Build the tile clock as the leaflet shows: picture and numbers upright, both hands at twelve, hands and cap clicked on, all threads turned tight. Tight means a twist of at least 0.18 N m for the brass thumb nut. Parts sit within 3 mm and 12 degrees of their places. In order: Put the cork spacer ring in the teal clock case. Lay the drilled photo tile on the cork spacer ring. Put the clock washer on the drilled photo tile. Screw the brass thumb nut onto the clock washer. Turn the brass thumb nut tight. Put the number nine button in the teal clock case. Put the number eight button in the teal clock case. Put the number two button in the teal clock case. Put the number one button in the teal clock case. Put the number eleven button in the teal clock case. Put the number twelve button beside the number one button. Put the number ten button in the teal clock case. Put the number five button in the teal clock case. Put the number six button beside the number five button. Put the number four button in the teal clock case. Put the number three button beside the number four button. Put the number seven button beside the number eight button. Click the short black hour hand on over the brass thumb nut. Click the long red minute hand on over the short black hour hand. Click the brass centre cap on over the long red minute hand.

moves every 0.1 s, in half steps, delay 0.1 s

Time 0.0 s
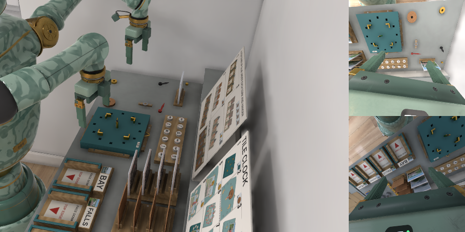C539 R465675459500600500541499591110e426621397 L490676551501600500542500591110e436625600

hold
R499500482500502500500
R499500453500506500500
R496500421500512500500 L498498499
R491500397500516500500
R484500388500518500500
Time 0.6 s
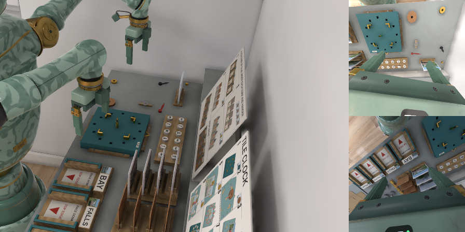C539 R465675448500600501547499589110e423622390 L490676551501600500542500591110e436625600

R477500385500518500500
R471500389499518502500
R465500391499518502500
R459500394499518502500
R455500399499518502500
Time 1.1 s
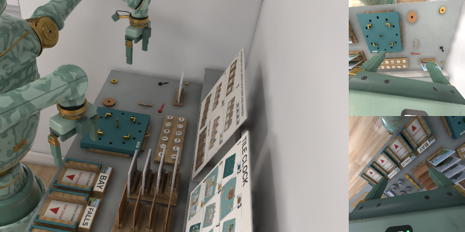C539 R458675418500600501560499580110e408622368 L490676551501600500542500591110e436625600

R450500406500518500500
R444502409498518499500
R440500414497518501500
R435500419499518502500
R433500424499518502500
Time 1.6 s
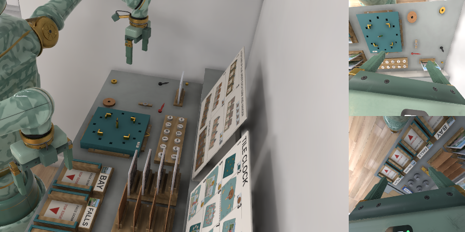C539 R445676394501600501573499569110e387625353 L490676551501600500542500591110e436625600

R431500430499518502500
R425500436499518502500
R423500442499518502500
R430500451499516502500
R440500462499514502500
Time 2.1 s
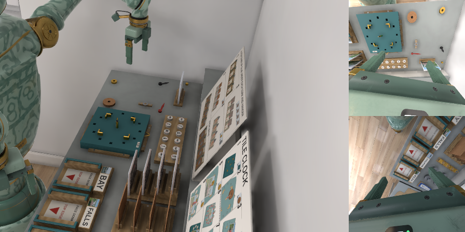C539 R427676376501600501583499556110e363630346 L490676551501600500542500591110e436625600

R460500478
R481498489499504502500
R495498496
hold
hold
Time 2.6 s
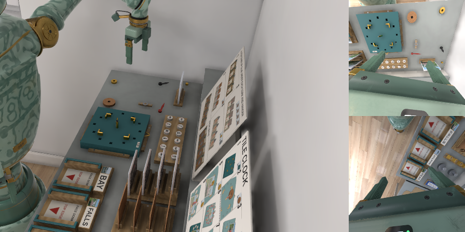C539 R420676371500600500586500551110e353633345 L490676551501600500542500591110e436625600

hold
R497492501 L497492501e489460491
R497478501499500497500e501500498 L497478501e474400475
R496462500e503494499 L497462501e472370464
R496458498e504482500 L497456501e479378464
R500464500e504476502 L500462500e488404468
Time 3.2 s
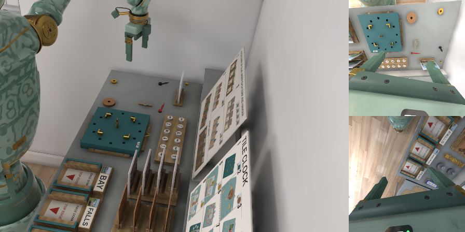C539 R419672372501600500586499551110e353633345 L490671551501600500542500591110e433608595

R502478501499500502500e506488501 L502478501e493436475
R502494501 L503494499e497468483
hold
hold
hold
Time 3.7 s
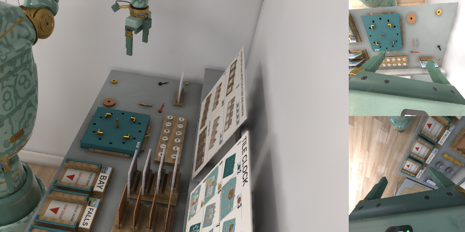C539 R420667371500600500586500551110e354630345 L490667550501600500542500591110e431593589

hold
hold
L503500499499500497500
L505500498498502495500
L508502497497504492500e497502503
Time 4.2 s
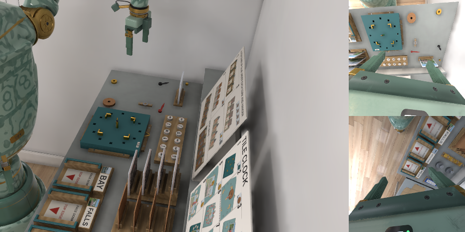C539 R420667372500600500586500552110e354630345 L490666550501600500542500591110e431594589

L513504495496506489500
L519504491495508487500e496504505
L525504489492510483500e495504507
L528502486490512478500e491506509
L531500483490514474500e490510513
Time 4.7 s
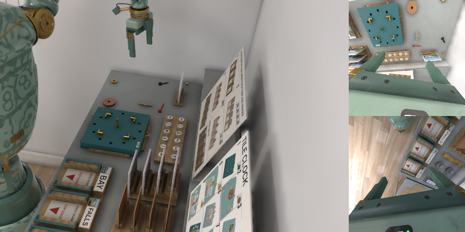C539 R420667372500600500586500552110e354630345 L495668549512599495548499588110e430595591

L534500478489518471500e490512513
L538494473488520468500e490514513
L540490470488524464500e489516515
L539482462486528459500e488518517
L537476455485530456500e490520517
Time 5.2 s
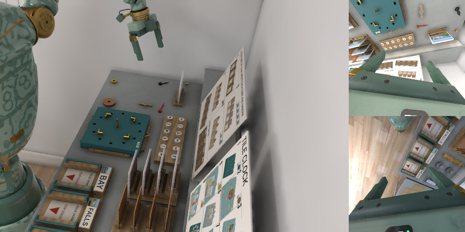C539 R420667372500600500586500552110e354630345 L504667543535592482561492579110e428598594

L536468448484534451500e490522517
L532458442484538447500e490524517
L525448434484540443500e492528518
L516436430483542440500e496532518
L505428425483544435500e498536519
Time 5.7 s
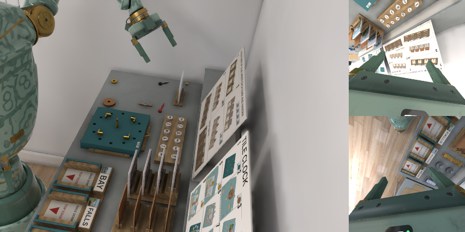C539 R420667372500600500586500552110e354630345 L513658529561565456575470559110e426604598

L494426430482544437500e503538519
L484430434483544440500e508540517
L474436440484542443500e511542514
L465446445486542448500e515546511
L457456448488542453500e517546510
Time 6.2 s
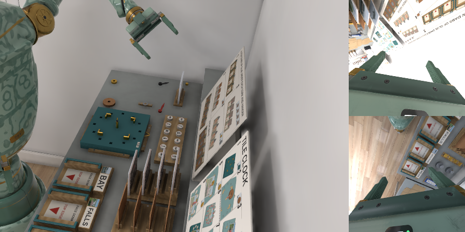C539 R420667372500600500586500551110e354630345 L511640511562522424568436536110e427613602

L448468450492544455500e520546509
L439480455495546456500e524546504
L429494458499548458500e526546501
L421508461503550460500e528544497
L415520464506552461500e528542495
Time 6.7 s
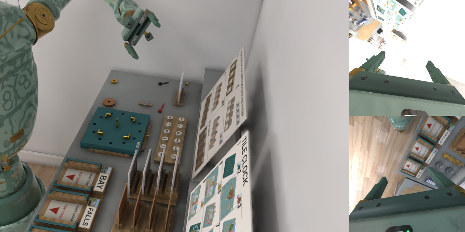C539 R420667372501600500586500551110e354630345 L497633498530498405547413517110e432625604

L414534473512554464500e529540493
L414550482517554466500e531538490
L420564488522552466500e531540490
L427574496526550466500e532538488
L437582505530546467500
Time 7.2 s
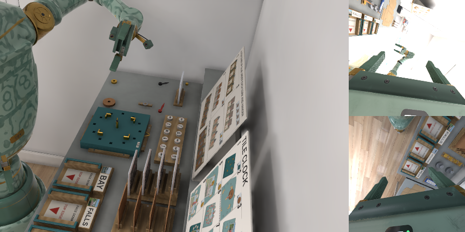C539 R420667372501600500586500552110e354630345 L475643491484508402518402489110e439635602

L449588512533544469500
L462594521537540471500
L478594525541534472500
L491590529542530470500e531524479
L504584530542526470500
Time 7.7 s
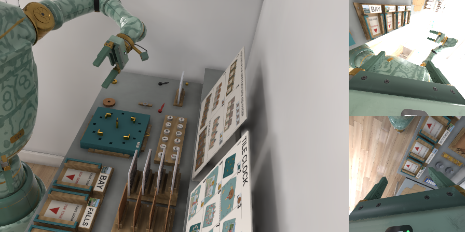C539 R420667372500600500586500552110e354630345 L463667495457545421482411459110e447644598

L514576532543520471500
L523570532543514473500
L529562533541512472500
L536554531538508473500
L540544529536504474500
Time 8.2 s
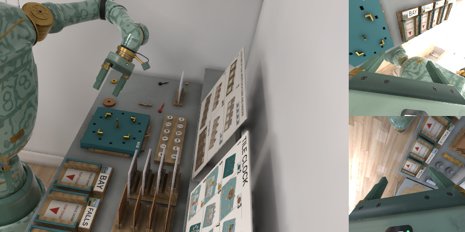C539 R420667372501600500586500552110e354630345 L467687503461579453454439435110e454649593

L543536526533500475500
L542528523530498476500
L541522520528496477500
L540516518525496478500e519510478
L537510516522494479500e515512480
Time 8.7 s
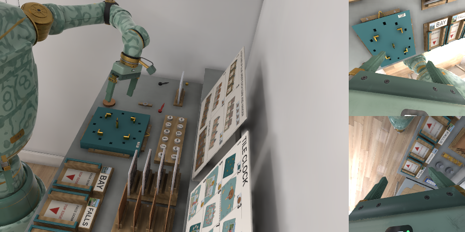C539 R420667372500600500586500552110e354630345 L478696510480595478445470422110e460650588

L531506514520494480500e512512483
L528504510516494483500e511506485
L525504509513494486500
L521502507511494490500
L517498505509496491500
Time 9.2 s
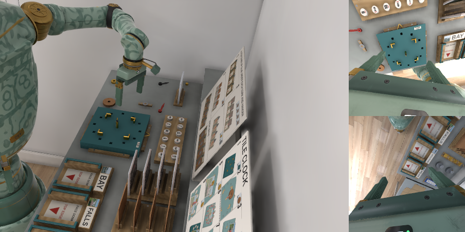C539 R420667372500600500586500551110e354630345 L487698514496600494447493416110e463652583

L512498503506498492500
L506498501504498495500
L504498502
hold
L499500502
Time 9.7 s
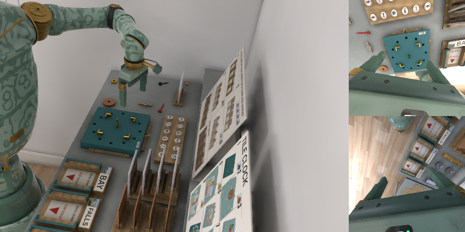C539 R420667372500600500586500551110e354630345 L490697514501600499449500414110e465652582

hold
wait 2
B500500501
B502502510
B505506526
B509510543
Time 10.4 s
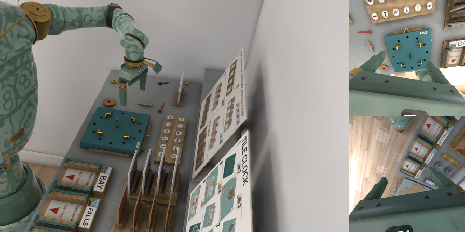C539 R422667373501600500585499553110e356630345 L489697517501600500451500413110e464652583

B511513554
B511513557
B509512550
L496498498501500498500 B506508535
hold
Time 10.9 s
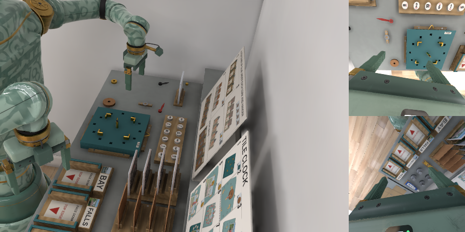C539 R449667389500600500574500568110e387630349 L489698543501600499467500406110e452652603

hold
hold
hold
hold
hold
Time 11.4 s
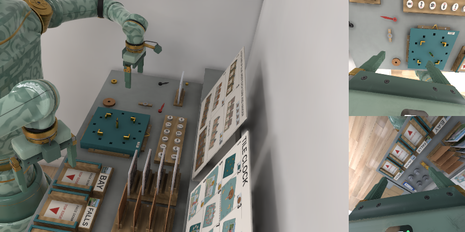C539 R450667390501600500573500569110e392630350 L488698545501600500468500405110e449652605

hold
L482498512
L461500529498500499464
L438504545
L425514554
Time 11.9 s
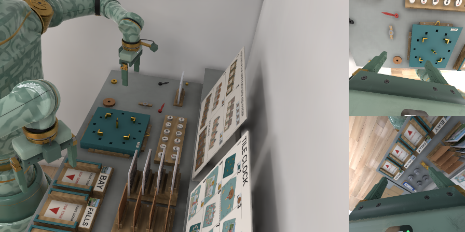C539 R451667390500600500573500569110e392630350 L483698549502600499468500405086e445651608

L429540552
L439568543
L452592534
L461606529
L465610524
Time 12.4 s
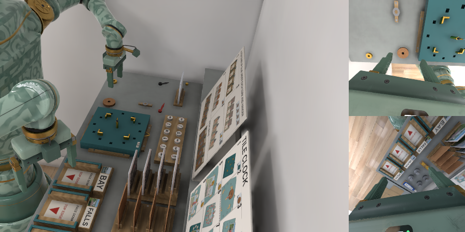C539 R450667390501600500573500569110e392630350 L468714560502600499468500405074e427644618

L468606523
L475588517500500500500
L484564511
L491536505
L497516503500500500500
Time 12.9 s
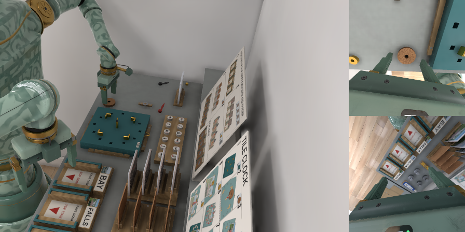C539 R450667390501600500573500569110e392630350 L461737564501600500468500405074e426648618

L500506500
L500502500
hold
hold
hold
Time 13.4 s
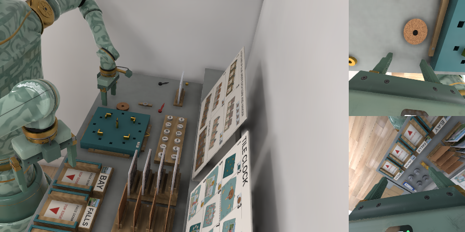C539 R450667390501600500573500569110e392630350 L461739564501600500468500405074e427649618

hold
hold
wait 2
L511496496500516500500
L522492490500534500500
L539488482502556501500
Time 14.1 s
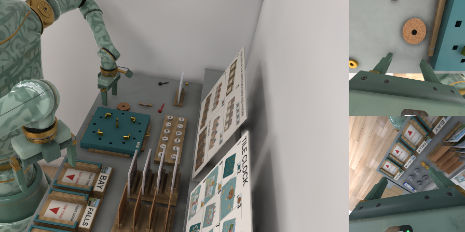C539 R450667390501600500573500569110e392630350 L463738564501600499461500408074e427649618

L552488477501572498500
L556494477501576498500
L550500481500570500500
L537504486500552500500
L522508490501532498500e521508487
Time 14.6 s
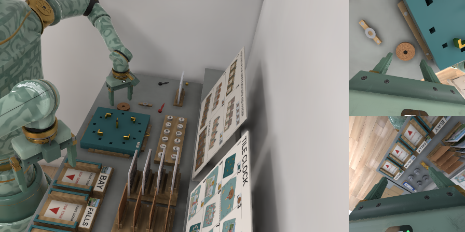C539 R450667390501600500573500569110e392630350 L475737559501600500415500447074e434656614

L509508495501514498500
L503504497500506500500
hold
hold
hold
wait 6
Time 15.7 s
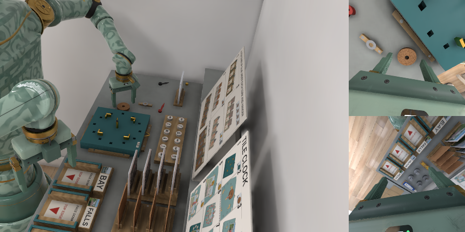C539 R450667390501600500573500569110e392630350 L477738558501600500410501456074e437657612

hold
L500508500
L500518500
L497522501
L497520501
L500512500
hold
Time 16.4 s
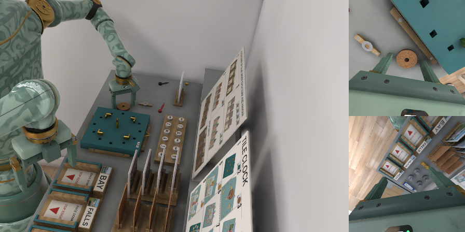C539 R450667390501600500573500569110e392630350 L477742558501600500410501456074e438659611

hold
L498500499501500498460
L498500499500500500460
L499500502500500500460
L499498502500500500490
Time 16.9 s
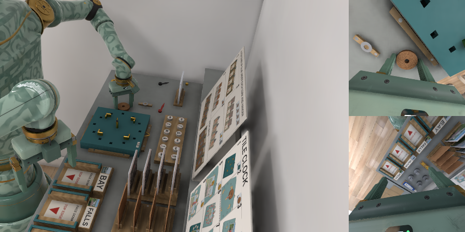C539 R450667390501600500573500569110e392630350 L477743558501600500410501456052e438659611

L500498500500500500490
L500500500500500500490
L500500500
hold
hold
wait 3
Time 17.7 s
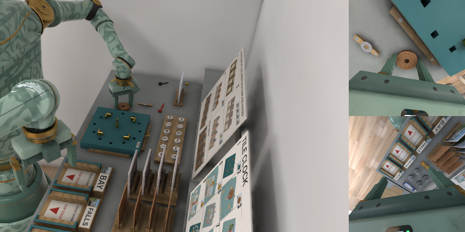C539 R450667390501600500573500569110e392630350 L477743558501600500410501456052e438659611

hold
L497498501
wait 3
L501488498500496500500
L500474491500492500500
L498450475500478500500
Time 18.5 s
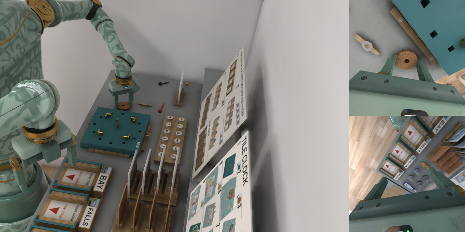C539 R450667390501600500573500569110e392630350 L477741558501600500411501454052e438659611

L497428457500462500500
L496414439499448502500
L496412426499440502500
L493430412499438502500
L492452400500436500500
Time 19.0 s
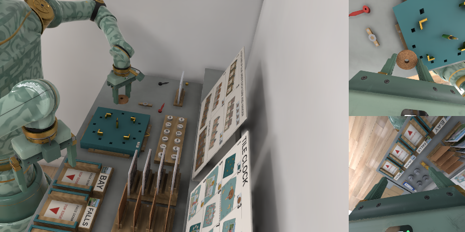C539 R450667390501600500573500569110e392630350 L477722543501600500437501422052e443658609

L493476392502438501500
L493490392499442502500
L494504414499456502500
L496510446498472499500
L499510473498486499500
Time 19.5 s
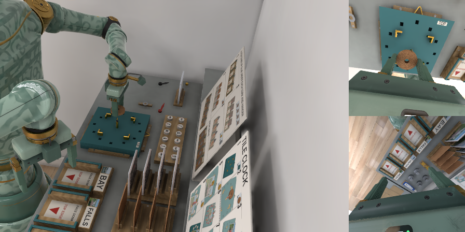C539 R450667390500600500573500569110e392630350 L476718518500600500481500402052e459668590

L498506490500494500500e506498492
L499502497500498500500e505488498
Le504488502
hold
L499500502
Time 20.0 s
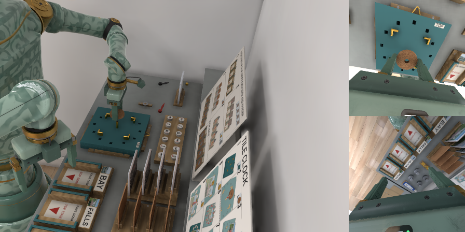C539 R450667390500600500573500569110e392629350 L475720516500600500486500401052e461669587

hold
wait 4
L498502499
L499504497499500497500
L500508496500500496500
L499510497
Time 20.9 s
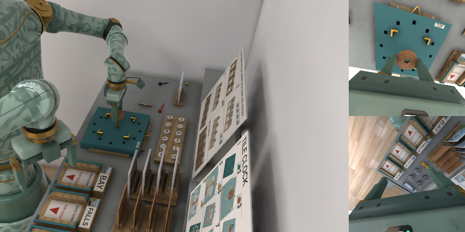C539 R450667390501600500573500569110e392629350 L475720516502600500485500401052e461669587

L500510500
L499510502
L497510501
L498510499
L500510500
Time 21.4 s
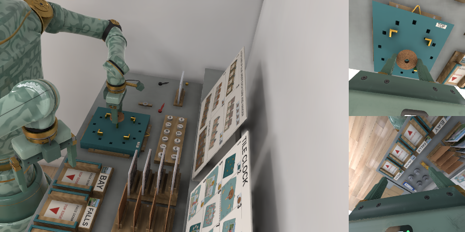C539 R450667390501600500573500569110e392629350 L475723516502600500485500401052e460670587

L500510500
L500510500
L500510500
L500512500
L500512500
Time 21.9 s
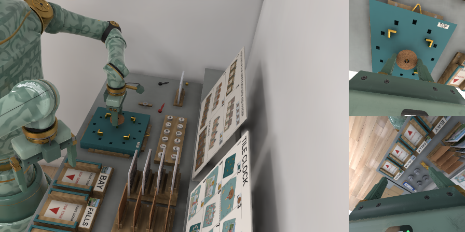C539 R450667390501600500573500569110e392629350 L475726516502600500485500401052e460671586

L500510500
L499508502
L497510501
L497510501
L498510499
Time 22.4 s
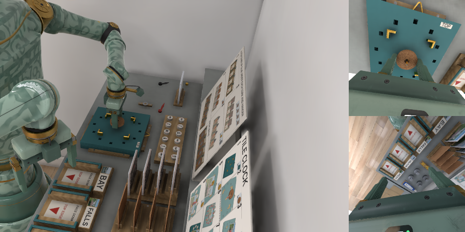C539 R450667390501600500573500569110e392629350 L475729516502600500485500401052e459673586

L500510500
L500510500
L500510500
L500510500
L500510500
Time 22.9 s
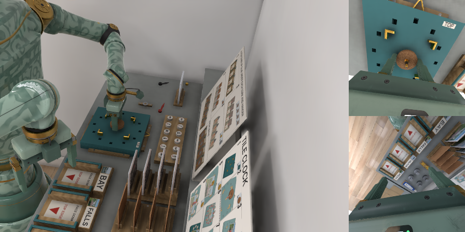C539 R450667390501600500573500569110e392629350 L475732516502600500485500401052e458674586

L500510500
L499510502
L497510501e504494502
Le506490501
L500502500
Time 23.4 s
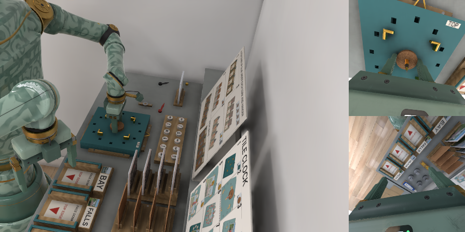C539 R450667390501600500573500569110e392630350 L475735516502600500485500401052e458675586

L500500500
hold
hold
L500500500500500500512
hold
hold
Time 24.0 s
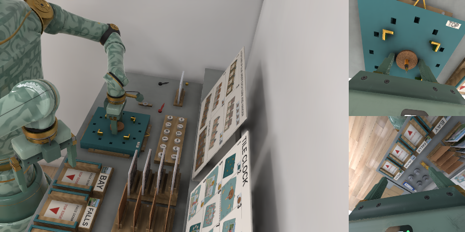C539 R450667390501600500573500569110e392630350 L475735516502600500485500401064e459674586

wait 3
L499486502
L499472502
L500454500
L501444503
L514444517498500495500
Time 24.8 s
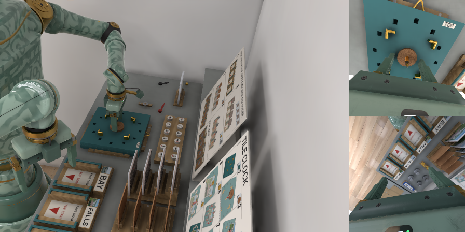C539 R450667390501600500573500569110e392630350 L475730516503600500485500401064e460672587

L531450538499500488540
L551464562497500481540
L567478580495500476525
L576490591495500472500
L580494595496500470500
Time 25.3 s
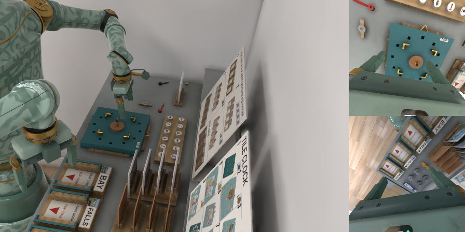C539 R450667390501600500573500569110e392630350 L485719528515599497485500401110e454663598

L582496596496500470500
L584498596496498470500
L581500597494498469500
L581504597494500469500
L581506597495500467500
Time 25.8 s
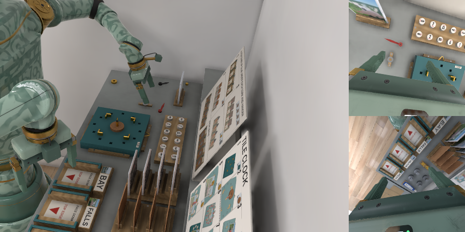C539 R450667390501600500573500569110e392630350 L506718553540591494486500401110e439655611

L581510597495500467500
L579512594496498470500
L576512586495498472500
L561514564496500479500
L541514540498500486500
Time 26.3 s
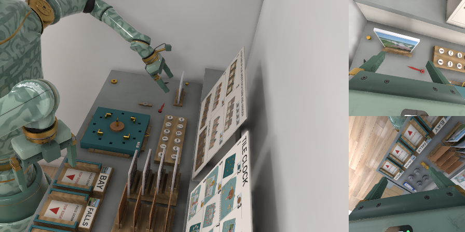C539 R450667390501600500573500569110e392630350 L527720578563577491486500401110e433653615

L524512519500500491500
L512508508
hold
hold
hold
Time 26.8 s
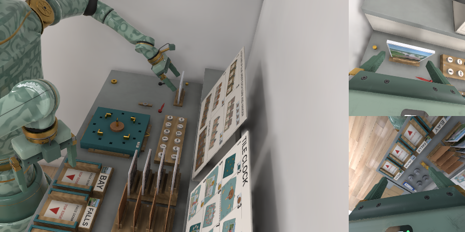C539 R450667390501600500573500569110e392630350 L533723584568572490485500401110e434655614

hold
hold
L500500500
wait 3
L499500497500496500500
L501504494500492500500e508498497
L503506493500490500500e509502495
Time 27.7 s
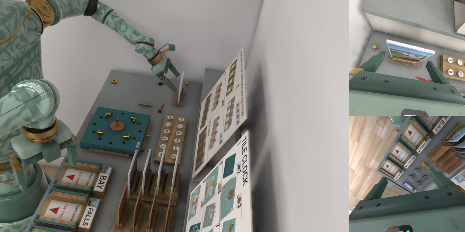C539 R450667390501600500573500569110e392630350 L533723583568572491487500401110e434655614

L506504496
L505506498
L505506498
L507508499
L506508501
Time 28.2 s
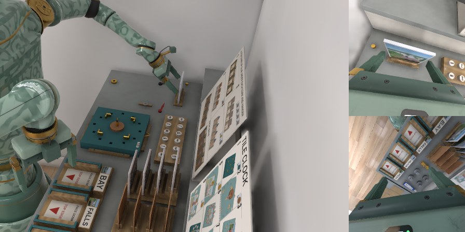C539 R450667390501600500573500569110e392630350 L535725582569572494491500400110e436657613

L505506502
L505506502
L506506501
L507506499500504500500
L507506499500508500500
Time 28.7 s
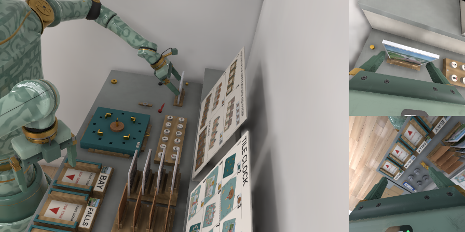C539 R450667390501600500573500569110e392630350 L537727583569572494491500400110e438658611

L508506497500508500500
L507506499
L505506498
L504506500
L503504499
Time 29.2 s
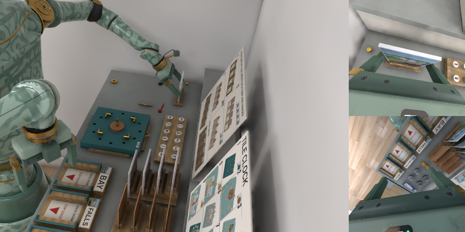C539 R450667390501600500573500569110e392630350 L539729582568573491486500401110e439660610

hold
hold
L500500500500500500460
L500500500500500500460
L500500500500500500460
L500500500500500500490
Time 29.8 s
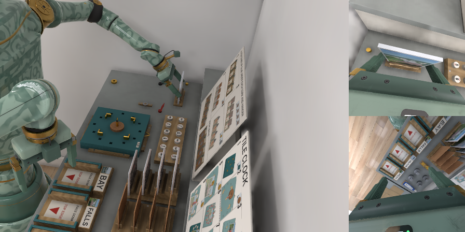C539 R450667390501600500573500569110e392630350 L539729582568573491486500401107e440660610

L500500500500500500490
L500500500500500500490
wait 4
L499488502
L497476501
L498462499
L495450496501500503500
L480438480502500516500
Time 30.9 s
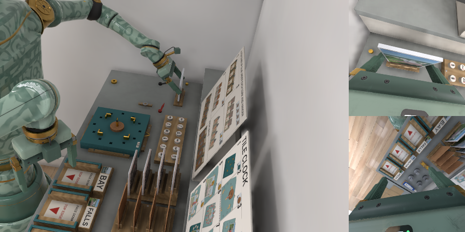C539 R450667390500600500573500569110e392630350 L539724582568573491486500401107e439658611

L462434463505500533500
L440446443508502547500
L426460426509502554500
L414478414509502559500
L408492411508500561500
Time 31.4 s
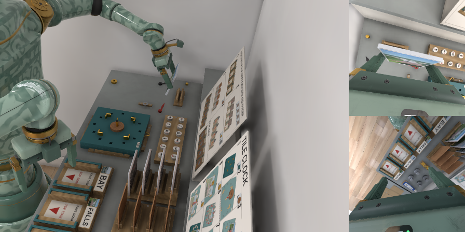C539 R450667390500600500573500569110e392630350 L525711569539592495486500401107e442652610

L405500408510500561500
L402500404510500561500
L402498404511500559500
L404496407510500561500
L404496407510502561500
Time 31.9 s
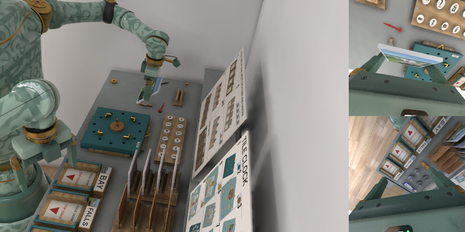C539 R450667390500600500573500569110e392630350 L501711544486599502486500401107e458654598

L405496408510502561500
L406508410511500559500
L415522416510500557500
L432536432507500549500
L453540453504500535500
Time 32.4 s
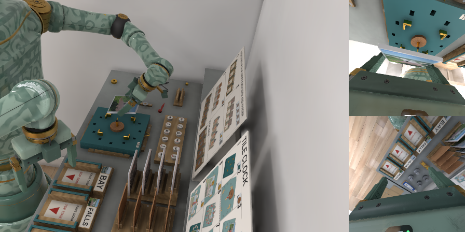C539 R450667390501600500573500569110e392630350 L478714521438578510485500401107e471659576

L474530475502498521500
L489516491
L495508498501500503500
hold
hold
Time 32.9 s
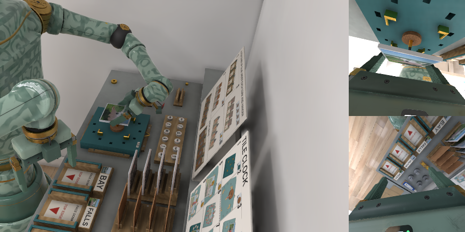C539 R450667390501600500573500569110e392630350 L473720516428568511485500401107e472665568

hold
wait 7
L500500500
L499504497500498500500
L499508497
L498510499
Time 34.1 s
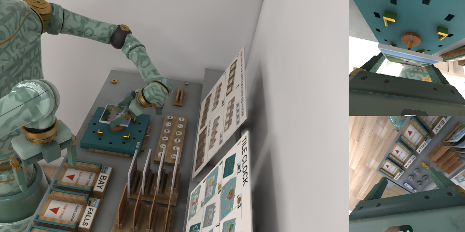C539 R450667390501600500573500569110e392630350 L473721516428569510486500401107e472665567

L498510499
L498510499
L500508500
L499508502
L499510502
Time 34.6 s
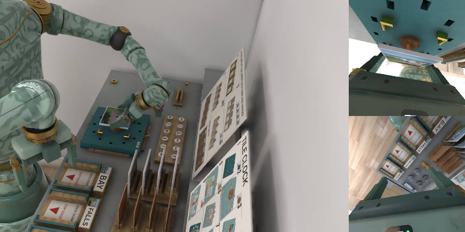C539 R450667390501600500573500569110e392630350 L473724516428569510486500401107e472667566

L500510500
L500510500
L500510500
L498510499
L498508499
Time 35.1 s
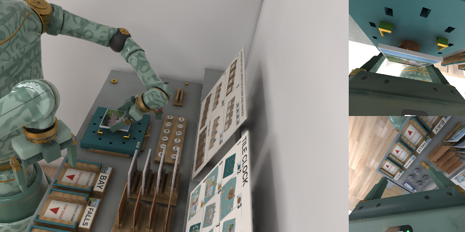C539 R450667390501600500573500569110e392630350 L474727516428569510486500401107e472668566

L500510500
L499510502
L499510502
L500510500
L500510500
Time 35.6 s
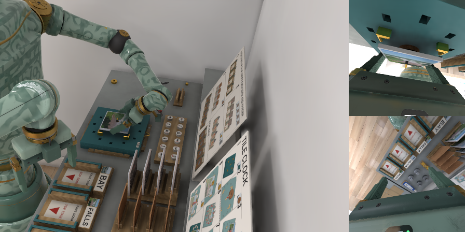C539 R450667390501600500573500569110e392630350 L474730516428568510486500401107e471670565

L500508500
L500508500
L498510499
L498508499
L500504500
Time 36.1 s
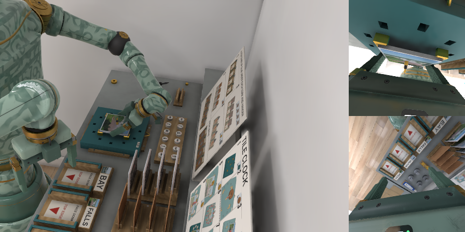C539 R450667390501600500573500569110e392630350 L473732516428569510486500401107e471671564

L500502500
hold
hold
L500500500500500500510
hold
hold
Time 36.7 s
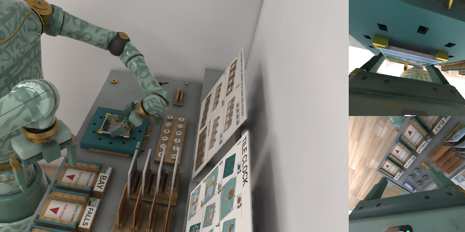C539 R450667390501600500573500569110e392630350 L474733516428568510486500401110e471671563

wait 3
L499488502
L499474502
L509458504498500495500
L525450509498500490460
L544450524496500481460
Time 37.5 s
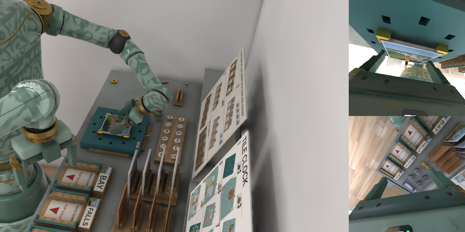C539 R450667390500600500573500569110e392630350 L474728516429570510486500401110e472669565

L559460544496500470460
L566474569495500463466
L564488587493500457500
L558504600493500456500
L551518606493500456500
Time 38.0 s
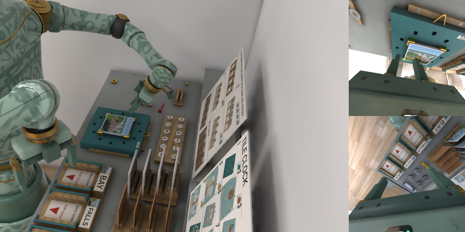C539 R450667390500600500573500569110e392630350 L489720530451587506486500401036e469659580

L539536605493500456500
L529550603493502457500
L522554593494502460500
L516552577494500464500
L511542555496500474500
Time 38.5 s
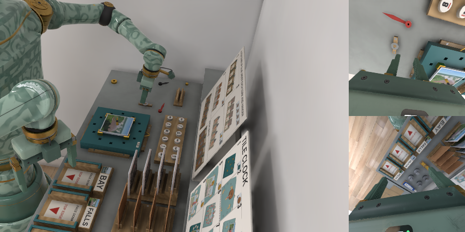C539 R450667390501600500573500569110e392630350 L499729557488599502485500401036e452658602

L505530533498500486500
L502518514499500493500
L500510504
hold
hold
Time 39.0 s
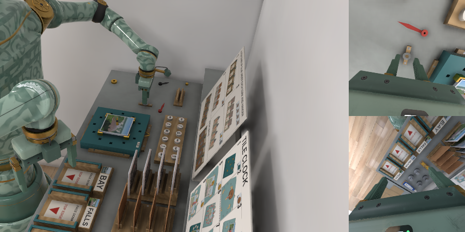C539 R450667390501600500573500569110e392630350 L500737565501600500485500401036e445658607

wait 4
L500500500
hold
hold
hold
L500508500
L500518500
L500522500
L500520500
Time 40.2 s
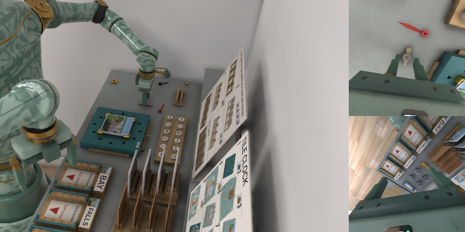C539 R450667390501600500573500569110e392630350 L500739565501600500485500401036e446659606

L500512500
L499506502
hold
hold
L500498500500500500464
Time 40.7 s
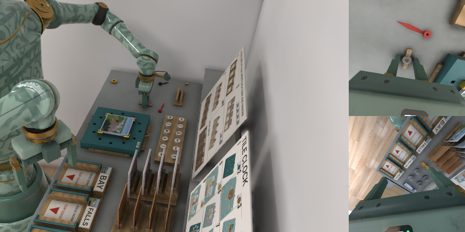C539 R450667390501600500573500569110e392630350 L500742565501600500485500401036e446661606

hold
hold
L498500499
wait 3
L498490499
L496478494
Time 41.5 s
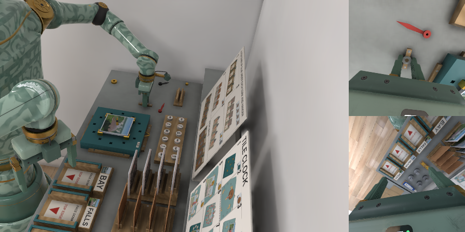C539 R450667390501600500573500569110e392630350 L500742565501600500485500401023e446661606

L488458477
L477440457
L466428439
L460424428
L456434417
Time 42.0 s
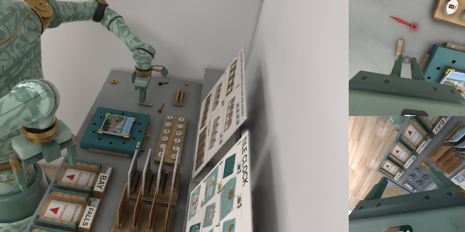C539 R450667390500600500573500569110e392630350 L496730557502600500485500401023e446657607

L451448408
L446468400
L444484394
L444494394
L448500405
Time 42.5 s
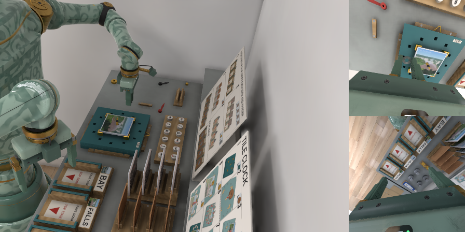C539 R450667390500600500573500569110e392630350 L484719533501600500486500401023e455659599

L462508428
L476512456
L487510479
L493506490
hold
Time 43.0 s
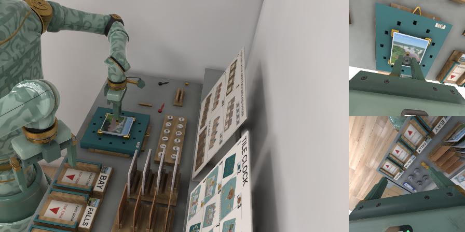C539 R450667390501600500573500569110e392630350 L475720516501600500486500401023e462665587

hold
hold
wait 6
L500502500
L502506501
L502508501
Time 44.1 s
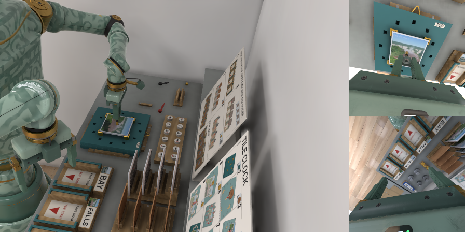C539 R450667390501600500573500569110e392630350 L475721516501600500486500401023e462665587

L500510500
L500510500
L500510500
L500510500
L500510500
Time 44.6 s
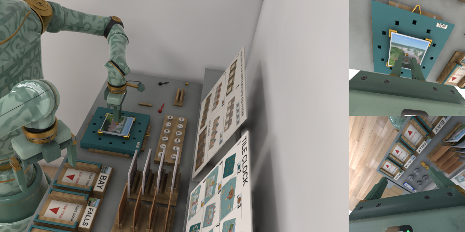C539 R450667390501600500573500569110e392630350 L476724516501600500485500401023e462666587

L500510500
L498510499
L498510499
L500508500
L500508500
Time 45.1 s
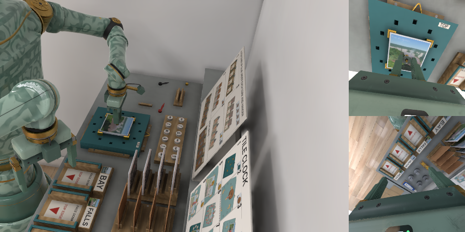C539 R450667390501600500573500569110e392630350 L476727516501600500486500401023e462668587

L500510500
L498510499
L497510501
L500500500
L499498502
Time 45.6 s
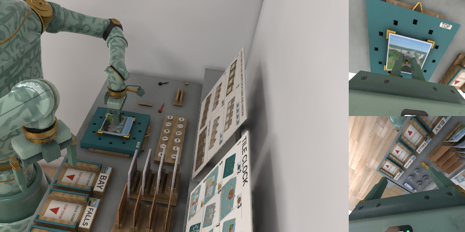C539 R450667390501600500573500569110e392630350 L476729516501600500485500401023e461669586

hold
hold
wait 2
L498492499
L497488501
L499490502
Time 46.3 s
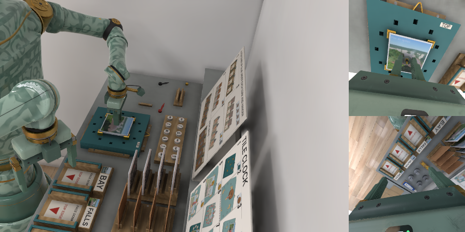C539 R450667390501600500573500569110e392630350 L476728516501600500486500401023e461669587

L500496500501500503500
hold
hold
hold
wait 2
L500490500499500497500
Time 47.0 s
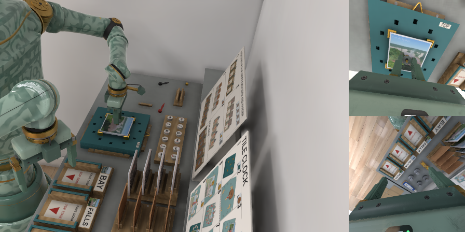C539 R450667390501600500573500569110e392630350 L476727516500600500486500401023e462668586

L500480500
L500472500499500493500
L499468502499500488500
L499474502497500477500
L500484500496498470500
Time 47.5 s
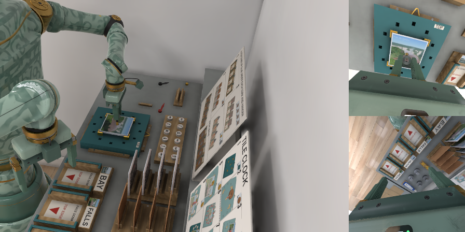C539 R450667390500600500573500569110e392630350 L476721516507600499486500401023e462666588

L500496500494500473500
L500504500497500483500
L500506500498500490500
hold
hold
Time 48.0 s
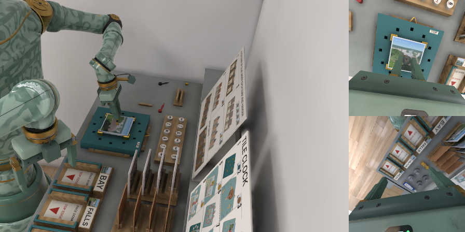C539 R450667390500600500573500569110e392630350 L476721516525597496486500401023e460666590

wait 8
L498502499
L498506499
L498510499e503494497
L499512502e505490498
L499510502
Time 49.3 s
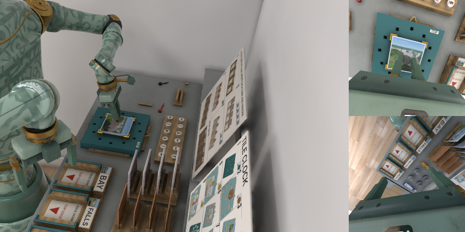C539 R450667390501600500573500569110e392630350 L476722516524597496486500401023e460666590

L499510502
L500510500
L498510499
L498510499
L500510500
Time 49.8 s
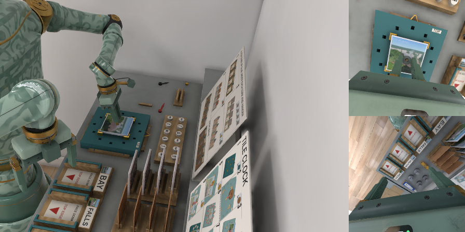C539 R450667390501600500573500569110e392630350 L476725516524597496486500401023e460666590

L500510500
L500510500e503496497
L500510500e503494497
L499510502e501496498
L497510501e501500498
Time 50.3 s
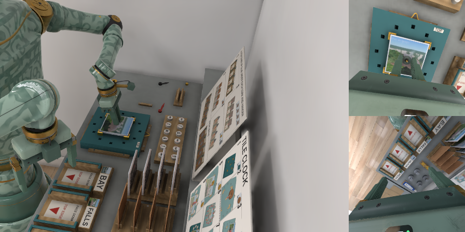C539 R450667390501600500573500569110e392630350 L476728516525597496486500401023e460666589

L499510502e502500496
L500508500e502500496
L500506500
hold
hold
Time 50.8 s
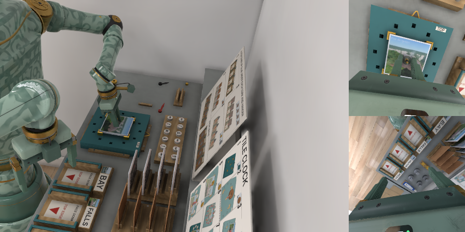C539 R450667390501600500573500569110e392630350 L476730516525597496486500401023e461666589

hold
L498500499500500500510
L498500499500500500509
hold
hold
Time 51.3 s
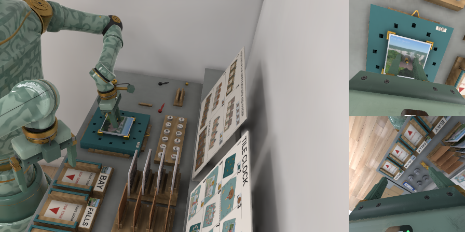C539 R450667390501600500573500569110e392630350 L476731516525597496486500401032e461666589

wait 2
L499484502
L499468502
L498450510502494501500
L497438523501484503508
L493436550500464504500
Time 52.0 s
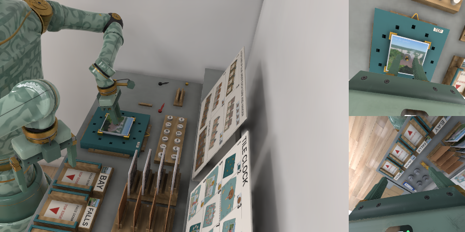C539 R450667390501600500573500569110e392630350 L475725517524597497487500401032e461663590

L488442580499446506500
L485460603499434508500
L483478617499428508500
L482492625498424510500
L480498624496424509500
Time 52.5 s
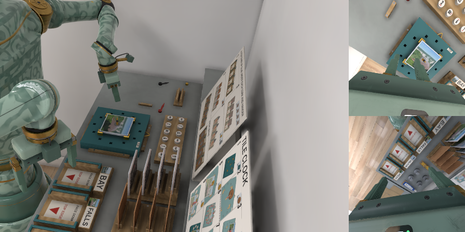C539 R450667390501600500573500569110e392630350 L472712537518598505535499406040e449654605

L480502624497426507500
L481506623495426507500
L482518619493426506500
L483536613493426506500
L483552606494426504500e434470515
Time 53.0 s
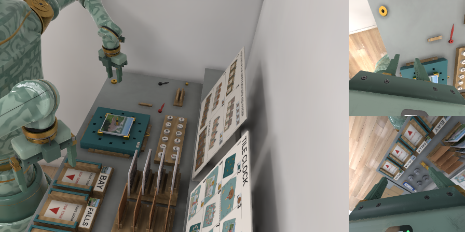C539 R450667390501600500573500569110e392630350 L467714569507599508586498449040e421640620

L485560603492426503500
L486564601491426500500
L484564600493428501500
L489558585494440499500
L492550567496452498500
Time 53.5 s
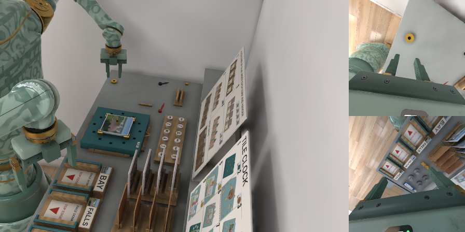C539 R450667390501600500573500569110e392630350 L463730596500600502599500514040e409635622

L496536540499472497500
L496520518500488500500
L498508504500496500500
hold
hold
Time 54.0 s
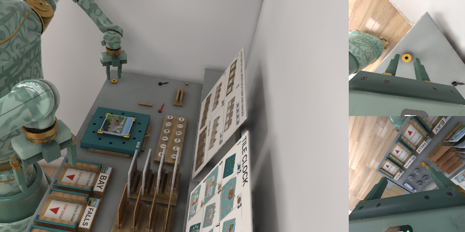C539 R450667390501600500573500569110e392630350 L461738606500600500593500538040e409635622

L500500500
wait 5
L501508498
L502516496
L502522496
L500520500
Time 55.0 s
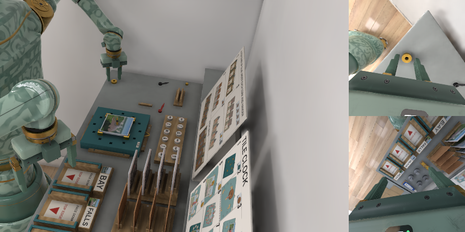C539 R450667390501600500573500569110e392630350 L461740606501600500593499537040e411636622

L498514499
hold
hold
hold
L500500500498502499460
hold
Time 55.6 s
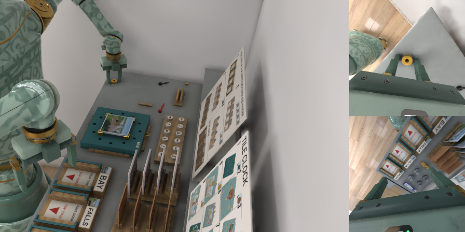C539 R450667390501600500573500569110e392630350 L461743605501600500593499537040e412638622

L499498502500500500500
hold
hold
L500500500
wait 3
L501488494
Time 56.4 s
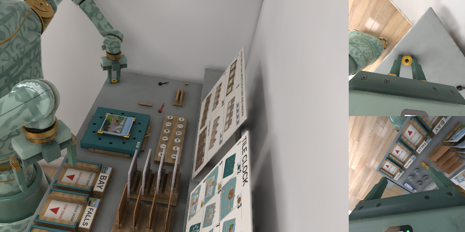C539 R450667390501600500573500569110e392630350 L462743605501600500593500537027e412638622

L502474486
L504458460
L509448432
L511440411
L513436401
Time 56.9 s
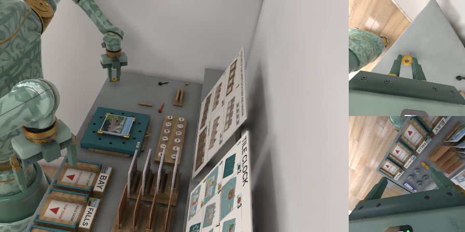C539 R450667390501600500573500569110e392630350 L463735597501600500593499537027e411636622

L513436396
L514440395
L515452388
L517468383
L516484380
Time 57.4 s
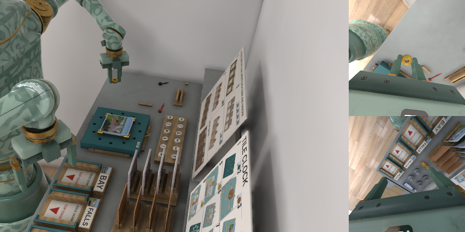C539 R450667390501600500573500569110e392630350 L467720571501600500593499537027e420640620

L516492380e604546452
L517496378e609542437
L517498378e607542423
L516500376e603538412
L516500380
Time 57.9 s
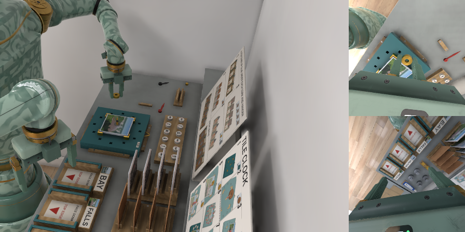C539 R450667390501600500573500569110e392629350 L472718539501600500593499537027e448653606

L513504401
L508510427
L503510460
L501508483
hold
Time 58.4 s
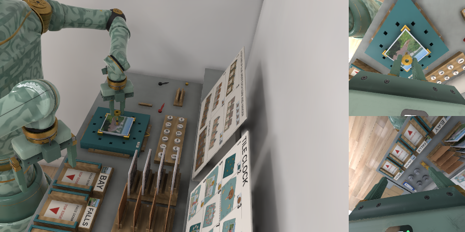C539 R450667390501600500573500569110e392630350 L475719516501600500593500537027e464659588

L500502500
hold
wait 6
L498502499
L498506499501500498500
L498508499
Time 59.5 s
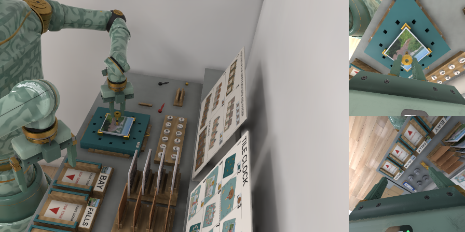C539 R450667390501600500573500569110e392630350 L475720516501600500593500537027e464660587

L500510500
L500510500
L499510502
L499508502
L500510500
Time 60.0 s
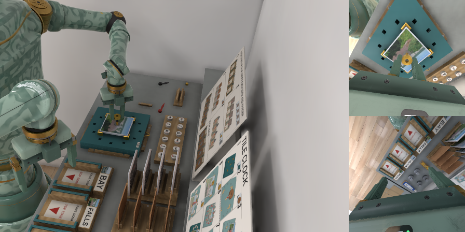C539 R450667390501600500573500569110e392630350 L475723516501600500593499537027e464661587

L498510499
L498510499
L500510500
L500510500
L499510502
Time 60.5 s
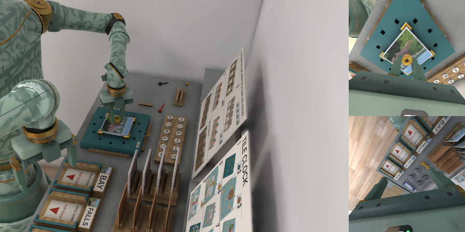C539 R450667390501600500573500569110e392630350 L475726516501600500593499537027e464663586

L499510502
L500510500
L500510500
L498508499
hold
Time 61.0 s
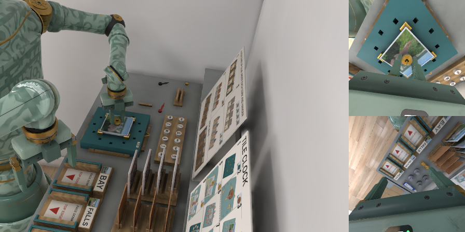C539 R450667390501600500573500569110e392630350 L475729516501600500593499537027e463664586

L500502500
L500500500
hold
hold
L500500500500530500500
L500500500500564500500
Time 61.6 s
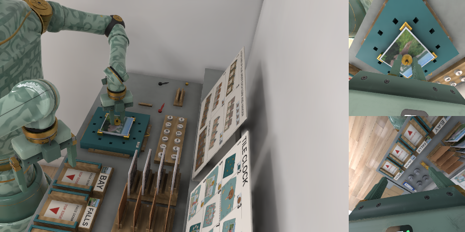C539 R450667390501600500573500569110e392630350 L475730516501600500594499535027e463665586

L499500502500592500500
L499500502501610498500e513468495
L499500502503618499500
L499500502503620499500
L499500502501622498500
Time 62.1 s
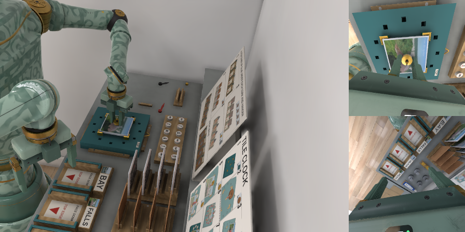C539 R450667390501600500573500569110e392630350 L475730516501600500585499447027e466658585

L501500503500622500500
L501500503501620498500
L501500503501620498500e511466490
L501500503501622498500
L501500503503620499500
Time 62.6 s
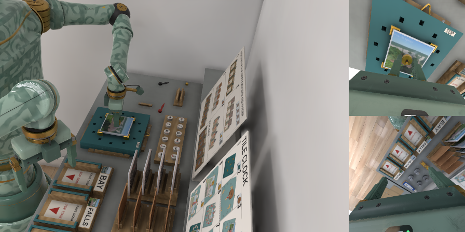C539 R450667390501600500573500569110e392630350 L475730516501600499491499400027e469651584

L501500503503620499500
L502500501501620498500
L502500501501622498500e511466481
L501500503503622499500
L501500503503622499500
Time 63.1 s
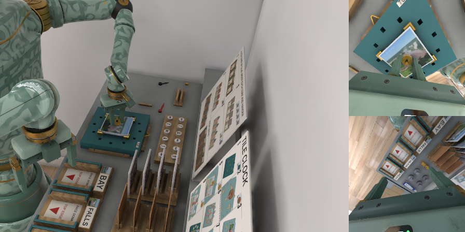C539 R450667390501600500573500569110e392630350 L475730516501600499407500463027e471643581

L502500501501620498500
L502500501501620498500e506480487
L502500501501620498500e503490493
L502500501501620498500e501498498
L502500501501620498500e501500498
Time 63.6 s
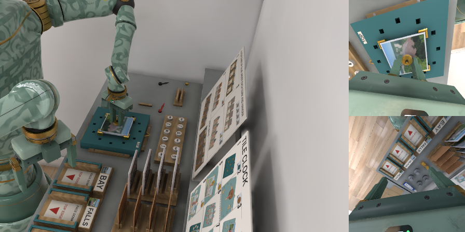C539 R450667390501600500573500569110e392630350 L475730516500600499425501566027e473637577

L502500501501620498500e501498498
L500500500501622498500e500502500
L499500502501622498500e500500500
L499500502501622498500e501496498
L499500502503622499500
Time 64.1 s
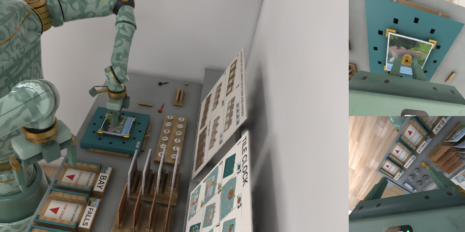C539 R450667390500600500573500569110e392630350 L475730515501600499525500597027e473637577

L499500502503618499500
L499500502503610499500
L501500503503596499500
L501500503503562499500
L501500503503528499500
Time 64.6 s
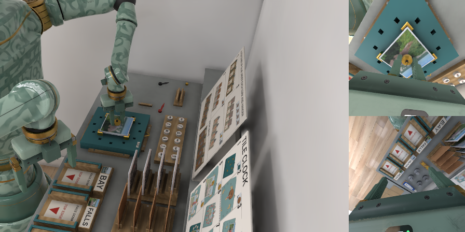C539 R450667390501600500573500569110e392630350 L475730515501600499594499535027e474631573

hold
hold
L500500500500500500500
hold
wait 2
L499500502500500500510
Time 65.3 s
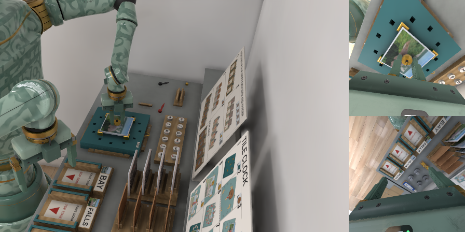C539 R450667390501600500573500569110e392630350 L475730515501600500596499528027e474630572

hold
hold
hold
L500498500500496500500
L500498500501468498500
L499500502500432500500
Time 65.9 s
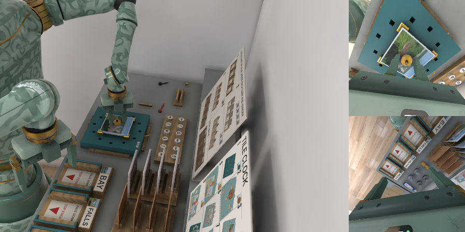C539 R450667390501600500573500569110e392630350 L475730516501600500596499529037e474630572

L499500502500402500500
L500500500500388500500
L500500500498380499500
L500500500498380499500
L499498502498380499500
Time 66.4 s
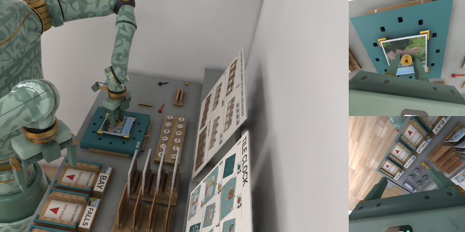C539 R450667390501600500573500569110e392630350 L475730516501600500541500591037e473637577

L498498499500380500500
L498500499499380502500
L500500500498380499500
L500500500498378499500
L498500499498380499500
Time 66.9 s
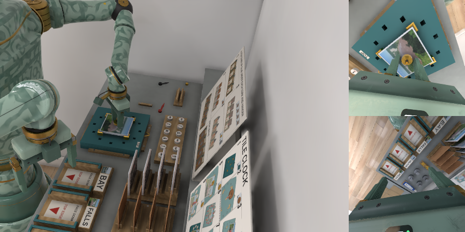C539 R450667390501600500573500569110e392630350 L475730516501600500437500578037e471645581

L498500499498380499500
L498500499500380500500
L500500500500380500500
L500500500498380499500e490524507
L500500500498380499500
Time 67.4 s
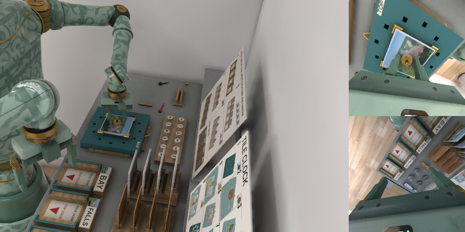C539 R450667390501600500573500569110e392630350 L475730516501600500402501479037e468653584

L498498499500378500500
L497500501500378500500
L498500499498380499500
L500500500498380499500
L500500500500380500500
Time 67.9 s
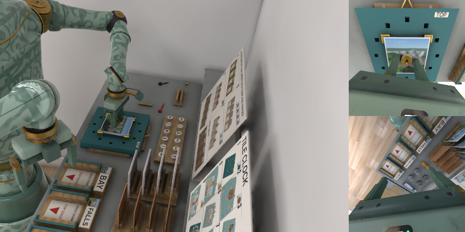C539 R450667390500600500573500569110e392630350 L475730516501600500474500403037e465661586

L500500500500380500500
L500500500500378500500
L498500499498378499500
L498500499498380499500e488526501
L498498499499382502500
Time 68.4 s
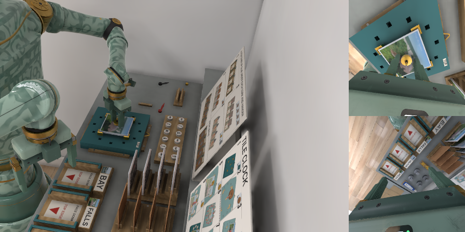C539 R450667390501600500573500569110e392630350 L475730516502600500575499434037e461669586

L500498500499380502500
L500500500500378500500
L499500502500382500500
L499500502500406500500
L500500500500438500463
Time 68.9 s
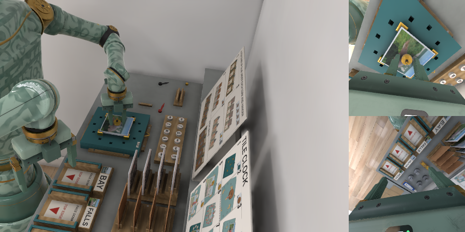C539 R450667390501600500573500569110e392630350 L475730516501600500593499536037e457677586

L498500499500468500500
hold
hold
hold
hold
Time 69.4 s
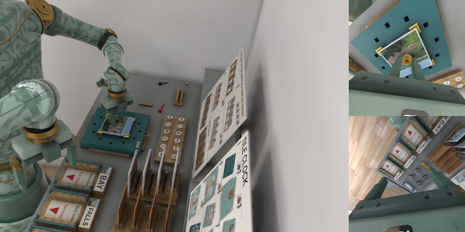C539 R450667390501600500573500569110e392630350 L475730516501600500579499562025e456679585

L498500499500534500500
L498500499500572500500
L500500500500598500500
L500500500501612498500
L500500500501618498500
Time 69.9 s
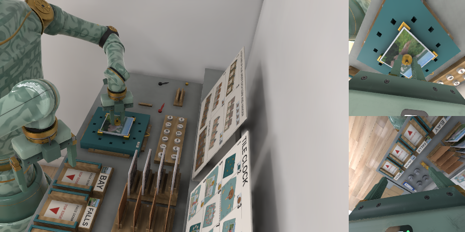C539 R450667390501600500573500569110e392630350 L475730516501600500597499522025e458676586

L500500500501622498500
L500500500501622498500
L500500500501622498500
L500500500501620498500
L500500500501620498500
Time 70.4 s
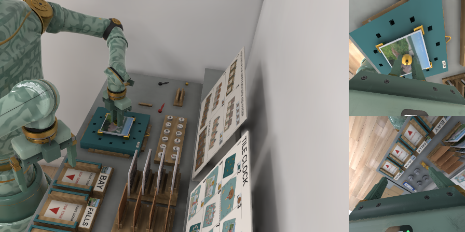C539 R450667390501600500573500569110e392630350 L475730516501600500564499423025e462668587

L500500500501620498500
L502500501501620498500
L500500500501622498500e514464493
L500500500501620498500
L501500498501620498500
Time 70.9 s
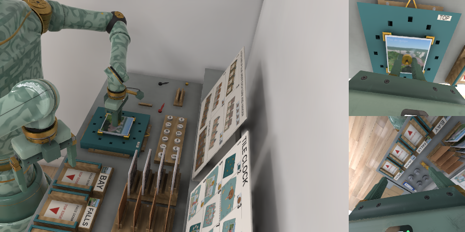C539 R450667390501600500573500569110e392630350 L475730516501600499461500408025e465659586

L501500498501620498500
L501500498501620498500
L500500500501622498500
L500500500501622498500
L500500500501620498500
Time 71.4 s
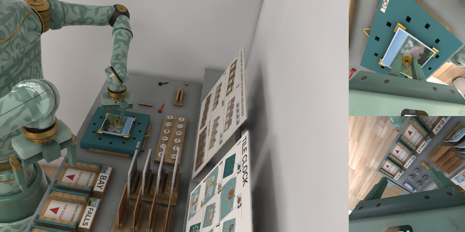C539 R450667390500600500573500569110e392630350 L475730516501600499400501493025e468652584

L500500500501620498500
L500500500501622498500
L500500500501620498500
L500500500503620499500
L500500500503622499500e512464477
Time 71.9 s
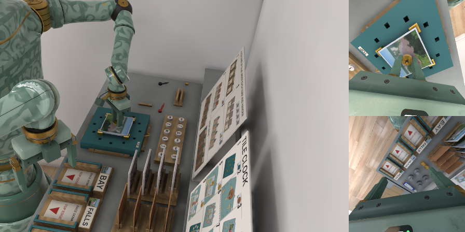C539 R450667390501600500573500569110e392630350 L475730516501600499448501585025e471644581

L499500502503622499500
L499500502503620499500
L499500502503620499500e505486489
L499500502503618499500
L499500502503610499500
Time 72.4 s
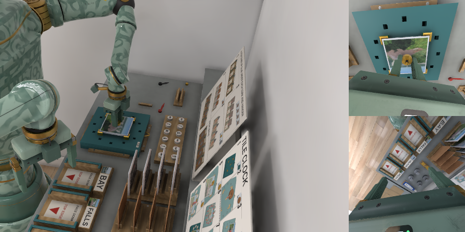C539 R450667390500600500573500569110e392630350 L475730515501600499553500585025e473637577

L499500502503576499500
L499500502503538499500
L501500503501514498500
hold
hold
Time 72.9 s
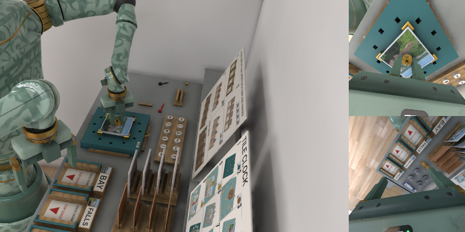C539 R450667390501600500573500569110e392630350 L475730515501600500591499542025e474633574

L501500503501500498512
hold
L499498502
hold
L500498500500492500500
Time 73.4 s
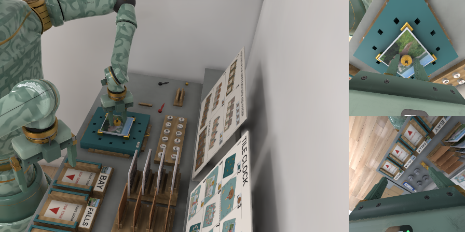C539 R450667390501600500573500569110e392630350 L475730516501600500591499541037e474633574

L500500500500462500500
L500500500500428500500
L498500499500402500500
L498500499498388499500
L500500500498382499500
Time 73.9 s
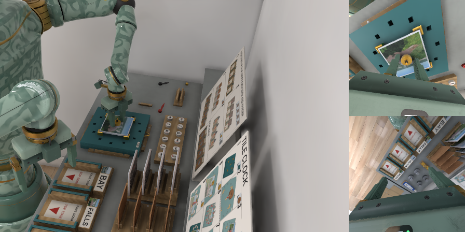C539 R450667390501600500573500569110e392630350 L475730516501600501563499577037e473637576

L500500500497380501500
L500500500497380501500
L498500499498380499500
L498500499500378500500
L498498499500380500500
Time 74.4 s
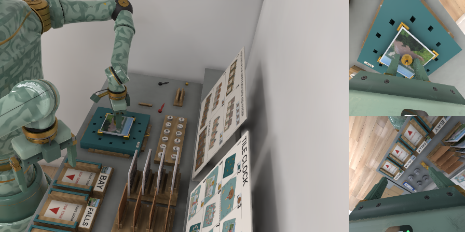C539 R450667390501600500573500569110e392630350 L475730516501600500461501592037e471645581

L500498500498380499500
L500500500498380499500
L498500499498378499500
L498500499500380500500
L500500500500380500500
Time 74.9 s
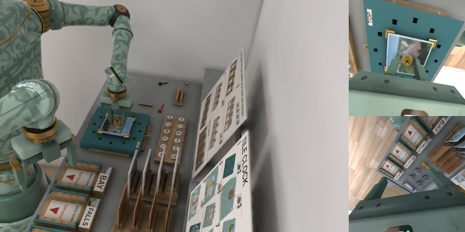C539 R450667390501600500573500569110e392630350 L475730516501600500400501506037e468653584

L500500500498380499500
L500500500498380499500
L498500499498380499500
L500500500500378500500e489524504
L500500500500378500500
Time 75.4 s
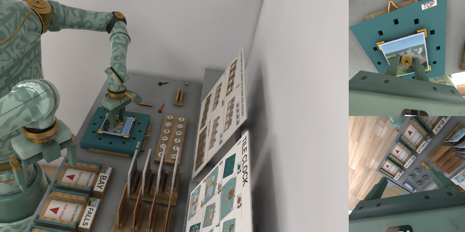C539 R450667390501600500573500569110e392630350 L475730516501600499449500414037e465662586

L498500499500380500500
L497500501498380499500
L498500499498380499500
L500500500500380500500
L500500500499380502500
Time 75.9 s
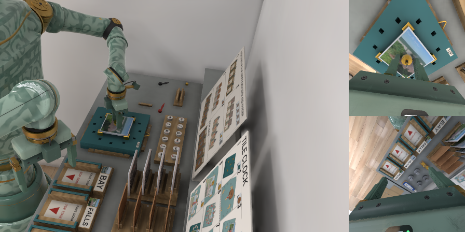C539 R450667390500600500573500569110e392630350 L475730516502600500553499415037e461669587

L500500500499380502500e489520500
L497500501500380500500e494514499
L500498500500380500500
L500498500500380500500
L500500500500386500500
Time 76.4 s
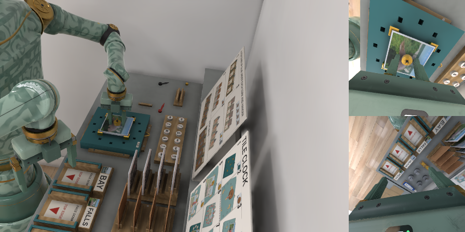C539 R450667390500600500573500569110e392630350 L475730516501600500600499509037e458675586

L498500499500418500500
L498500499500454500463
L499500502500480500500
hold
hold
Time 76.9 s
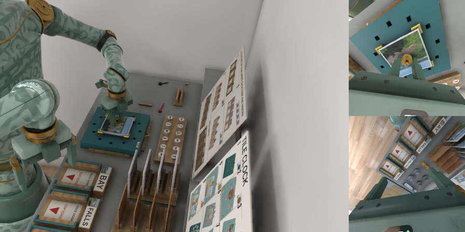C539 R450667390501600500573500569110e392630350 L475730516501600500574499567027e455681585

hold
hold
L498500499500534500500
L498500499500568500500
L499500502500596500500
L499500502500612500500
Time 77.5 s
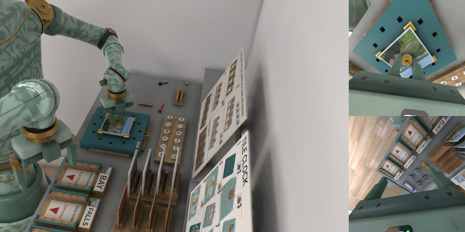C539 R450667390501600500573500569110e392630350 L475730516501600500592499540027e456679585

L499500502501620498500
L499500502501620498500
L499500502503620499500
L502500501503622499500
L502500501501622498500
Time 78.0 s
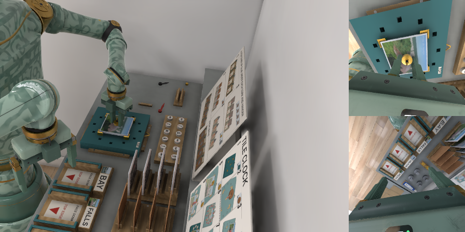C539 R450667390501600500573500569110e392630350 L475730516501600500578499437027e460671586

L502500501501620498500
L502500501501620498500
L502500501501620498500e515464496
L502500501500622500500
L502500501500622500500
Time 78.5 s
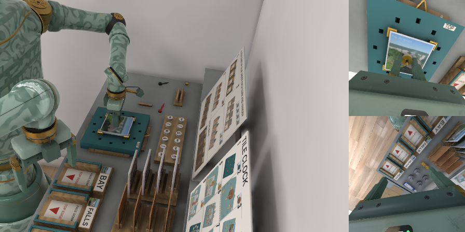C539 R450667390501600500573500569110e392630350 L475730516501600500480500402027e464662586

L503500499501620498500
L503500499501620498500
L501500498501622498500
L501500498501622498500
L501500498501622498500
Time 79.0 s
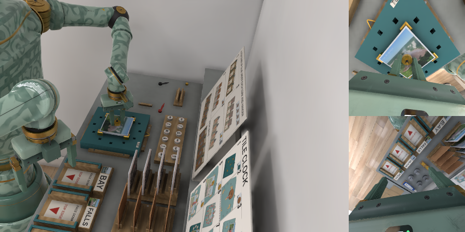C539 R450667390501600500573500569110e392630350 L475731516501600500404500473027e467655585

L501500498501620498500
L500500500501620498500
L500500500500622500500
L500500500500622500500e512464483
L500500500501618498500
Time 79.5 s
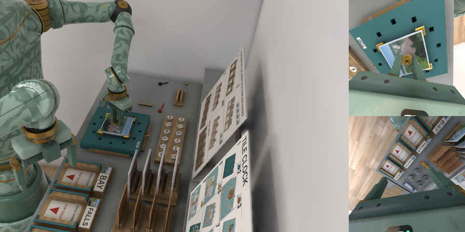C539 R450667390501600500573500569110e392630350 L475731516501600500433501574027e470647582

L500500500501602498500
L499500502500582500500
L499500502502560501500
L499500502502544501500
L499500502500536500500
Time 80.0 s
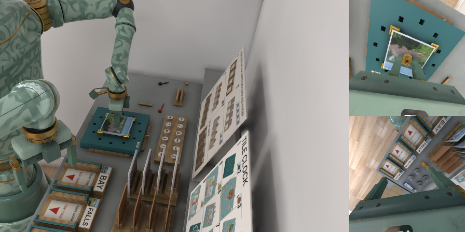C539 R450667390501600500573500569110e392630350 L475731516501600500504500600027e472640579

L499500502501536498500
L499500502501536498500
L499500502502536501500
L499500502502534501500
L499500502502534501500
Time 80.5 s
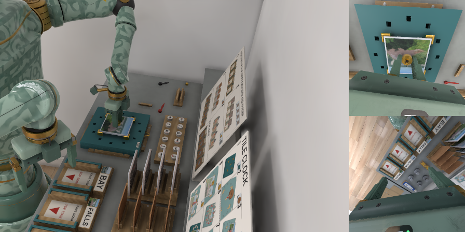C539 R450667390501600500573500569110e392630350 L475731515501600500536500593027e473638577

L499500502500536500500
L501500503501536498500
L499500502501534498500
L499500502500534500500
L501500503502536501500
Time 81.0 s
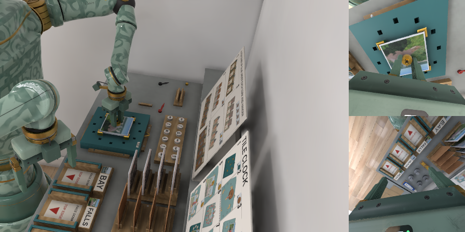C539 R450667390501600500573500569110e392630350 L475731515501600499563500577025e473635576

L501500503502534501500
L501500503501526498500
L500500500500496500500
hold
hold
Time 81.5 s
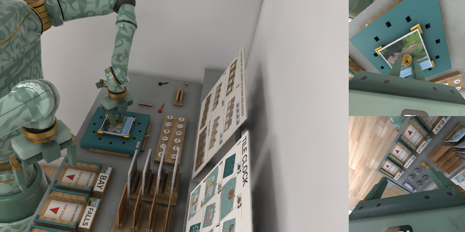C539 R450667390501600500573500569110e392630350 L475731515501600500574500567025e474634574

hold
hold
L500500500500508500500
L500500500501520498500
L499500502501524498500
L499500502500522500500
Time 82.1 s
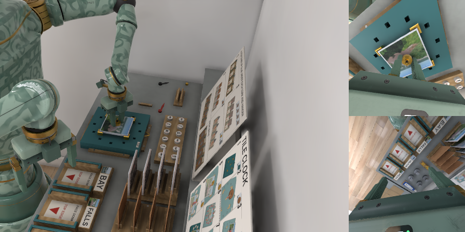C539 R450667390501600500573500569110e392630350 L475731515501600500579499561025e474634574

hold
hold
hold
L500500500500510500500
L500500500500516500500
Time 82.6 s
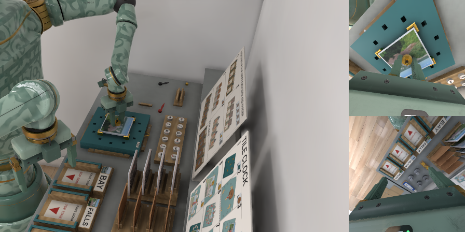C539 R450667390501600500573500569110e392630350 L475731516501600500583500555025e474633574

L500500500501518498500
L500500500501516498500
hold
hold
L500500500500500500500
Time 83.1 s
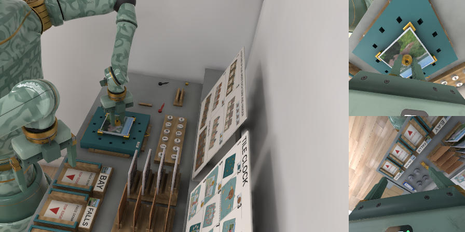C539 R450667390501600500573500569110e392630350 L475731516501600500589499546025e474632573

hold
hold
hold
L500500500500500500512
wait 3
L497486501500502500500
L500472500
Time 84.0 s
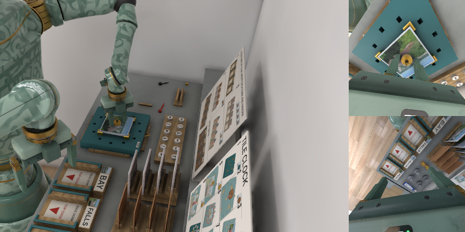C539 R450667390501600500573500569110e392630350 L475731515501600500589499546037e474632573

L507454499500498500500
L519444497502490501496
L546448490500474500500
L574460482500458500500
L595478479500446500500
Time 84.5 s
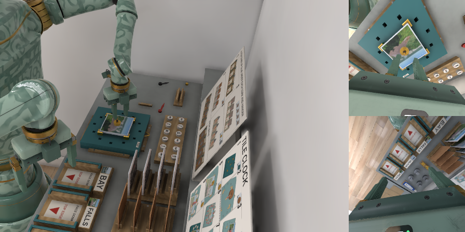C539 R450667390501600500573500569110e392630350 L480720515501600500585499553033e472626575

L607494475500440500500
L609518476500436500500
L606536477499436497500
L597554478499440497500
L588562480499444497500
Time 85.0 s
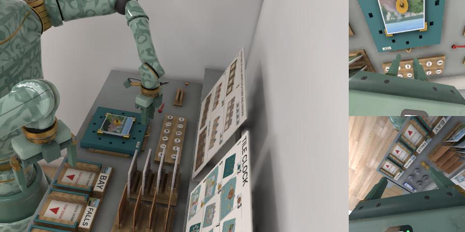C539 R450667390501600500573500569110e392630350 L507721509500600500545500589033e477631565

L563556486499458497500
L538542493500474496500
L519526496500486496500
L509514500
L502506501
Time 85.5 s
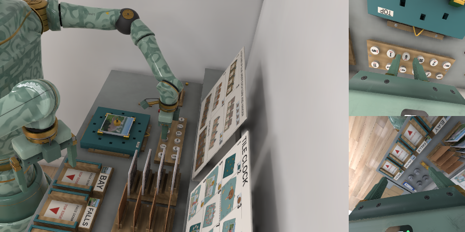C539 R450667390501600500573500569110e392630350 L522733506500600500514500599033e479643554

L500502500500500500500
hold
hold
hold
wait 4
L498508499
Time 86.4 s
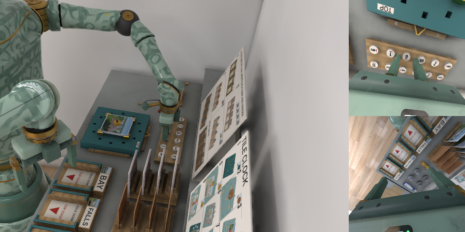C539 R450667390501600500573500569110e392630350 L522734506501600500513500599033e479644553

L498518499500502500500
L498522499
L498520499501502498500
L500514500
hold
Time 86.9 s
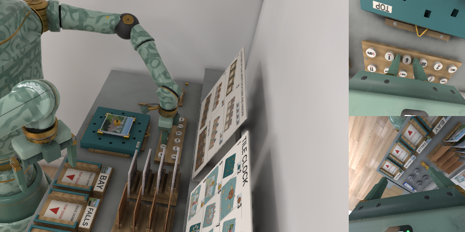C539 R450667390501600500573500569110e392630350 L522738506501600500514500599033e479647552

hold
hold
L498500499500500500467
hold
hold
hold
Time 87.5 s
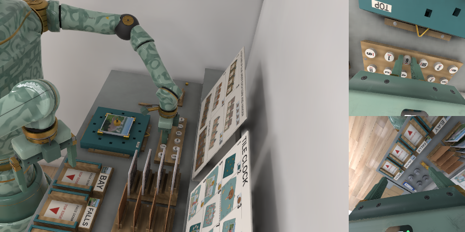C539 R450667390501600500573500569110e392630350 L522739506501600500514499599021e479647552

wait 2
L499490502
L499478502500498500500
L496462505500484500500
L490454509500464500500
L483446514500440500500
L474446519499420502500
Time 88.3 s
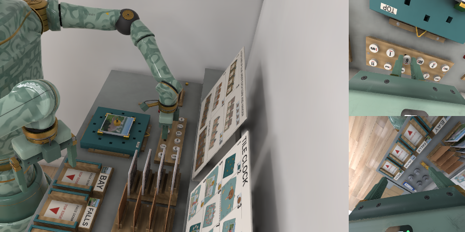C539 R450667390500600500573500569110e392630350 L521732506502600500502500600021e479642555

L465454524499410502500
L460468530499404502500
L453482536500402500500
L447492540500400500500
L445498541500400500500
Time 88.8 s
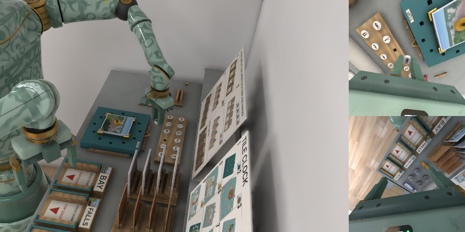C539 R450667390500600500573500569110e392630350 L512722513501600501429500571021e476635567

L446500542500402500500e477496556
L446500542500402500500e476498555
L445498541499400502500e473504556
L444500543499400502500e470508557
L446500542500400500500
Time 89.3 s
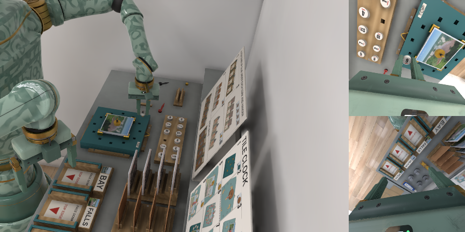C539 R450667390500600500573500569110e392630350 L497722524501600500401501488021e470635582

L446502542500402500500
L447506540500402500500
L451516537500402500500
L455528533499406502500
L467532525499426502500
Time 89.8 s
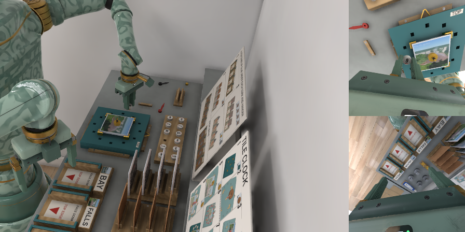C539 R450667390501600500573500569110e392630350 L484723534501600500447500415021e461639596

L479530517500452500500
L488522508502474501500
L495514502500488500500
hold
hold
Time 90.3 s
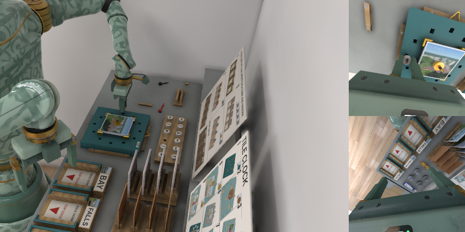C539 R450667390501600500573500569110e392630350 L478730538500600500486500401021e457645600

hold
hold
hold
L499500502
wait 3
L500502500
L500506500
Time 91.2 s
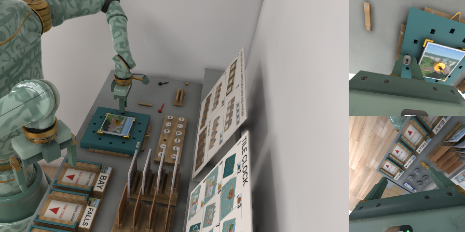C539 R450667390501600500573500569110e392630350 L479730538500600500486500401021e457645600

L498508499
L497508501
L499508502
L500508500
L500508500
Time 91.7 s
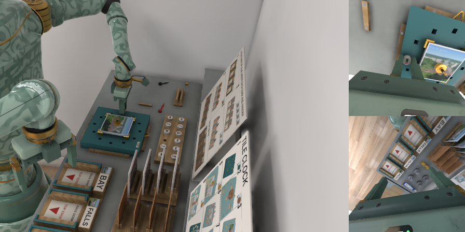C539 R450667390501600500573500569110e392630350 L478732538500600500486500401021e457646600

L500510500
L500508500
L499508502
L499506502
L500504500
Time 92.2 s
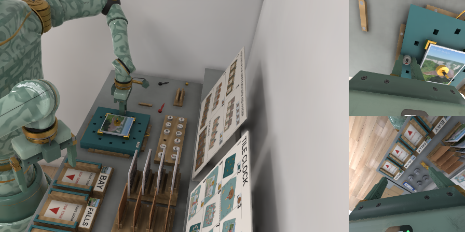C539 R450667390501600500573500569110e392630350 L479735538500600499486500401021e457647599

L500502500503500499500
hold
hold
L500500500
hold
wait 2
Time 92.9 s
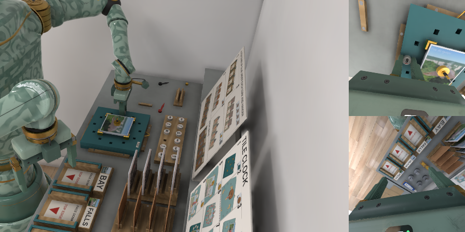C539 R450667390501600500573500569110e392630350 L479735538500600500486501401021e458647599

L500500500500500500510
L500500500500500500508
hold
hold
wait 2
L502486501
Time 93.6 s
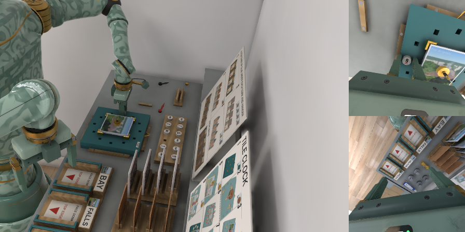C539 R450667390501600500573500569110e392630350 L479735538500600501486501401029e458647598

L511470500498500499504
L530452500
L555446500
L583456500
L604474498
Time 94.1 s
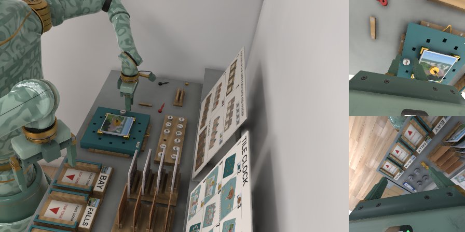C539 R450667390501600500573500569110e392630350 L487725538501600500486500401033e458643599

L615494498
L619510498
L615526498501500498500
L606536499
L581538501
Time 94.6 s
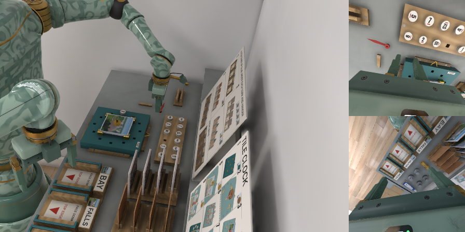C539 R450667390501600500573500569110e392630350 L517727538500600500486499401033e468644587

L552534501
L526522501
L511512500
hold
L500502500
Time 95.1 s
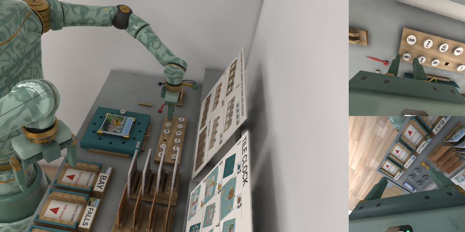C539 R450667390501600500573500569110e392630350 L527733538500600500486500401033e472649577

hold
hold
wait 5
L500510500
L498518499
L498524499
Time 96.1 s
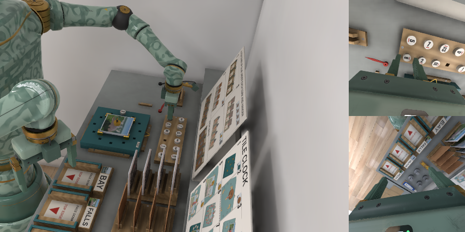C539 R450667390501600500573500569110e392630350 L527735538501600500486500401033e473650577

L498522499
L500514500
hold
hold
L497500501500500500467
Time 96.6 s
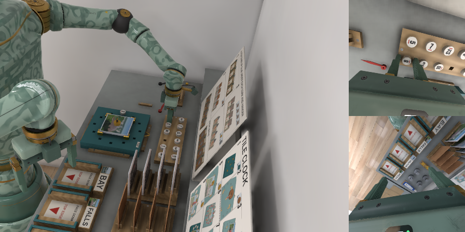C539 R450667390501600500573500569110e392630350 L527739538501600500486500401033e473653575

hold
hold
L500498500
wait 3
L500490500
L496476500500502500500
L482458501500516500500e496466520
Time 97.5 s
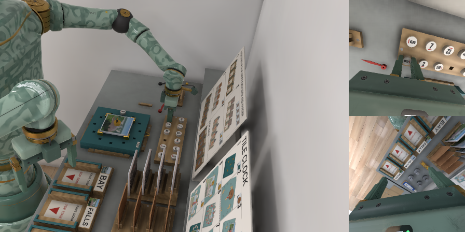C539 R450667390500600500573500569110e392630350 L527738538501600500486500401021e473652576

L465446500500534500500
L436448500502556501500
L410462500502574501500
L389478499501584503500
L380490499501588503500
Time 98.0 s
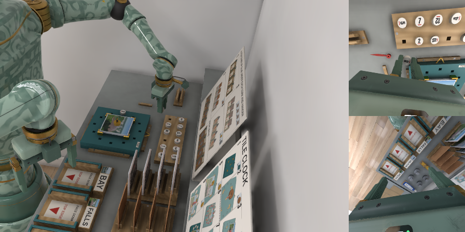C539 R450667390500600500573500569110e392630350 L515727538502600501450501413021e468643586

L374496499501590503500
L374500499501590503500
L374504499501590503500
L378508498501588503500
L400516497501570503500e485510520
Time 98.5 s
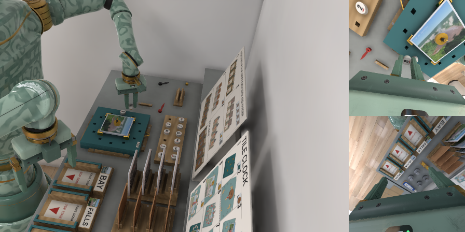C539 R450667390500600500573500569110e392630350 L483726537502600501403502476021e459639597

L428520499499550502500
L461518500499530502500
L483512499
L494506499502504501500
hold
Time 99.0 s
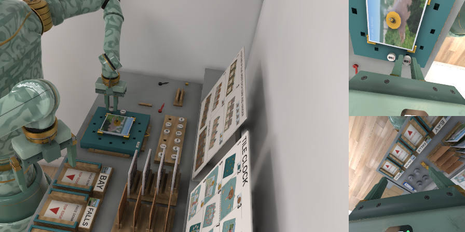C539 R450667390501600500573500569110e392630350 L467730537501600500401501516021e457642600

L500500500500500500500
hold
hold
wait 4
L499502502
L500506500
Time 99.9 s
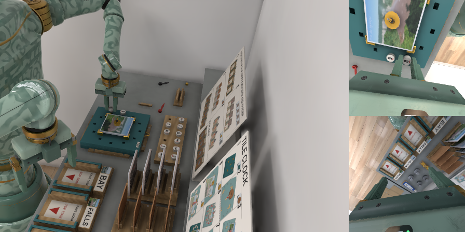C539 R450667390501600500573500569110e392630350 L467731536501600500401501516021e457642599

L500508500
L498508499
L498508499
L500508500
L500508500
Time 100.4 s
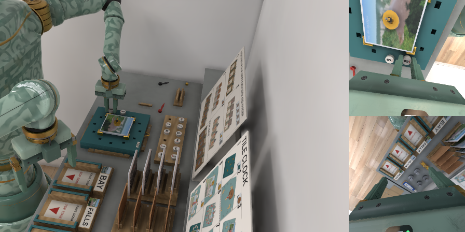C539 R450667390501600500573500569110e392630350 L467733536501600501401501516021e458643599

L500508500
L500508500
L500508500
L500506500
L500504500
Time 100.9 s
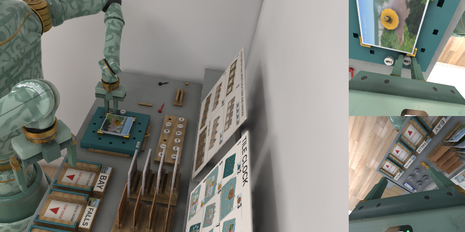C539 R450667390501600500573500569110e392630350 L467735536501600501401501516021e458644598

hold
hold
L500500500500500500510
L500500500500500500508
hold
L497500501
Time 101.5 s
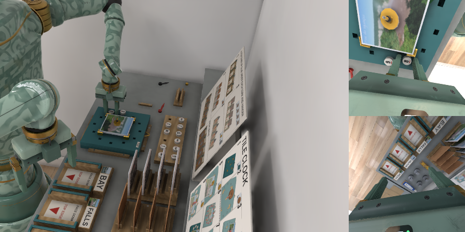C539 R450667390501600500573500569110e392630350 L467735536501600501401501516030e459644598

hold
hold
hold
L503484499
L510468498500500500504
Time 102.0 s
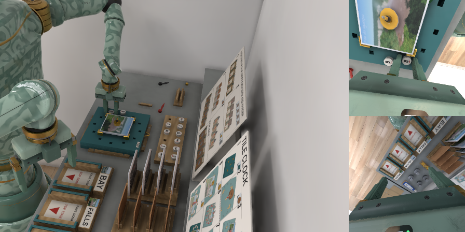C539 R450667390501600500573500569110e392630350 L467735537501600501401501516029e459644598

L528446497
L547434492
L574442487
L595462483
L609482481500498500500
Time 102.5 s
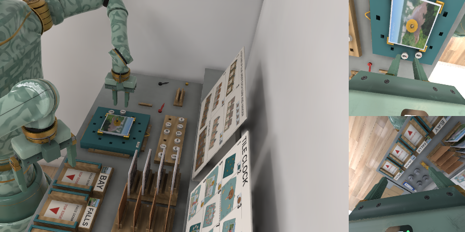C539 R450667390501600500573500569110e392630350 L479722535501600500401501516033e459638598

L616496479
L616512479
L616526481e543512434
L611538481
L604544483
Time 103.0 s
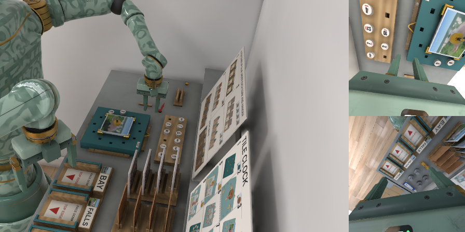C539 R450667390501600500573500569110e392630350 L510724530500600500401500515033e469638584

L578544487499498497500
L550538491
L526526496
L511514500
hold
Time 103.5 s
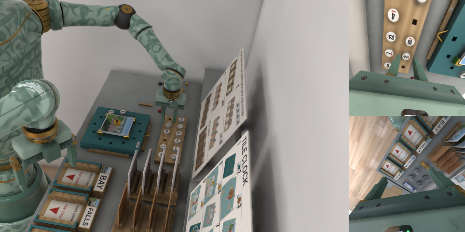C539 R450667390501600500573500569110e392630350 L525733527500600500401500514033e476646570

hold
L500500500
L500500500
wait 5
L498508499
L498518499
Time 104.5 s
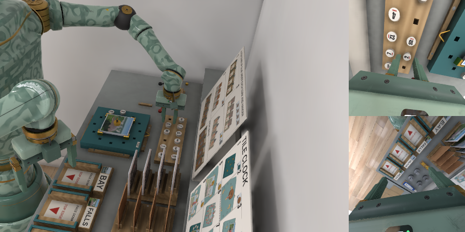C539 R450667390501600500573500569110e392630350 L525733527501600500401501514033e476647570

L498522499
L498520499
L500514500
hold
hold
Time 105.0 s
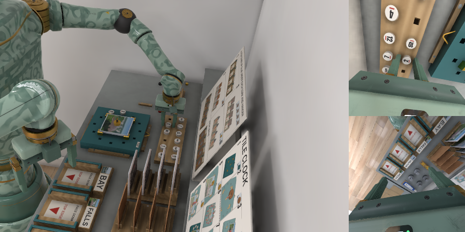C539 R450667390501600500573500569110e392630350 L525738527501600500401501514033e476650569

L499498502500502500467
hold
L499500502500500500500
L498500499
hold
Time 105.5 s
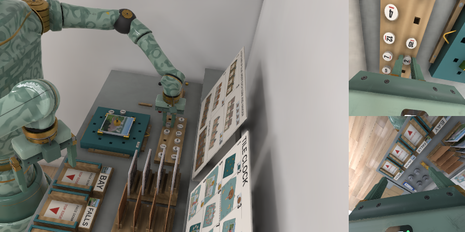C539 R450667390501600500573500569110e392630350 L525739527501600500401501515021e476650569

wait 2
L500488500
L499476497
L498458486
L495444467
L480442445
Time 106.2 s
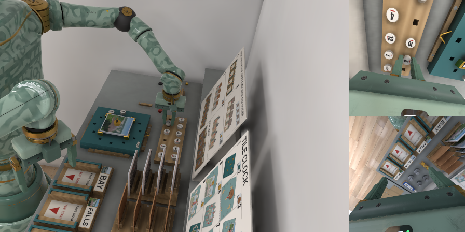C539 R450667390500600500573500569110e392630350 L525734526501600500401501515021e476647569

L461450430
L437468424
L418484424
L404496425
L401500428
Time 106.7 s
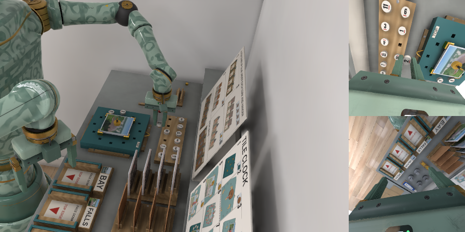C539 R450667390500600500573500569110e392630350 L513724509501600500401501515021e477640565

L398506439
L399514455
L416522478
L436528496499502502500
L462524503
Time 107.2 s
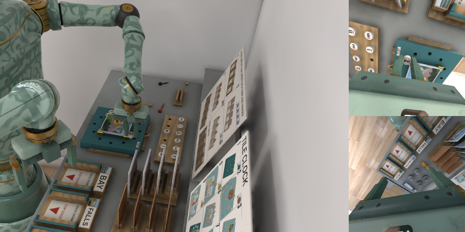C539 R450667390500600500573500569110e392630350 L488726494502600500401501515021e479641559

L484516502
L496508500
hold
hold
hold
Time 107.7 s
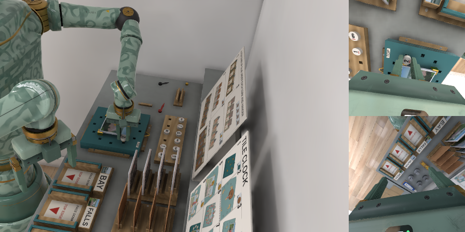C539 R450667390501600500573500569110e392630350 L483730495501600500401501515021e479644559

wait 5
L499502502
L499506502
L500508500500498500500
L500510500
L498510499
L497510501
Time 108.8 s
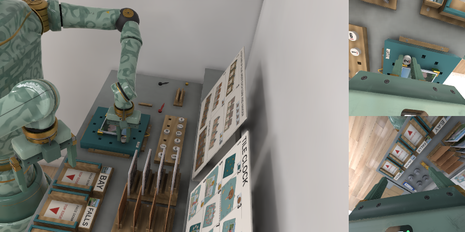C539 R450667390501600500573500569110e392630350 L484732495501600500401501514021e479645559

L499510502
L500512500
L500510500
hold
hold
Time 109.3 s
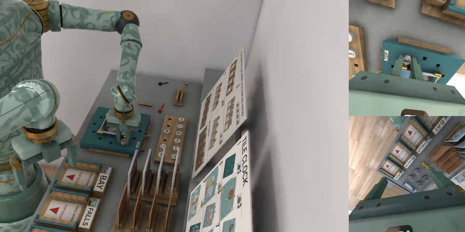C539 R450667390501600500573500569110e392630350 L483735495501600500401501514021e479647559

L500500500
hold
hold
L500500500500500500510
L500500500500500500508
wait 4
L500484500500506500500
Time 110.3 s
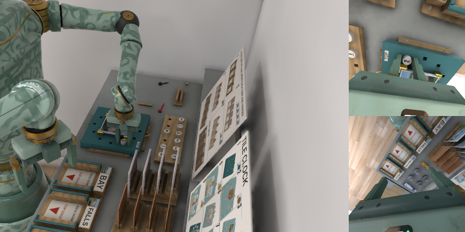C539 R450667390501600500573500569110e392630350 L484735495501600500401501514029e479647559

L504466500500516500504
L517446501500540500500
L532434501500564500500
L555442500500582500500
L575464498502592501500
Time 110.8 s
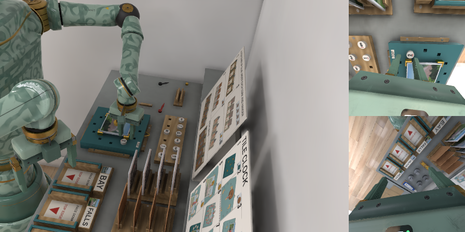C539 R450667390501600500573500569110e392630350 L487725495501600499409501541033e479639560

L590490499502598501500
L595510498500600500500
L592532499501598498500
L583546500499594497500
L564550500499576497500
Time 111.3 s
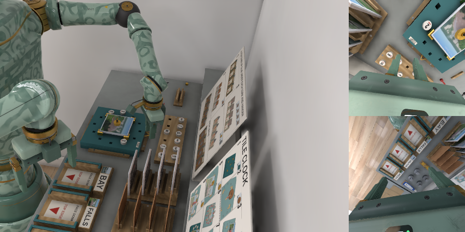C539 R450667390501600500573500569110e392630350 L510724495500600500472500596033e480637552

L542544499501552498500
L522530499501528498500
L509516500501512498500
L502506501
hold
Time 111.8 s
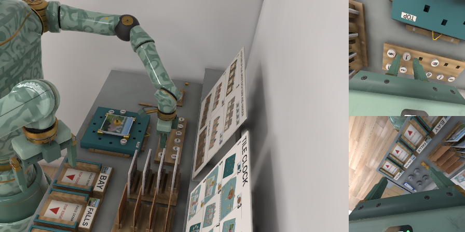C539 R450667390501600500573500569110e392630350 L520733495500600500514500599033e480645545

hold
L500500500
hold
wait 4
L498508499
L498516499
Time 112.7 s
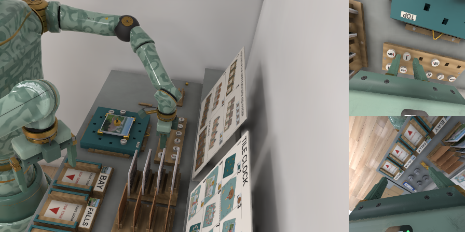C539 R450667390501600500573500569110e392630350 L520734495501600500514500599033e480646545

L497522501
L499520502
L500512500
L500506500
hold
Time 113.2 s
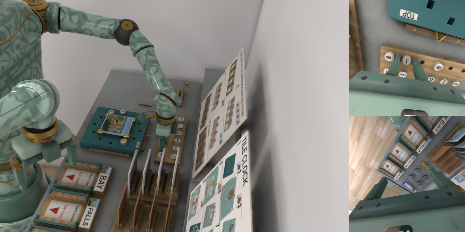C539 R450667390501600500573500569110e392630350 L520738495501600500514500599033e480649544

hold
L500498500500502500467
hold
hold
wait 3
L499490502
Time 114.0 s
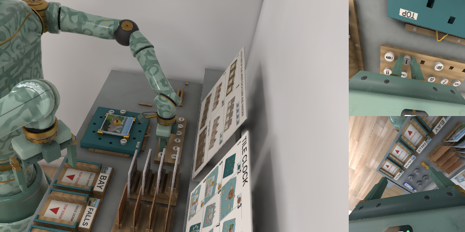C539 R450667390501600500573500569110e392630350 L520738495501600500515500599021e480649544

L497478501
L489458504
L475446507499498502500
L448450514
L422466522
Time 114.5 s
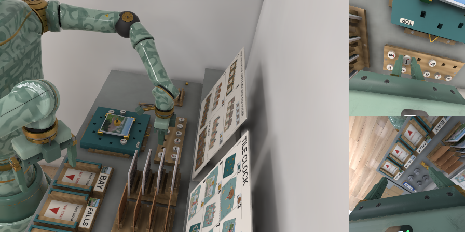C539 R450667390500600500573500569110e392630350 L517729496501600500514500599021e480643548

L405484528
L400500528499498502500
L419514521
L446518513
L473516508
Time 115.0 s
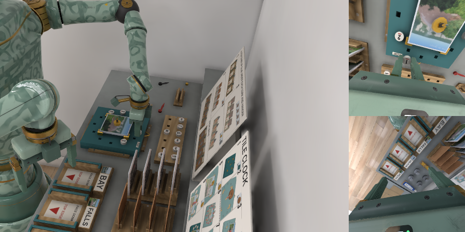C539 R450667390501600500573500569110e392630350 L495728501501600499513501599021e478636561

L488510503
L495504502
hold
hold
L500500500
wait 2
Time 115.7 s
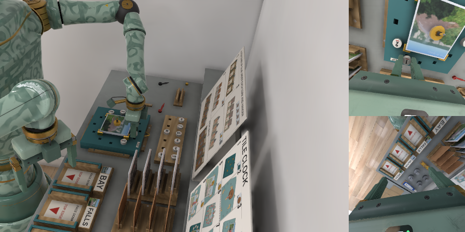C539 R450667390501600500573500569110e392630350 L492730502500600499513501599021e478637562

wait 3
L500502500
L500506500500498500500
L500508500
L500508500
L500508500
L498508499
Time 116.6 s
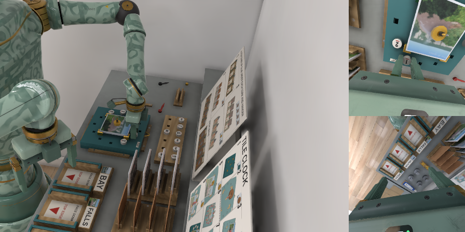C539 R450667390501600500573500569110e392630350 L493732502500600499512501599021e478639561

L497506501
L499508502
L500508500
L498508499
L498506499
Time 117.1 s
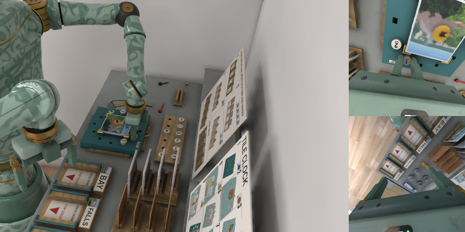C539 R450667390501600500573500569110e392630350 L493734502500600499512501599021e478640561

L500504500
L500502500
hold
hold
L500500500500500500510
L500500500500500500508
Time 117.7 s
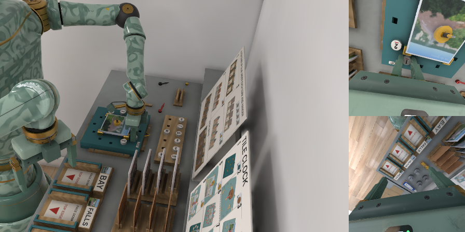C539 R450667390501600500573500569110e392630350 L493735502500600499512501599021e478641561

hold
hold
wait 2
L500482500
L505466498501500498504
L528460486500500496500
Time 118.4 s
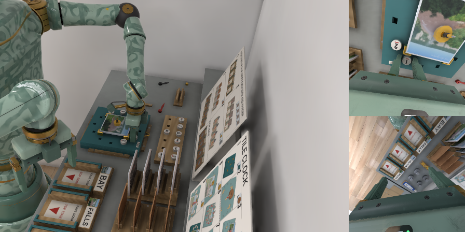C539 R450667390500600500573500569110e392630350 L493734502500600499512501599029e478640561

L555466470501502494500
L583478456500502491500
L600492446500502491500
L608504443498502490500
L607514442499502488500
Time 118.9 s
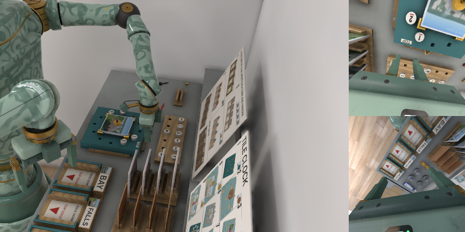C539 R450667390501600500573500569110e392630350 L509727493506600499513500599033e480638552

L591522453498502490500
L572524462498500490500
L545520476499500493500
L520514489
L505508498
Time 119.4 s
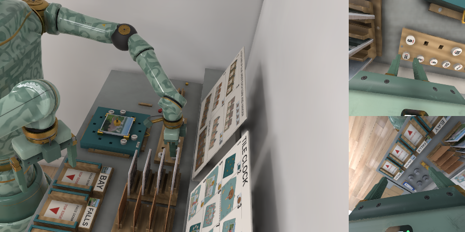C539 R450667390501600500573500569110e392630350 L530732482512599498514500599033e479649532

hold
hold
L500500500
L500500500
hold
hold
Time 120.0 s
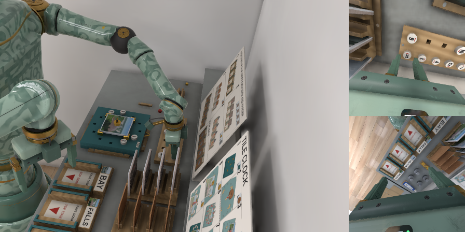C539 R450667390501600500573500569110e392630350 L531733482513599498514500599033e479650531

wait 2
L499508502
L497518501
L498522499
L500520500
L500512500
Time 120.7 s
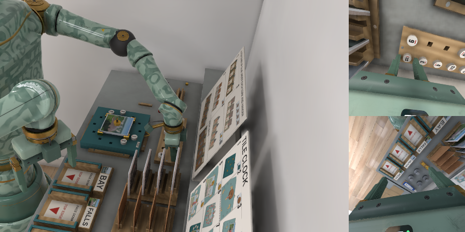C539 R450667390501600500573500569110e392630350 L531737482513599498514500599033e478652530

L499506502
hold
hold
L500498500498500499467
hold
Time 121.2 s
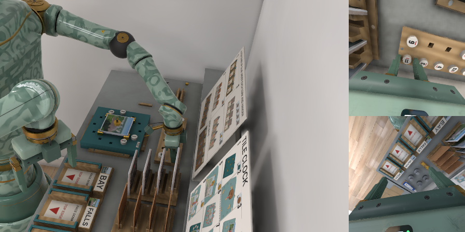C539 R450667390501600500573500569110e392630350 L531738482513599498514500599033e478654530

L500498500500500500500
hold
L497500501
hold
hold
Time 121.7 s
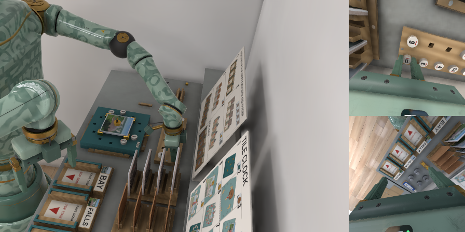C539 R450667390501600500573500569110e392630350 L531738482513599498514500599021e478654530

hold
L500490500
L499478502
L491462511
L481450524
L464450546
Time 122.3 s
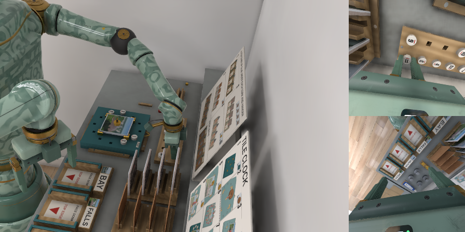C539 R450667390500600500573500569110e392630350 L530734483513599498514500599021e479650533

L447458566
L433474582
L426488592
L422498597
L421504599
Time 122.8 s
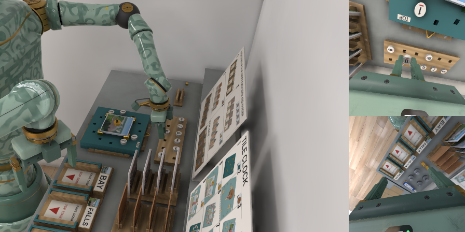C539 R450667390500600500573500569110e392630350 L517725500514599497515500599021e479637557

L424510593
L430512585e466508588
L448516562e472518568
L467516540e481522544
L484514517e489518524
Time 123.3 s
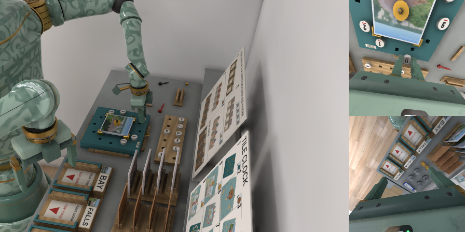C539 R450667390501600500573500569110e392630350 L499728522514599497514501599021e471636581

L493506506e493514510
hold
L499500502
hold
hold
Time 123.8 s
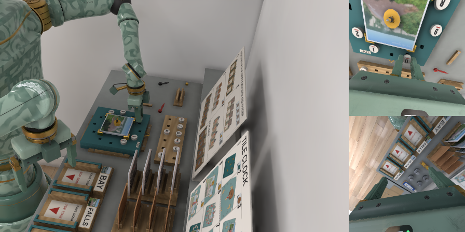C539 R450667390501600500573500569110e392630350 L496730524513599498514500599021e469639584

hold
hold
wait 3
L500502500
L498506499500498500500
L498508499
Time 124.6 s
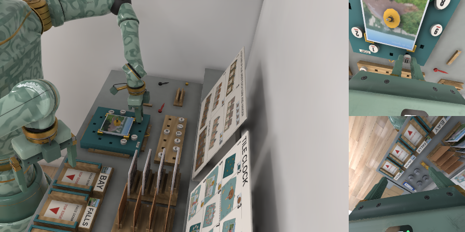C539 R450667390501600500573500569110e392630350 L497730524513599498514500599021e469639584

L500510500
L500510500
L499510502
L499512502
L500512500
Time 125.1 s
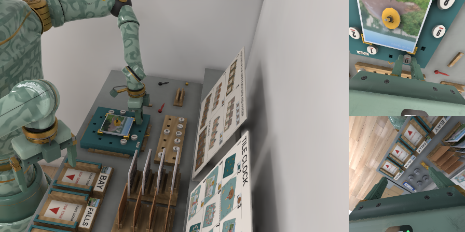C539 R450667390501600500573500569110e392630350 L497733524513599498514500599021e470641583

L500508500
L498504499
hold
hold
hold
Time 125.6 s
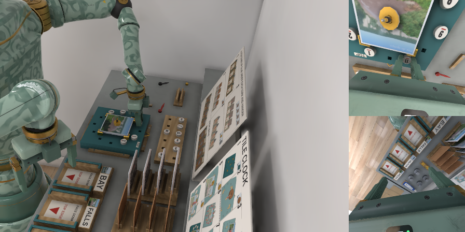C539 R450667390501600500573500569110e392630350 L497735524513599498513500599021e470642583

L499500502500500500510
L499500502500500500508
hold
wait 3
L503486499499494502500
L511474496501484503504
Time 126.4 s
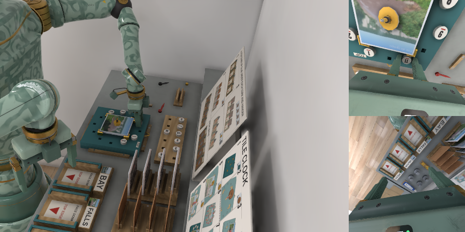C539 R450667390501600500573500569110e392630350 L496735524513599498513500599029e470642583

L531466494501460503500
L551466490500436504500
L568476484499418506500
L579488480497408507500
L585498476495404507500
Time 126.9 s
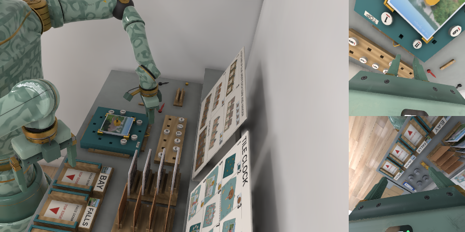C539 R450667390501600500573500569110e392630350 L509728521508600503462500593033e473640578

L585504476495404507500
L587510477494404504500
L584516478495408502500
L565520483496426500500
L545522487496448498500
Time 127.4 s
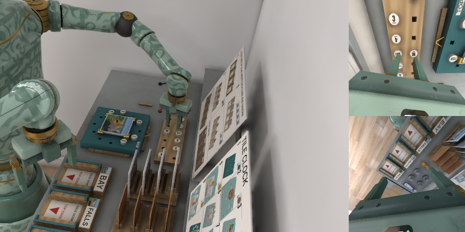C539 R450667390501600500573500569110e392630350 L531730516499600501405499532033e478649560

L527518494497472497500
L512512499499488497500
hold
hold
hold
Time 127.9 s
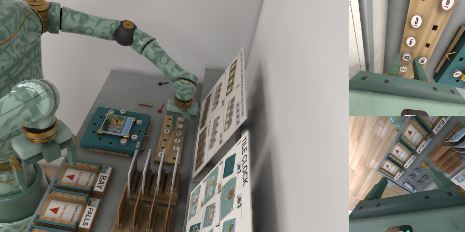C539 R450667390501600500573500569110e392630350 L535733515500600500401500514033e479654552

L500500500
hold
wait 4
L499508502
L499516502
L498522499
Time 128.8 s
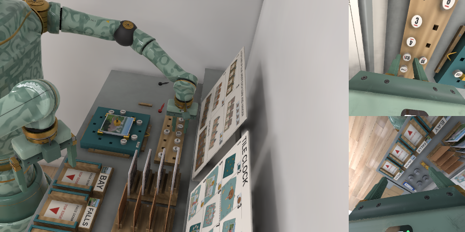C539 R450667390501600500573500569110e392630350 L535734515500600500401500514033e479654552

L500520500
L500514500
hold
hold
L498498499500500500467
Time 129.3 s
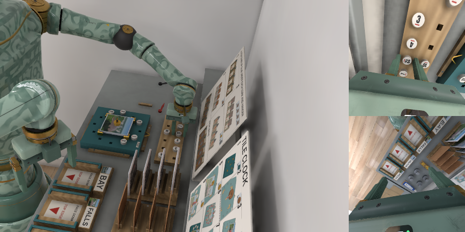C539 R450667390501600500573500569110e392630350 L535738515500600500401500514033e478657550

hold
hold
hold
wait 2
L499490502
L499480502500498500500
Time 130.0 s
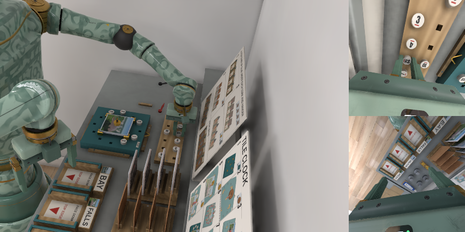C539 R450667390501600500573500569110e392630350 L535738515500600500401500514021e478657550

L493472501500484500500
L485470500500466500500
L474472499500440500500
L465478500500420500500
L461484498500408500500
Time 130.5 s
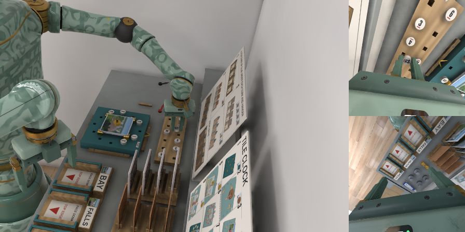C539 R450667390500600500573500569110e392630350 L532732514500600500402500482021e478652556

L461486498499404502500
L459486499499402502500
L459486499500400500500
L457490498500400500500
L457494498499402502500
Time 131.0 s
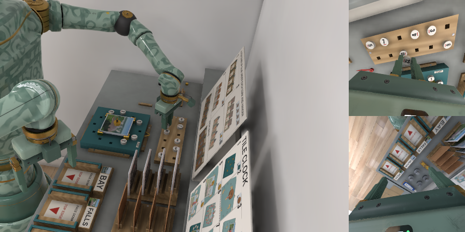C539 R450667390500600500573500569110e392630350 L521728514501600500451500413021e477650565

L457498498499400502500
L459498499500402500500
L457498498500402500500
L456500500500400500500
L457500498500400500500
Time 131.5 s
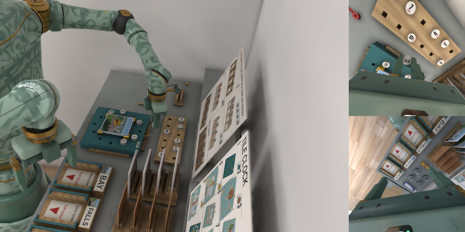C539 R450667390500600500573500569110e392630350 L510727513501600500538499407021e474653572

L457500498499402502500
L457500498499402502500
L459500499501406503500
L468506499502428501500
L478512499500450500500
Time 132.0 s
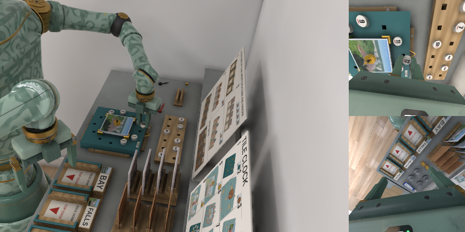C539 R450667390501600500573500569110e392630350 L500728513500600500595500469021e471658577

L489512500500472500500
L496508500500488500500
hold
hold
L498500499
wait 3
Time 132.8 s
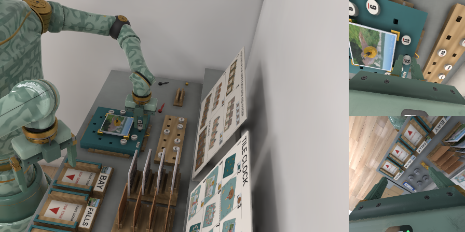C539 R450667390501600500573500569110e392630350 L497730513500600500599500486021e470661578

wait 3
L499502502
L499506502
L500508500
L498508499
L498508499
L500508500
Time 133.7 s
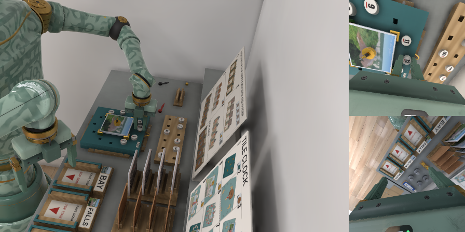C539 R450667390501600500573500569110e392630350 L497732513500600500599500486021e469662577

L500506500
L500508500
L498508499
L497508501
L499506502
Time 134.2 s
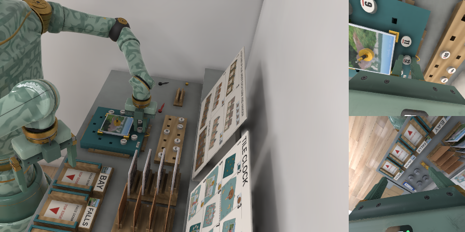C539 R450667390501600500573500569110e392630350 L497734513501600500599500486021e469663577

L500504500
hold
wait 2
L499502502500500500510
L499502502500500500508
L500500500
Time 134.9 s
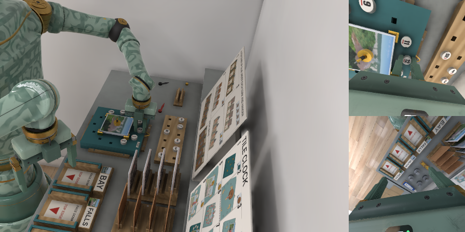C539 R450667390501600500573500569110e392630350 L497735513501600500599500486031e469664577

hold
hold
hold
L500484500500506500500
L505468502500518500504
L520456504500542500500
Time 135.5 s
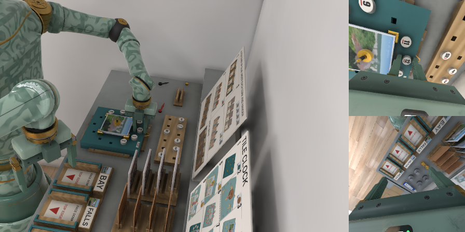C539 R450667390500600500573500569110e392630350 L498734513500600500599500485029e469663577

L537454505500568500500e515452496
L556466507500586500500
L570484509500594500500
L576504512500598500500
L574520511500596500500
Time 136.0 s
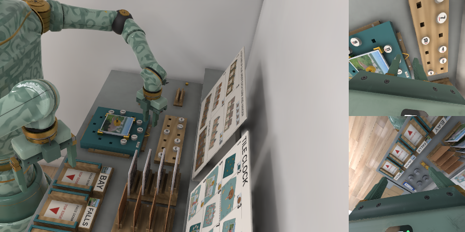C539 R450667390501600500573500569110e392630350 L509726514500600500572500430033e473653575

L562530508500584500500
L548532506501566498500
L528526506499540497500
L512518503499518497500
L502510501
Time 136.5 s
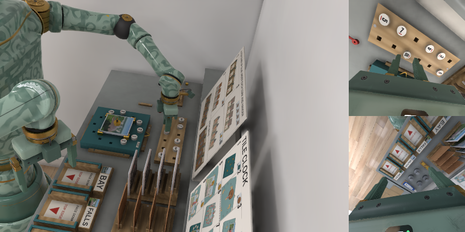C539 R450667390501600500573500569110e392630350 L523732517500600500514500401033e476654566

hold
L500500500500500500500
hold
hold
hold
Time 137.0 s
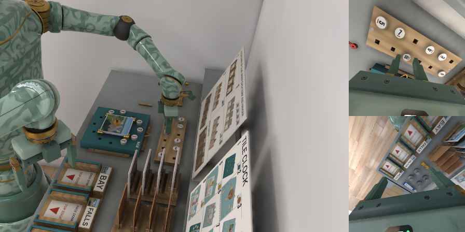C539 R450667390501600500573500569110e392630350 L524733517500600500512500401033e476655566

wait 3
L497508501
L497518501
L498522499
L498520499
L498514499
hold
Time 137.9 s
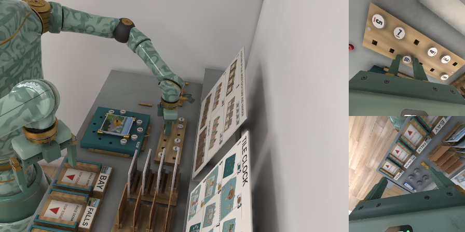C539 R450667390501600500573500569110e392630350 L523738517500600500512500401033e475658565

hold
L500500500500500500467
hold
hold
hold
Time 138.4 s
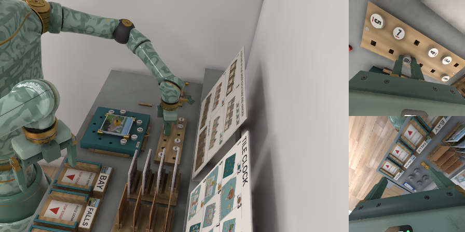C539 R450667390501600500573500569110e392630350 L524738517500600500512500401021e475658564

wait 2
L499490502
L497480501500502500500
L489464506500516500500
L477452512502532501500
L460442522502556501500
L444438528500576500500
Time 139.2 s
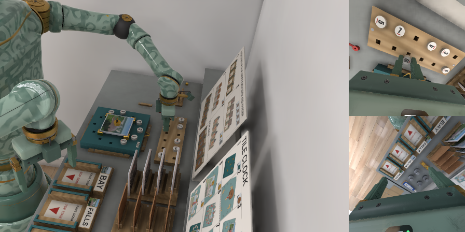C539 R450667390500600500573500569110e392630350 L521732518501600500500500400021e475654568

L431446537499588502500
L423458540501596503500
L417478544501600503500
L415496543501598503500
L424520538501594503500
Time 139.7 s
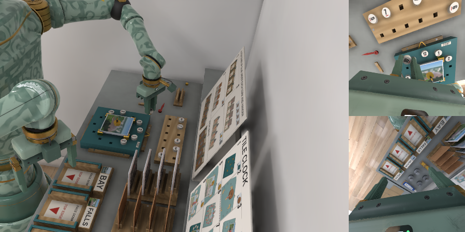C539 R450667390500600500573500569110e392630350 L504720527502600500429501430021e468643586

L438538531501586503500
L460544522501564503500
L477538512500540500500
L489524506500520500500
L493512501500508500500
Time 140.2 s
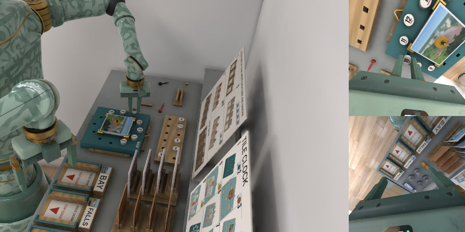C539 R450667390500600500573500569110e392630350 L490728533501600500401501487021e463644593

L497504501
hold
hold
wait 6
L498502499
L498506499502502501500
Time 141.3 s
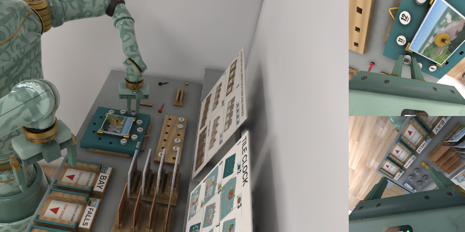C539 R450667390501600500573500569110e392630350 L489730534501600500400501491021e463645593

L500508500
L500508500
L500508500
L500508500
L500508500
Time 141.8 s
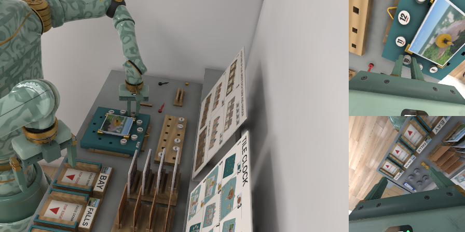C539 R450667390501600500573500569110e392630350 L489732533500600501400500492021e463646592

L498508499
L497508501
L499508502
L500506500
L500504500
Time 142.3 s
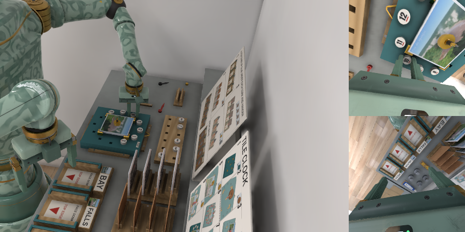C539 R450667390501600500573500569110e392630350 L489735534500600501400500492021e464647592

hold
hold
L500500500
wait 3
L500500500500500500510
L500500500500500500508
hold
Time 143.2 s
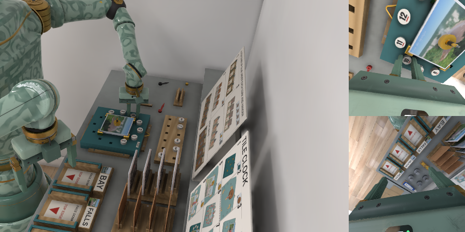C539 R450667390501600500573500569110e392630350 L489735533500600501400500492031e464647592

hold
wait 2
L502484501
L511468500498502499504
L532452501498506499500
L555446505500510500500
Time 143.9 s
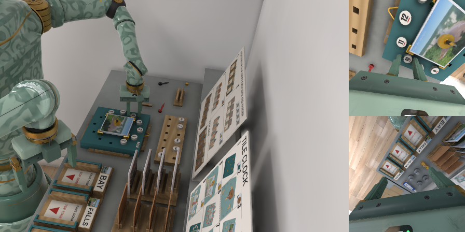C539 R450667390501600500573500569110e392630350 L490732533501600501400501492033e463646592

L583456504500512500500
L603474504500514500500
L615494503500514500500
L618510504500514500500
L616526505499514497500
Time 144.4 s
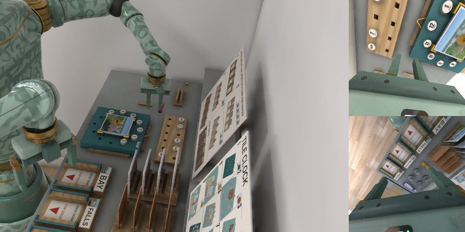C539 R450667390501600500573500569110e392630350 L512723535500600500400500503033e468642585

L609536505499514497500
L585538505501512498500
L557536504501508498500
L530526502
L513514501
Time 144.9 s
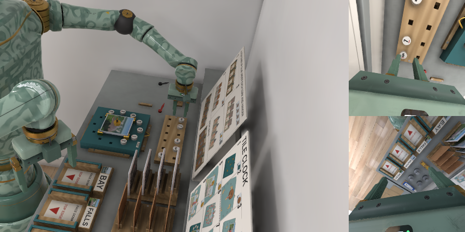C539 R451667390501600500573500569110e392630350 L537731536499600499401499514033e476651566

L504506502
hold
hold
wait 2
L498500499
hold
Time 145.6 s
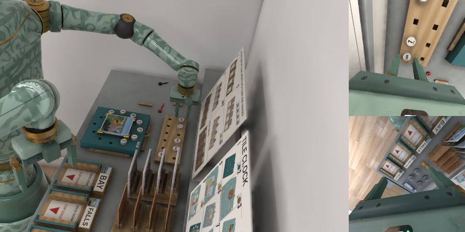C539 R450667390501600500573500569110e392630350 L539733536500600500401500514033e477652564

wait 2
L500508500
L500518500
L498522499
L498520499
L500512500
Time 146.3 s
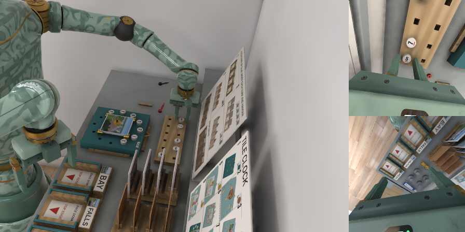C539 R450667390501600500573500569110e392630350 L538737536500600500401500514033e477655562

L500506500
hold
hold
L499498502501500498467
hold
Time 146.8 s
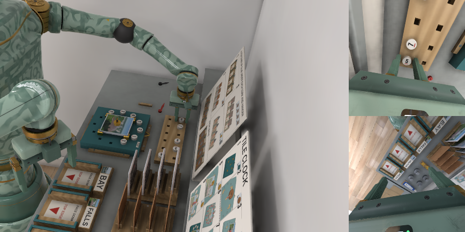C539 R450667390501600500573500569110e392630350 L539739536500600500401500514033e477656562

hold
L498500499
hold
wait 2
L500488500
L497476501
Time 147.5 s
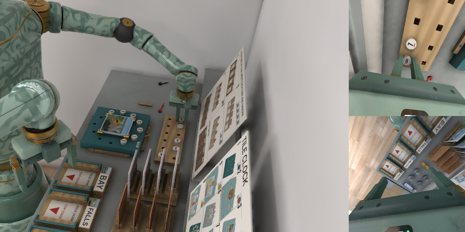C539 R450667390501600500573500569110e392630350 L538739536501600500401501514021e477656562

L490454498500492500500
L483432495499482502500
L471410491499470502500
L457400488499460502500
L440408482500454500500
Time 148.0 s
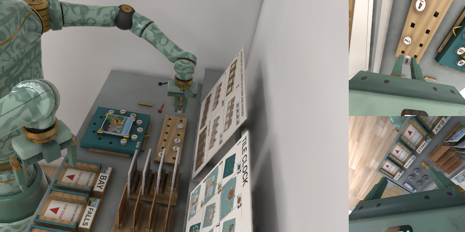C539 R450667390500600500573500569110e392630350 L534722535501600500400501498021e476646570

L425426477499452502500
L407456472499452502500
L395478466499450502500
L385494462501450503500
L381498462501452503500
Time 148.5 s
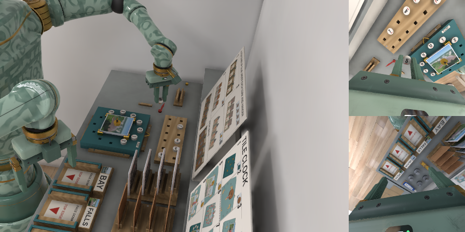C539 R450667390500600500573500569110e392630350 L512709527502600500410502456021e470636583

L381500462499452502500
L379500462499450502500
L379500462498450504500e502506496
L380502460498452504500
L385510462499452502500
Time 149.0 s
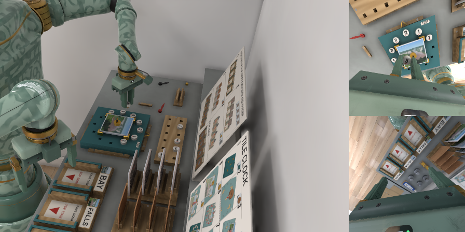C539 R450667390500600500573500569110e392630350 L481709517501600500438501422021e468638586

L393528466499450502500
L410556471499450502500
L427578476499454502500
L446578483499462502500
L464566488500472500500
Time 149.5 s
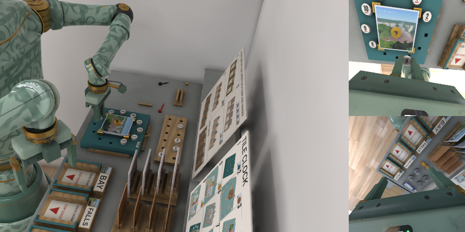C539 R450667390500600500573500569110e392630350 L458722509500600500476500403021e472649578

L481542494500484500500
L492522499
L497508501
hold
L500500500
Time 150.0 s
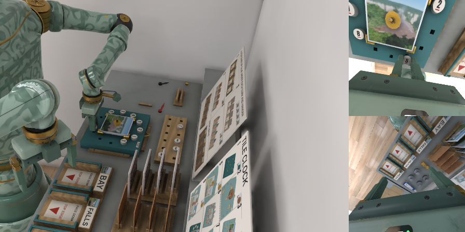C539 R450667390501600500573500569110e392630350 L455730508500600500486500401021e472658575

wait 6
L499502502
L497506501
L497508501
L500508500498500499500
L500508500
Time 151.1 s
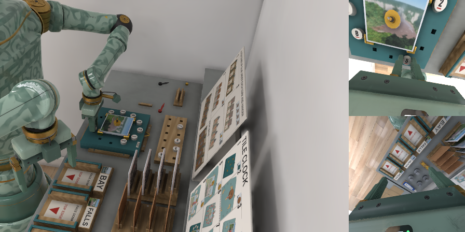C539 R450667390501600500573500569110e392630350 L454732508499600500486500401021e471658575

L500508500
L500508500
L500508500
L498508499
L497508501
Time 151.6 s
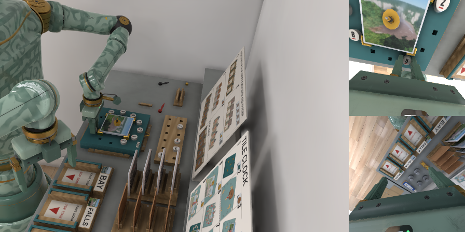C539 R450667390501600500573500569110e392630350 L455734508500600500486500401021e471660575

L499506502
L500504500
L500502500
hold
hold
L500500500500500500510
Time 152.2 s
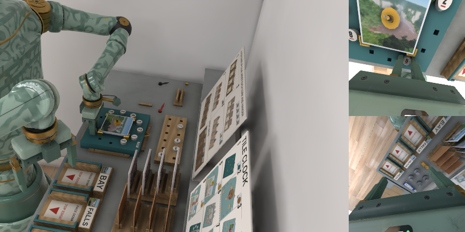C539 R450667390501600500573500569110e392630350 L454735508500600500486500401021e471661575

L500500500500500500508
hold
hold
hold
hold
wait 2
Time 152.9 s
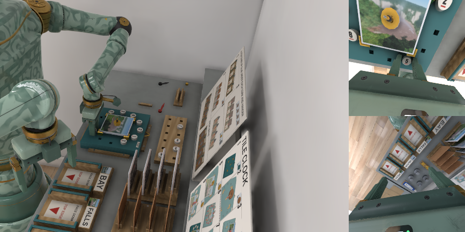C539 R450667390501600500573500569110e392630350 L455735508500600500486500401029e471661575

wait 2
L500484500
L500464500500500500504
L508442497
L521432492
L550444481
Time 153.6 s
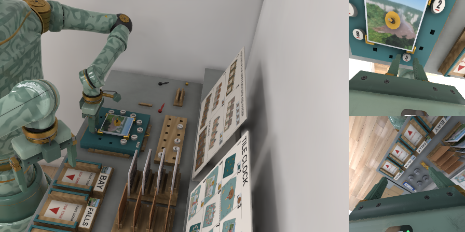C539 R450667390501600500573500569110e392630350 L455729507500600499486499401033e471657576

L579466470
L600484461501500498500
L608494458e518482460
L611502457
L613508456
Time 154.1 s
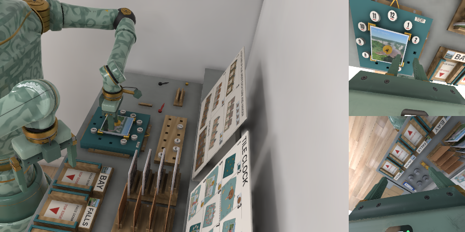C539 R450667390501600500573500569110e392630350 L476720500500600500486500401033e475650570

L613520456
L611530457
L608538458
L603540460
L580538468
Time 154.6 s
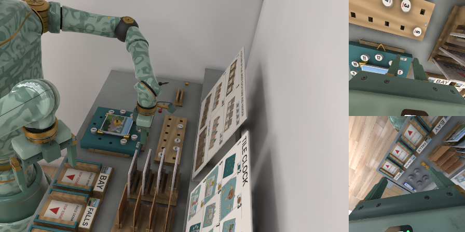C539 R450667390501600500573500569110e392630350 L505726489499600500486500401033e479652553

L553534480
L528524491
L512514497
L505506498
hold
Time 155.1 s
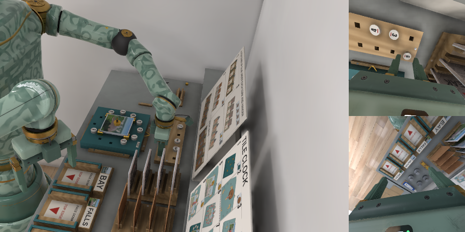C539 R450667390501600500573500569110e392630350 L519733484500600500486500401033e478657540

hold
hold
hold
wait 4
L497508501
L497518501
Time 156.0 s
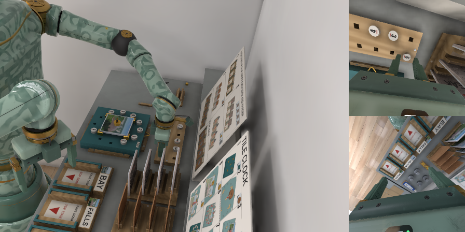C539 R450667390501600500573500569110e392630350 L519734484500600500486500401033e478657540

L499524502
L500522500
L500512500
L499504502
L499500502
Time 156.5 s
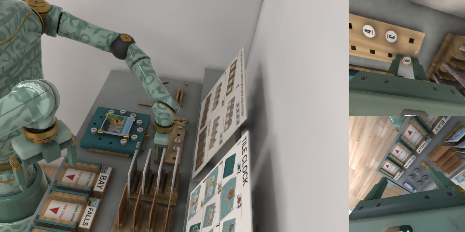C539 R450667390501600500573500569110e392630350 L519738484500600500486500401033e477660539

L500500500500500500467
L500500500
hold
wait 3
L498490499
L497480501501498498500
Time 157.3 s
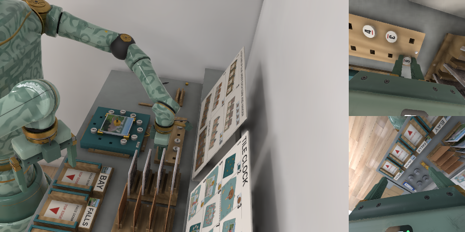C539 R450667390501600500573500569110e392630350 L519739484500600500486500401021e477660539

L490460507501490498500
L476446514500480500500
L456438524499464502500
L436440535499448502500
L418456547499438502500
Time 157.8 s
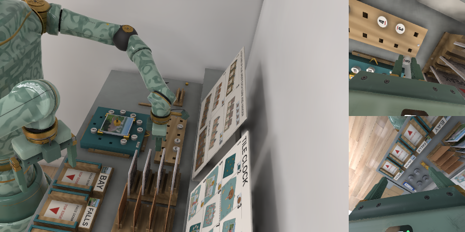C539 R450667390500600500573500569110e392630350 L514728487502600500500500400021e479654547

L404474554498434504500
L395490559500434504500
L390496561501432503500
L388498560501432503500
L388500560500432504500
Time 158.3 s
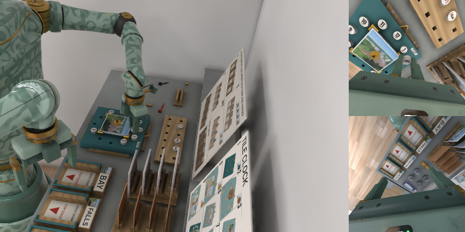C539 R450667390500600500573500569110e392630350 L489722500502600499556499417021e475654570

L390504561501432503500
L392510561499432502500
L403520555499438502500
L416532546501444503500
L441534530501460503500
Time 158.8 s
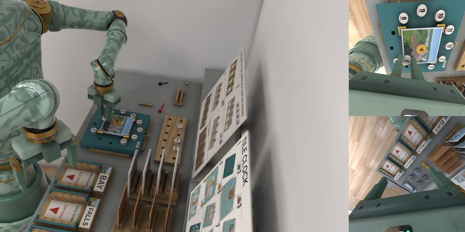C539 R450667390501600500573500569110e392630350 L462724515501600499593498463021e464660587

L466528518499476502500
L483518510500488500500
L491510505
L497504501
hold
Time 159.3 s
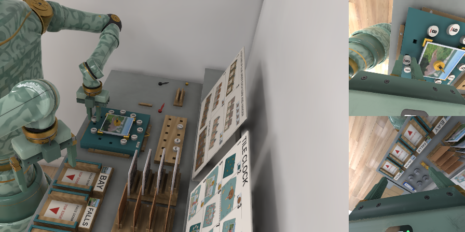C539 R450667390501600500573500569110e392630350 L453730519501600499599499483021e459666591

hold
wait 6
L500502500
L500506500499498502500
L498508499
L500508500
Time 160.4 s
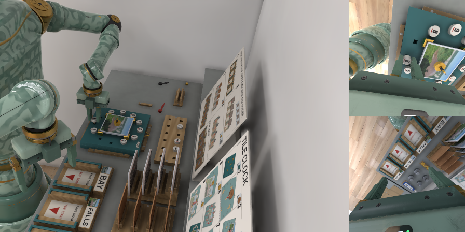C539 R450667390501600500573500569110e392630350 L453731519500600499599500484021e459666591

L500508500
L500508500
L499508502
L499508502
L498508499
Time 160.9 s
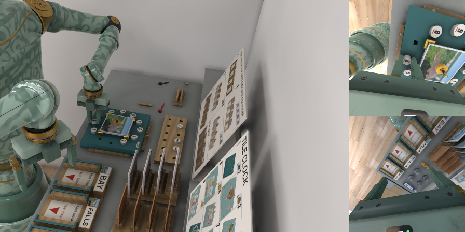C539 R450667390501600500573500569110e392630350 L453734519500600499599500484021e459667591

L498508499
L500508500
hold
L500502500
hold
hold
L500500500
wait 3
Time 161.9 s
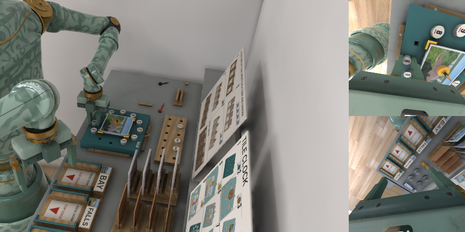C539 R450667390501600500573500569110e392630350 L453735519500600499599500484021e458668591

L500500500500500500510
L500500500500500500508
hold
hold
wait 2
L503484499501504498500
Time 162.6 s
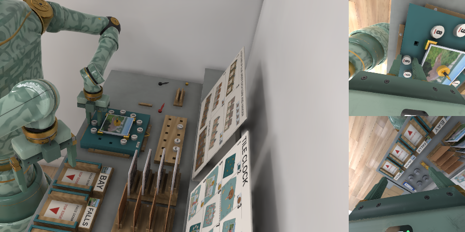C539 R450667390501600500573500569110e392630350 L453735519500600499599500484029e458668591

L510466498501510498504
L528440497505524498500
L546424494507538499500
L571428488508548497500
L591448483508552497500
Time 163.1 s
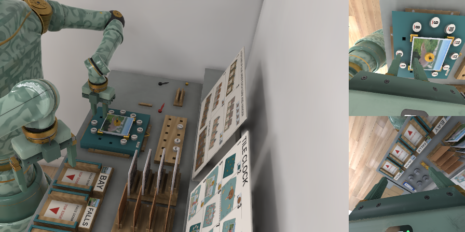C539 R450667390501600500573500569110e392630350 L460722518502600502593499464033e463661589

L607470480509556495500
L617486478510558493500
L622496476508558492500
L625498475506556492500
L625498475504556491500e523478453
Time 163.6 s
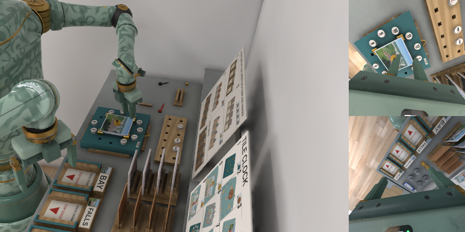C539 R450667390501600500573500569110e392630350 L490717513508599507564501423033e471651580

L622500476505556489500e520480454
L623502474503558488500
L619510474501558487500
L606534477501558487500
L591558481500556489500
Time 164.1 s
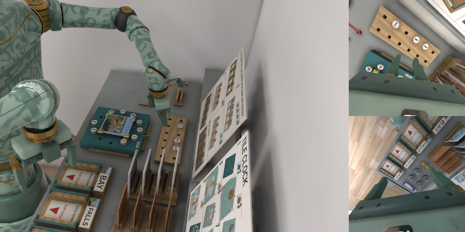C539 R450667390501600500573500569110e392630350 L522718507519598504517500401033e476647567

L566568485500544491500
L544564489498532490500
L522544495499520493500
L507524499
L500510500
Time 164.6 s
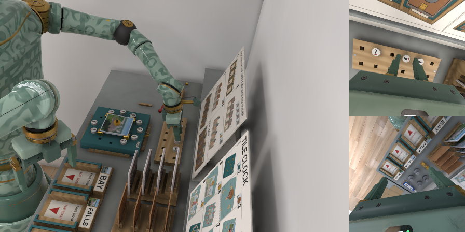C539 R450667390501600500573500569110e392630350 L535732504525597497486501401033e477656558

L500506500
hold
hold
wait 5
L497508501
L497518501500502500500
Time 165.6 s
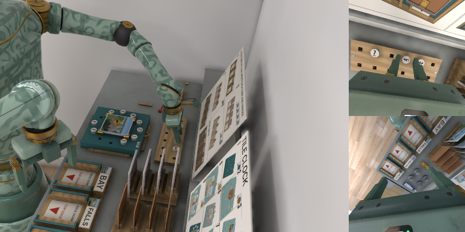C539 R450667390501600500573500569110e392630350 L535733504525597497486500401033e477657558

L500522500
L500520500
L498512499
hold
L500500500
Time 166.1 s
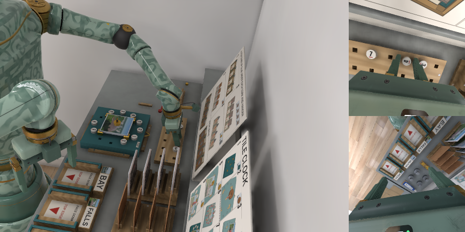C539 R450667390500600500573500569110e392630350 L535738504525597497485500401033e477660557

L500500500500500500467
hold
hold
hold
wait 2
L499488502
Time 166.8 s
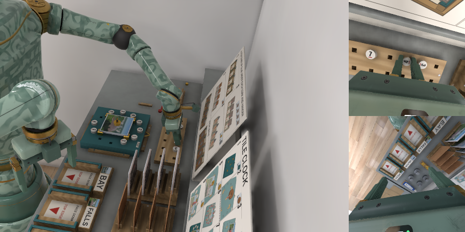C539 R450667390501600500573500569110e392630350 L535738504525597497485500401021e477660557

L497474501500502500500
L485454500500512500500
L467440496500528500500
L441434496500548500500
L416442493499562502500
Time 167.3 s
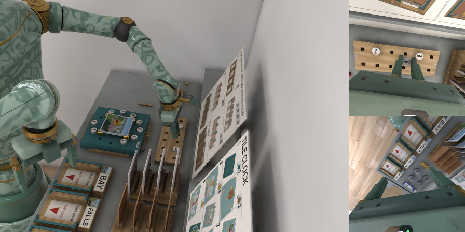C539 R450667390500600500573500569110e392630350 L531727503525597493472501404021e477655562

L395462490499568502500
L381484491501570503500
L373496490501574503500
L369500490501574503500
L369500490501572503500e490486526
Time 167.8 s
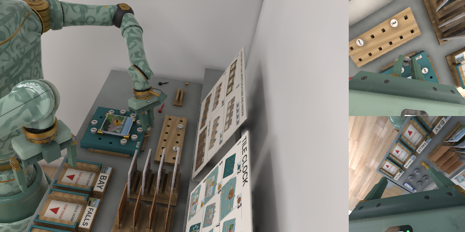C539 R450667390500600500573500569110e392630350 L502721500517597481421502439021e473648576

L368502492501574503500
L370508493501574503500
L377516491501572503500
L396530493501562503500
L418538497499550502500
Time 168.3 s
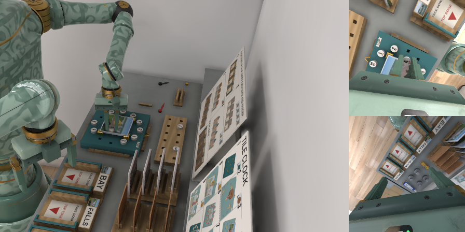C539 R450667390501600500573500569110e392630350 L470723498502597476400502499021e471647580

L451534498499530502500
L478522501500514500500
L494510499
L498502499500502500500
hold
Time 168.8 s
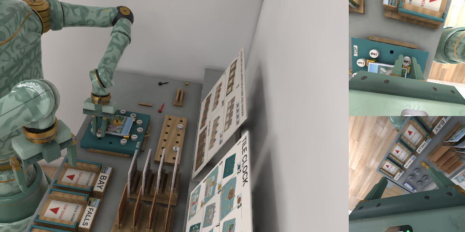C539 R450667390501600500573500569110e392630350 L461730497497597476402501518021e472651577

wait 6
L499502502
L499506502
L500510500
L500510500
L500508500
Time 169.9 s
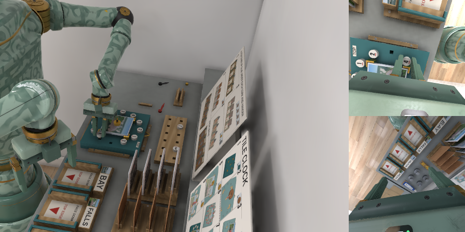C539 R450667390501600500573500569110e392630350 L461731497497597476402501518021e472652577

L500508500
L498508499
L497508501
L499508502
L500508500
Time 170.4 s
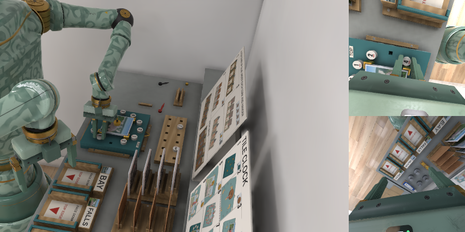C539 R450667390501600500573500569110e392630350 L461733497497597476402501518021e472653576

L500506500
L500504500
hold
hold
L500500500
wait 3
L500500500500500500510
L500500500500500500508
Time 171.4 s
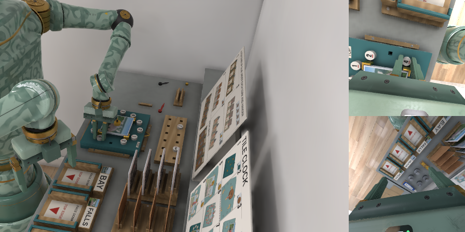C539 R450667390501600500573500569110e392630350 L461735497497597476402501518021e472654576

hold
hold
hold
hold
L497486501
L502470501502500501504
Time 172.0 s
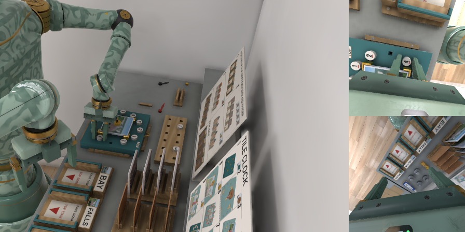C539 R450667390501600500573500569110e392630350 L461735497496597476402501518029e472654576

L522460499504498500500
L547460497507498499500
L577470495509498500500
L599482494510498498500
L613492491510498498500
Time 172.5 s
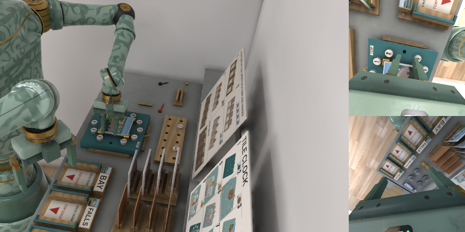C539 R450667390501600500573500569110e392630350 L473726497497598481401500517033e474647575

L620498490512498499500
L622502491512500497500
L622508491511500496500
L622514491511498496500
L621518493511498496500
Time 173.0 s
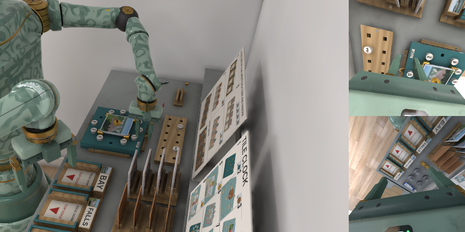C539 R450667390501600500573500569110e392630350 L505726494498600491401499516033e478645563

L615520492511498496500
L604522493511498496500
L574524496509498495500
L547522497
L524516500
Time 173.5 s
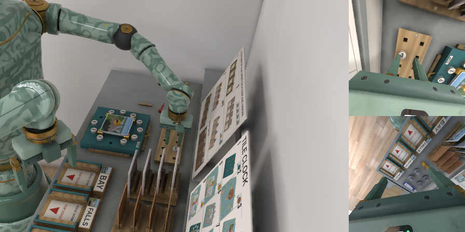C539 R450667390501600500573500569110e392630350 L530732493499600499401499514033e479651540

L508510501
L502504501
hold
hold
hold
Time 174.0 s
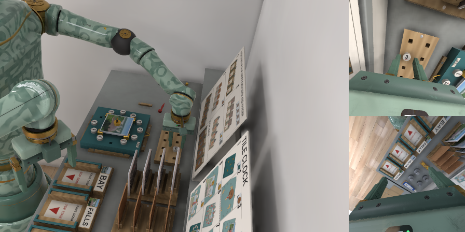C539 R450667390501600500573500569110e392630350 L532733493500600499401500514033e479654535

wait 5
L500508500
L500518500502500501500
L498522499
L499520502
L500512500
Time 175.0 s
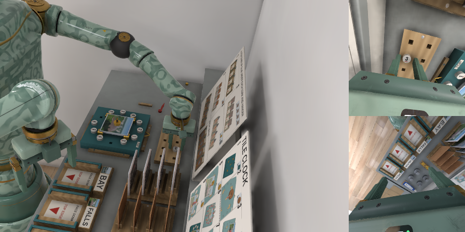C539 R450667390501600500573500569110e392630350 L532737493500600500401500514033e478656533

L500506500
hold
hold
L500498500501500498467
hold
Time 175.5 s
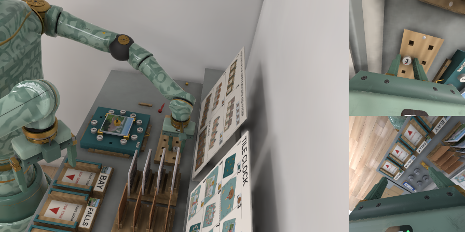C539 R450667390501600500573500569110e392630350 L532739493500600500401500514033e477658532

hold
hold
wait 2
L497488501
L496476500500498500500
L486456502500486500500
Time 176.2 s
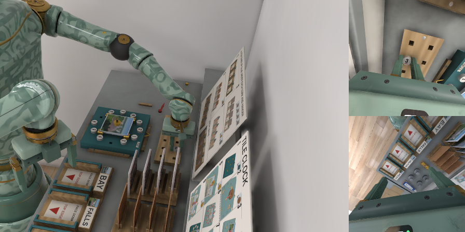C539 R450667390500600500573500569110e392630350 L532738493501600500401501514021e478657533

L469440501499468502500
L439440504499446502500
L411452502499428502500
L391472504499418502500
L380488504499414502500
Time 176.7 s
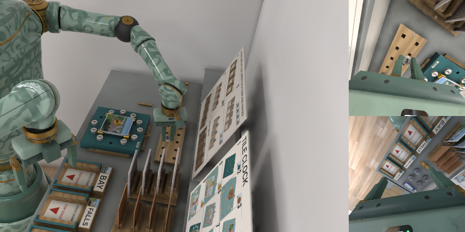C539 R450667390500600500573500569110e392630350 L521725493501600500402501478021e480645547

L374500503501412503500
L374504503501412503500
L371512504501412503500
L378516503499416502500
L396522502499430502500
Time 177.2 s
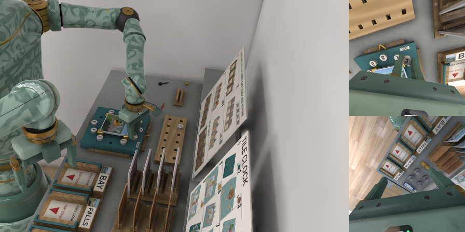C539 R450667390500600500573500569110e392630350 L489725493501600500446501416021e478645560

L425522502499448502500
L453518501499468502500
L479512502499486502500
L493506501
L498502499500498500500
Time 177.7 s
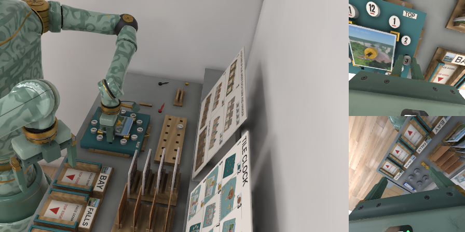C539 R450667390501600500573500569110e392630350 L472730494500600500485499401021e477652562

hold
L500500500
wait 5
L500502500
L500506500
L497508501
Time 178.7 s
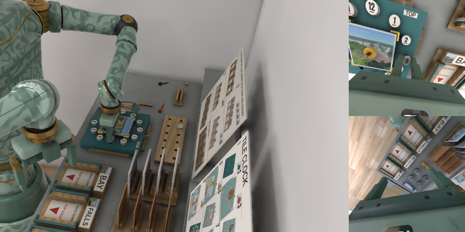C539 R450667390501600500573500569110e392630350 L472731493500600500486499401021e477653562

L497508501
L498508499
L500508500
L500508500
L500508500
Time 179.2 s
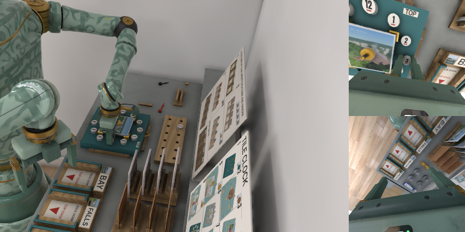C539 R450667390501600500573500569110e392630350 L472733493499600500485500401021e477654561

L500508500
L499508502
L499508502
hold
L500502500
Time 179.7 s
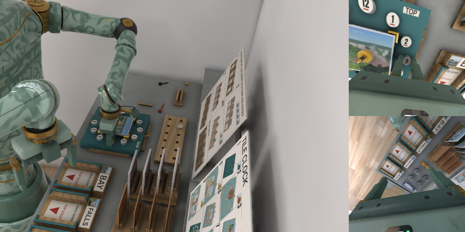C539 R450667390501600500573500569110e392630350 L472735494500600500485499401021e477656561

hold
hold
L500500500
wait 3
L500500500500500500510
L500500500500500500508
hold
hold
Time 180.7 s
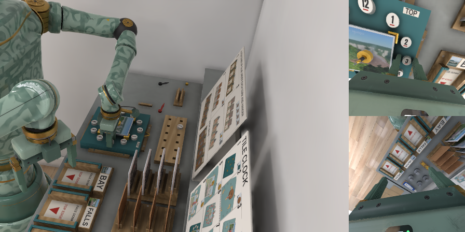C539 R450667390501600500573500569110e392630350 L472735493500600500486500401029e477656561

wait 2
L501488503500506500500
L505472504500514500504
L516452509500536500500
L528436515500560500500
L541434520501580498500
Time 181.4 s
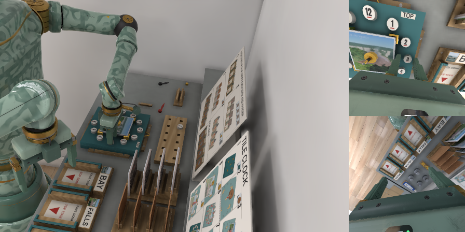C539 R450667390501600500573500569110e392630350 L474730494500600500473500404033e477651563

L554442526503588499500
L569460533502594501500
L580476538500598500500
L585490540500600500500
L589496542500600500500
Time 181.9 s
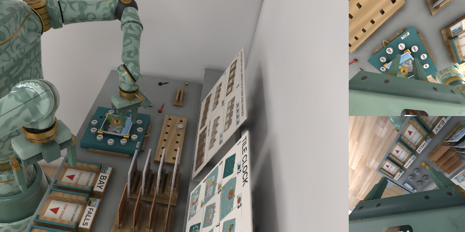C539 R450667390501600500573500569110e392630350 L489717502500600500412500452033e476637568

L590502544500600500500
L588506543501600498500
L584516542501598498500
L583526539501598498500
L583536539500600500500
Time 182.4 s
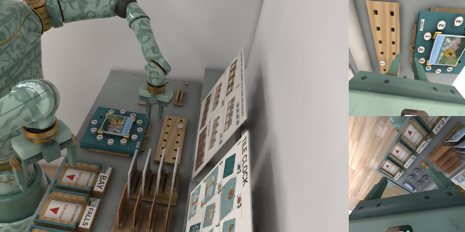C539 R450667390501600500573500569110e392630350 L512719513501600500408500539033e476635569

L581540538500600500500
L576542536501596498500
L569542533501586498500
L550536525501564498500
L531530514501540498500
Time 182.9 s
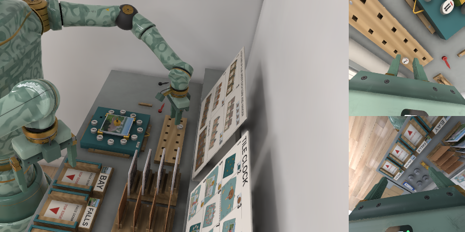C539 R450667390501600500573500569110e392630350 L532729524500600500469500595033e478644561

L515518506501520498500
L505510502501508498500
hold
hold
hold
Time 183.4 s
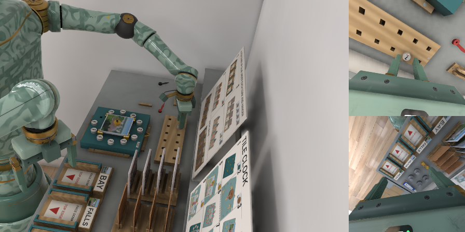C539 R450667390501600500573500569110e392630350 L537734526501600500488500599033e479649557

hold
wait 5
L498508499
L498518499499500502500
L498522499
L500520500
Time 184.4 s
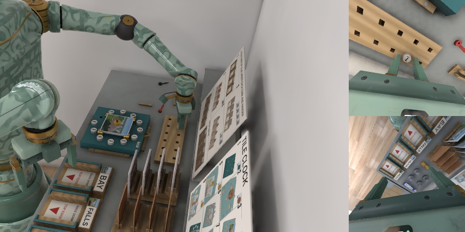C539 R450667390501600500573500569110e392630350 L537736526500600500488500599033e479650556

L500512500
L500506500
hold
hold
L499498502500500500467
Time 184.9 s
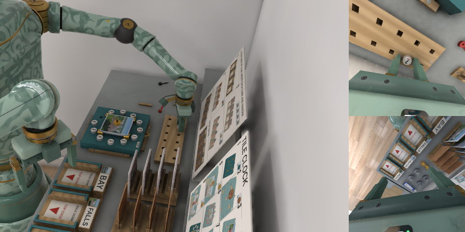C539 R450667390501600500573500569110e392630350 L537739525500600500488500599033e478653555

hold
hold
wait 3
L498490499
L496480500
L488460501
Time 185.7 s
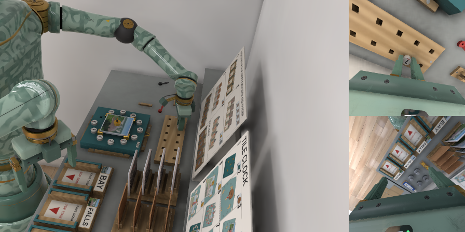C539 R450667390500600500573500569110e392630350 L537738526500600500488500599021e479652555

L477444503
L455432504
L434432506
L412446507
L396466508
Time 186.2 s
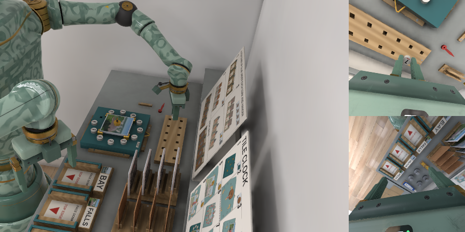C539 R450667390500600500573500569110e392630350 L528724526501600500488500599021e477639568

L382484509
L378494509
L374498508
L371500509
L373500509e468508552
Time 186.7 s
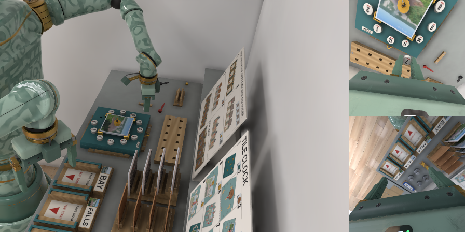C539 R450667390500600500573500569110e392630350 L499720528501600500488500599021e468632585

L375500510
L378502509
L383508507
L405526506
L435544504499500502500e497546507
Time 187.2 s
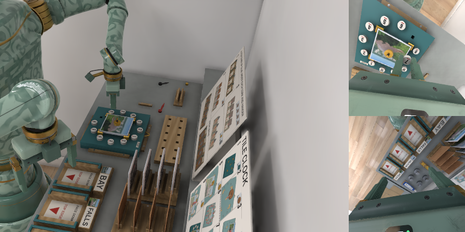C539 R450667390501600500573500569110e392630350 L467720529501600500488500599021e462635595

L464546502e498548504
L482536501e500532500
L493520501e502514496
L497510501
L500504500
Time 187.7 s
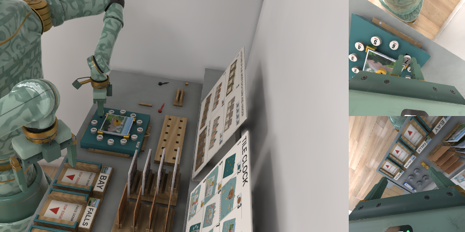C539 R450667390501600500573500569110e392630350 L458730530500600500488500599021e462643595

hold
hold
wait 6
L500502500498498504500
L500506500499498508500
L500508500499500508500
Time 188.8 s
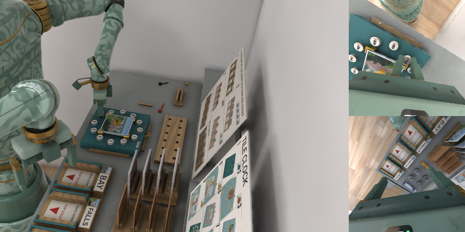C539 R450667390501600500573500569110e392630350 L458731530499600499488501599021e462644595

L500508500
L500508500
L499508502
L497508501
L498510499
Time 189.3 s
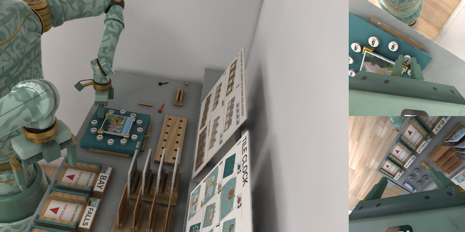C539 R450667390501600500573500569110e392630350 L458733530496600499488501599021e462645595

L500510500
L500508500
L500506500
L500504500
hold
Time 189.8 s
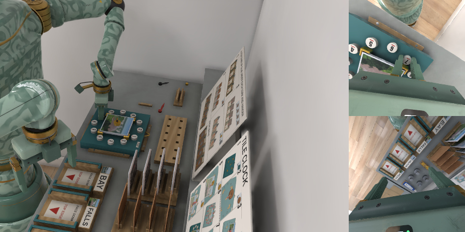C539 R450667390501600500573500569110e392630350 L458735530496600499488501599021e462646594

hold
L500502500500500500510
L500502500500500500508
hold
hold
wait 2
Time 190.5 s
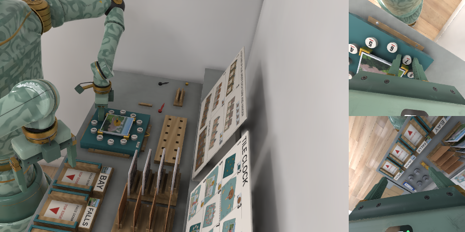C539 R450667390501600500573500569110e392630350 L458735530496600499488501599031e462646594

hold
hold
hold
L498488499500498500500
L499470502500496500503
L503442503500490500500
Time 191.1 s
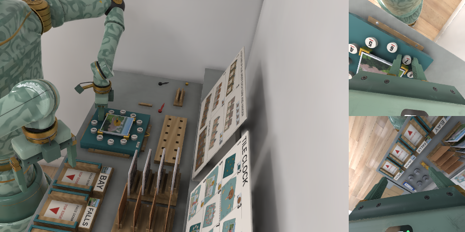C539 R450667390501600500573500569110e392630350 L458735530496600499487500599029e462646594

L507424510500484500500
L523432532501478498500
L541452555501476498500
L556474575500474500500
L567488586500472500500
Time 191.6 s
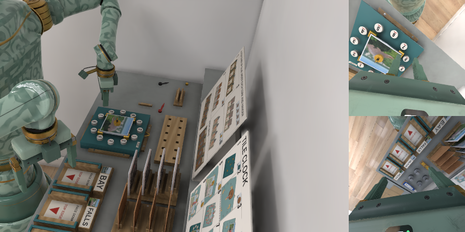C539 R450667390501600500573500569110e392630350 L462719536497600498472501596032e453639604

L573496596503472499500
L574498599503472499500
L576500599503472499500
L574504599503472497500
L574514599503474497500
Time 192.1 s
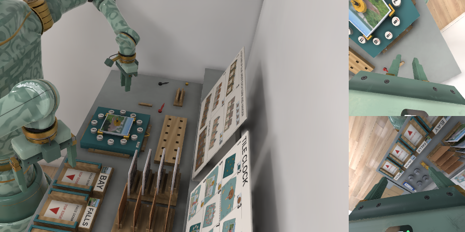C539 R450667390501600500573500569110e392630350 L481718560498600497449501586032e438640614

L573524596503474497500
L573534596503472499500
L572540593503472497500
L572544593502472496500
L569546590502474496500
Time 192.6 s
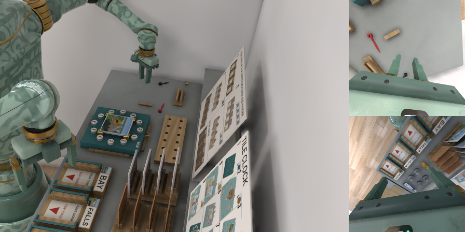C539 R450667390501600500573500569110e392630350 L499725586499600498430500571032e439641613

L565546586503476497500
L560544577503478497500
L544536554503484497500
L527528534503490499500
L512516516
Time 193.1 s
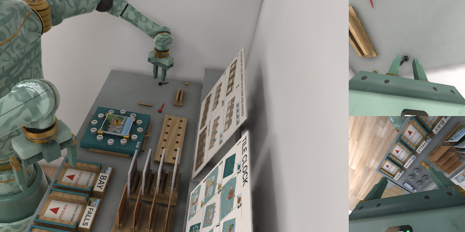C539 R450667390501600500573500569110e392630350 L514736606500600499417501555032e450647605

L506508507501498498500
hold
L500502500
hold
hold
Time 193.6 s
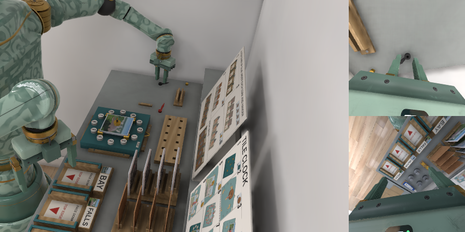C539 R450667390501600500573500569110e392630350 L516738608500600499415501553032e453649603

hold
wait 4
L497508501
L496516500
L496522500
L497520501
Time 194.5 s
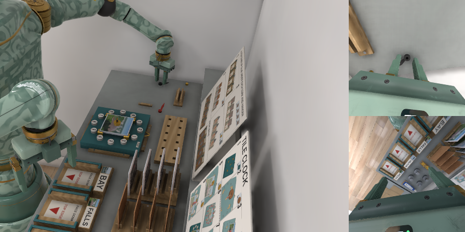C539 R450667390501600500573500569110e392630350 L516741608501600500416501553032e453650603

L500512500
hold
L500500500
L498500499500500500468
hold
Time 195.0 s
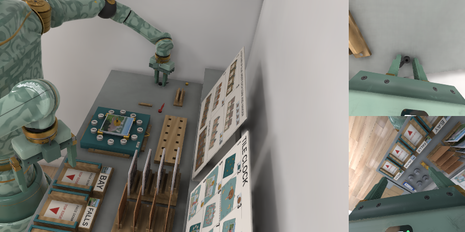C539 R450667390501600500573500569110e392630350 L516743608501600500415501553031e453651602

hold
hold
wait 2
L497488497
L494476489500502500500
L483462464500508500500
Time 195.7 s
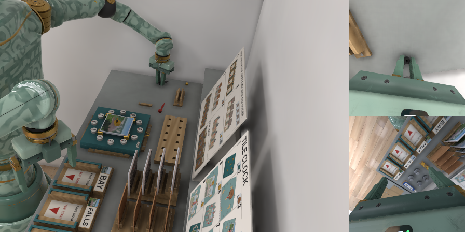C539 R450667390500600500573500569110e392630350 L515742608501600500416501554016e453651603

L472452439500512500500
L461444419500516500500e468458527
L457440409499520502500e472468523
L453440403499520502500e474476519
L452442400499520502500e484482511
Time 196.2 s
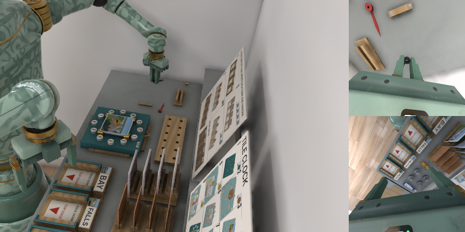C539 R450667390500600500573500569110e392630350 L507728589501600500424501565016e446642609

L453448398499522502500
L450458395499522502500
L449474392499520502500
L450486390499520502500
L447496387499522502500
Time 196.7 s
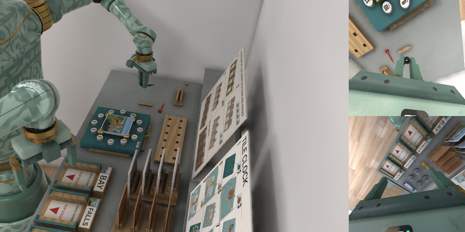C539 R450667390500600500573500569110e392630350 L495718562501600500437501578016e445639610

L446498384499522502500e551492459
L446500386497522501500e559488445
L446500386497522501500e563490438
L447502387499520502500e564498430
L451500393499520502500
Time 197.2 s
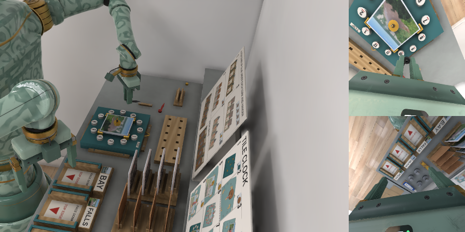C539 R450667390501600500573500569110e392630350 L482718532501600500453500588016e459636598

L459506416497516501500
L471512443497510501500
L485512469
L495508487500502500500
hold
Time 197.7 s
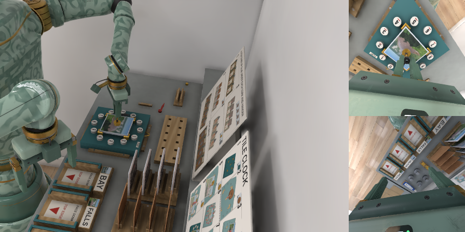C539 R450667390500600500573500569110e392630350 L475720516500600500462500593016e470638583

L498502499
hold
hold
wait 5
L500502500
L498506499
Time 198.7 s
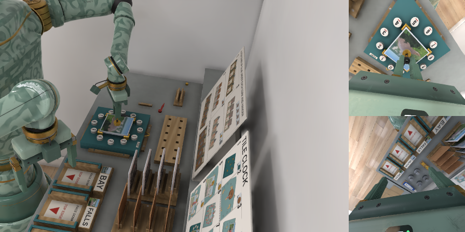C539 R450667390501600500573500569110e392630350 L475720516500600500462500593016e470638583

L498508499499502502500
L500508500
L500508500
L497508501
L497508501
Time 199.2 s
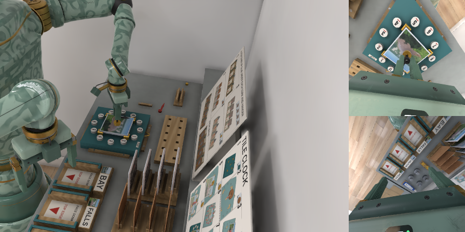C539 R450667390501600500573500569110e392630350 L475723516500600500463500593016e470640582

L500510500
L500510500
L500508500
L500506500
L497504501
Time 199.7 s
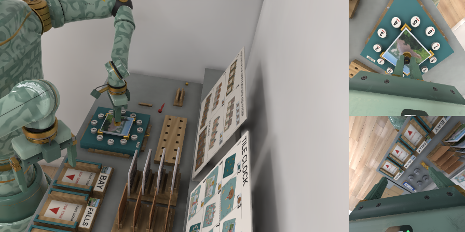C539 R450667390501600500573500569110e392630350 L475725516500600500463500593016e471641582

L497504503
L501502503
hold
L503502499
L501502498
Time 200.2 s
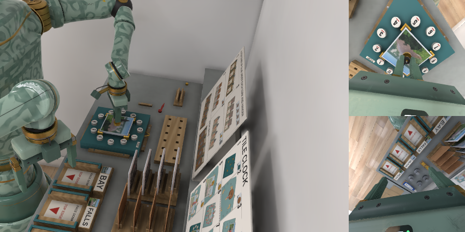C539 R450667390501600500573500569110e392630350 L475726516499600499463500593016e471642582

L499500497
L498502499
L498504499
L499508502
L499508502
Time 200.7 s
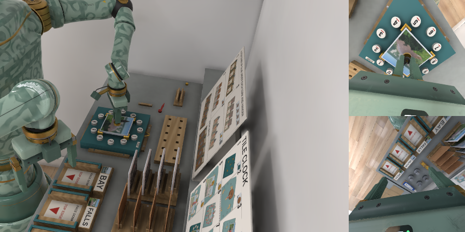C539 R450667390501600500573500569110e392630350 L475727516500600500463500593016e471642581

L500506500
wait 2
L500506500
L500508500
L500510500
L500512500
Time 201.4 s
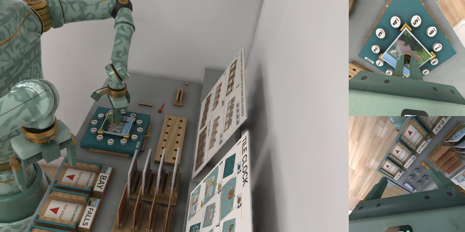C539 R450667390501600500573500569110e392630350 L475727516500600500463500593016e471643581

hold
hold
L500506500
L500502500
L500500500
L500498500
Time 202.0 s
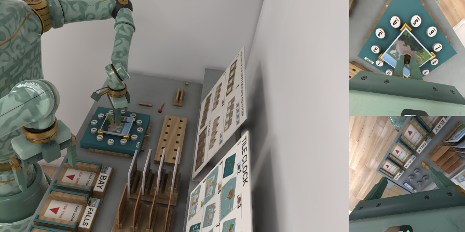C539 R450667390501600500573500569110e392630350 L475728516500600500463500593016e471643581

L500496500
hold
hold
L500500500
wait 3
L500500500500500500514
hold
hold
L497498501
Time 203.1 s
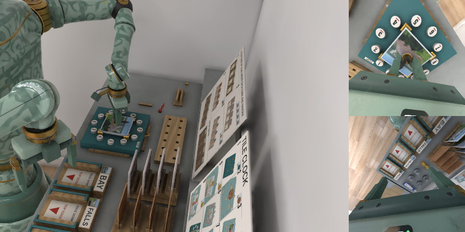C539 R450667390501600500573500569110e392630350 L475728516500600500463500593030e471643581

hold
hold
L500500500
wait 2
L500484500
L503468503500498500500
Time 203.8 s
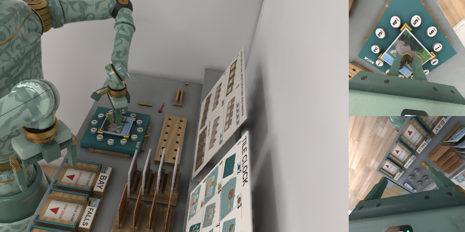C539 R450667390501600500573500569110e392630350 L475727516500600500463500593030e471643581

L516454518500488500500
L537452536500476500500
L561462555500466500500
L576480571500458500500
L585492579500452500500
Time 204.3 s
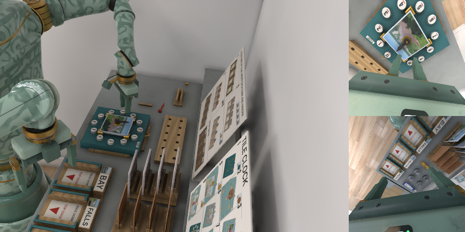C539 R450667390501600500573500569110e392630350 L484717524500600499446501584030e466637589

L587504580501452498500
L581526578503452499500
L577546573503450499500
L575564568501450498500
L570572564501452498500
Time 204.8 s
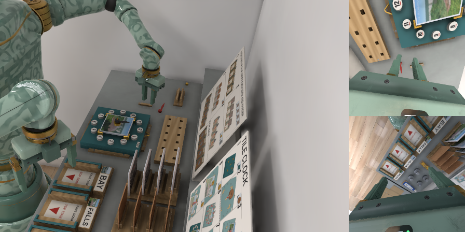C539 R450667390501600500573500569110e392630350 L506723545500600499415500553030e461640595

L554568550501462498500
L538556537501472498500
L522540521501484498500
L509522509501494498500
L504508502
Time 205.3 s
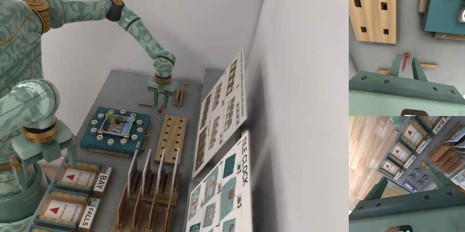C539 R450667390501600500573500569110e392630350 L516737555500600499404500528030e463649592

hold
hold
L498502499
hold
hold
hold
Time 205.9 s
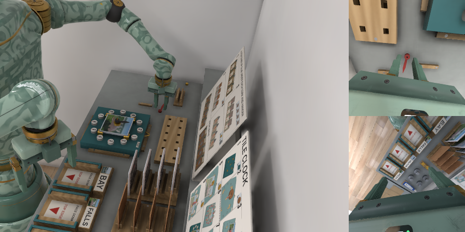C539 R450667390501600500573500569110e392630350 L517738556500600500404500528030e464650592

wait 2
L498506499
L498516499
L498522499500498500500
L498520499
L498512499
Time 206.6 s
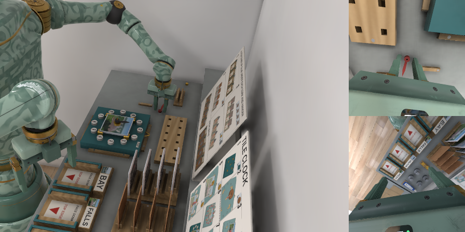C539 R450667390501600500573500569110e392630350 L517742555500600500404500528030e464651591

L499504502
hold
hold
L500500500500500500470
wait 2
L498498499
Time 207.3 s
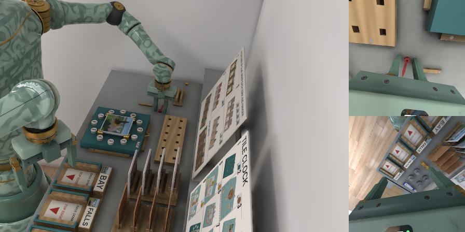C539 R450667390501600500573500569110e392630350 L517743555500600500404500527030e464652590

hold
hold
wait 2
L496488498500504500500
L492476494500510500500
L477454479500526500500
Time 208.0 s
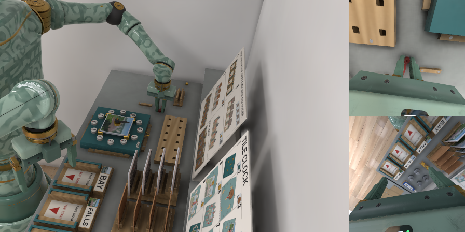C539 R450667390500600500573500569110e392630350 L516742555500600500404500528015e464652591

L460436462500546500500
L447422452500562500500
L437420444499570502500e492450514
L430428436501574503500
L423444431501576503500
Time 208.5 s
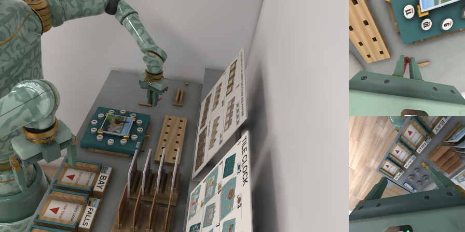C539 R450667390500600500573500569110e392630350 L506726545501600499425502566015e461642595

L418464424501578503500
L413482420499578502500
L411494419499576502500
L416500423499570502500
L434506442499554502500
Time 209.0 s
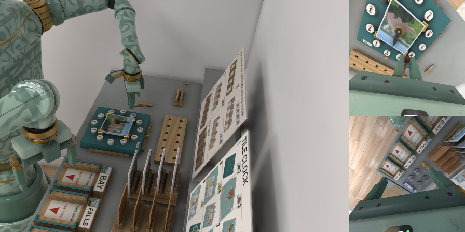C539 R450667390500600500573500569110e392630350 L485718525501600500484500599015e466636590

L456512461499536502500
L478512481500520500500
L491508491
hold
L498500499
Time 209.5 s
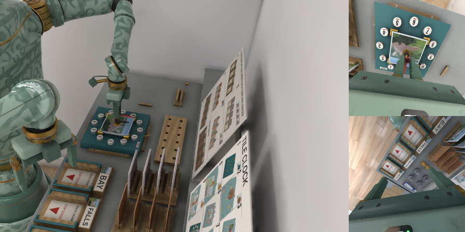C539 R450667390501600500573500569110e392630350 L475720516500600500514500599015e470637582

hold
hold
L500500500
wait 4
L500502500500502500500
L500506500
L500508500500502500500
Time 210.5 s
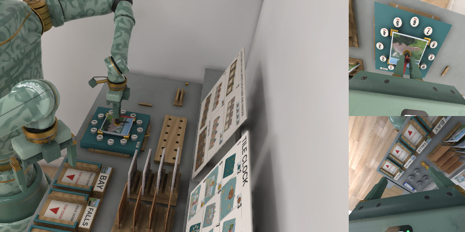C539 R450667390501600500573500569110e392630350 L475720516500600500515500599015e471637582

L500508500
L498506499
L497506501
L497506501
L498506504
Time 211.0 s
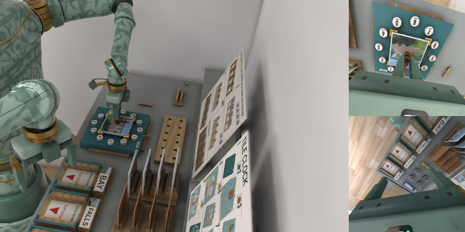C539 R450667390501600500573500569110e392630350 L475723516500600500515500599015e471638581

hold
L502502501
L503502499
L502502496
L500502496
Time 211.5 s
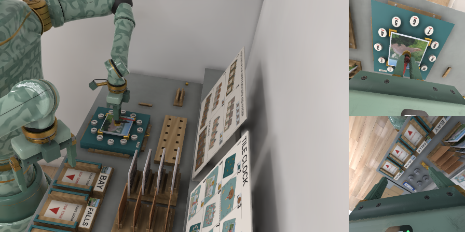C539 R450667390501600500573500569110e392630350 L475723516500600500515500599015e471638581

L496502498
L496502498
L498504499
L500508500
L500508500
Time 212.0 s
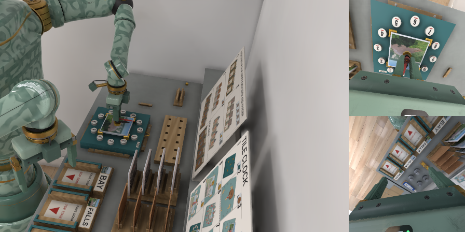C539 R450667390501600500573500569110e392630350 L475724516501600500515500599015e471639581

L500506500
hold
hold
L500504500
L500506500
L500510500
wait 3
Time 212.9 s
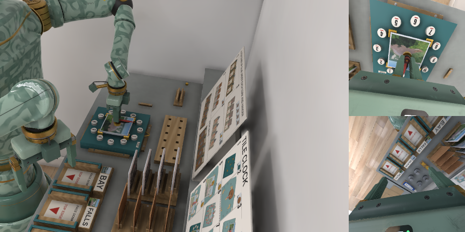C539 R450667390501600500573500569110e392630350 L475725516500600500515500599015e471640581

L499506502
L499504502
L499500502
L500498500
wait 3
L500496500
L500492500
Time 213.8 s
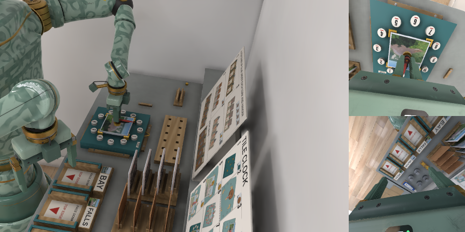C539 R450667390501600500573500569110e392630350 L475725516500600500515500599015e471640581

L498488499
L498488499
L499488502
L499486502
L498486499
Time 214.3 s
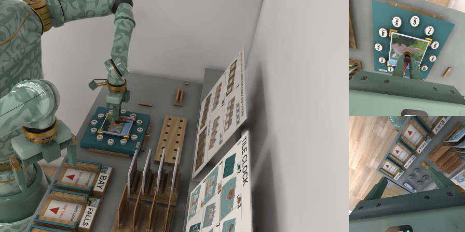C539 R450667390501600500573500569110e392630350 L475723516500600500515500599015e471638581

L498490499
L500492500
hold
hold
hold
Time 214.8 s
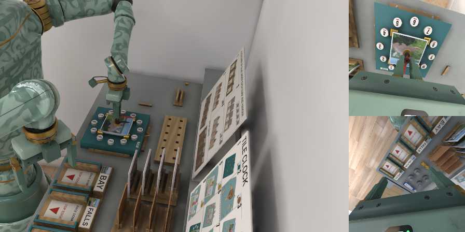C539 R450667390501600500573500569110e392630350 L475720516500600500515500599015e471637582

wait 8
L499504502
L497508501499502502500
L497508501
L500508500500500500500
L500508500
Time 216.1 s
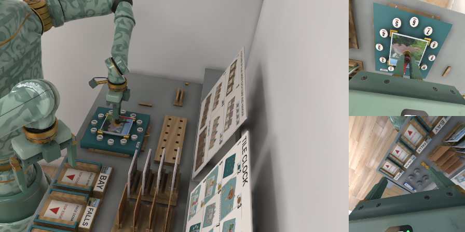C539 R450667390501600500573500569110e392630350 L475722516499600500516500599015e471638582

L497506501
L497504503
L499502502
L502502501
L503502499
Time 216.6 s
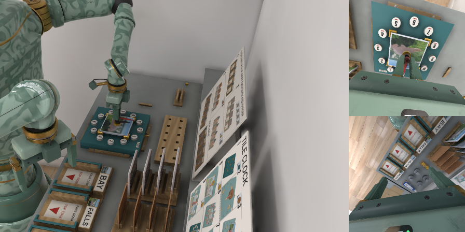C539 R450667390501600500573500569110e392630350 L475723516500600500516500599015e471638582

L502502496
L500502496
L496500498
L496502500
L497504501
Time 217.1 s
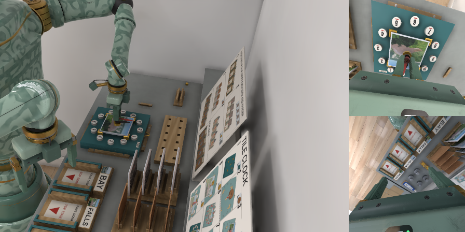C539 R450667390500600500573500569110e392630350 L475724516500600500516500599015e471639581

L499508502
L500508500
L500506500
hold
hold
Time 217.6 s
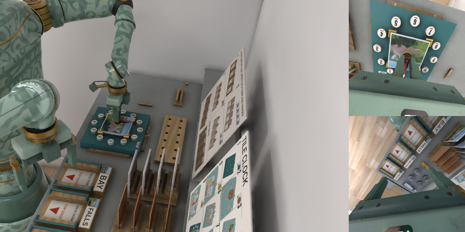C539 R450667390501600500573500569110e392630350 L475725516500600500516500599015e471640581

hold
L497504501
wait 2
L499506502
L497506501
L498504499
L497504501
L497506503
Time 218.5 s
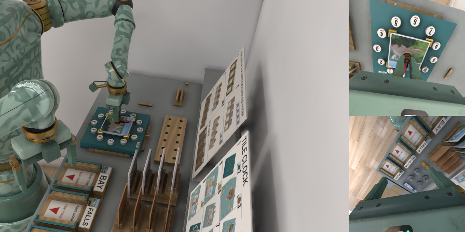C539 R450667390501600500573500569110e392630350 L475725516500600500516500599015e471640581

hold
L499504502
hold
L501506503
hold
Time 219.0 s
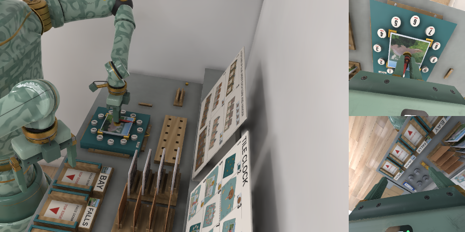C539 R450667390501600500573500569110e392630350 L475725516500600500516500599015e471640581

L501506498
L501504498
hold
L498506499
L497506497
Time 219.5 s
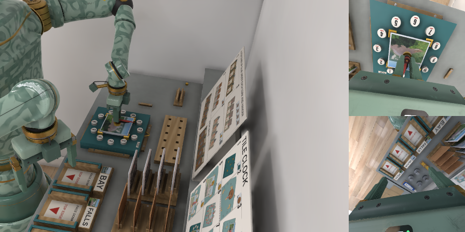C539 R450667390501600500573500569110e392630350 L475725516500600500516500599015e471640581

L497504497
L496504498
L494504499
hold
L493504501
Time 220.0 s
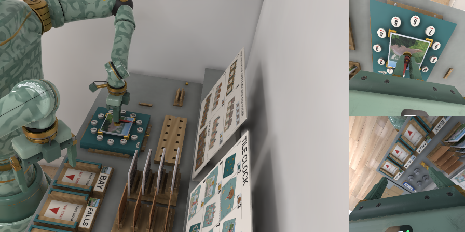C539 R450667390500600500573500569110e392630350 L475725516500600500516500599015e471640581

hold
L494506504
hold
L496506505
L497506507
hold
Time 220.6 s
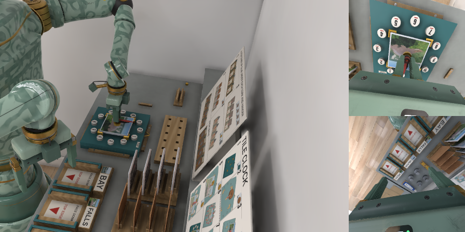C539 R450667390501600500573500569110e392630350 L475725516501600499516501599015e471640581

L499506506
L502506505
hold
L503506503
L505506502
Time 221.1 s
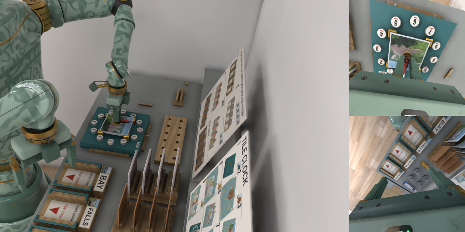C539 R450667390501600500573500569110e392630350 L475725516500600499516501599015e471640582

hold
L504506500
L505506498
L506504496
hold
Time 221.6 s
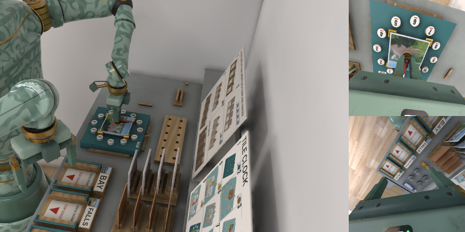C539 R450667390501600500573500569110e392630350 L475725516499600500516500599015e471640581

L502506495
L501504494
L501504494
L499504493
L495504496
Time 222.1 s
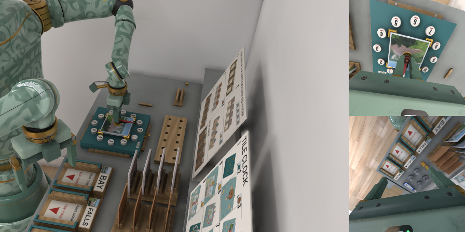C539 R450667391501600500573500569110e392630350 L475725515500600500516500599015e472640580

L493504497
L490504498
hold
L491504500
L492504503
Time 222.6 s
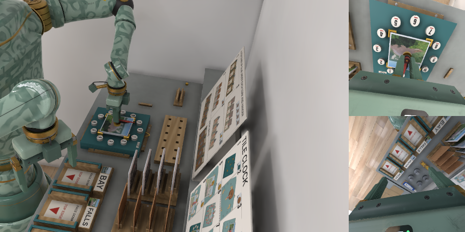C539 R451667390500600500573500569110e392630350 L475725515501600500516500599015e472640580

L494504504
L496506505
L498506504
L500506504
L501506503
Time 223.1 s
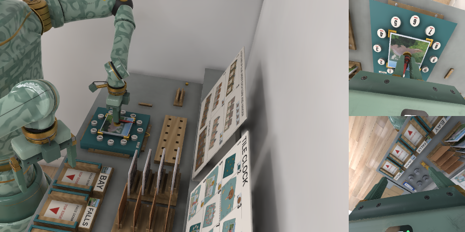C539 R450667390501600500573500569110e392630350 L475725515500600499516501599015e471640581

hold
L500506504
L499506506
hold
L500506509
L501506512
hold
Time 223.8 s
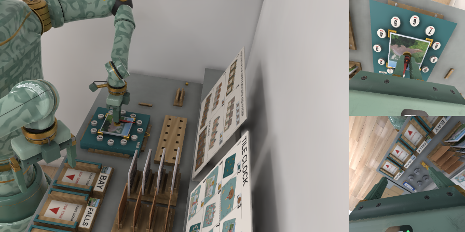C539 R450667390501600500573500569110e392630350 L475725515500600499516501599015e471640581

L502506510
L505506509
hold
L506506507
L509506509
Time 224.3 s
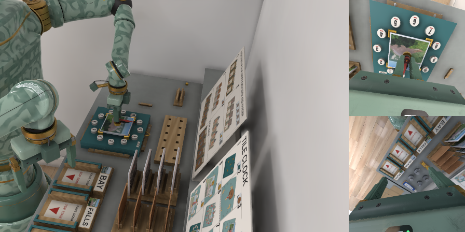C539 R450667390501600500573500569110e392630350 L475725516499600499516501599015e471640582

L512506508
L509506504
L506508501501500498500
L504508500498500499500
L503510499497500501500
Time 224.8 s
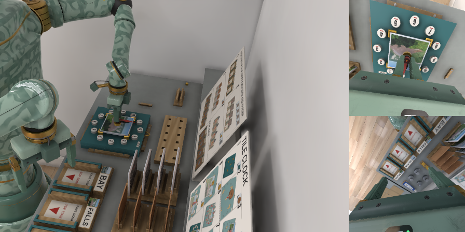C539 R450667390501600500573500569110e392630350 L475725516499600499516501599015e471640581

L502510501499500502500
L502500501500500500500
hold
hold
hold
hold
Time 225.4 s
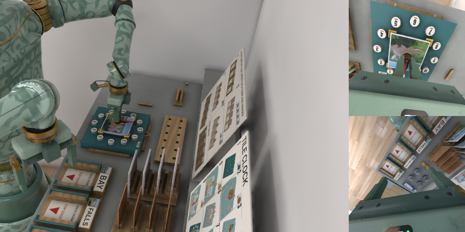C539 R450667390501600500573500569110e392630350 L475725516498600498516502599015e471640582

L502496501503500499500
hold
L502496501503500499500
hold
hold
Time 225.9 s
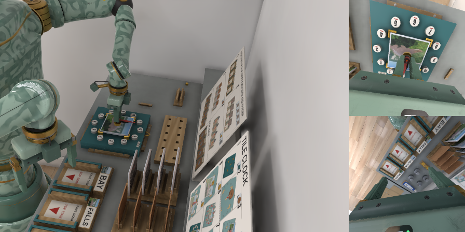C539 R450667390501600500573500569110e392630350 L475725516498600500516501599015e471640581

L500500500500500500500
hold
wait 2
L500500500500500500513
hold
hold
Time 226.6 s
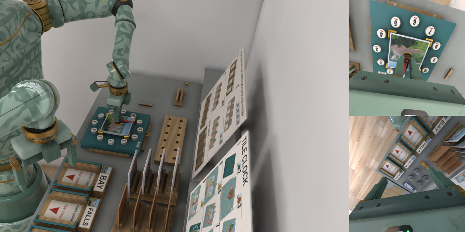C539 R450667390501600500573500569110e392630350 L475725516498600500516501599015e471640581

hold
hold
hold
L500484504500496500500
L507468510502490501503
L519456526500468504500
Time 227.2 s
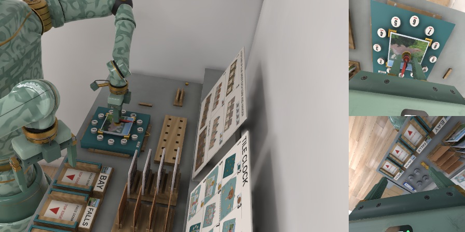C539 R450667390500600500573500569110e392630350 L476723516498600500514500599028e471639582

L531452542500444509500
L544456559500424511500
L552464569499412513500
L558478576494406513500
L560490577492404512500
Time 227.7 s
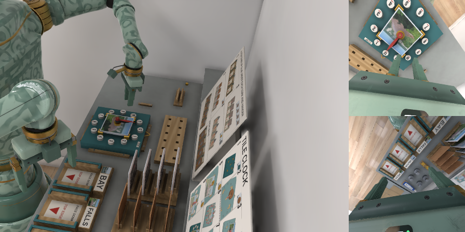C539 R450667390501600500573500569110e392630350 L486713530491599495455500589031e463636594

L564496579491404509500
L567498580490404509500
L567500580489404506500
L569500581488404503500
L570498579489406500500
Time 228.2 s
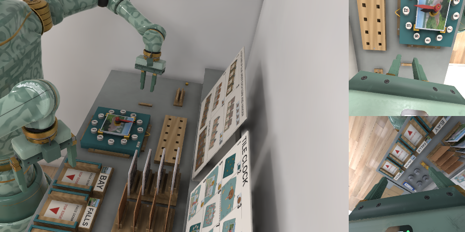C539 R450667390501600500573500569110e392630350 L503712551495597477402500522031e451640605

L571500582487404499500e474504519
L573506583486404496500
L573514583488404492500
L570528579491404490500
L568536578492404488500
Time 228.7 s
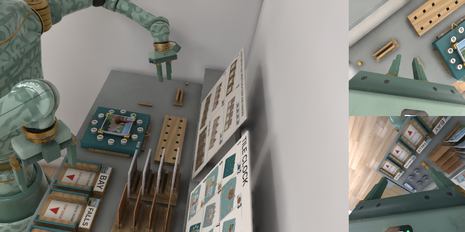C539 R450667390501600500573500569110e392630350 L521714573521594472421499439031e444643610

L567542580493404486500
L566544582496404485500
L566546584498404486500e529514478
L564544583500406485500
L562544582503406484500
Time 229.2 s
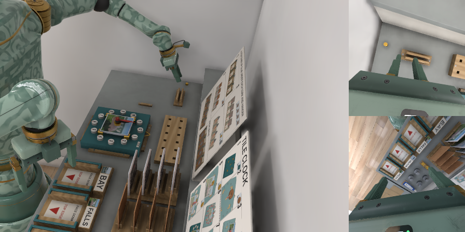C539 R450667390501600500573500569110e392630350 L538725596546589498497499400031e447647608

L555544579506410485500
L543538561508430488500
L529532539506454492500
L513522519504476495500
L506512507503490499500
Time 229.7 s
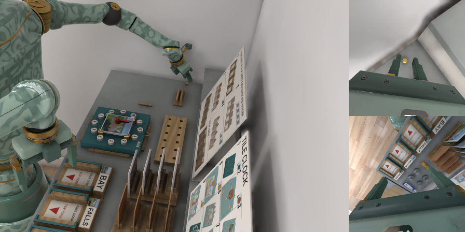C539 R451667390501600500573500569110e392630350 L549735613545584530557499418031e459655596

L503506499
hold
hold
hold
hold
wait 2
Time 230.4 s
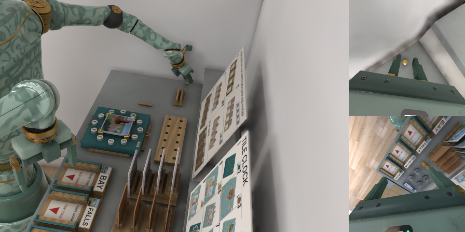C539 R450667390501600500573500569110e392630350 L550737613544584531558500419031e461657593

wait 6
L496508498501498498500
L496516500
L496522500
L497522501
L498514499
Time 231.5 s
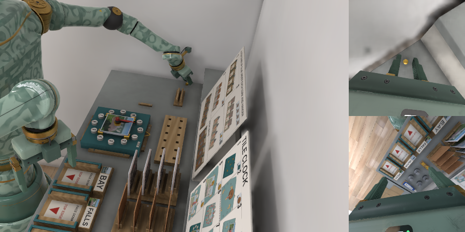C539 R450667390501600500573500569110e392630350 L549740613545584532559499419031e461659592

hold
hold
hold
L500500500502500501469
hold
L500500500500500500500
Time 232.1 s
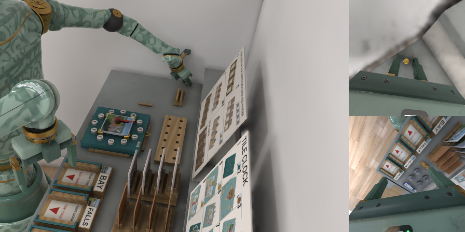C539 R450667390501600500573500569110e392630350 L549742613545583532559500419022e462660591

hold
hold
hold
L497488497
L491478491500498500500
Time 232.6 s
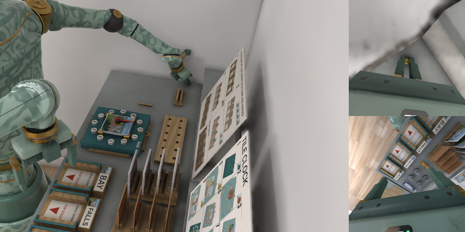C539 R450667390501600500573500569110e392630350 L549742613545583532559500419013e462660591

L476464474500490500500
L463452455500484500500
L449442438500480500500
L440438428499476502500
L436436421499472502500e494454513
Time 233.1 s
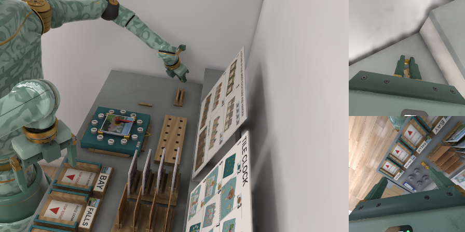C539 R450667390500600500573500569110e392630350 L540730602541583537568499427013e457651598

L435438419499472502500
L431448415501472503500
L428464411501470503500
L425478408502470501500
L424488405500472500500
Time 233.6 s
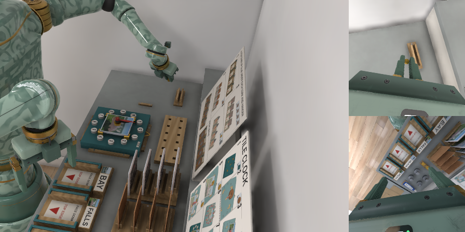C539 R450667390500600500573500569110e392630350 L523717580531583546584499446013e457642600

L421496402499472502500
L419498401501472503500
L421500402501472503500e546498435
L421500402499472502500e545498428
L419500401499472502500e544492421
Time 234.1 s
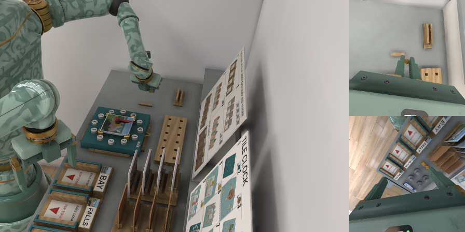C539 R450667390500600500573500569110e392630350 L503716554518583552595499468013e467641588

L419500401499472502500
L420500399499472502500
L420502399499472502500
L425504408499474502500
L435506421499476502500
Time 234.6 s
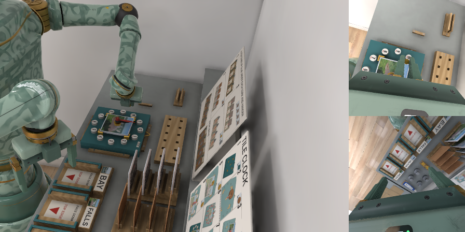C539 R450667390500600500573500569110e392630350 L484717528505583555600499492013e477644567

L453510444499484502500
L472510465499490502500
L486508483
L494506493
hold
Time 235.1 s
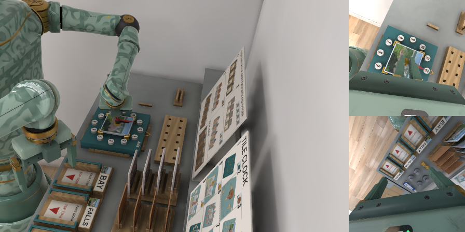C539 R450667390501600500573500569110e392630350 L475719517498583555600500503013e479649555

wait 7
L498500499
hold
hold
hold
L499500502
L499504502
L499508502
hold
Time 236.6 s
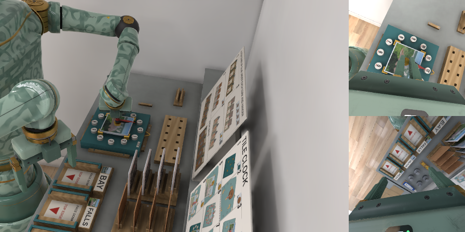C539 R450667390501600500573500569110e392630350 L475720517498583555600500503013e479650555

L500504500
L501502503
L501502503
L501502498
L497502497
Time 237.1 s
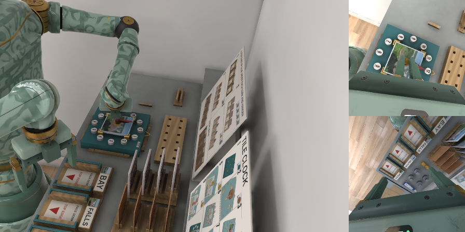C539 R450667390501600500573500569110e392630350 L475721517498584555600500503013e479651555

hold
L495500498
L496500500
L496502500
L497502501
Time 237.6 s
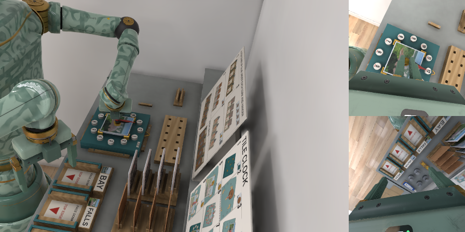C539 R450667390500600500573500569110e392630350 L475721517499583555600500503013e479651555

L498504499
L498504499
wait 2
L498506499
hold
L498508499
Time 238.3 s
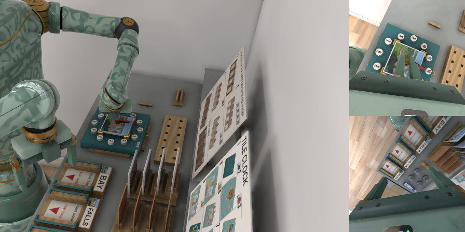C539 R450667390501600500573500569110e392630350 L475722517499583555600500503013e479652555

L498510499
hold
hold
L497506501
L497502501
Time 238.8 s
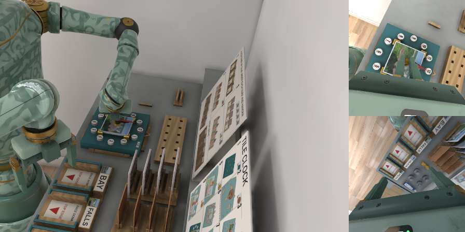C539 R450667390501600500573500569110e392630350 L475722517499583556600500503013e479652554

L498498499
L498496499
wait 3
L498498499
hold
hold
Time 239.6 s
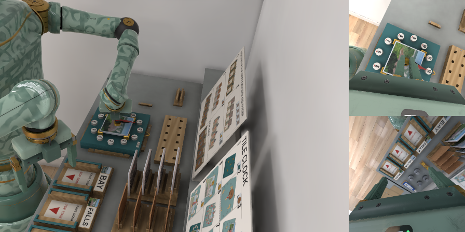C539 R450667390501600500573500569110e392630350 L475722517499583555600500503013e479652555

hold
L500498500500500500500
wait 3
L500500500500500500513
hold
hold
L497498501
hold
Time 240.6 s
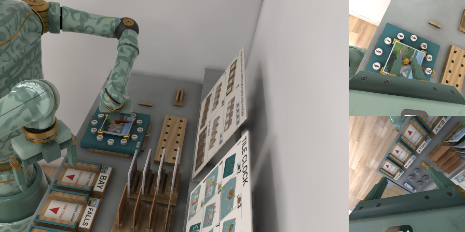C539 R450667390501600500573500569110e392630350 L475722517499583555600500503026e479652555

hold
L500498500
L500486500
L500470500
L509456500494500499500
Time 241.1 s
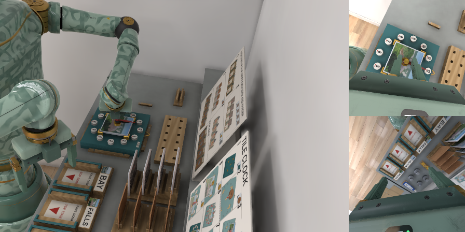C539 R450667390500600500573500569110e392630350 L475720517499583555600500503026e479651555

L524448500487500501500
L546444501476500500500
L566444499465500500500
L580444498456498500500
L582446497454500499500
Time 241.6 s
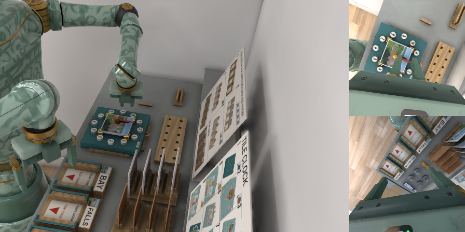C539 R450667390501600500573500569110e392630350 L486706517499593536600500503026e477643565

L580446496455500498500
L574448496459500499500
L554462498470500500500
L533478499481500498500
L515490500
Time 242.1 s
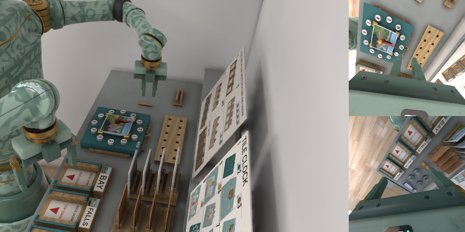C539 R450667390501600500573500569110e392630350 L504694516500600503600500503026e472643579

hold
hold
hold
hold
hold
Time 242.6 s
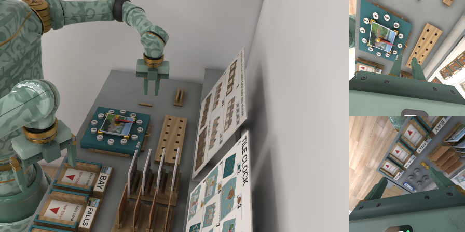C539 R450667390501600500573500569110e392630350 L505693517500600501600500503026e472643580

hold
hold
hold
hold
hold
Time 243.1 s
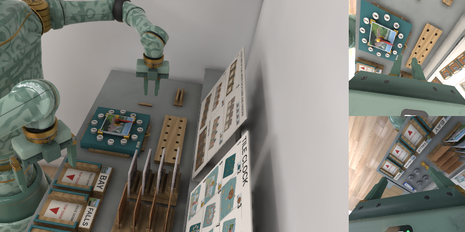C539 R450667390501600500573500569110e392630350 L505693516500600501600500503026e472643580

done
